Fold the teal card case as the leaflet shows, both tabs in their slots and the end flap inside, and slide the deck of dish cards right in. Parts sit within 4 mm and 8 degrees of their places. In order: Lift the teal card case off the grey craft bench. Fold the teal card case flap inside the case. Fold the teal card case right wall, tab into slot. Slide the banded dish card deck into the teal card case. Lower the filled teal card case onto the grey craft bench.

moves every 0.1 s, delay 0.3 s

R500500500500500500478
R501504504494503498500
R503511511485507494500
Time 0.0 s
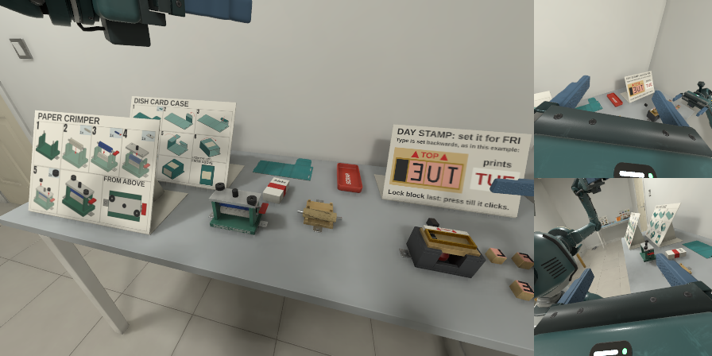C532 R578542302405508530530503595110e616589232 L485487333577506564563513423110e389536301

R507515515479511491500
R511515517479514490500
R516515516480516489500
R520514515482518488500
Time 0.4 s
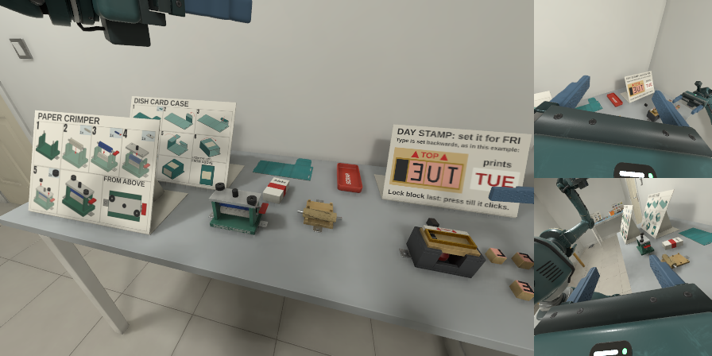C532 R579546305408518534537515592088e618586231 L485487333576506564563513424110e389536301

R522514514484520488500
R524513514485521489500
R526511513487521489500
R528510513488522488500
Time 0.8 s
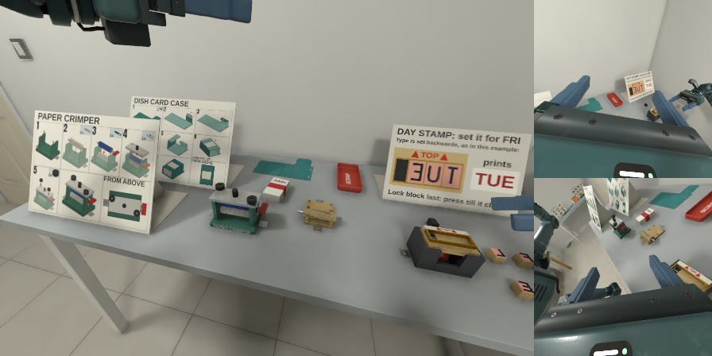C532 R586552311423544547562531572088e626575227 L485487333576506564563513424110e389536301

R529510512489523488500
R530509511490524489500
R531507510492524490500
R532506509493524490500
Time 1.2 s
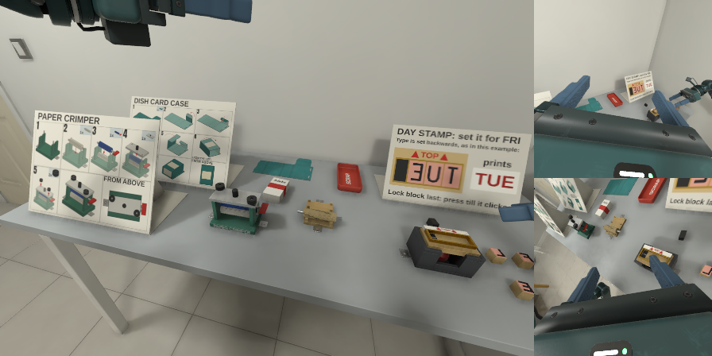C532 R598557317450565557586529542088e630565224 L485487333576506564563513424110e389536301

R533505508494525490500
R533504507495526490500
R534502506497526490500
R534500505499526491500
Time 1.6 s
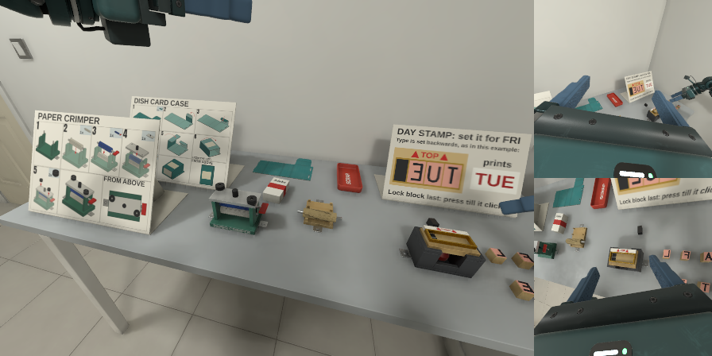C532 R611560321482578560598518506088e631559226 L485487333576506564563513424110e389536301

R533498503500527492500
R533496501502527492500
R532494500504526493500
R529492498506524495500
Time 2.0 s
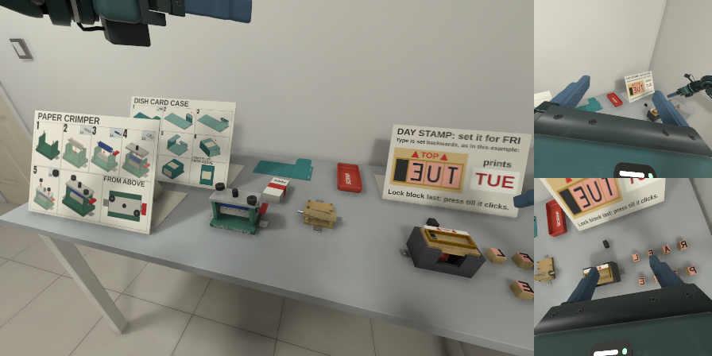C532 R626561323517580557594504467088e631557230 L485487333576506564563513424110e389536301

R519493497505517497500
R508496498503508499500
hold
hold
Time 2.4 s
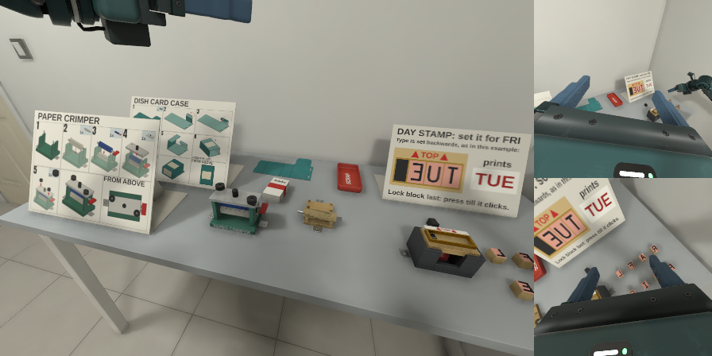C532 R639558323544574551576500435088e631557233 L485487333576506564563513424110e389536301

B500500501
B503502508
B507506519
B512510532
B516514544
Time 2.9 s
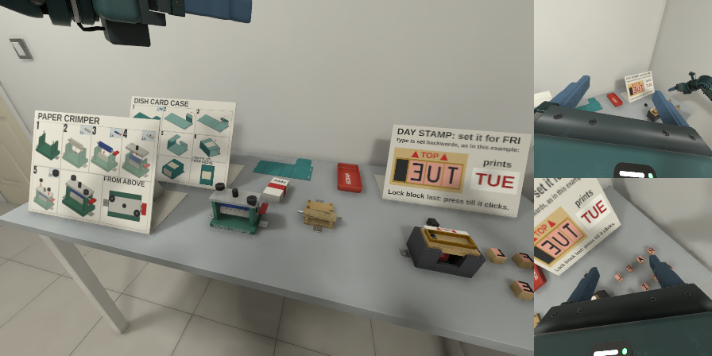C532 R640557323546573550573500432088e630557233 L485487333577506564563513423110e389536301

B519518555
B522521564
B524523571
B525524575
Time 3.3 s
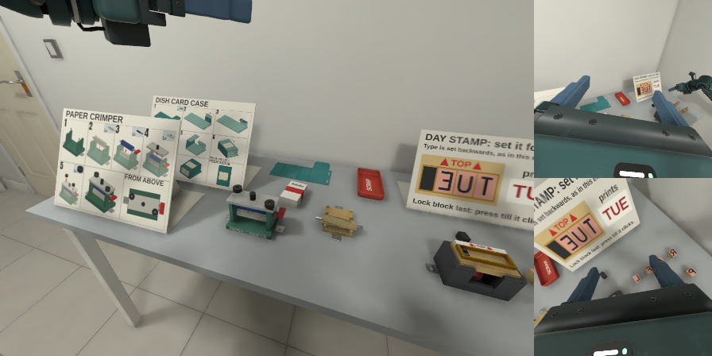C532 R640557323546573550573500432088e630557234 L485487333576506564563513424110e389536301

R500500500 B526524576
B526524575
B525524573
B523522569
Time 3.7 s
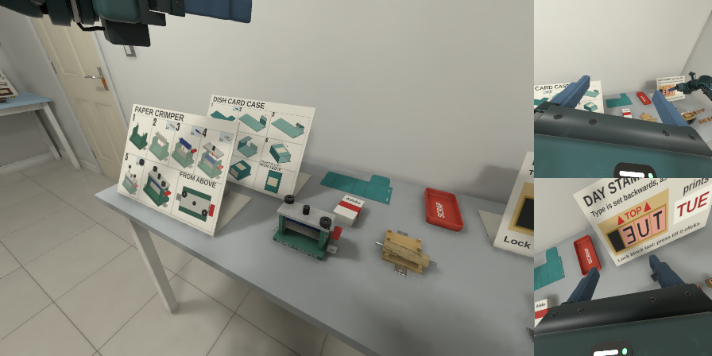C532 R640557323546573550573500432088e630557233 L485487333576506564563513424110e389536301

B521520561
B518516552
B514513541
B510509529
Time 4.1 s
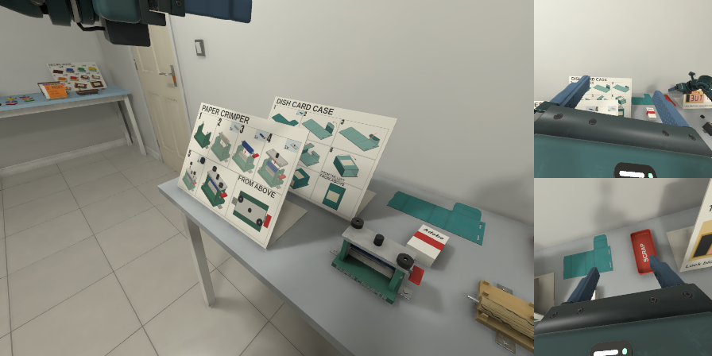C532 R640557323546573550573500432088e631557233 L485487333577506564563513423110e389536301

B505505516
hold
hold
hold
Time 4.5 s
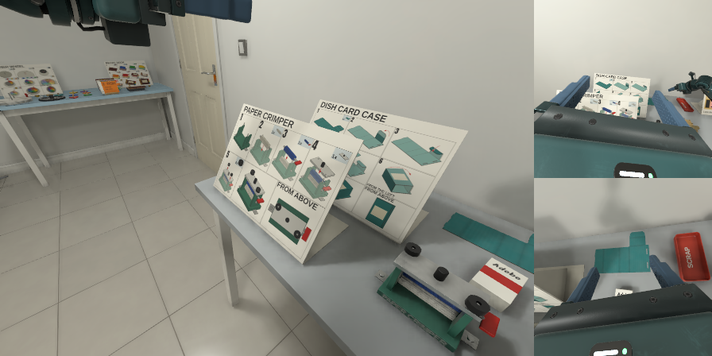C532 R640557323546573550573500432088e631557233 L485487333577506564563513423110e389536301

hold
hold
hold
R507508503499502502500
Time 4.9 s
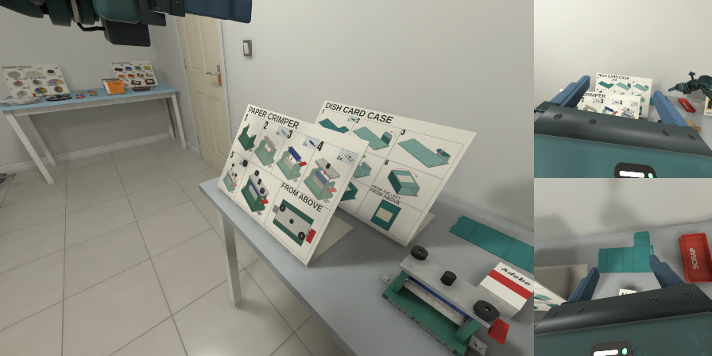C532 R640557323546573550573500432088e630557233 L485487333576506564563513423110e389536301

R516516506498504503500
R525525510497504504500
R531531513496504505500
R535536515495505506500
R537538515494505505500
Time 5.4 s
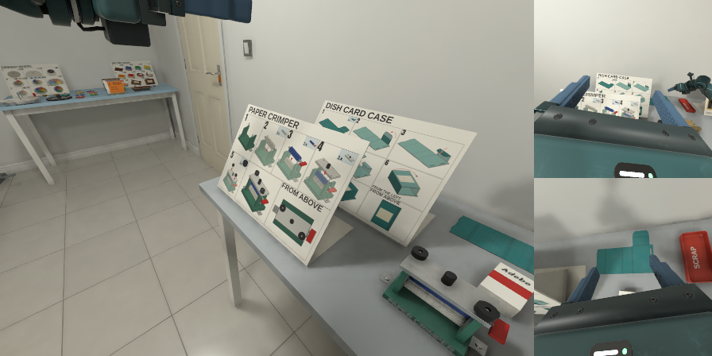C532 R643561324546575548571501430088e630557234 L485487333577506564563513423110e389536301

R536537514494505505500
R533533513495505504500
R526527511496505504500
R519519508498504503500
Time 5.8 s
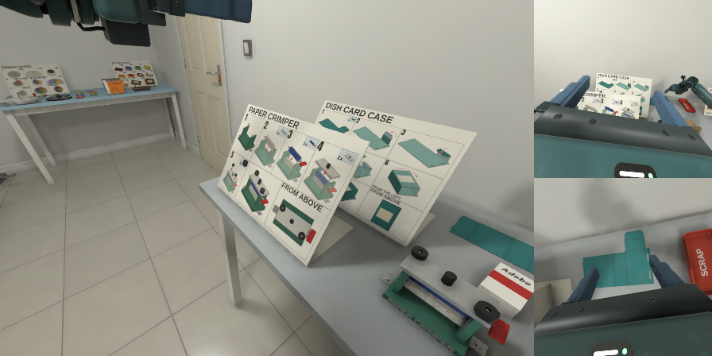C532 R658575329543582539566501425088e628560240 L485487333576506564563513424110e389536301

R510510504499503501500
hold
hold
hold
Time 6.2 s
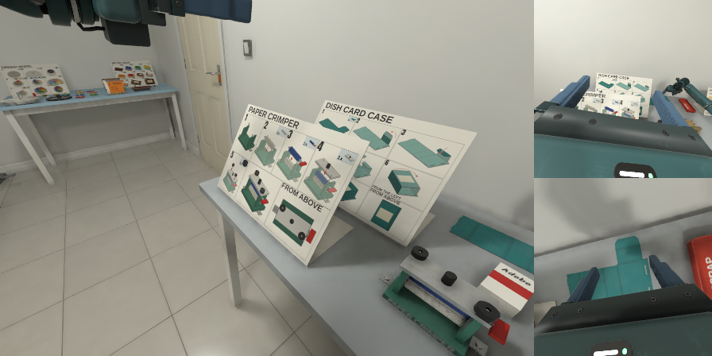C532 R669587334540587530561500421088e625561249 L485487333576506564563513424110e389536301

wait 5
R501500500
hold
hold
hold
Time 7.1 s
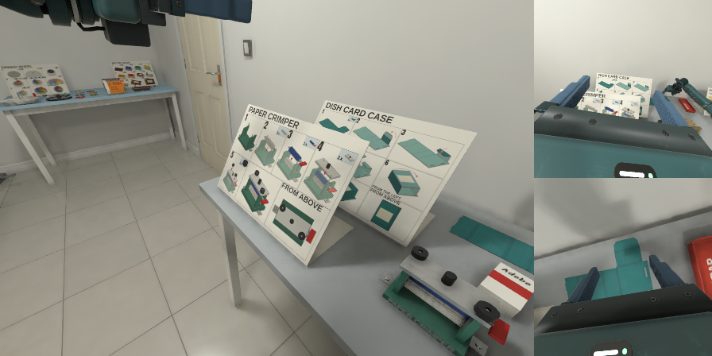C532 R670588334540587530560500420088e624561250 L485487333577506564563513423110e389536301

R505510501
R510520502
R512528502
R511530503
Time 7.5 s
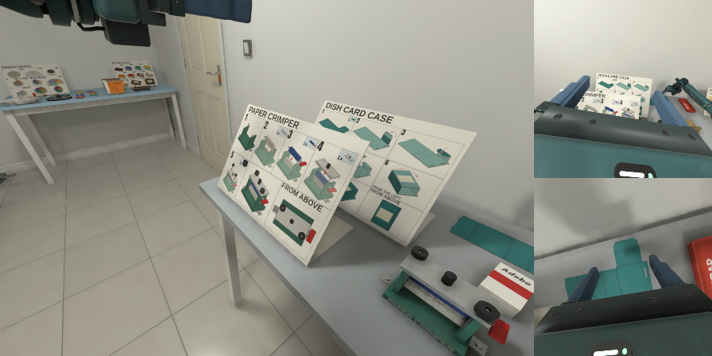C532 R671588334540587530560500420088e624561250 L485487333577506564563513423110e389536301

R508526503
R505519502
R502514501
R501511501
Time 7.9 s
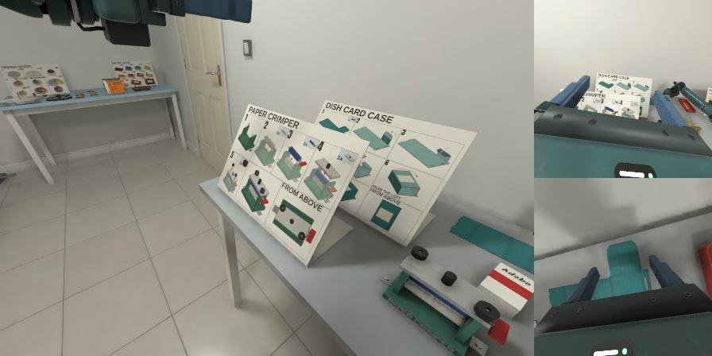C532 R676600335540587529560500420088e623563251 L485487333576506564563513423110e389536301

R501507501
hold
hold
R501503501501499501473
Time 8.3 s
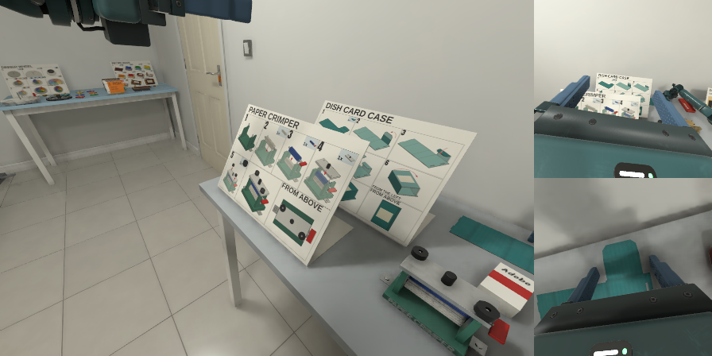C532 R677605336541587530560499420088e622565252 L485487333577506564563513424110e389537301

hold
R501502501
hold
hold
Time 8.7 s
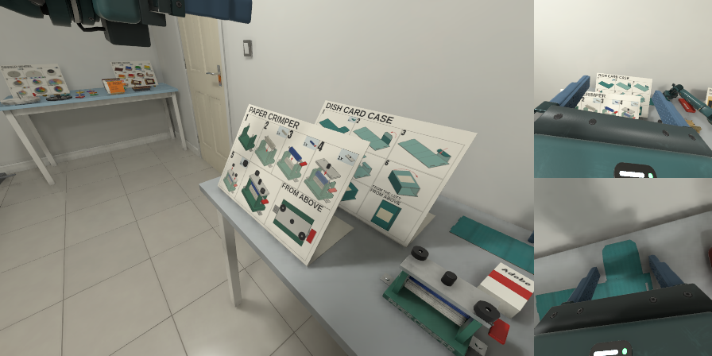C532 R677605335541587529560499420082e622565253 L485487333577506564563513423110e389537301

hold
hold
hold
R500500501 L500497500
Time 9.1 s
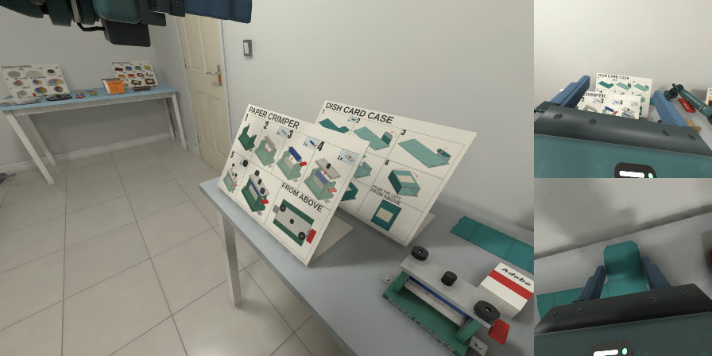C532 R677605336540586530560499420064e622565252 L485487333576506564563513424110e389537301

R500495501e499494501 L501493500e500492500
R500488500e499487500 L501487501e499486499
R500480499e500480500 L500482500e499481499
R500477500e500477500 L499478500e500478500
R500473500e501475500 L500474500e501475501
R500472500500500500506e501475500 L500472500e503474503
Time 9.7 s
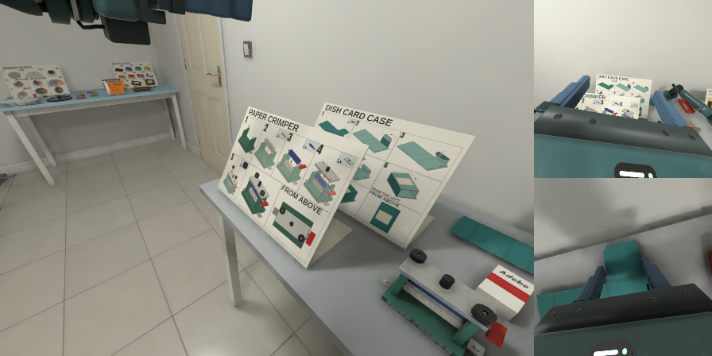C532 R677606336540587530561500420064e621565252 L485487333577506564563513423110e389536301

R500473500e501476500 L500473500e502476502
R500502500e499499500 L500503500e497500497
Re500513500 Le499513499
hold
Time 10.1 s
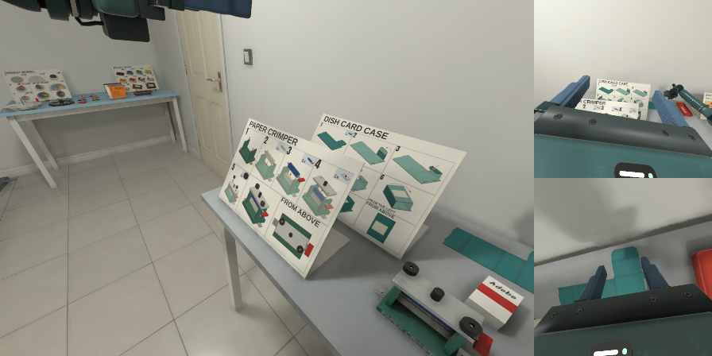C532 R677604336540587530561500420061e622565252 L485486333577506564563513423110e390536302

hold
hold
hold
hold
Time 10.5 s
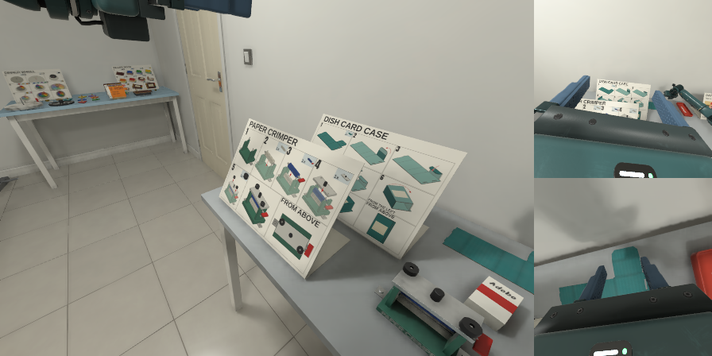C532 R677604336540587530561500420061e622565252 L485486333577506564563513423110e389536302

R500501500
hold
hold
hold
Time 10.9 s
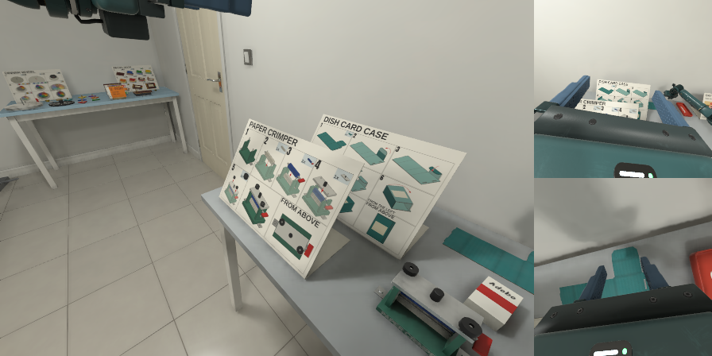C532 R677604336540587530561500420061e622565252 L485486333577506564563513423110e390536302

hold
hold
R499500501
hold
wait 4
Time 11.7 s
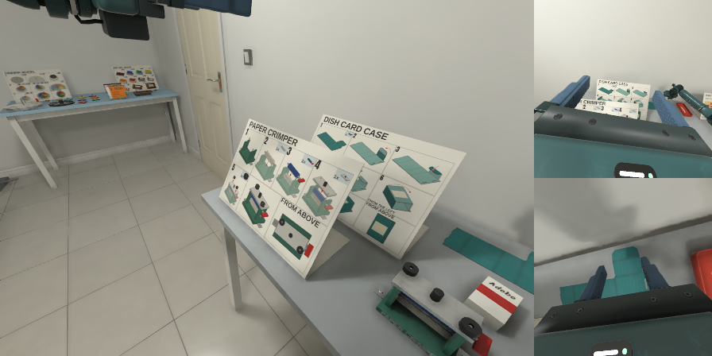C532 R676604336540587530561500420061e622565252 L485486333577506564563513423110e389536302

hold
R500510499499500501521
R499521498498500502500
R499526498498501502500
R500523499498501501500
R501518500
R501513501
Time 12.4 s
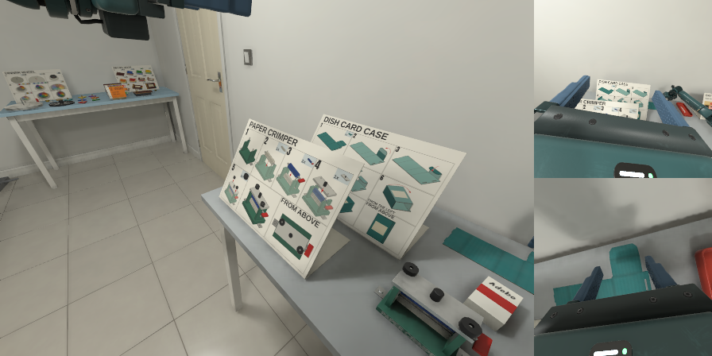C532 R676610335538588529560500420079e621566253 L485486333577506564563513423110e389536302

R500510501
R500509501
R501507500
hold
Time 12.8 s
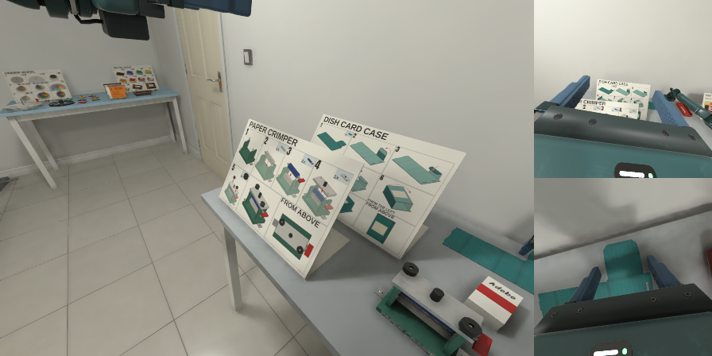C532 R676617336538588527560499420082e619568255 L485486333577506564563513423110e389536302

hold
R500506500500500501479
hold
hold
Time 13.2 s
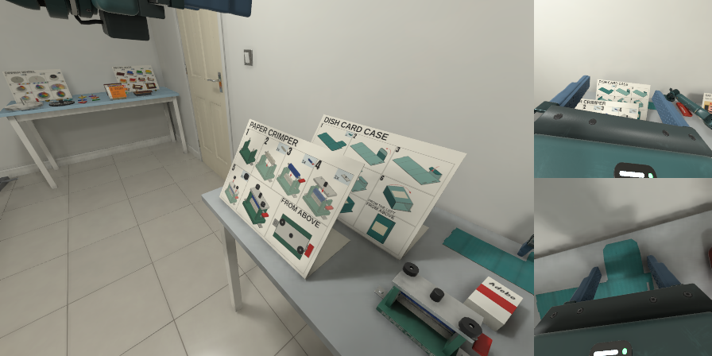C532 R677617336539588527560498420081e619568256 L485486333577506564563513423110e390536302

hold
hold
hold
hold
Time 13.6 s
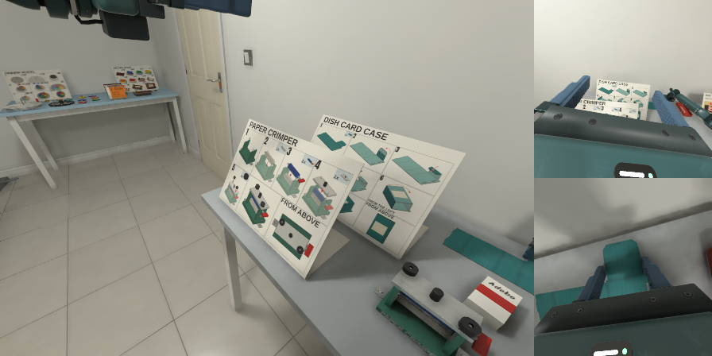C532 R677617335539588527560498420064e619568255 L485486333577506564563513424110e390536302

R499504502
R499502502
R499500502 L501500501
R499498501
R500496501
R500490499
R496473496500499500500
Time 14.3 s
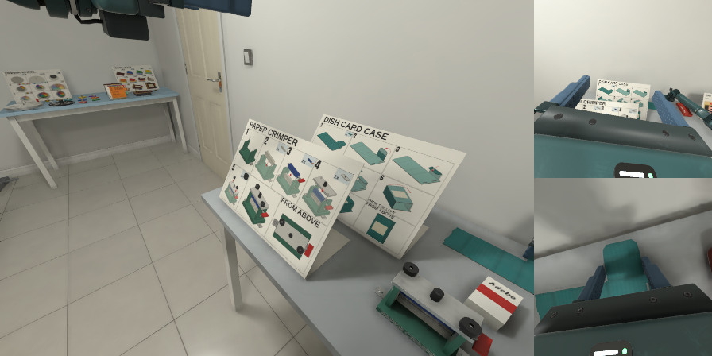C532 R677617335538588527560498420064e619568255 L485486333577506564563513423110e390536302

R491456491501498501500
R482452483502495503500
R474457476504492505500
R470463471505490506500
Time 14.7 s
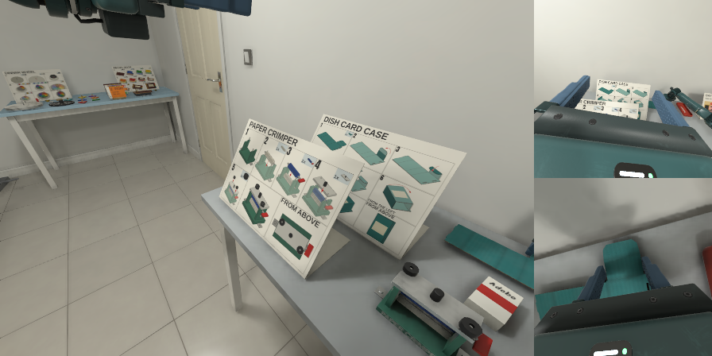C532 R676612335538588527560499420064e621566253 L485486333577506564563513423110e389536302

R467466469506488507500
R465467468506487508500
R465467468506487508500
R466469469506488507500
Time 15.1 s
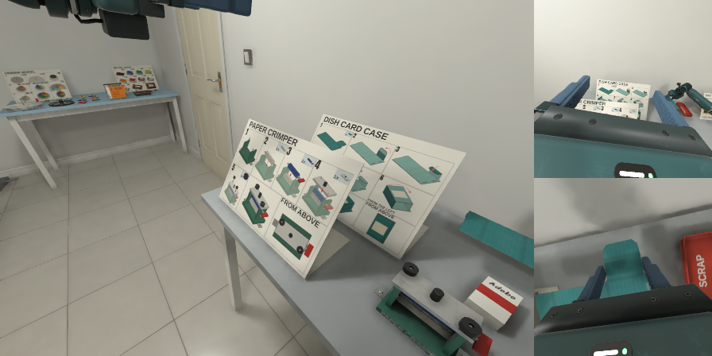C532 R666593326530588536568506427064e628563237 L485486333577506564563513423110e390536302

R469472471505489507500
R475477477504491506500
R481482484503493505500
R489490492
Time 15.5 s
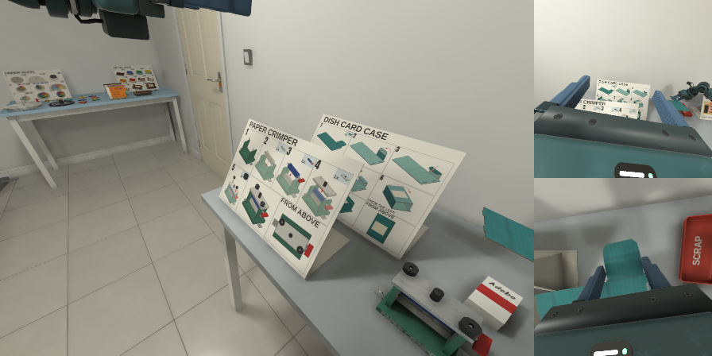C532 R651579313514587548578520441064e632554216 L485486333577506564563513423110e389536302

R496497497
hold
hold
hold
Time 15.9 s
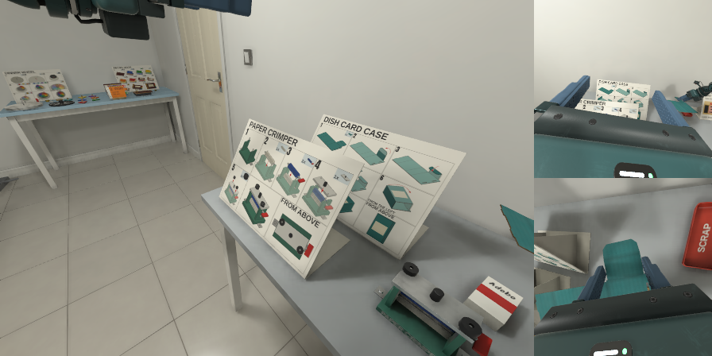C532 R643571306504585553582528450064e632541204 L485486333577506564563513423110e390536302

R500497500e500493499 L500496500e500496500
R500491500e500488499 L500491500e500491500
R500485500e500483499 L500485500e499485499
R500480500e500480500 L500480500e500480500
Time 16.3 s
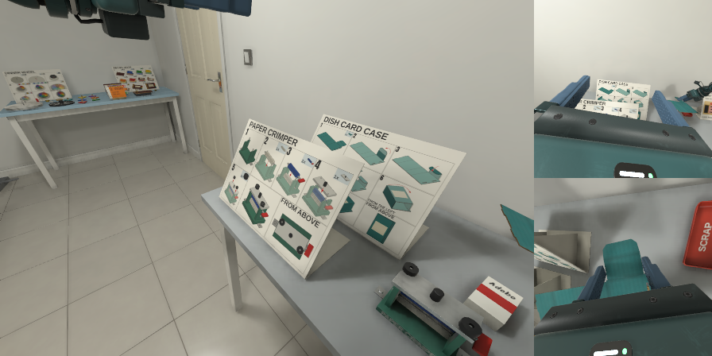C532 R643572305503585553582528450064e632541204 L485486333577506564563513423110e390536302

R501474500e500479501 L500475500e501476501
R501472500e500481502 L500472500e502474502
R500474500e500481502 L500474500e502476502
R500477500e500480500 L500477500e501478501
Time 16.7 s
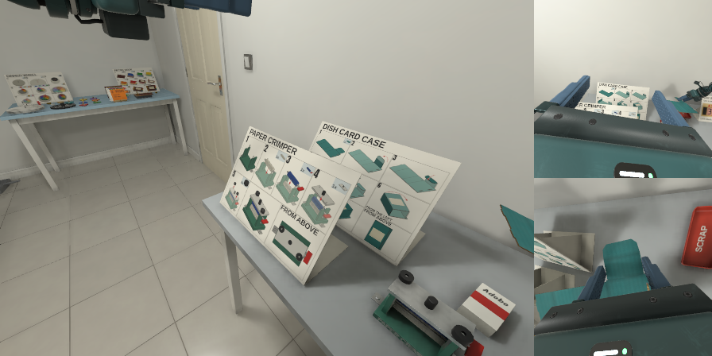C532 R643572305503585553582528450064e632541203 L485486333577506564563513423110e390537302

R500480500e500478499 L500480500e499480500
R500479500e500478500 L500479500e500479500
R500478500e500478500 L500479500e500478500
R500478500e500479500 L500478500e500478500
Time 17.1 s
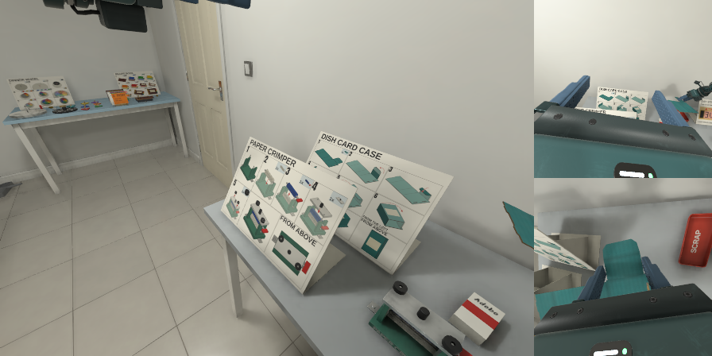C532 R643570305503585553582528450064e632542204 L485484333576506564563513423110e390536303

R500480500e500479500 L500479500e500479500
R500480500e500478500 L500479500e500479500
R500479500e500478499 L500479500e499479499
R500479500e500478499 L500479500e499479499
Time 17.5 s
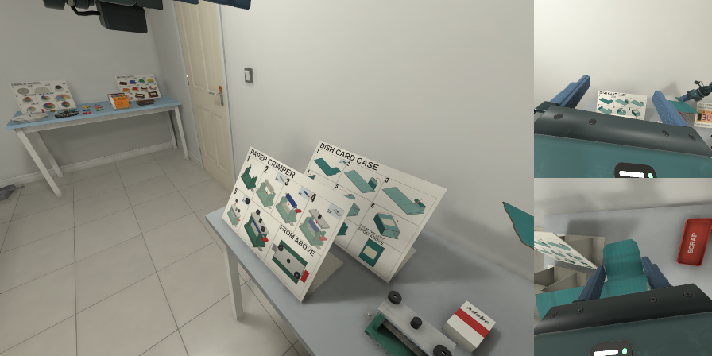C532 R643570305503585553582528450064e632542204 L485484333576506564563513424110e390536303

R500481500e500477499 L500481500e499480499
R500485500e499474498 L500485500e497482497
R500491500e500483498 L500491500e497488497
hold
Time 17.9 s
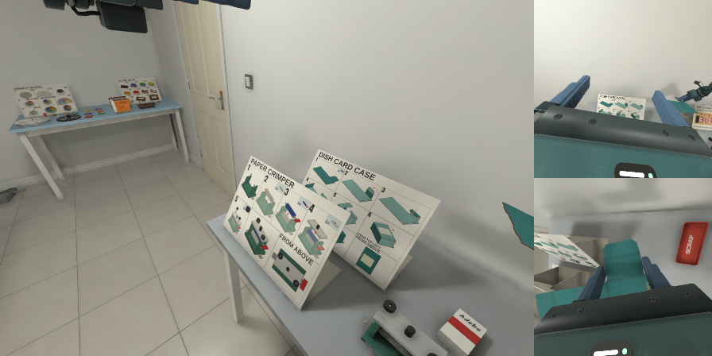C532 R643570305503585553582528450064e632542204 L485484333577506564563513423110e390536302

hold
hold
hold
hold
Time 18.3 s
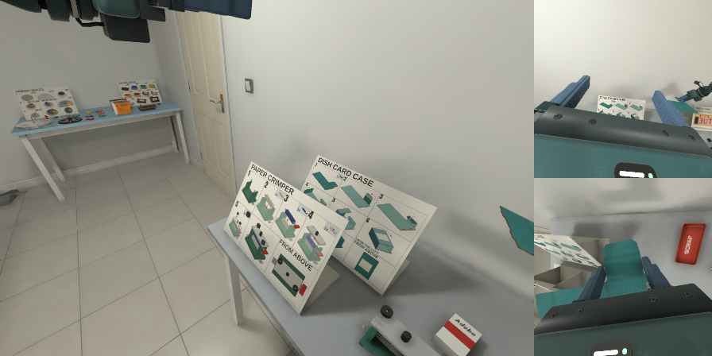C532 R643572305503585552582528450064e632540203 L485486333576506564563513424110e389536301

B499499498
B497496491
B492491479
B487485466
B483479455
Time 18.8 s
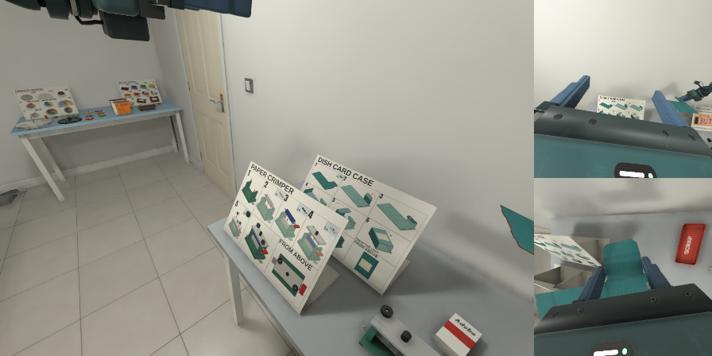C532 R643572305503585553582528450064e632540203 L485486333577506564563513423110e389536301

B479475445
B475472436
B473470430
B471468426
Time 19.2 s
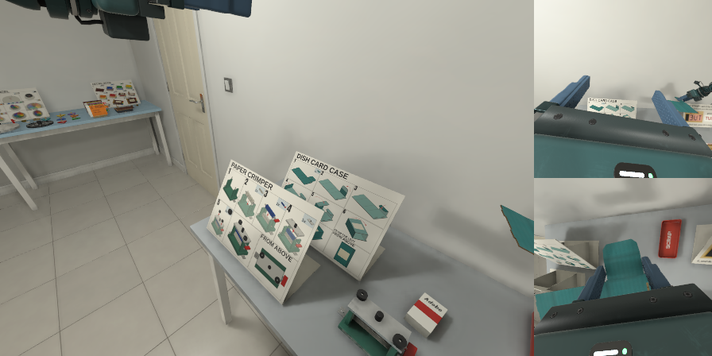C532 R643572305503585553582528450064e632540203 L485486333577506564563513423110e390536301

B470467423
B470467423
B471468425
R499499500 B472470429
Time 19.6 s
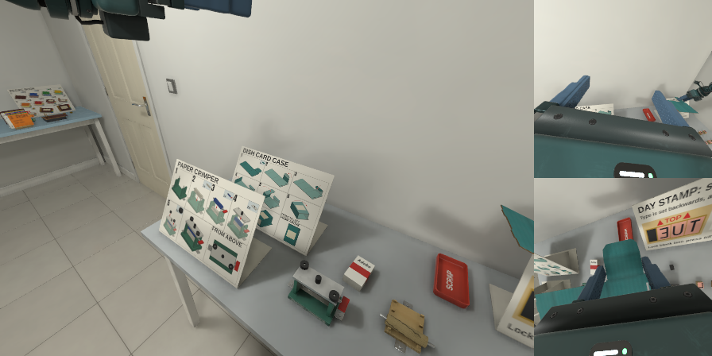C532 R643572305503585553582528450064e632540203 L485486333577506564563513423110e389536302

B475472436
B479476444
B483480454
B487484464
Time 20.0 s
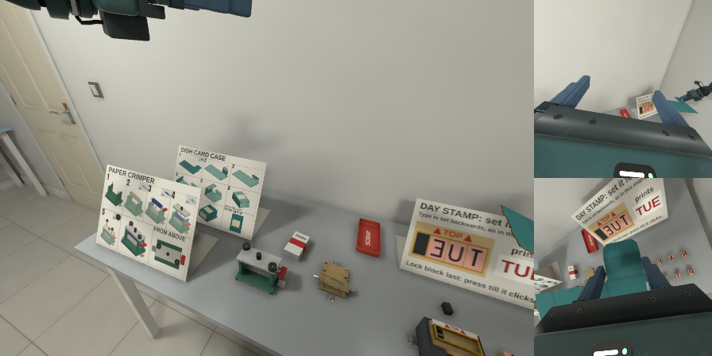C532 R643572305503585553582528450064e632540203 L485486333577506564563513423110e389536302

B491489477
B496495489
hold
hold
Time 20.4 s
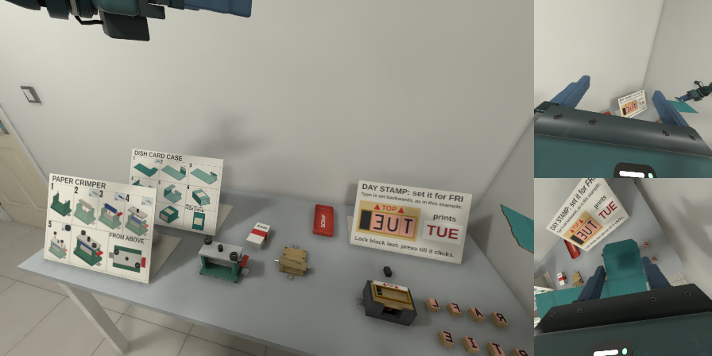C532 R643572305503585553582528450064e632540204 L485486333576506564563513424110e389536302

hold
hold
R494508504499505506500 L503508505496500500460
R485517509498511511500 L505517513491501500460
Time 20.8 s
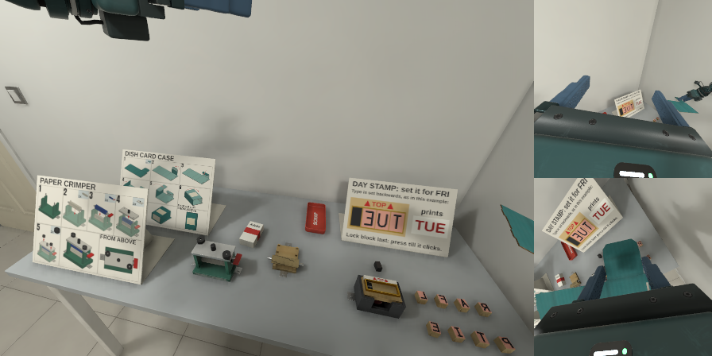C532 R643572305503585553582528450064e632540203 L485486333576506564563513424110e390536301

R476524515498514514500 L508525519486502501460
R468526517497514516500 L509531520483502501460
R460527519496513517500 L510536521481501501460
R454527520495513516500 L511539521480501501460
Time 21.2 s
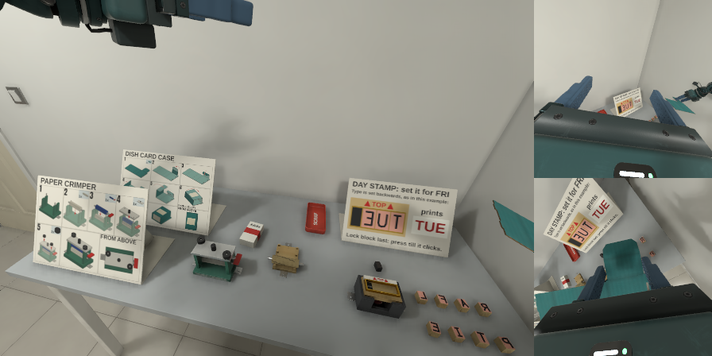C532 R640575307500586551575533444064e632545206 L486489336577510563563508422098e390537302

R450525521494512516500 L511543519479502501461
R448523521494511515500 L511545517479502501500
R447522521493510514500 L511545515479502501500
R446521520493510513500 L511546512479502501500
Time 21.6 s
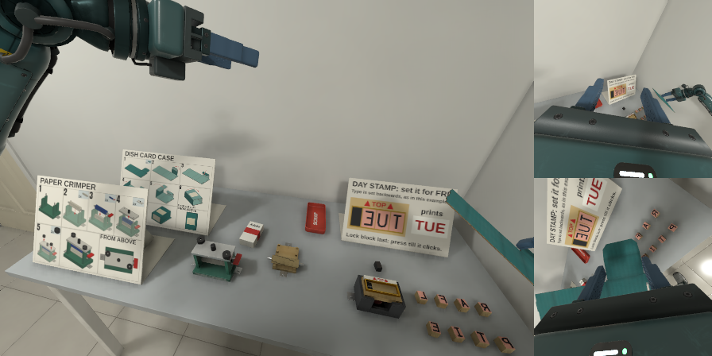C532 R624587315490587548553545428064e631559217 L490504345578528556561487422062e393540305

R446520520493510512500 L510547509480502501500
R446518519493510512500 L510547506480502502500
R445516519493509512500 L510547503479502502500
R445516518492509511500 L510548501479502501500
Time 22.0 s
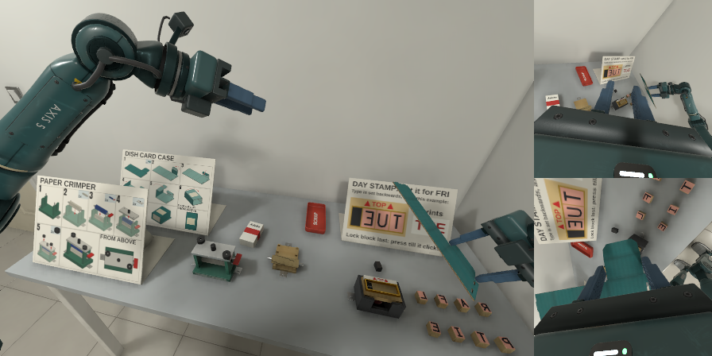C532 R601597324479589541530546417064e626571232 L495524352579544542558464427032e396546308

R444514518492509510500 L509548498480502501500
R443512517492510510500 L508547495480502502500e505513501
R443510516491510510500 L508546492480502502500
R443509514491511510500 L508544491481502502500
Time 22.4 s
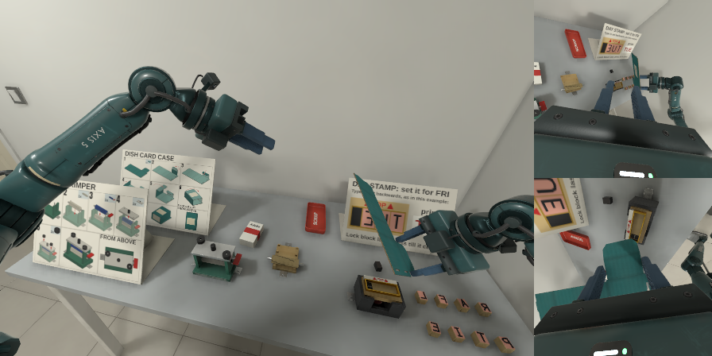C532 R577604332469588535510540409064e617580247 L500545354579556523557444440032e400553310

R445506512491511509500 L508541490482502501500
R449503510491511508500 L507537489483502501500
R459500506492511506500 L505531490486502501500
R470498503494509504500 L504523492489501501500
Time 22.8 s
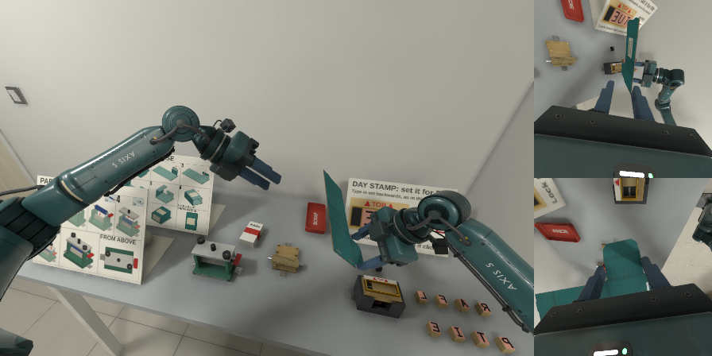C532 R552609339461588529491527404064e604586260 L503565351578562503557430457032e403559310

R484498501497505502500 L502513495
hold
R500500500500500501500
hold
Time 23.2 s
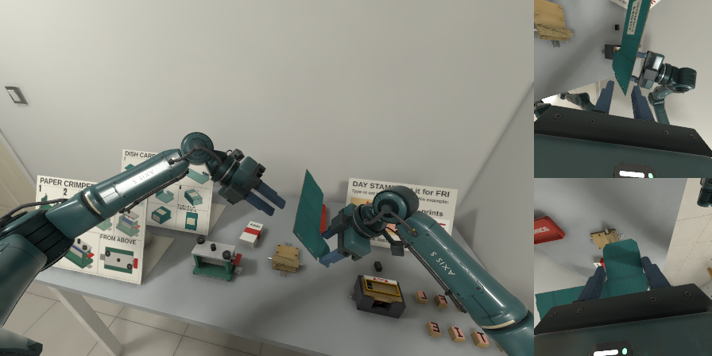C532 R534609343458587525474515405064e593588269 L506578347577562487557423471032e406565310

hold
hold
hold
hold
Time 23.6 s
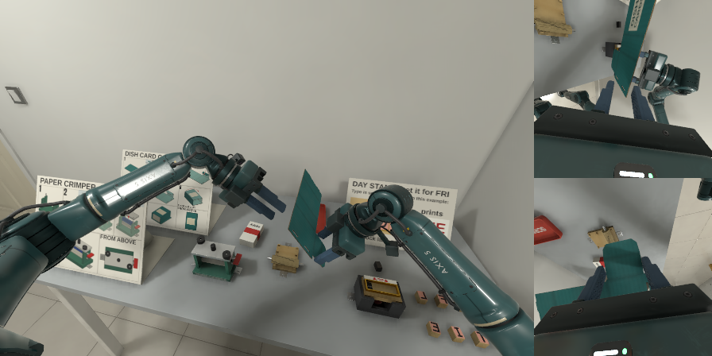C532 R533609343457587525472514405064e592589269 L506579346577562487557423472032e406566310

hold
hold
L499500500
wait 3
L507502499501500506500
L514503498503499513500
R500500500 L518503497505498516500
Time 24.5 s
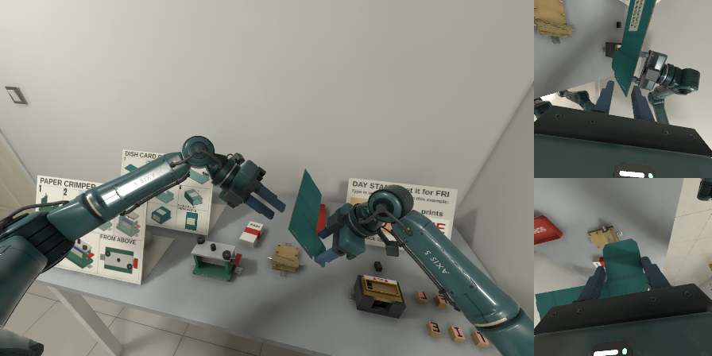C532 R533609343457587525472514405064e592589269 L506579346577562487557423472032e405566310

L518505497506498515500
L518509497505498513500
L518514498504498511500
L516517498
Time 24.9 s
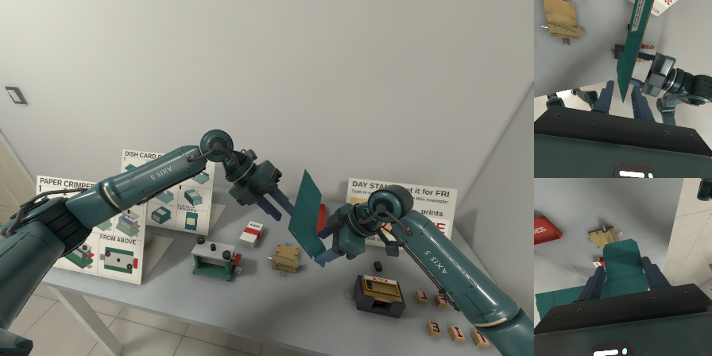C532 R533609343457587525472514405064e592589269 L512581345565575492570436470032e411562315

L513516499
L507511499500500500500
hold
hold
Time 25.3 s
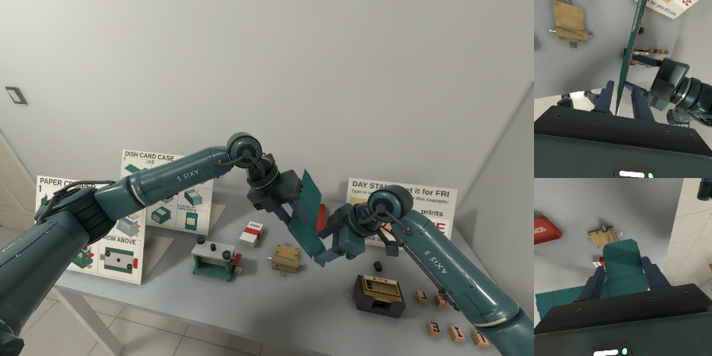C532 R533609343457587525472514405064e592589269 L519587344555583496579447469032e420560319

hold
L500500500500500500468
hold
hold
hold
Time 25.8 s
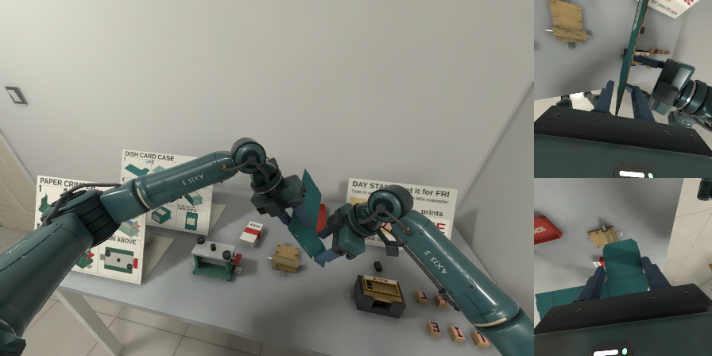C532 R533609343457587525472514405064e592589269 L520589344555583496579447469032e422561319

hold
hold
hold
hold
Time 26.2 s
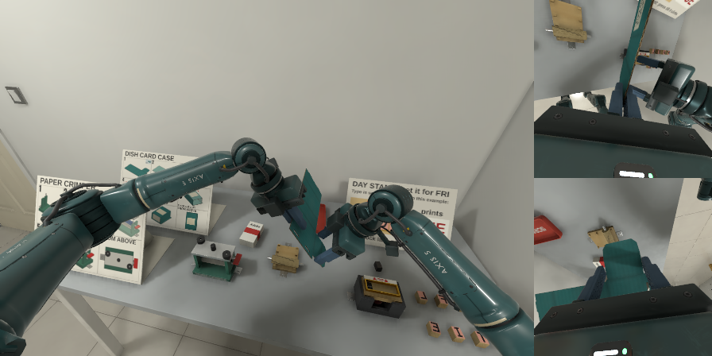C532 R533609343457587525472514405064e592589269 L520589344555584497579447469002e422561319

hold
hold
R500500500500500500515
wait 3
R503496499
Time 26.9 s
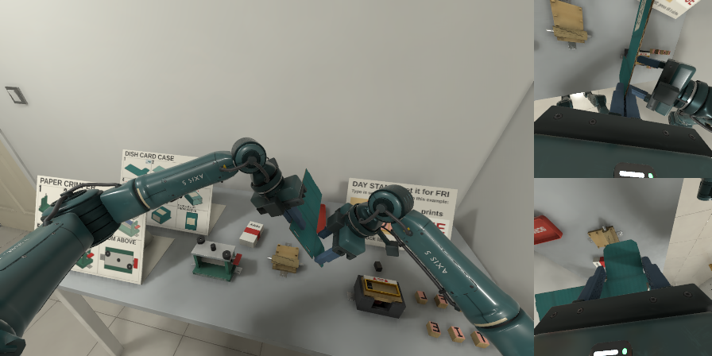C532 R533609343457587525472514405065e592589269 L520589344555584497579447469001e422561319

R509488496
R517480493501498499500 L500499502498496498500
R522476493504495497500 L500497504495488495500
R522478497505491496500 L499496505493482492500
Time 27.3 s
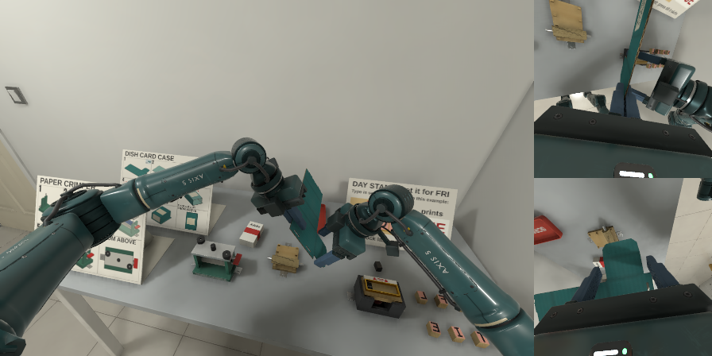C532 R533609342457587525472514405079e592588269 L520589344555583496579447469001e422561319

R518483502505488496500 L499496506492479490500
R514487508503486496500 L500495506491478489500
R512487514500483494500 L500495506490477489500
R511485517499482494500 L500495507491477489500
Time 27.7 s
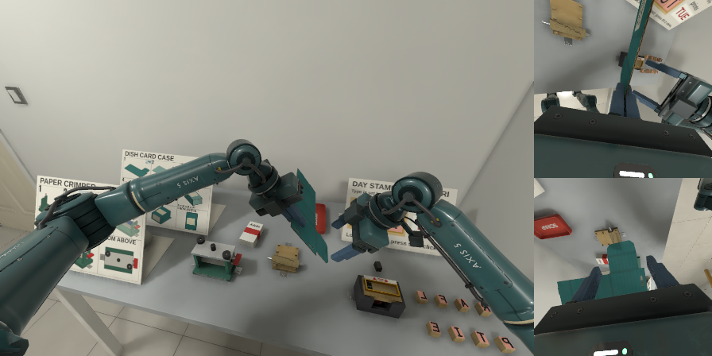C532 R541599340458587526480519404079e598584268 L520588346561579500578440484001e419562318

R512485517500483496500 L500495507491477489500
R514486516503486500500 L501494506491477489500
R516488516507489505500 L501494505491477489500
R517490518510492509500 L501495505491477489500e495506495
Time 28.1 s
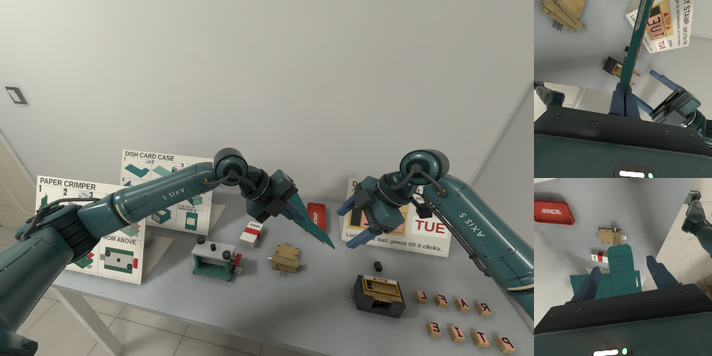C532 R547593345459590517505521402079e598576274 L520586349571569512567428518001e413566314

R516493520510493512500 L501495506491477489500
R514496520510495515500 L501495506491479490500
R513498518510498516500 L501496505492483491500
R511499512508500513500 L501497503495488494500
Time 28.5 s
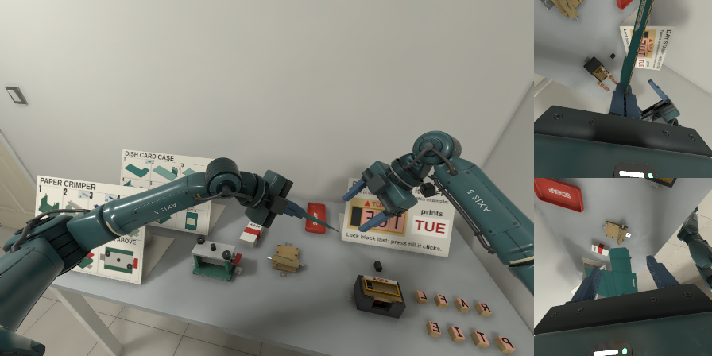C532 R554588353451586517520530407079e598571277 L520583351575560529543424548001e410569312

hold
R501500501
R500500500500501500500 L500500500500500500500
hold
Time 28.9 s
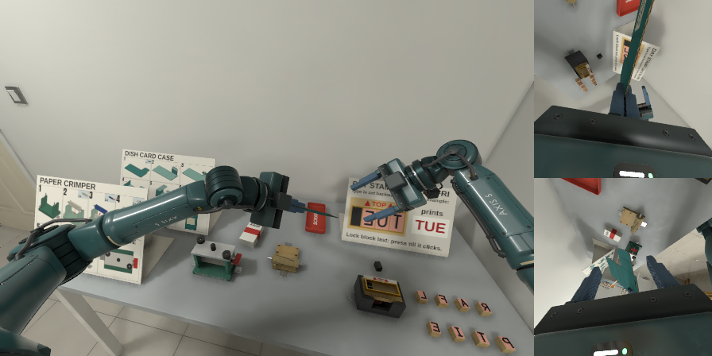C532 R559587360433570525517546413079e598573276 L520581353573555541519426564001e411573310

R500500500
hold
hold
hold
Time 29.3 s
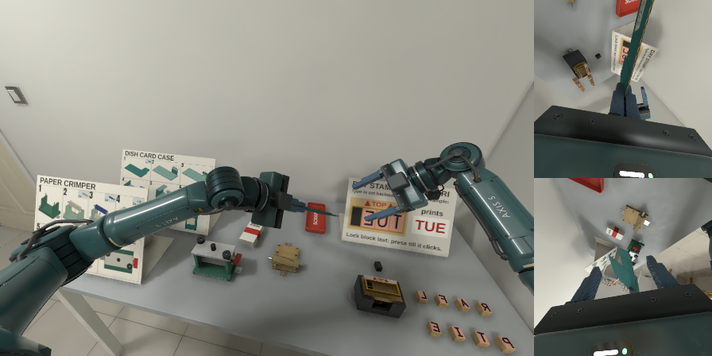C532 R560587360433569526515547413079e599573275 L521581353573554542518426565001e411573310

hold
R499500500
hold
hold
hold
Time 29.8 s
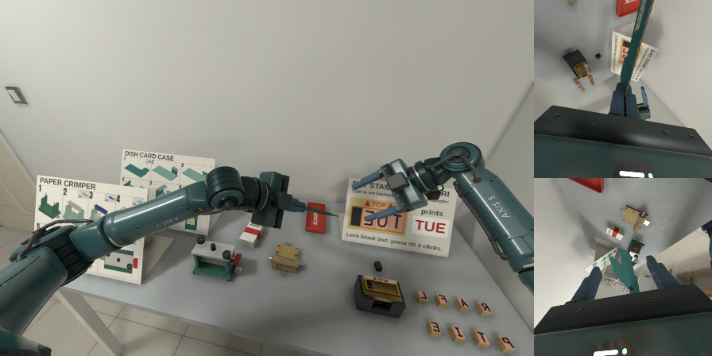C532 R560587360433569526515547413079e599573275 L521581353573554542518426565001e411573310

R497506500505503503460
R493511499510507506460e502529479
R492514498512510507460e501535473
R491513498512510507460
R491514498512510507460
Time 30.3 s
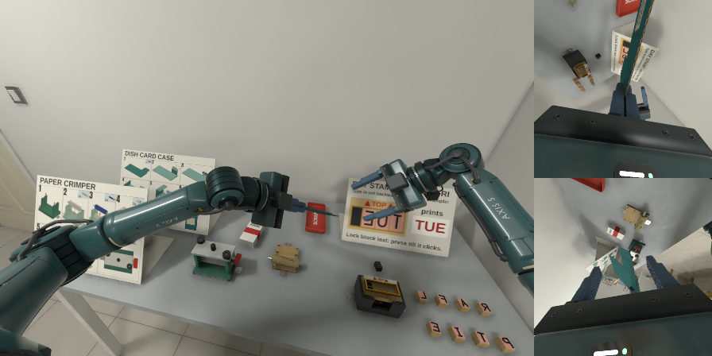C532 R559588360432568529513550414074e599575274 L521581353573554542518426565001e411573310

R491514499512510507500
R490514501511509506500
R487513504510507505500
R486512508506504503500
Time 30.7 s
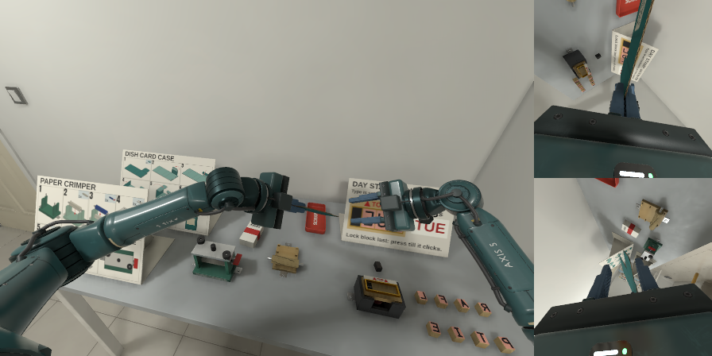C532 R555594359432554550495565424038e599590262 L521582353573554542518426565001e411573310

R487510511
R492505508
hold
R500500500
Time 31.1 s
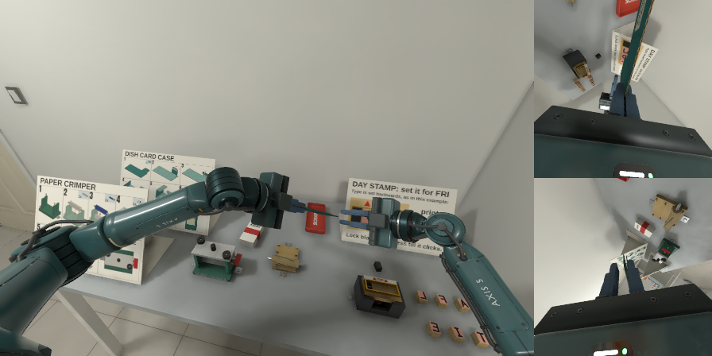C532 R550599361434541563483574435016e594598255 L521582353573554542518426565001e411573310

hold
R500500500500500501497
hold
R500500500500500500497
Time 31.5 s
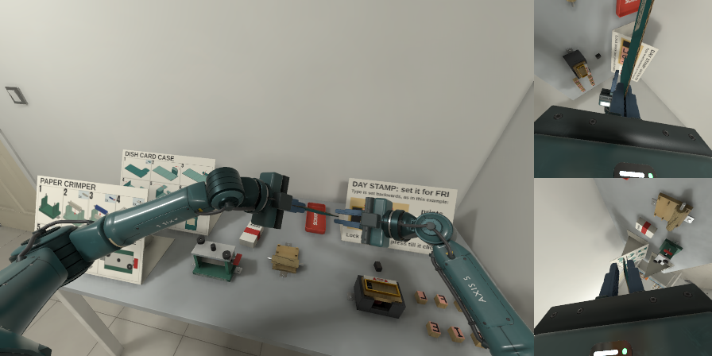C532 R547601363434541563483574435016e593598257 L521582353573554542518426565001e411573310

hold
R500500500500500500497
hold
R500500500500500500497
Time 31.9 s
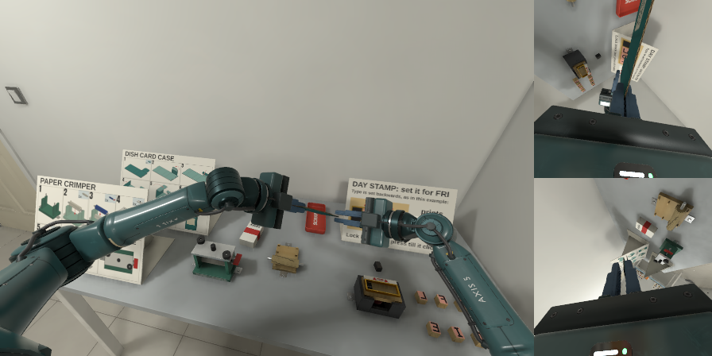C532 R547601363434541563483574435010e592599257 L521582353573554542518426565001e411573310

hold
hold
hold
R500495503507496493500
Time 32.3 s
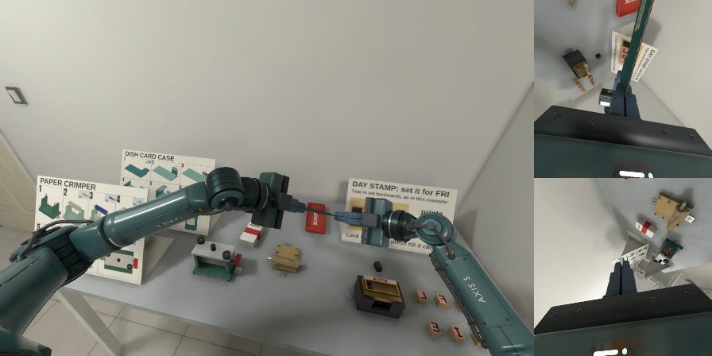C532 R548601363434540563483574435001e593599257 L521582353573554542518426565001e411573310

R501491507514492486500
R500488508517490484500
R499488507517490484500
R498487506517490483500
R497486506518490483500
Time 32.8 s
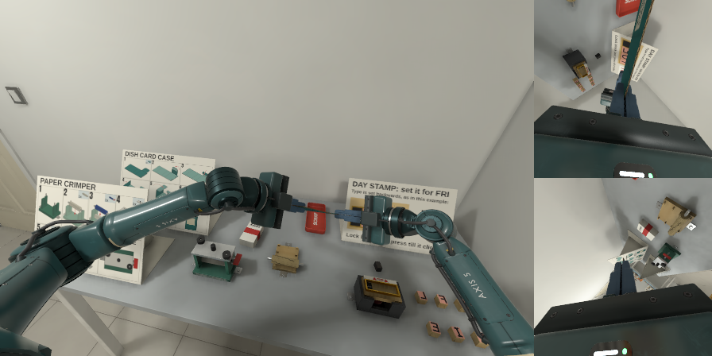C532 R548599364434541563494581442001e593597258 L520581353573554542518426565001e411573310

R495486505518489484500
R494487503517490484500
R493487501517490484500
R492487500517490484500
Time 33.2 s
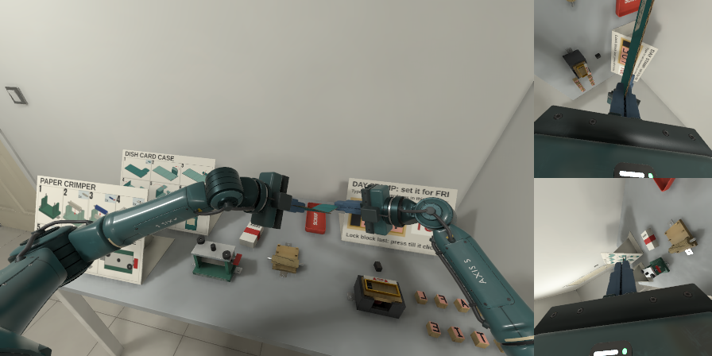C532 R547594367434541563523591466001e595593262 L520581353573554542518426564001e411573310

R491488500517489484500
R491489499517489484500
R490490497517490484500
R490490496517490484500
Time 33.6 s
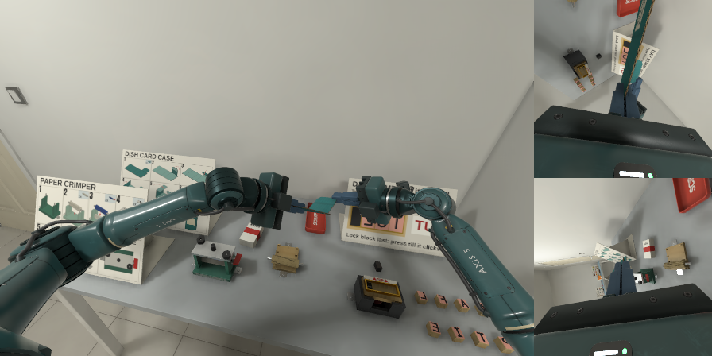C532 R545588369434541564549587494001e596590265 L520582353573555542519426565001e411573310

R489491495517489484500
R489492494517489484500
R488493493517489484500
R488495492517490484500
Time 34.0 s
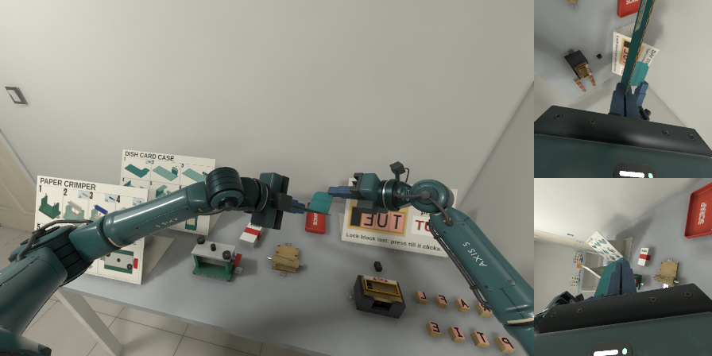C532 R541583368435541564567570524001e597588266 L520582353572555542519426565001e411573310

R489496491517490484500
R489497490517489484500e502501498
R488499488517489484500
R487501487516490484500
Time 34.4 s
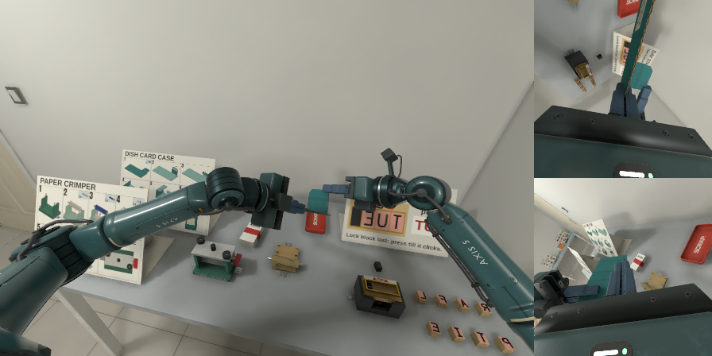C532 R537579366434540564575543550001e598586266 L520582353572555542519426565001e411573310

R487504485516490484500
R487506483516489484500
R489510482516489484500
R492512484515491485500
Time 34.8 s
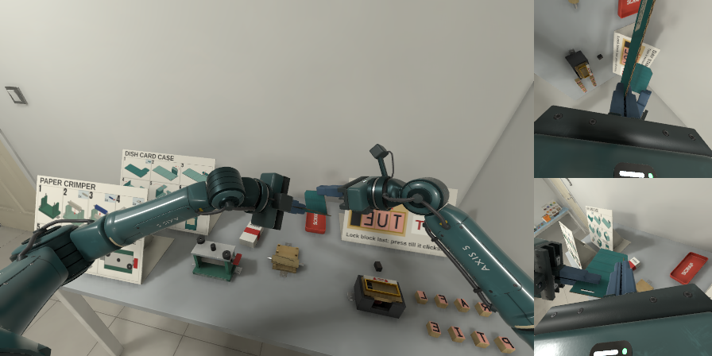C532 R532578361434540564572509568001e599586266 L521582353572556541520427565001e412573310

R496510490509494491500
R501506496502498497500
hold
hold
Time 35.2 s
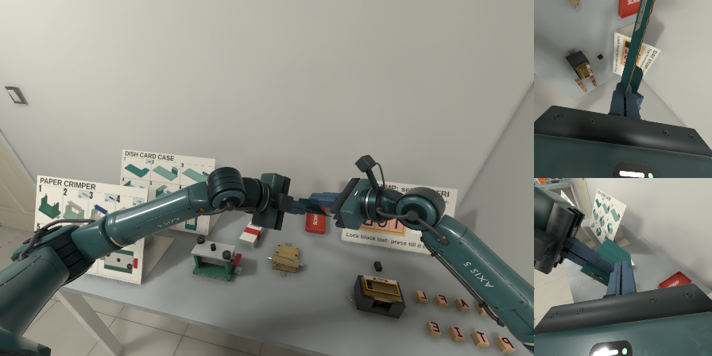C532 R526580355434540564559475577001e602586263 L521582353572556541520427565001e412573310

hold
hold
hold
hold
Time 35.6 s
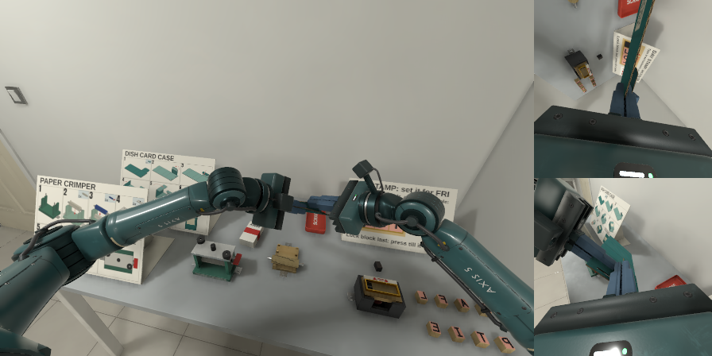C532 R526580353434540563557471577001e602586262 L521582353572556541519427565001e412573311

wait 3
R503503501500500498500
R503501502506496492500
R504500504513492486500
R506500506516491483500
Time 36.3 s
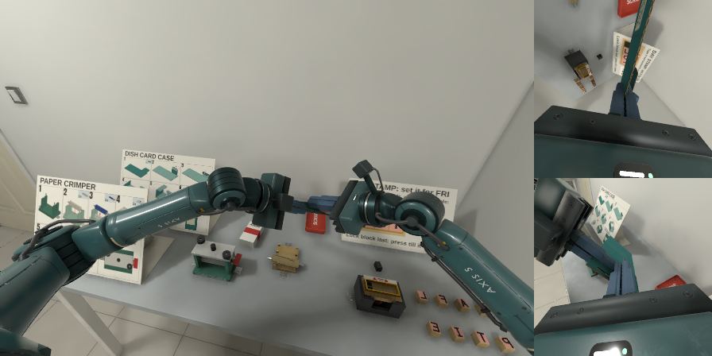C532 R526580353434540563557471577001e602586262 L521582353572555542519426565001e412573310

R507501506517490483500
R508503506517490483500
R509505505517490482500
R510506505517490482500
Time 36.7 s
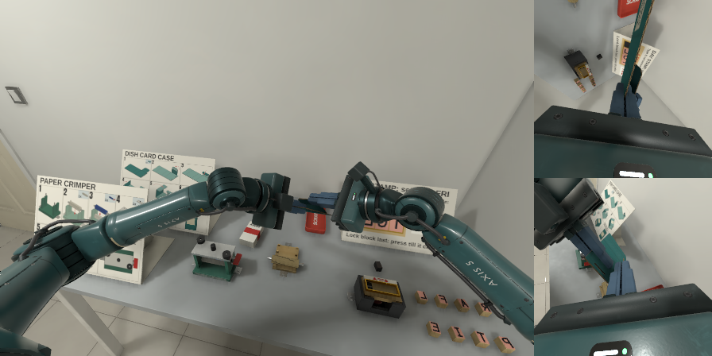C532 R526579355434540563539446575001e604583263 L521582353572555542519426565001e412573310

R510508505517490483500
R511510505517490483500
R511511504517490482500
R510512503518489482500
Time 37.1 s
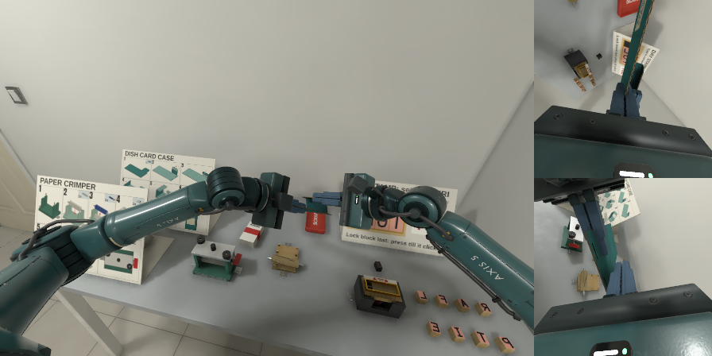C532 R530580357434540563511422561001e606580264 L521582353572555541519426565001e412573310

R510512503516490484500
R507507502510494490500
R503502501
hold
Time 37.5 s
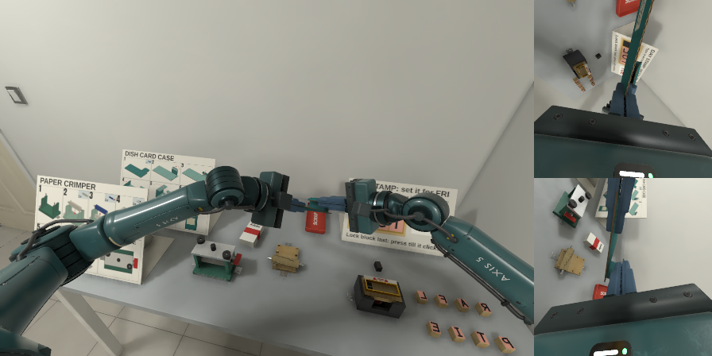C532 R534585359434541563481410538001e608579262 L521581353573554542518426565001e411573310

R500499501499502501500
R499496501494505506500
R497493501488508512500
R495492501485509514500
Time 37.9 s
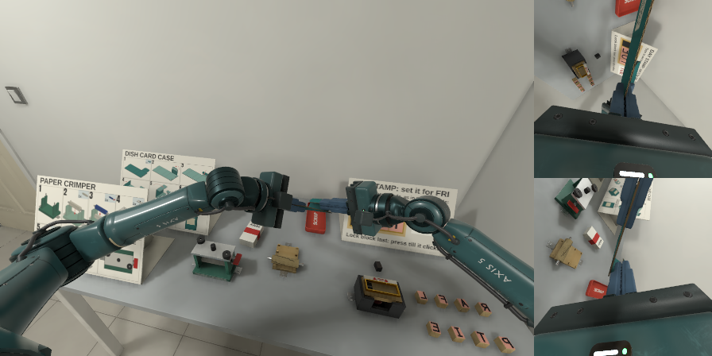C532 R535587359434541563475409533001e609579261 L521581353573554542518426564001e411573310

R495492501484510515500
R496492500484510515500
R497494500485509514500
R498496500491506509500
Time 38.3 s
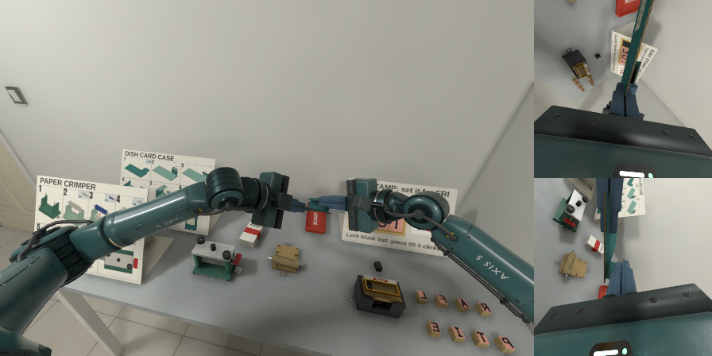C532 R533584359434541563495414550001e608579262 L521581353573554542518426565001e411573310

hold
hold
hold
R499501500500499500511
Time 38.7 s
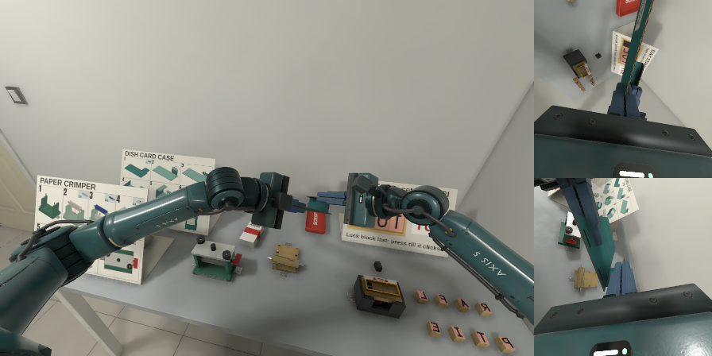C532 R532581359434541564515424564001e607579264 L521581353573554542518426565001e411573310

hold
R500500500
hold
R503498497
R508495492
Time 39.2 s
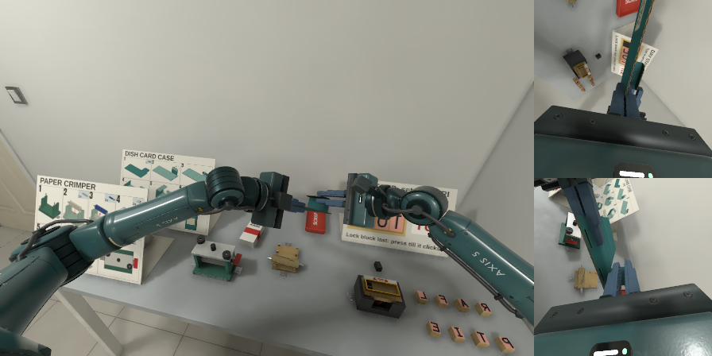C532 R532582360434541563514424564012e607579264 L520581353573555542518426565001e411573310

R513492487
R516491485
R516491485
R514492487
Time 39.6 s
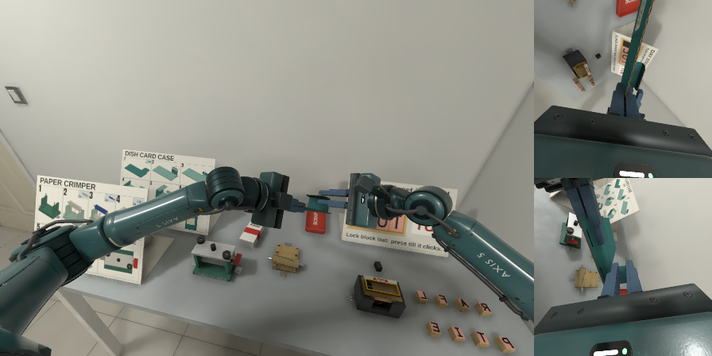C532 R534581358434541563514424564012e608579262 L521581353573554542518426565001e411573310

R510494490496502503500 L500500500502502501500
R505497495490506510500 L500501500506505503500
R503497498486508516500 L500501499510509504500
R504497497483509519500 L500501499512512504500
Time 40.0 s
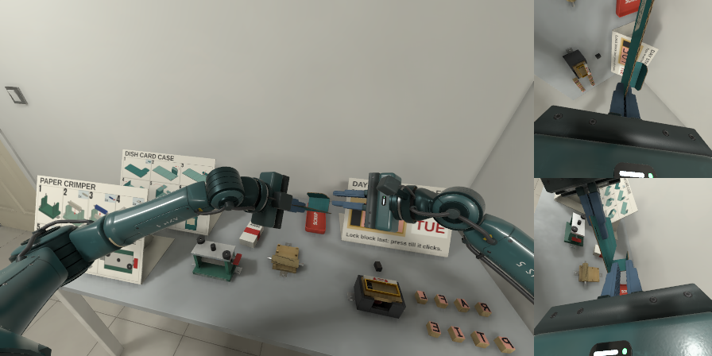C532 R540577352434541563514424564012e614577256 L521581353573554542518426565001e411573310

R506495495482509521500 L499502498513514503500
R508493493481509524500 L500503497514515501500
R511491491480508527500 L500505496515517500500
R514489489480507529500 L499505496516520498500e487492495
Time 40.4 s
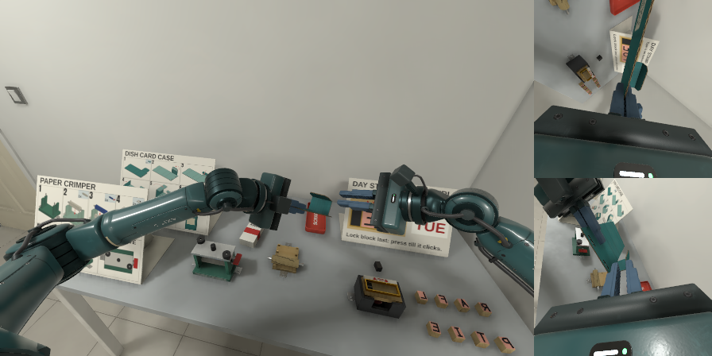C532 R542575350433539563536443574012e615578254 L521582353575553540529419552001e410572310

R515487488480506529500 L499505495516520497500e487492495
R514487487480504527500 L498505496516518495500
R514488487481503526500 L499507495516517494500
R514488486481502527500 L498507496517517494500e500523488
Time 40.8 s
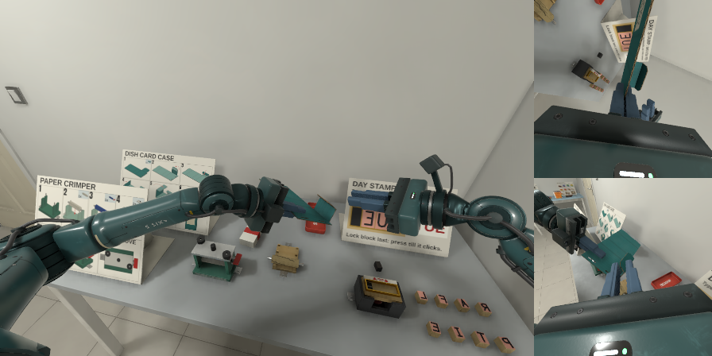C532 R547572346427530562560485578012e617580248 L521584351584545530539411524001e405570308

R513487486480500528500 L498506495518517493500e507538483
R513487485478498529500 L498507494519517492500e512542481
R512487484475497531500 L497509494521517491500e514538481
R509489484473496532500 L496511493524516490500
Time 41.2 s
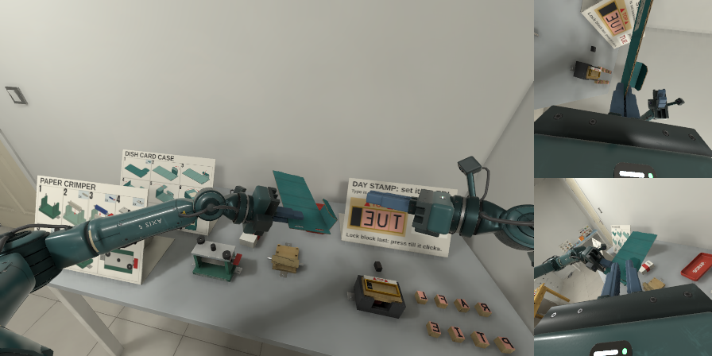C532 R553566340421516559561533572012e619581240 L520586350593532517534406492001e402573305

R504491485471494532500 L495511493525513491500
R499494487470493530500 L495512494525510493500
R495497490469492528500 L495513495526508495500
R490501492468492526500 L496513496526505496500
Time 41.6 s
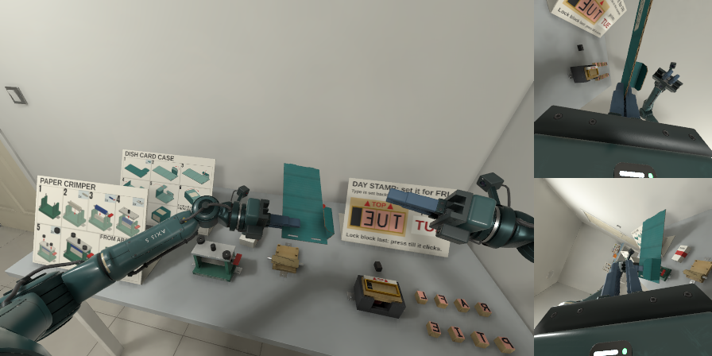C532 R558561333416499554532579552012e620583234 L518590347598517501516411457001e408589297

R486504494467492524500 L496512497525503497500
R484505495467492522500 L496512497525503498500
R483505497467493520500 L496511497524503499500
R483506498467493518500 L496509497524503499500
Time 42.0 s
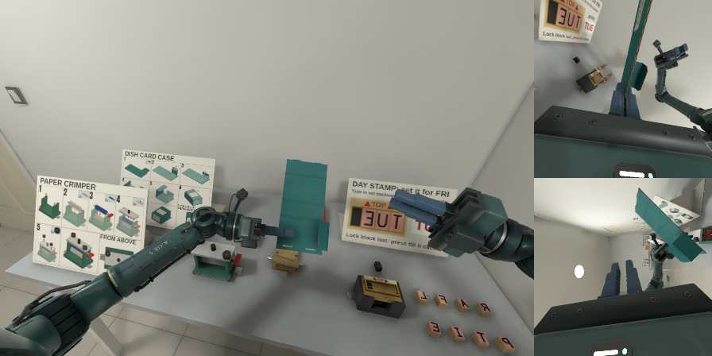C532 R556559329414486549489599510012e620584231 L516596345599510494502433426001e412596292

R484506498468493517500 L497509497523502499500
R486506499469494516500 L497507498522502498500
R488505499471494516500 L498506498521502498500
R491504500473494515500 L498504499519502499500
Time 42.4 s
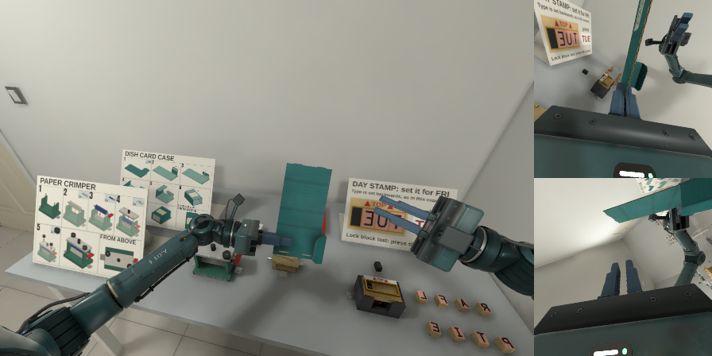C532 R549561327414483548462583460012e621582231 L514600343599510493498463407001e413600288

R493503500474494514500 L499504499518502499500
R496502500476495513500 L500502500517502499500
R497501499478496512500 L500501500516502499500
R499500500484497508500 L499500500511501499500
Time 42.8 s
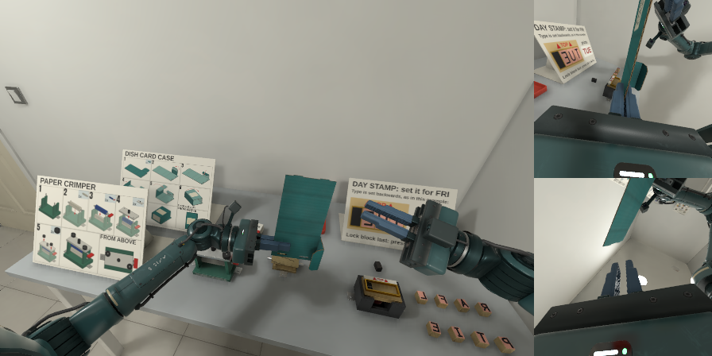C532 R543564327414483547451547427012e622579233 L513603343599510494495494400001e414602285

R500501500492498504500 L500501500505501500500
R500500500 L500500500
L500500500500500500500
hold
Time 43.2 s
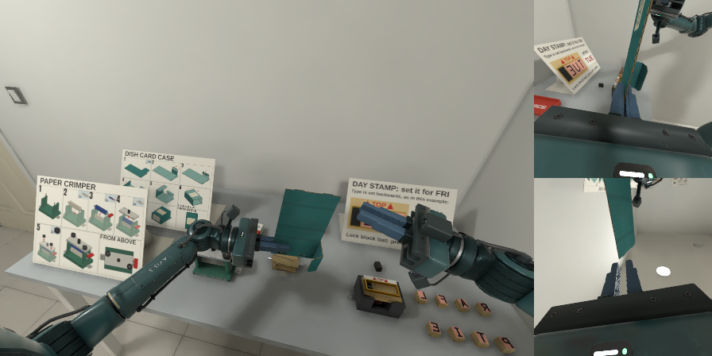C532 R542564327414483548450513414012e624576234 L513604343599510494492516402001e415603285

hold
hold
hold
R496500503501494498505
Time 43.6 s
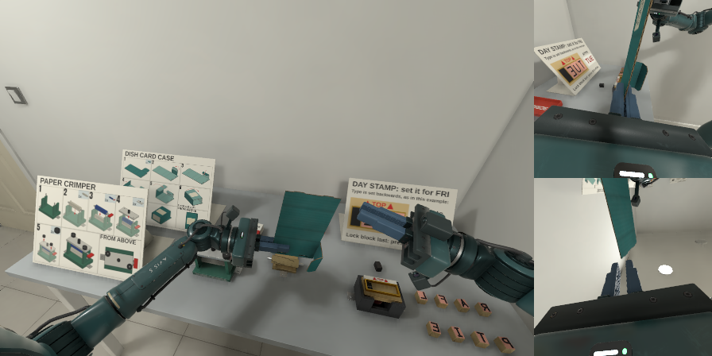C532 R542564327414483547451511414012e624576234 L513604343599510493492518402001e415603285

R493499506501487497500
R492498508501484497500
R492498508501484497500
R491498507502485497500
R489498507502485497500
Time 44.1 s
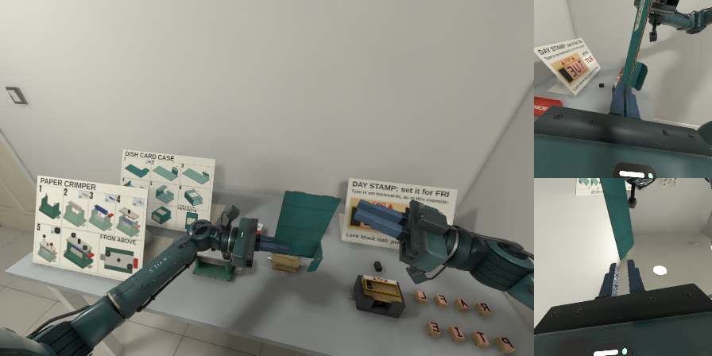C532 R541564328409485539459513410017e623575239 L513604343599510494492517402001e415603285

R485498507501487497500
R481497506501490498500
R479498504500494499500
R481498502
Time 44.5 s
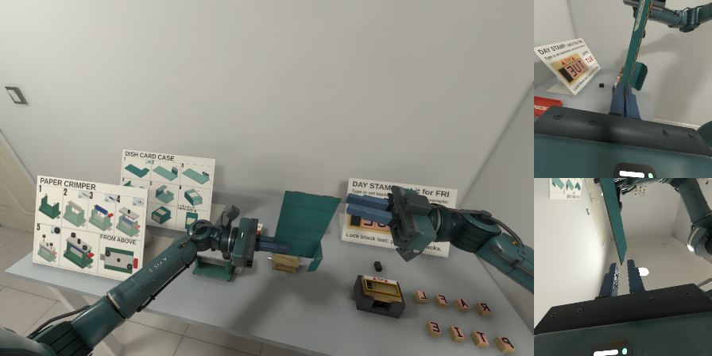C532 R537563331402488517482516403017e618573253 L513604342599510494492517402001e415603285

R489499501
hold
hold
hold
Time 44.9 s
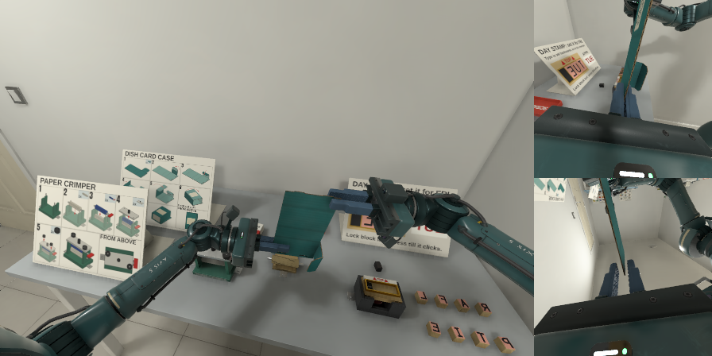C532 R529562333401490507492516402017e613573261 L513604342599510494492517402001e415603285

hold
R500500500500500500497
hold
R500500500500500500497
hold
R500500500500500500497
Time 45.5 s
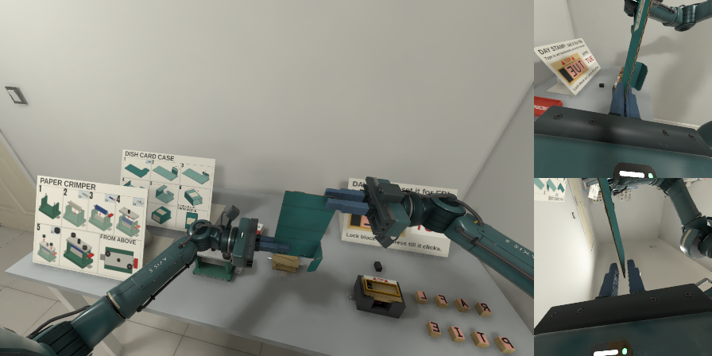C532 R528562333401490507492516402014e613573261 L513604342599510493492517402001e415603285

hold
R500500500500500500497
hold
hold
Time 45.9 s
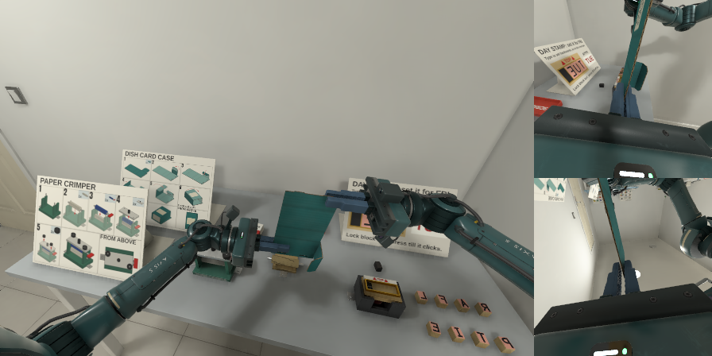C532 R528562333401490507492516402007e613573261 L513604342599510493492517402001e415603285

hold
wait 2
R500501497512501499500
R500502494523503498500
R499503493527503498500
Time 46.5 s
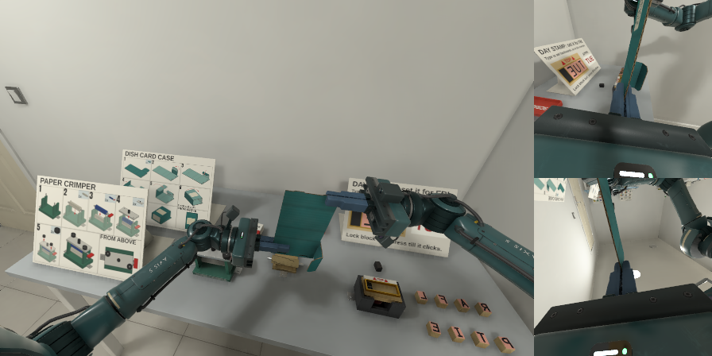C532 R528562333401490507491516402002e613573261 L513604343599510494492517402001e415603285

R499503493527503498500
R499504494527503498500
R499505494527503498500
R500506495527503498500
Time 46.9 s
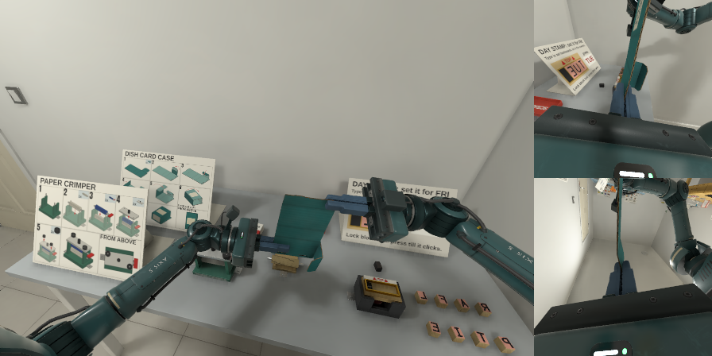C532 R527563331401490507489546412002e613575259 L513604343599510494492517402001e415603285

R499506495527502498500
R499506496527502498500
R499506496527503498500
R499507497527503498500
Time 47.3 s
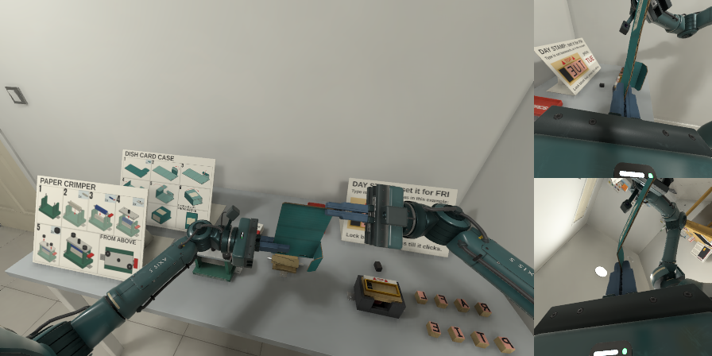C532 R527565328401490508487578438002e612580257 L513604343599511494492517402001e415603285

R500507498527502498500
R500507499527502498500 L500500500500501500500
R499508500527503498500
R499508500527503498500
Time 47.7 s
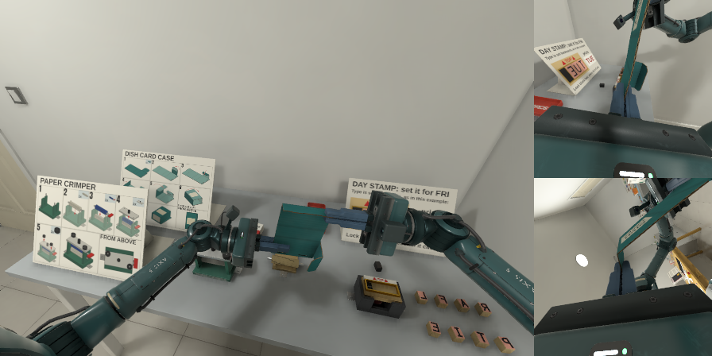C532 R527568327401490508488596474002e609585255 L513604343599510494492517402001e415603285

R500507500527502497500
R500507501527502497500
R500507503527503498500
R500507503527503498500
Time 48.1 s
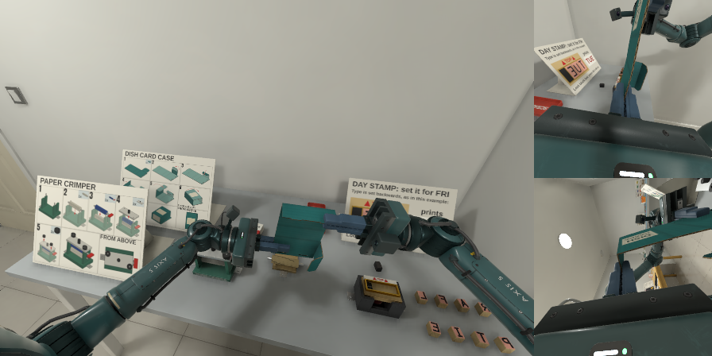C532 R526571327401489507490598514002e606590253 L513604343599510494492517402001e415603285

R500506504527503497500
R500506505527503497500
R501506505528503497500
R501505505528503498500
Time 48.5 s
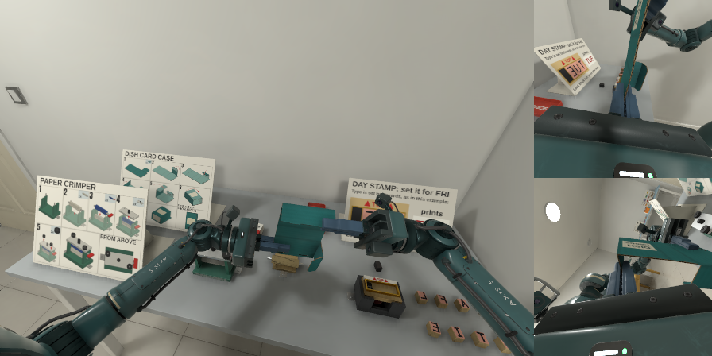C532 R526574328401489507494585552002e602594253 L513604343599510494492517402001e415603285

R501504506527503498500
R501503507527503497500
R501502506525503497500
R501501504516502498500
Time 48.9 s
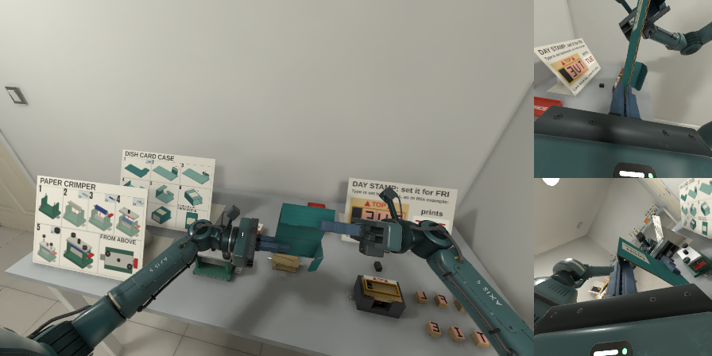C532 R526577330401489507499557582002e598596255 L513604343599510494492517402001e415603285

hold
hold
hold
hold
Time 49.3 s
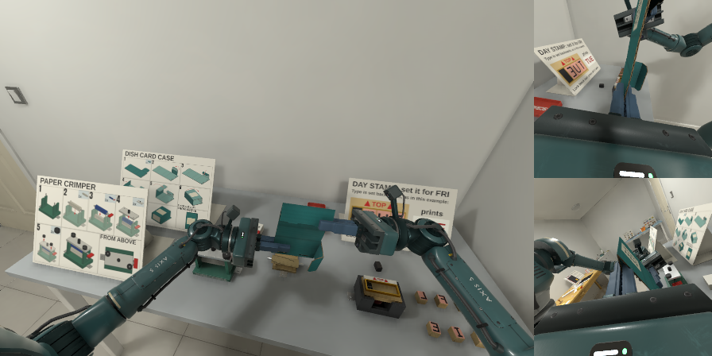C532 R526578332401490507503531595002e594598256 L513603343599510493492517402001e415603285

R501500498500500500500
R500504489504501500500
R499510480509501499500
R498516477511501499500
R498521480511501499500
R497526485510501498500
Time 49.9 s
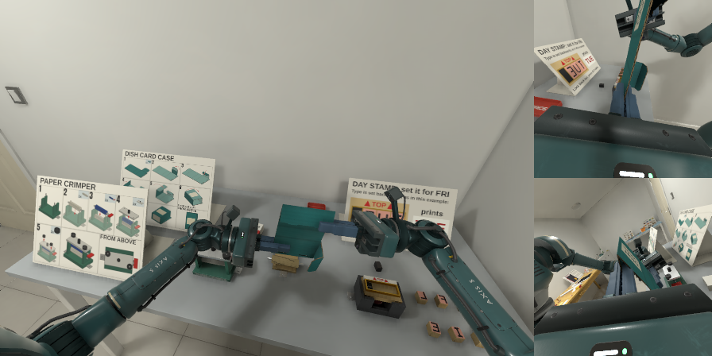C532 R526579330401489507504528596002e594599254 L513604342599510493492517402001e415603285

R497529489510502498500
R498528494509502499500
R499526498508501499500
R499522500512502498500 L500498498495501499500
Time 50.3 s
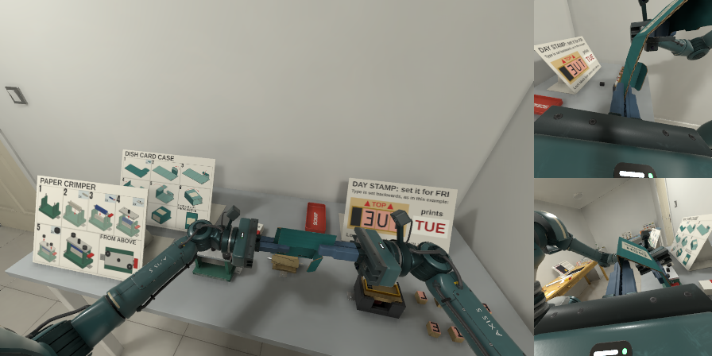C532 R524586322401489506505511599002e594604246 L513604343599512494492517402001e415603285

R499521499516503497500 L500497498490501499500
R500520497515503497500 L500496497486500499500
R500519495512503498500 L499497497485500499500
R500518494507502498500 L499497498485500500500
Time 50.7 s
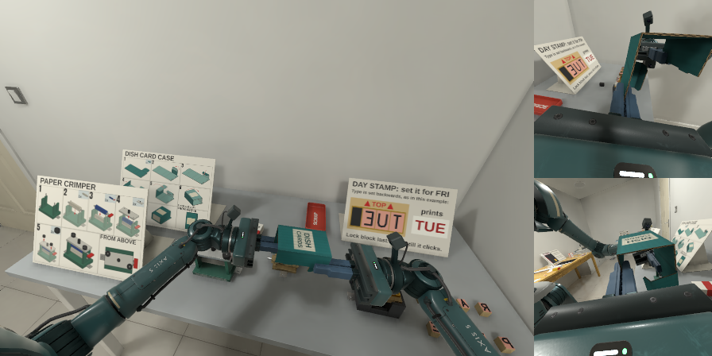C532 R523597320401489506507495600002e590607243 L513604342599511494492514401001e414603285

R501515494 L499497499486501500500
R501510496 L499497499491501499500
hold
hold
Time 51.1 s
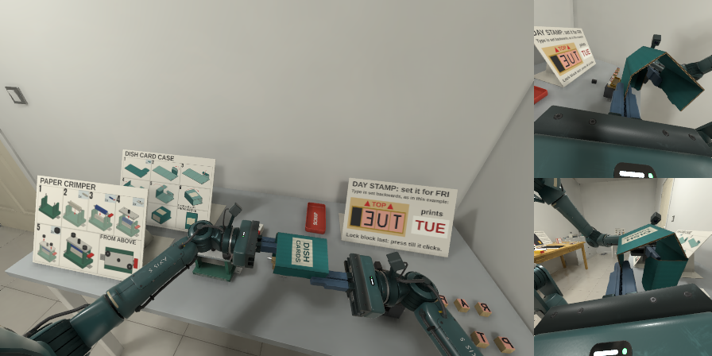C532 R522604318401491508510476597002e588609240 L514603341599510493494494400001e414602285

hold
hold
R504494496490499501540
R508487493481499502540
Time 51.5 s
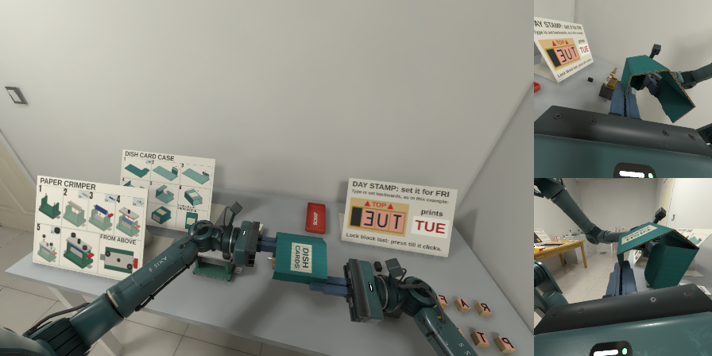C532 R522606317401492508510476597002e588610239 L514603341599509492494487401001e414602285

R518484491477498502540
R525484492477497501535
R527483501477496498500
R524481511478495494500
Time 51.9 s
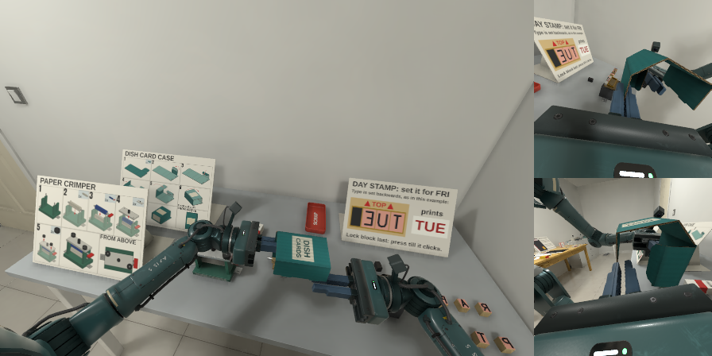C532 R523604316401492509510489599013e590609237 L514602341599509492493487401001e413602285

R515481520480494490500
R506480526481492488500
R502480529481491487500
R501481529481492486500
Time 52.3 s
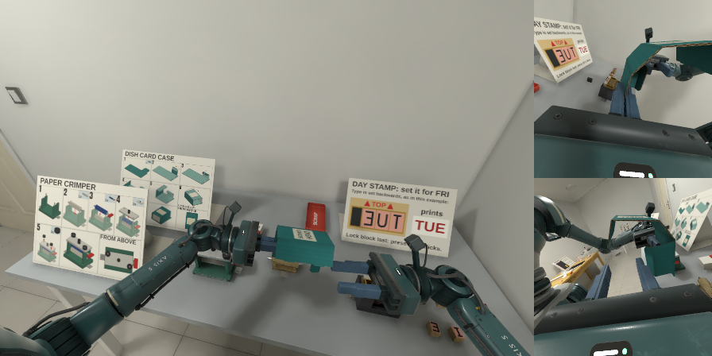C532 R534597316400498506505523597048e600602240 L513602341599508491493487401001e414602286

R495481527483492487500
R489482524484493488500 L500500500499499500500
R480486520485495493500 L501500500494499501500
R474492515487498498500 L502499499489499501500
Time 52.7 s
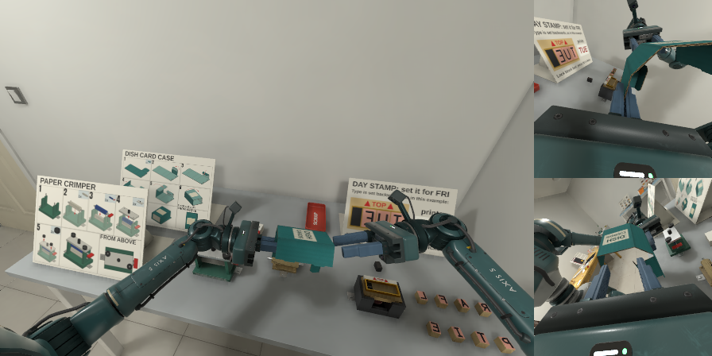C532 R536588328402516492501549587048e602589260 L514602341599508491493486401001e414602286

R471497510 L503497498483499501500
R472499508500500499500 L503497498479498501500
R480501504505501499500 L503497498477498502500
R490502502508501499500 L503497498476498502500
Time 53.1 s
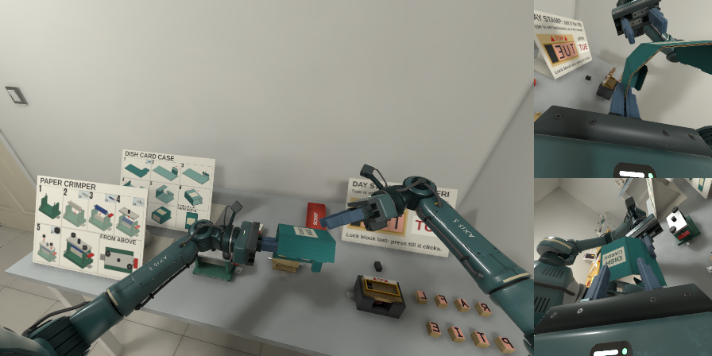C532 R529582337405523479500568574048e594579275 L514602341599509492494478403001e413602286

R498503501509501499500 L504496498476498502500
R502503501509501499500 L504497498476498502500
R503504502509501499500 L503497498476498502500
R503504502510501499500 L504497498475498501500
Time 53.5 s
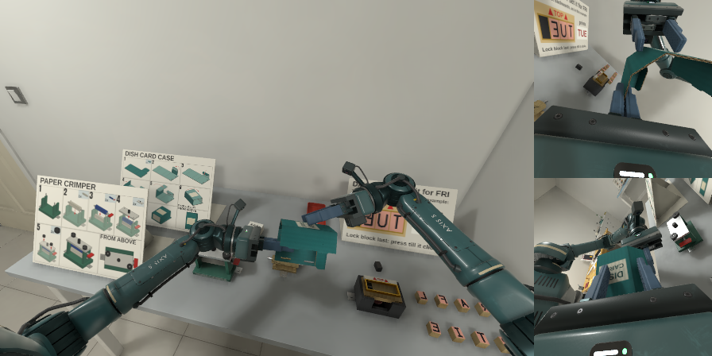C532 R520583339405525481502564577048e590579278 L515601340599508492497447415001e412600287

R504504501510501499500 L504496497475498501500
R504504500509501499500 L504497498477498502500
R502502500506500499500 L502498499486499501500
R500501500
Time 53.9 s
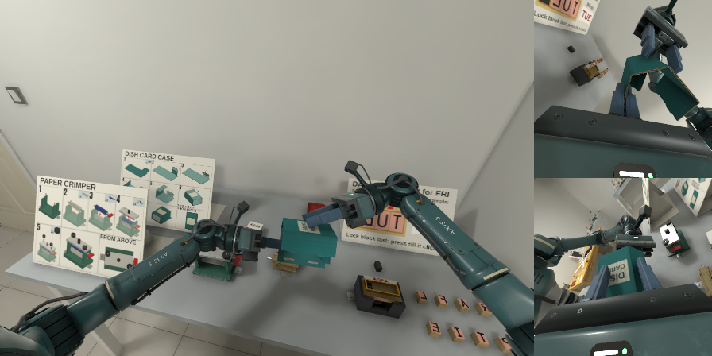C532 R521584340405529486503552585048e591580276 L517600339599507492501420440001e411598289

hold
L500500500500500500500
hold
hold
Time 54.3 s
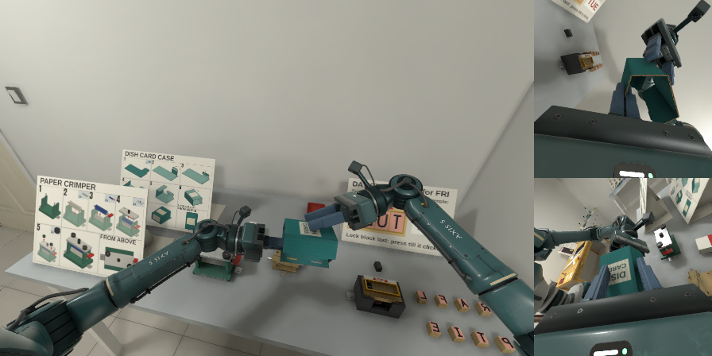C532 R522585340406532489504544590048e593580275 L518599339599507492503409459001e410597290

hold
R501505496511502499500
R502509493523504499500
R502508492527504498500
R500507494526503497500e509516479
R499506496528502497500
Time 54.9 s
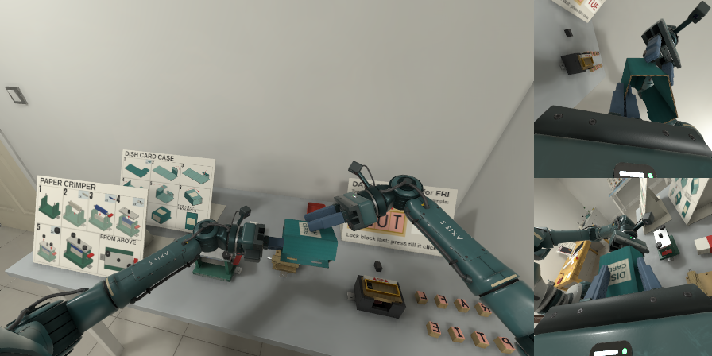C532 R522586339406533492506539592048e594581273 L518599339599507492503409459001e410597290

R500505496529502497500
R500501496530502497500
R500498497529503497500
R500496498527503497500
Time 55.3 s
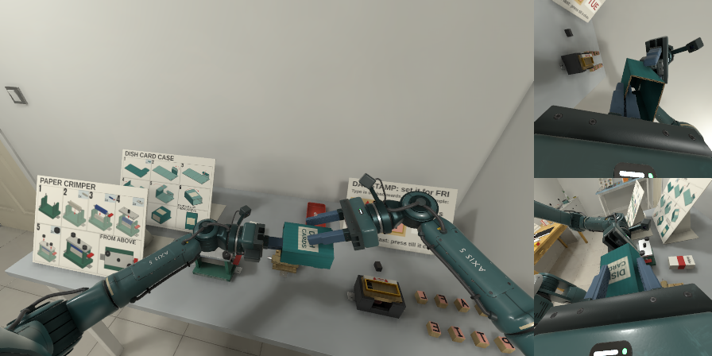C532 R522589337407536510511499599048e599588264 L518599339599507492503409459001e410596290

R500497497523502497500
R500500494
R499504492501500500500
R499507491491499501500
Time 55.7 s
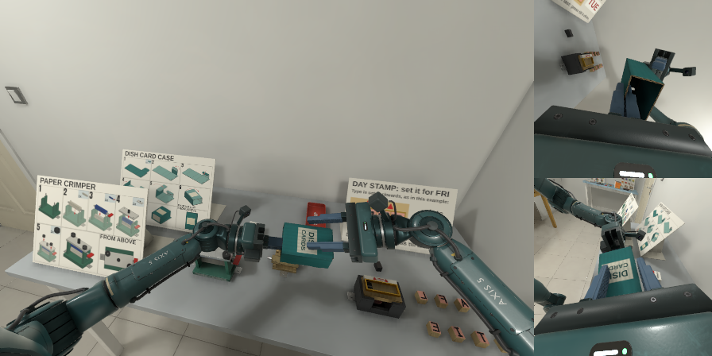C532 R522588335409531528513457589048e601593255 L518599339599507492503409459001e410597290

R498509490486499502500
R498508489491499501500
R498507488500500500500
R499506492513501498500
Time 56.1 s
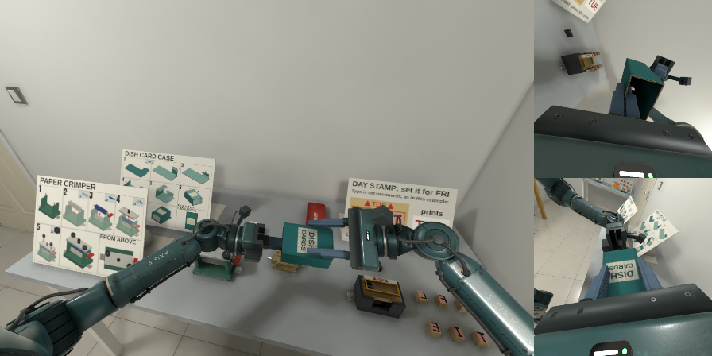C532 R522589332410530530513452587048e602595251 L518599339599507492503409459001e410597290

R500505497524502497500
R499505500528502497500
R499505501527502497500
R500505502522502498500
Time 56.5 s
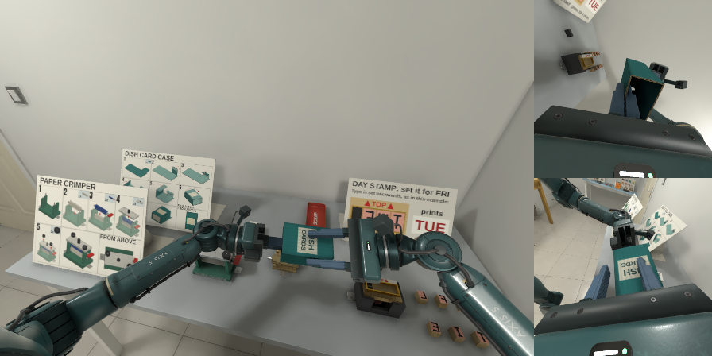C532 R521592328410530530513451586048e603596247 L518599339599507492503409459001e410597290

R500504502516502499500
R500502501508501499500
hold
hold
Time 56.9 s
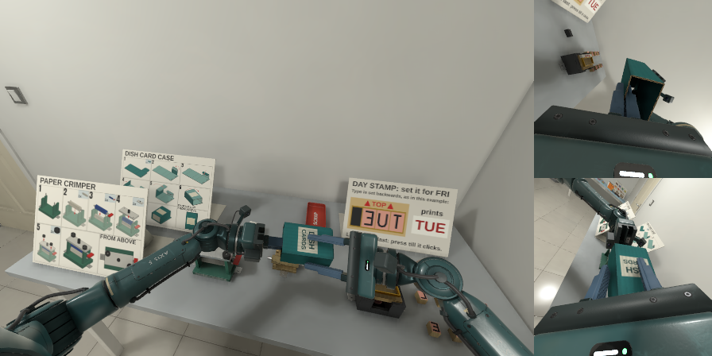C532 R521594328412520543512422561048e601602239 L518598339599507492503409459001e410597290

R500501501500500500500
hold
R500500500
hold
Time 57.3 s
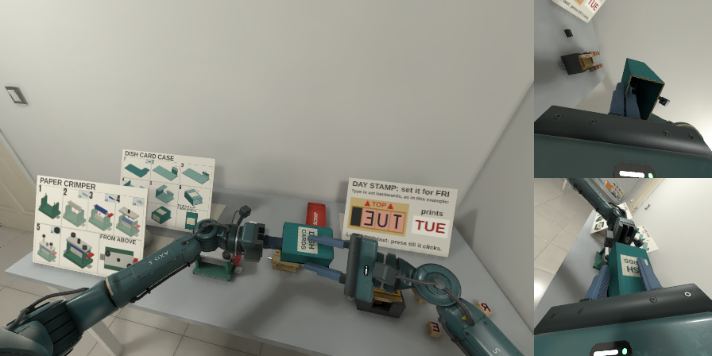C532 R521594328412517545512418555048e600603238 L518599339599507492503409459001e410597290

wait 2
R500501501
hold
R500501501
R500501501
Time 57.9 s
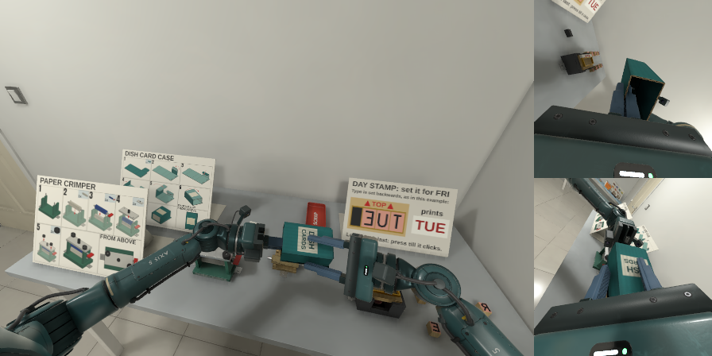C532 R521594328412517545512417555048e600603238 L518599339599507492503409459001e410597290

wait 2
R500500501500500500497
hold
R500501500499500500497
hold
R500501500499500500497
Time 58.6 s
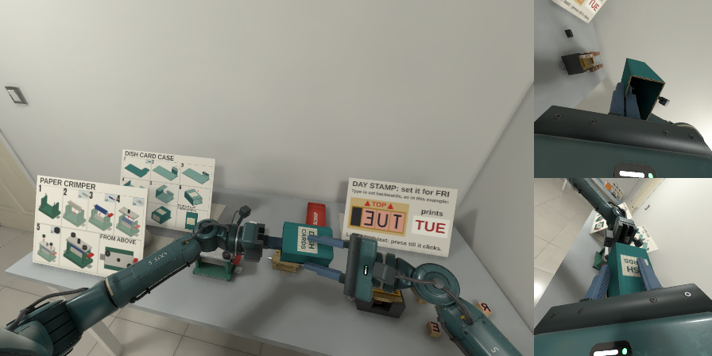C532 R521594329412517545512417555046e599603238 L518599339599507492503409459001e410596290

hold
R500502500500500500497
hold
R500502500499501499497
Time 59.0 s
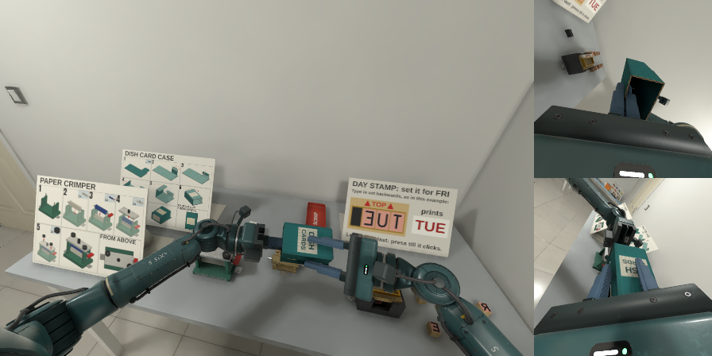C532 R521594329412517544512418556042e599603238 L518599339599507492504409459001e410596290

hold
R500501501500500500497
hold
R500502501499500500497
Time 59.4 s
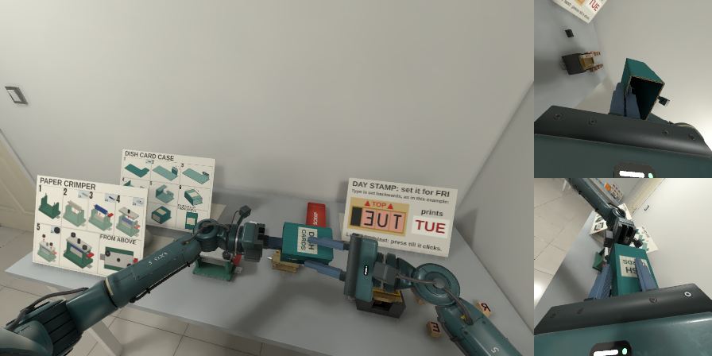C532 R521594328412517545513418555040e599603238 L518599339599508492504409459001e410596290

hold
R500502500499500499497
hold
R500502501500501499497
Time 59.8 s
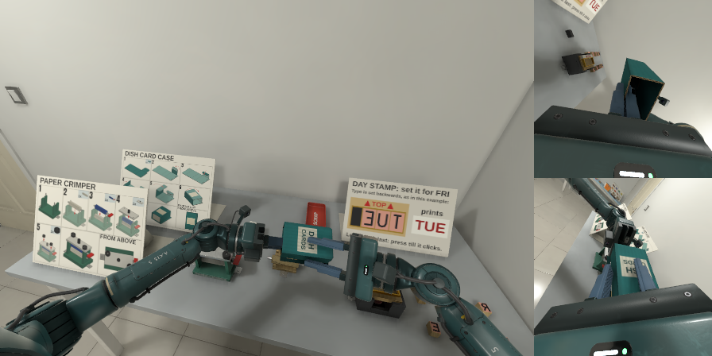C532 R521594328412516544513418555038e599603238 L518599339599508492504409459001e410596290

hold
R500502501499500500497
hold
hold
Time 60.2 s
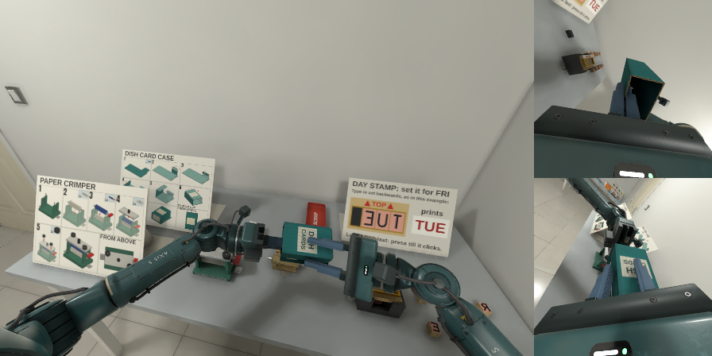C532 R521594328412517545512417555037e599603238 L518599339599508493504409459001e410596290

R500499500499501499511
R500498499
R500498499500500500500
hold
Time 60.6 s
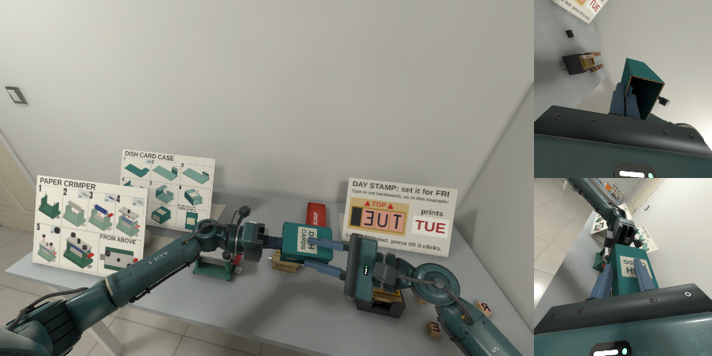C532 R521594328412517544512418555037e599603238 L518599339599508493504409459001e410596290

hold
hold
hold
hold
hold
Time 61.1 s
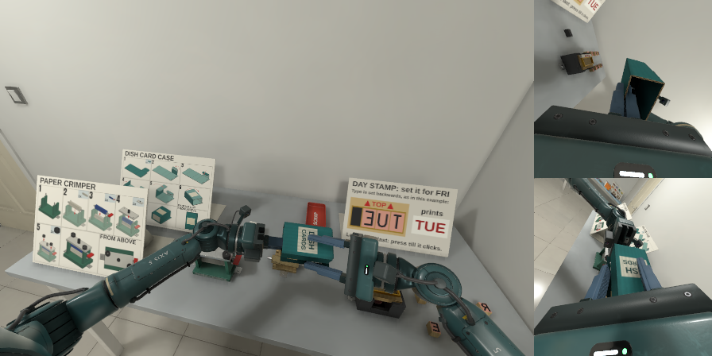C532 R521594328412517545512418556048e600603238 L518598339599507492503409459001e410597290

R500495500496502498540
R500490500491503496500
R499490501487504495500
R499494502485505494500e506488517
R499495504484506494500
R499495504483506494500
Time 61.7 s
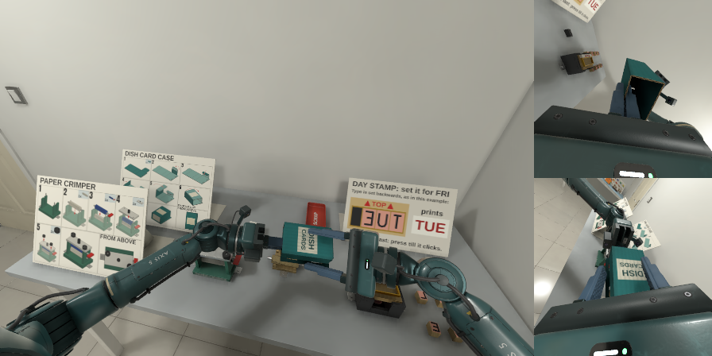C532 R521591328414524545511423562066e602600240 L518599339599507492503409459001e410597290

R499496504483506493500
R498496504483506493500
R497498505484505494500
R495502506485505495500
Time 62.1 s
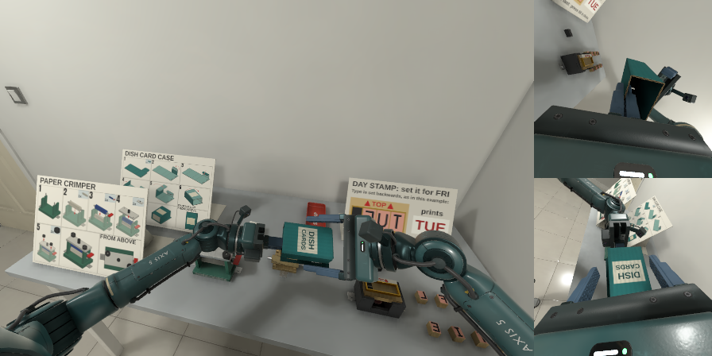C532 R521589330421543544511439578088e604595248 L518598339599507492503409459001e410597290

R492509508490503497500
R490515510
R490517510499499501500
R490515508499499501500
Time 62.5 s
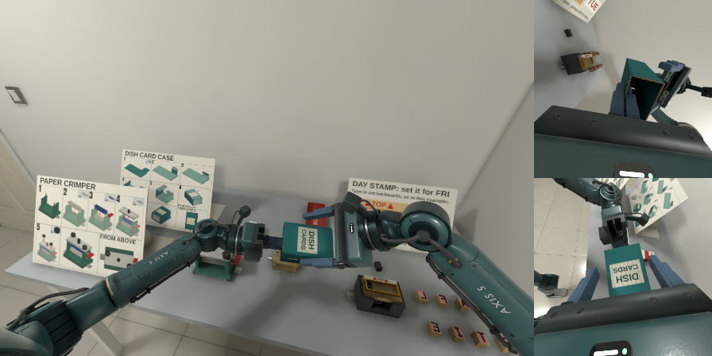C532 R519589332429559539513457589088e602589259 L518598339599507492503409459001e410597290

R494509505
hold
hold
hold
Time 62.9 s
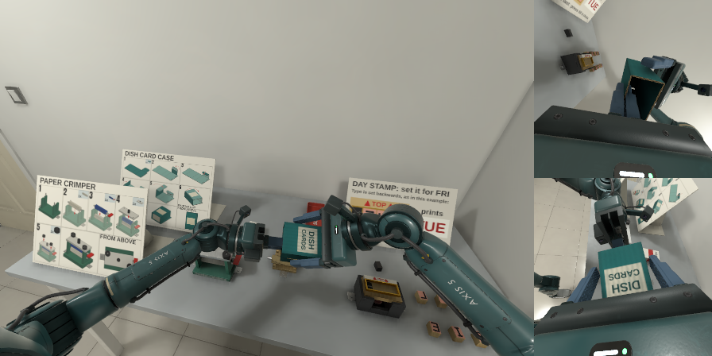C532 R515596336428559536512459591088e598591262 L518598339599507492503409459001e410597290

hold
R500500500500500500479
hold
hold
hold
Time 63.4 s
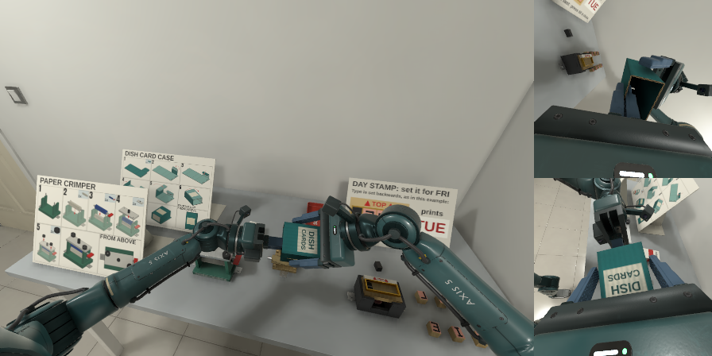C532 R514596336428559537512459590088e597591262 L518598339599507492503409459001e410597290

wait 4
L500500501500500500523
hold
hold
L500500499
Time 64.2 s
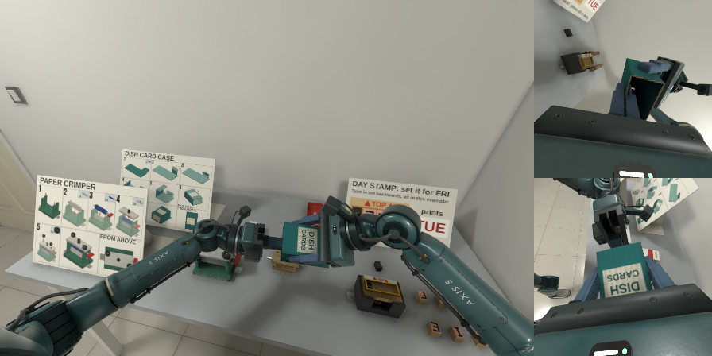C532 R515596336428559537512459590071e597591262 L518599339599507492503409459001e410597290

hold
hold
L495500500
L487499501
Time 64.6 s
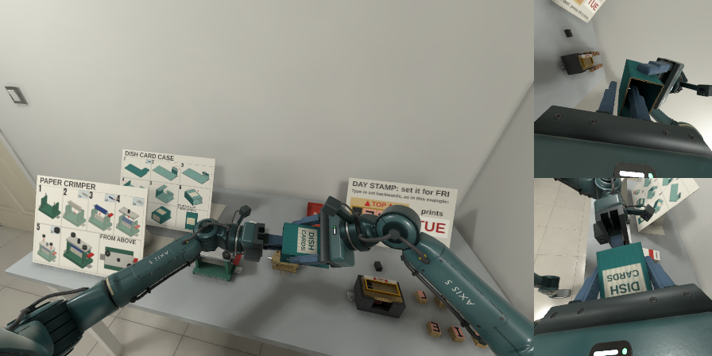C532 R514596336428559537512459590071e597591262 L518598339599507492503409459024e410597290

L478498502
L471498503
L471498502
L475498502
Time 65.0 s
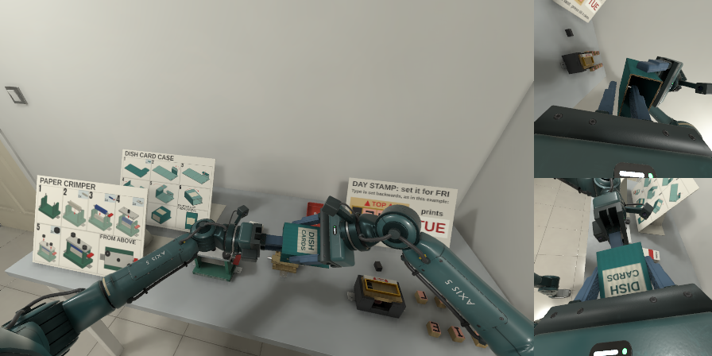C532 R514596336428559537512459590071e597591262 L515598339599507492503409459024e408596289

L483499501
hold
hold
hold
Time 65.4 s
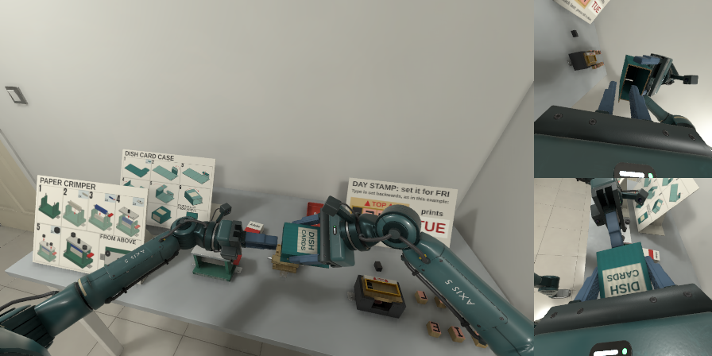C532 R514596336428559537512459590071e597591262 L504597340599507492503409458024e401593286

hold
R507496499496498500500 L497507509502498507540
R515492498491496499500 L494515520504496514540
R523489498486494498500 L492521529505494520540
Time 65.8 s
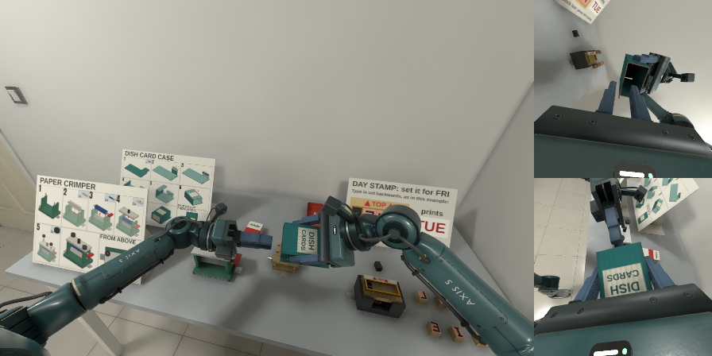C532 R514596336428559537512459590071e597591262 L502597340599507492503409459024e400593285

R527486497483493498500 L490525532504493524540
R529484495483492498500 L487525535504492525540
R529484495483492497500 L486525535505492526535
R525486496485493498500 L486524535505492526500
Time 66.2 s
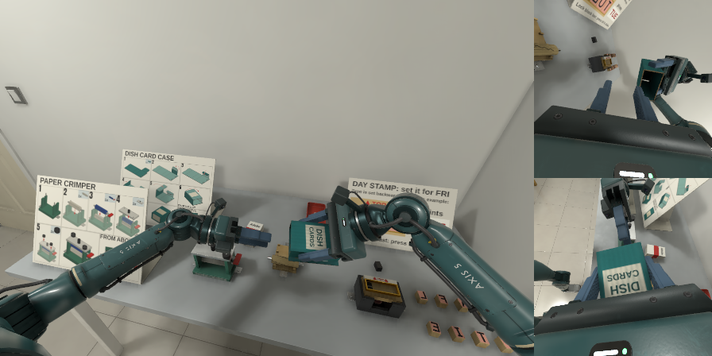C532 R520593336428564526507470595071e599587265 L500603347597525497521413455043e399588290

R518489497489494499500 L486524535504493526500
R510494498494497499500 L486524534504493526500
L485523535504493526500
L484522535504493526500
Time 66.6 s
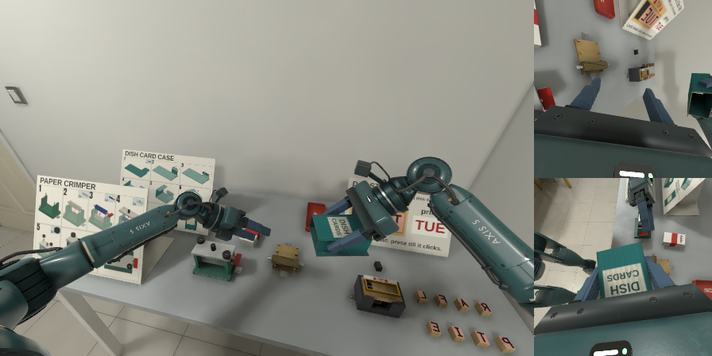C532 R532587334428569501496495600071e601577271 L494613362580559511556431455079e401579300

L484522534504493526500
L484522534505493527500
L485522533504494526500
L488528525503496520500
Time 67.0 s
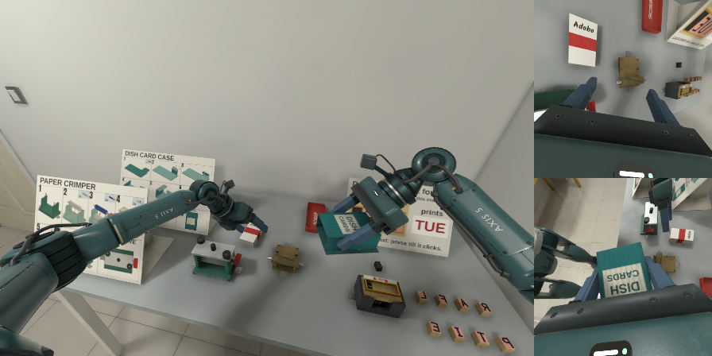C532 R535585333429570495493500600071e601575272 L488623377551583521582460459087e410574309

L492535516502498514500
L496535507
L500528501
L500516499
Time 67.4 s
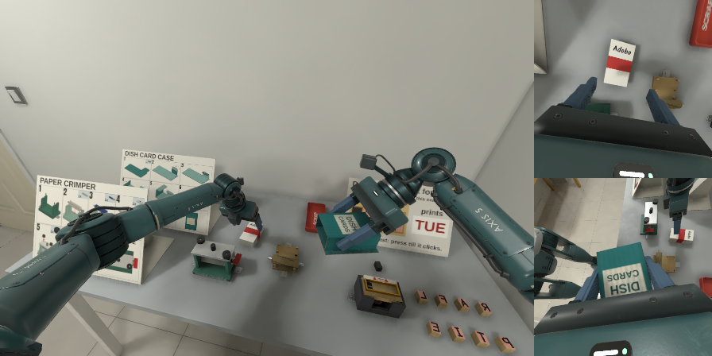C532 R535585333429570495493500600071e601575272 L482634390517594529594494465087e425571317

hold
hold
hold
L500501500500500501500
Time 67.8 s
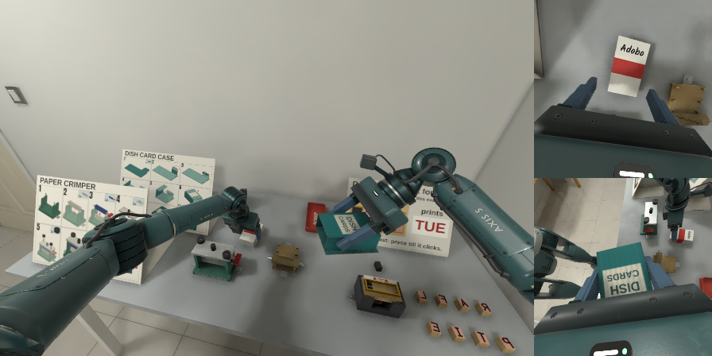C532 R535585333429570495493500600071e601575272 L481645392511595530594500466087e432575317

hold
hold
hold
L502508499
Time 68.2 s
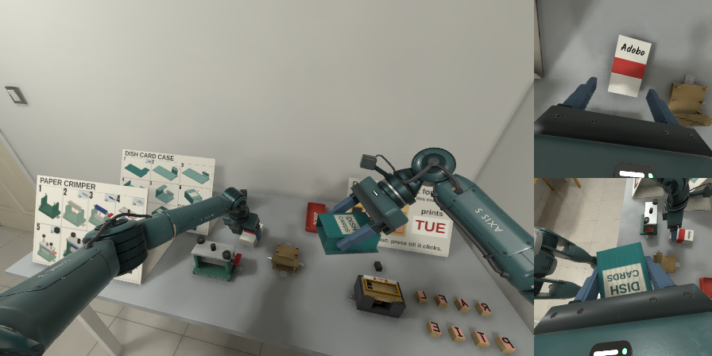C532 R535585333429570495493500600071e601575272 L481645392510595530594500466087e432575317

L503516499500501499500
L502519498
L501516500
L500511500
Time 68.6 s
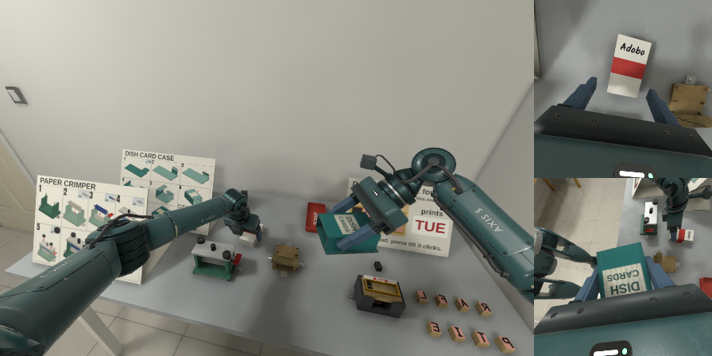C532 R535585333429570495493500600071e601575272 L481648392511595530594500466087e433576317

hold
hold
hold
L500500500500500501464
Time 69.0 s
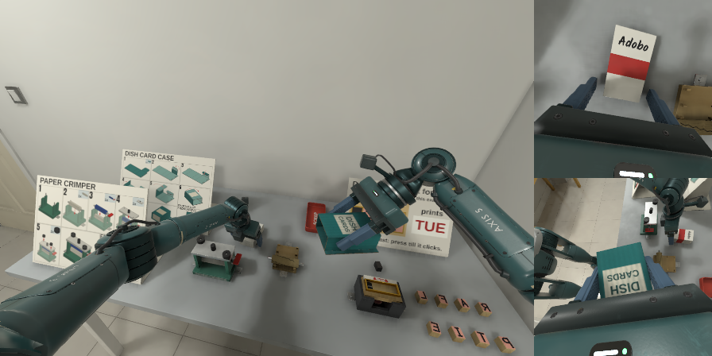C532 R535585333429570495493500600071e601575272 L482654392511595530594500465087e436578316

hold
L500499500500500500500
hold
L500500500
hold
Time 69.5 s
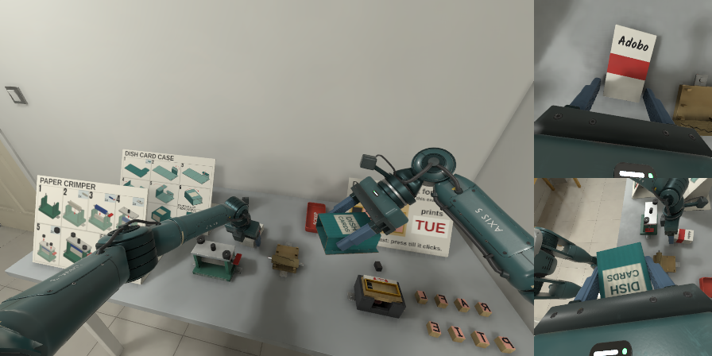C532 R535585333429570495493500600071e601575272 L482654392511595530594500465071e437578316

hold
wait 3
L500490501
L501478502
L501463504
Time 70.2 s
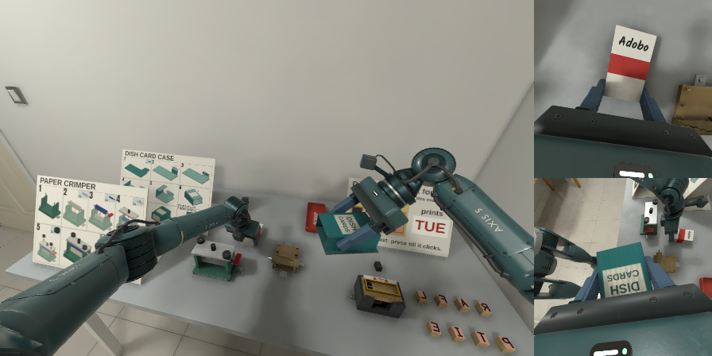C532 R535585333429570495493500600071e601575272 L482653392511595530594500465058e436578316

L501455502500501500500
L501450496500505500500
R498500501 L501451487500510500500
R491503504 L501456475500516500500
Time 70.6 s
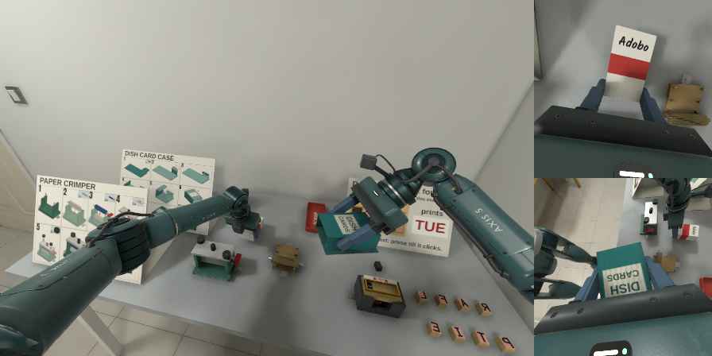C532 R535585333429570495493500600071e601575272 L482642393511595530594500465058e433575317

R484506507 L501462465500521499500
R478508509 L501467459499523499500
R477508510 L501470457499524500500
R481507508 L501471456499525500500
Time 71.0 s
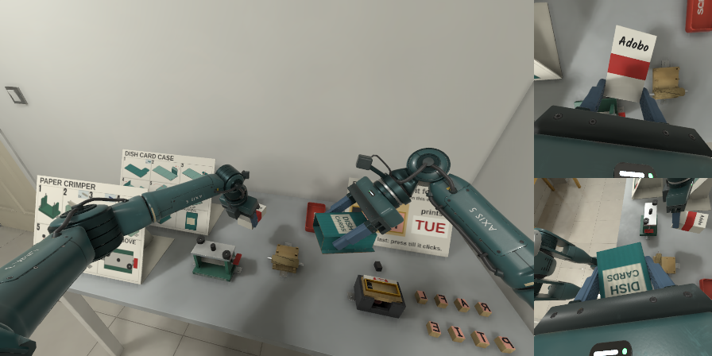C532 R532586334429570495493500600071e600575273 L482622385516595528586501449058e422567317

R487505506 L500470456499525500500
R490503505 L500470456499525500500
R492502504 L501470456499524499500
R495502502 L501470456499524499500
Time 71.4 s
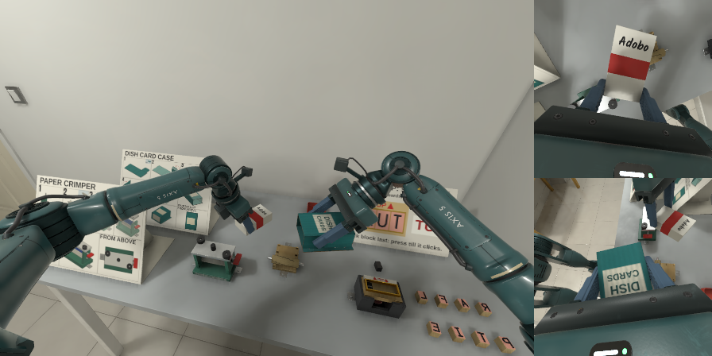C532 R524589338429570495493500600071e594576277 L483609367525595520562501422058e409563313

L501471457500524500500
R500500500 L503473461500523500500
L507477467499519500500
L513485480499512500500
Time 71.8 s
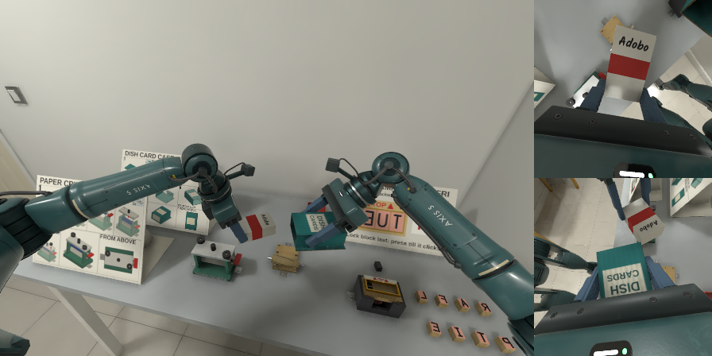C532 R521590339429570495493500600071e592576279 L483596348530595510531500405058e401558309

L517493492499506499500
L513498498
hold
hold
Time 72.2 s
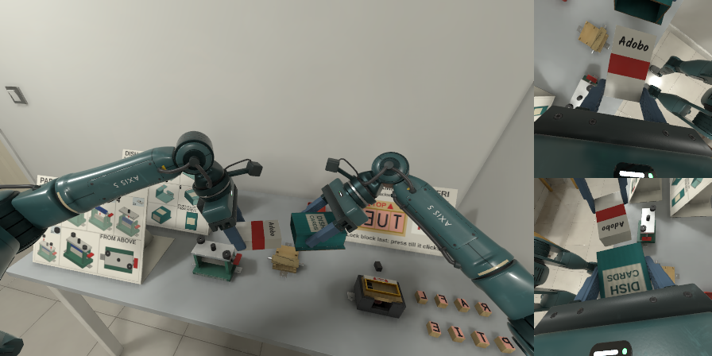C532 R521590340429570495493500600071e592576279 L486588337531595503508501400058e400555310

hold
L500500500
hold
hold
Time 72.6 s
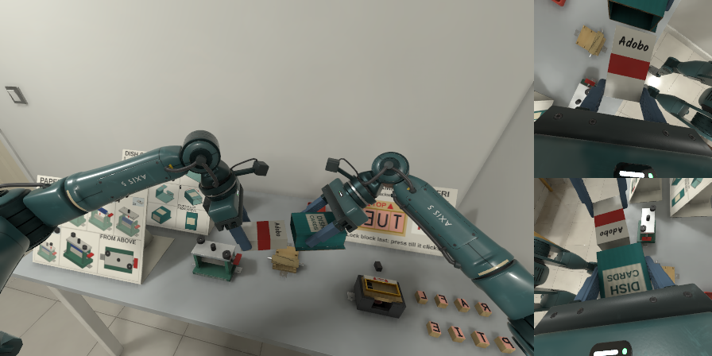C532 R521590339429570495493500600071e591576279 L489588336532595502507500400058e402555311

L507498504
L515497508500501500500
L522497507
L525498504
L526500502
L526501502
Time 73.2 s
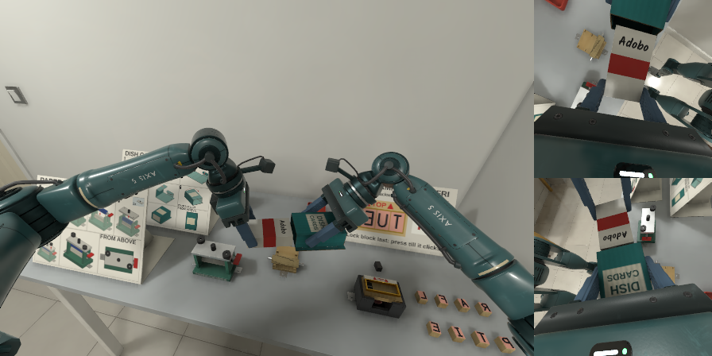C532 R521590340429570495493500600071e592576279 L493587338532595502506499400058e406555313

L525501502
L522501502
L513500501
hold
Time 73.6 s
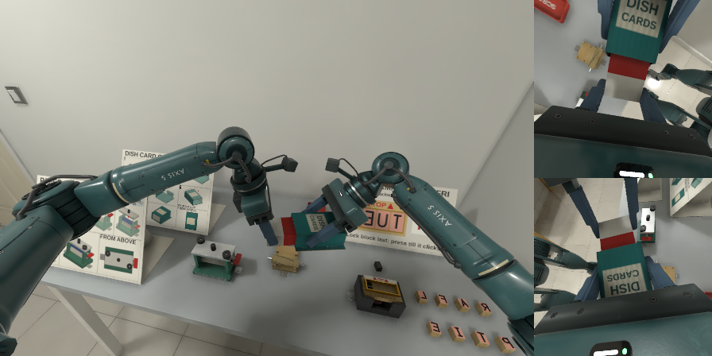C532 R521590340429570495493500600071e592576279 L504588339531595501506499400058e416556318

hold
hold
L500500500
hold
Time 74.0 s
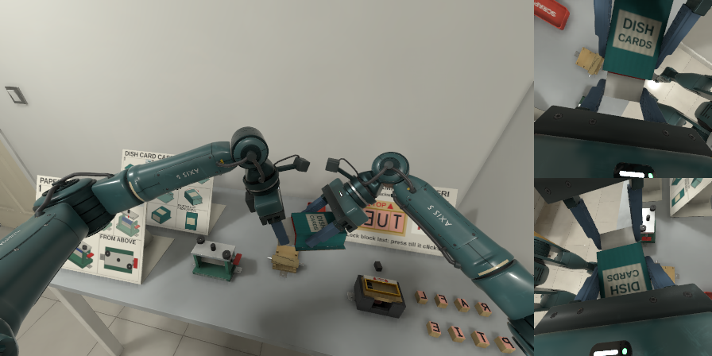C532 R521590340429570495493500600071e592576279 L509588340532595502507500400058e421556320

hold
L500500500500500500510
hold
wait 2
L497501500500500497500
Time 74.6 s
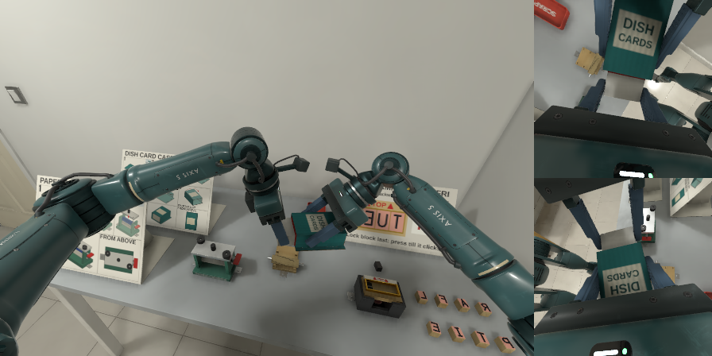C532 R521590339429570495493500600071e592576279 L509588340532595502506500400065e421556320

L492502499501500491500
L488502499501500487500
L487502499501499485500
L488502499501499485500
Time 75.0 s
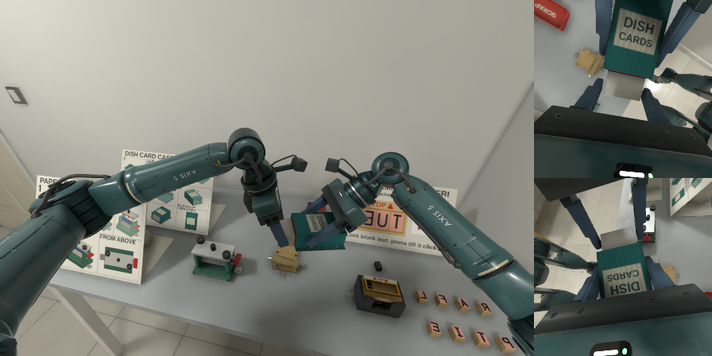C532 R521590339429570495493500600071e591576279 L508588340535594502506500400068e420556320

L488503499501500486500
L490502499501500489500
hold
hold
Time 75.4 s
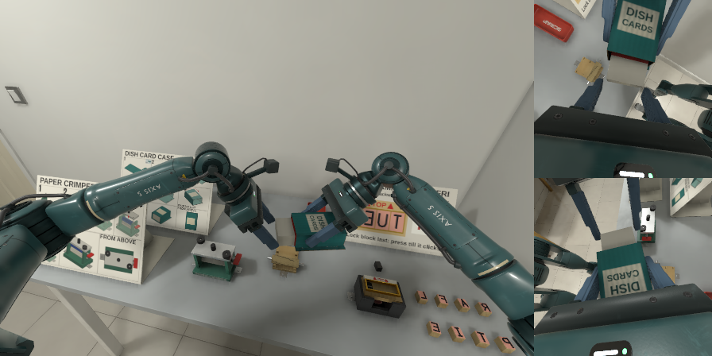C532 R521590339429570495493500600071e591576279 L502589340554584504507500400068e406561312

hold
hold
L500500500500500500464
hold
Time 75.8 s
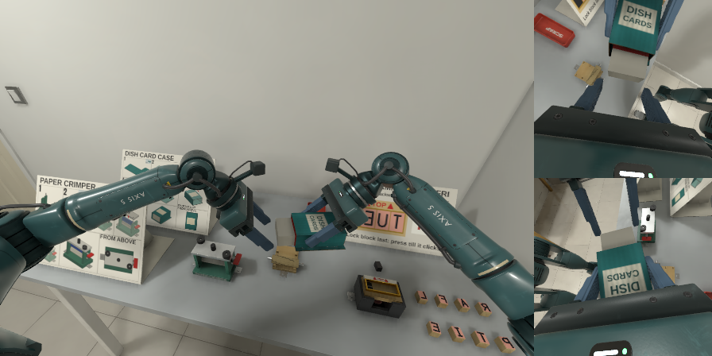C532 R521590339429570495493500600071e591576279 L500589339560580505507500400068e400563308

hold
hold
hold
hold
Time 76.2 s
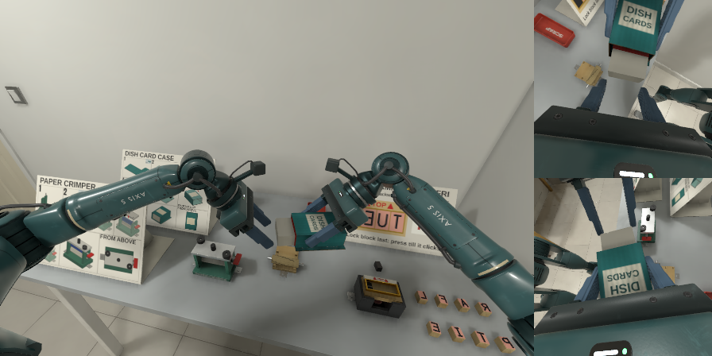C532 R521590340429570495493500600071e591576279 L500589339560580505507500400052e400563308

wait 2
L501500500500500499500
L507500501500500494500
L512501501501500489500
L515501501501500490500
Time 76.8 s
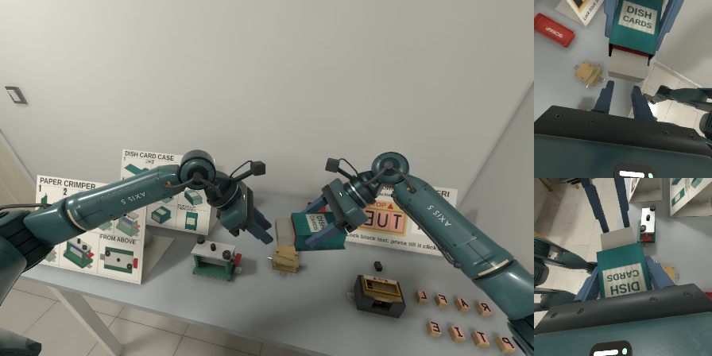C532 R521590340429570495493500600071e592576279 L500589339560580505507500400032e400563308

L516500500500500494500
L516500501
L516500501500500499500
L515500501
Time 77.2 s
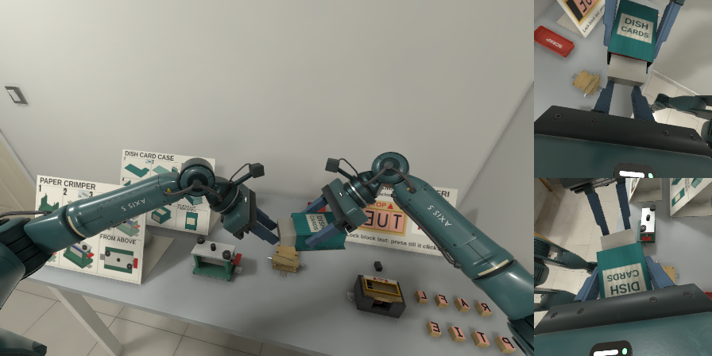C532 R521590340429570495493500600071e592576279 L505590340569572505507500400032e400566306

L514500501
L508500501
hold
L492498499
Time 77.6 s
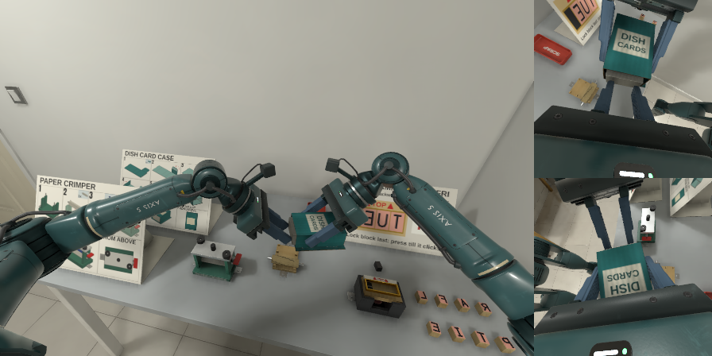C532 R521590339429570495493500600071e592576279 L512590340571571505507500400032e405568309

L484496499
L481495499
L482496498
L489498499
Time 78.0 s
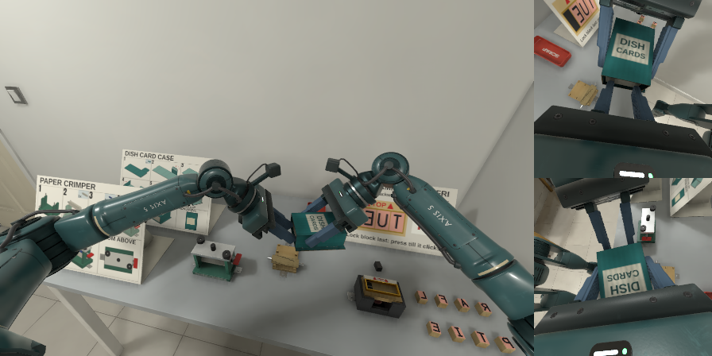C532 R521590339429570495493500600071e591576279 L513589340570571505507500400032e406568310

hold
hold
hold
hold
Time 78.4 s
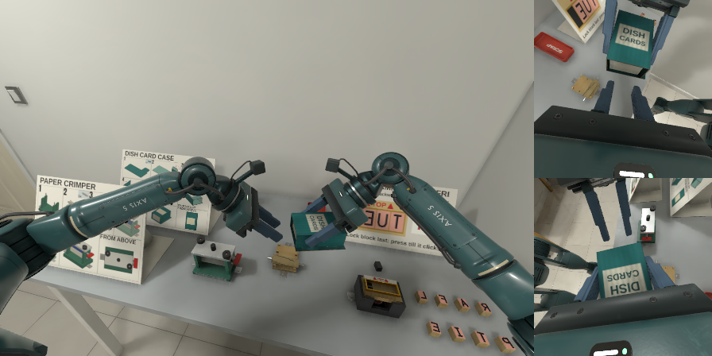C532 R521590340429570495493500600071e592576279 L506588340571571505507500400032e400566306

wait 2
L494491499
R500501500 L488482499
R498509498500502500500 L483475499
R496520497500504500500e499515491 L480471499
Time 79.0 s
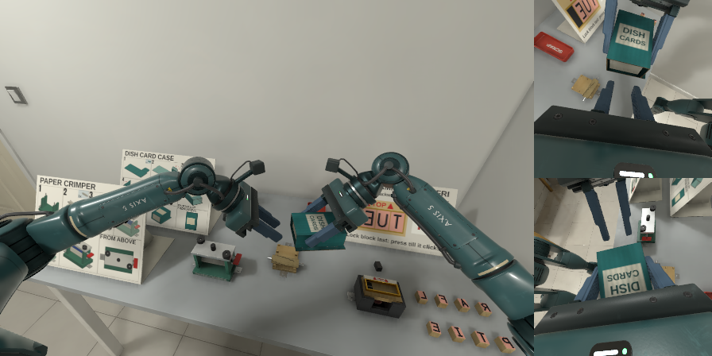C532 R521590339429570495493500600071e591576279 L506588340571571505507500400032e400566306

R495532496500506500500 L482473499
R494539495500507500500 L486479499
R493543494500508500500 L492489500
R493544494500508500500
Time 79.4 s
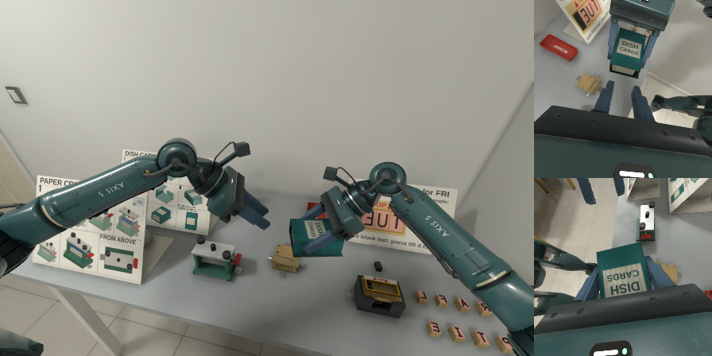C532 R520596339429570498497500600071e591579277 L498576339571571505507500400032e396561304

R493545494500508500500 L500500500
R493545494500508500500
R494544494500508500500
R495545495500507500500
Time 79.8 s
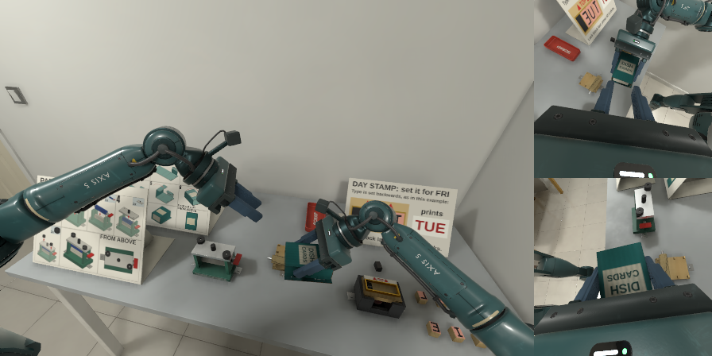C532 R517615336429570506509500600071e592588269 L495572339571571505507500400032e393559303

R496545496500506500500
R496543498500504500500
R498538499
R500532500
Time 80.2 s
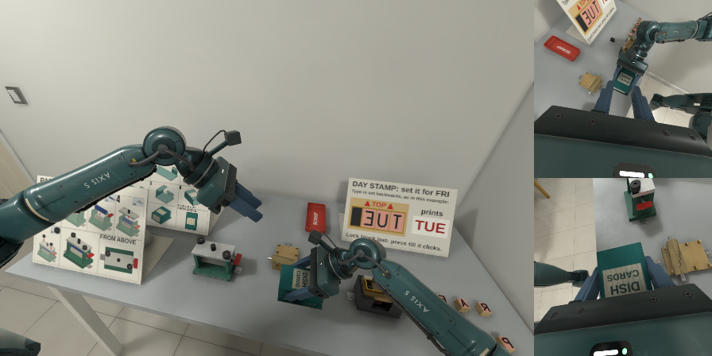C532 R514635334430570514519500598071e590597262 L495572339571571505507500400032e393559303

R500524500
R500517500
R501512500
R500510500
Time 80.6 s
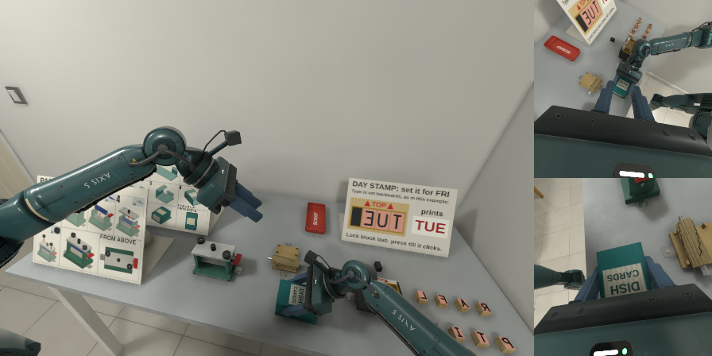C532 R513650333430570515522500598071e586601259 L495572339571571505507500400032e393559303

R500506500
hold
hold
hold
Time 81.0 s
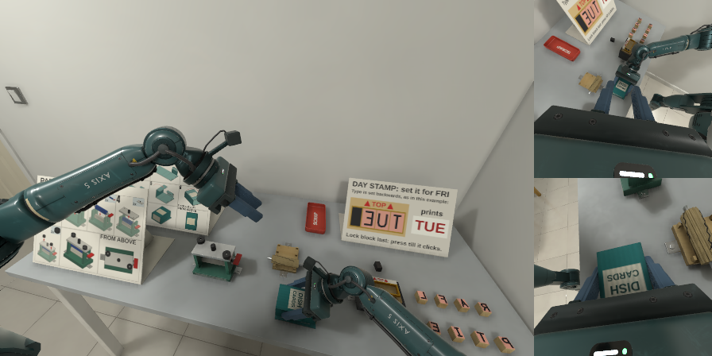C532 R513655333430570516522499598071e584602259 L495572339571571505507500400032e393559304

hold
R501504499499500500521
hold
hold
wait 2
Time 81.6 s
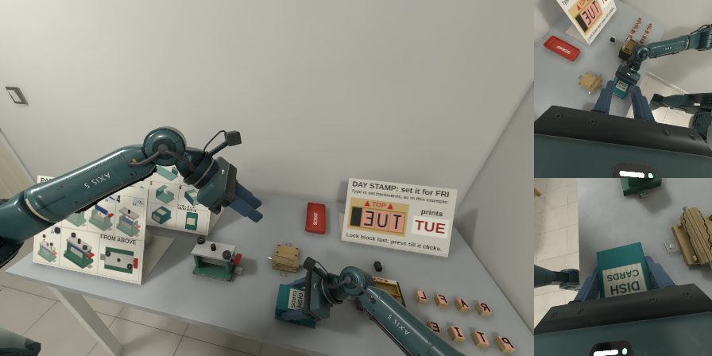C532 R513655333430570516522499598076e584602258 L495572339571571505507500400032e393559303

R500500500
R501496499
R504488499e505500497
R508479498
R511471497
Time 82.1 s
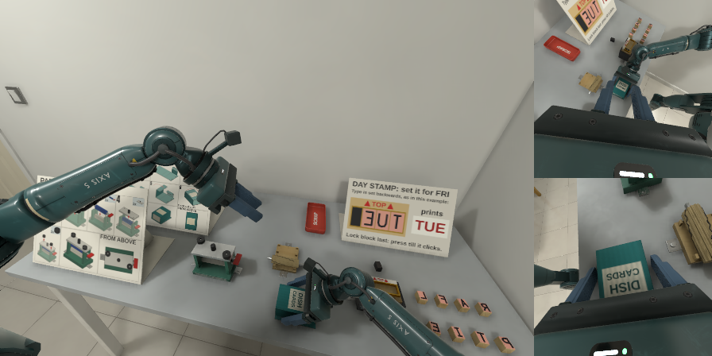C532 R513656333430570516522500598092e584602258 L495572339571571505507500400032e393559303

R514465497
R515461497
R515460497
R514462496
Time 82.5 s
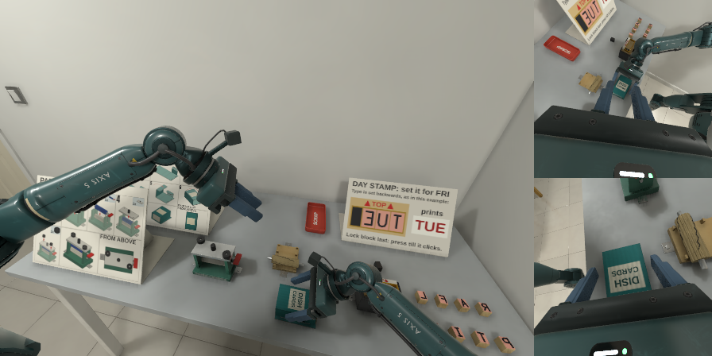C532 R516647332430570516522500598092e588601257 L495572339571571505507500400032e393559303

R511468497
R509476498
R506485499
R502493499
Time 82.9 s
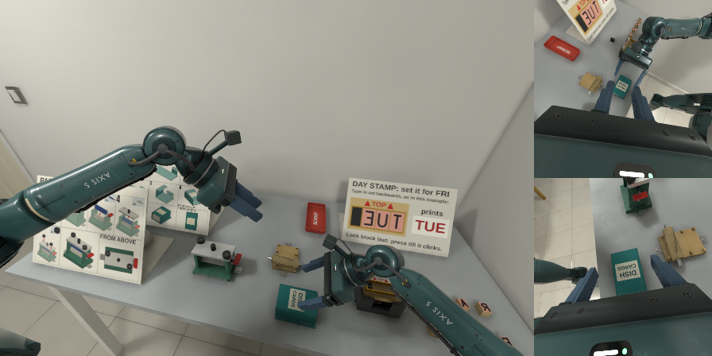C532 R523631331430570516522500597092e597596256 L495572339571571505507500400032e393559303

hold
hold
hold
hold
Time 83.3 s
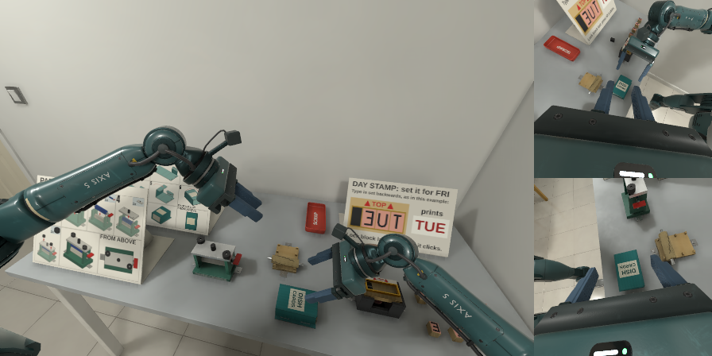C532 R525623330430570516522500598092e600594256 L495572339571571505507500400032e393559303

hold
hold
hold
hold
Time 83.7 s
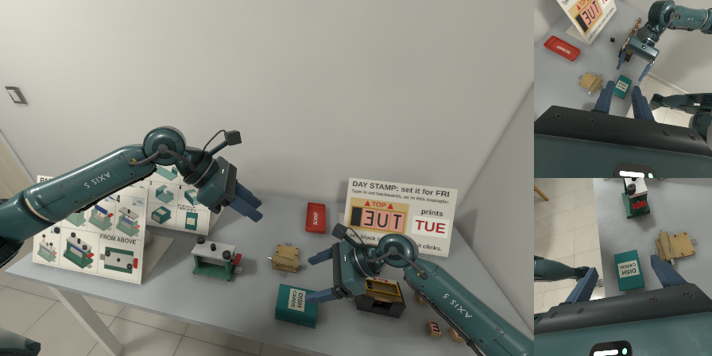C532 R525623330430570516522500598092e600594256 L495572339571571505507500400032e393559303

hold
hold
hold
hold
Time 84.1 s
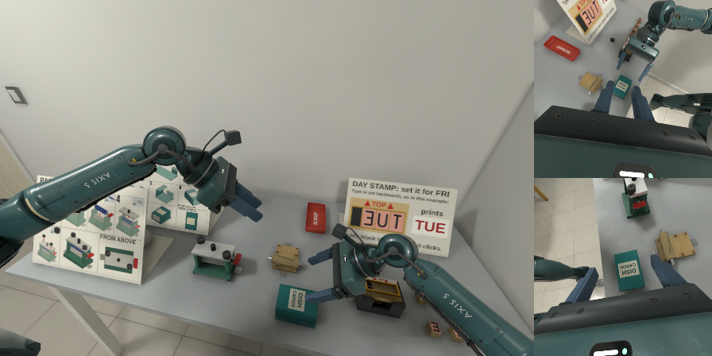C532 R525623330430570516522500598092e600594256 L495572339571571505507500400032e393559303

done
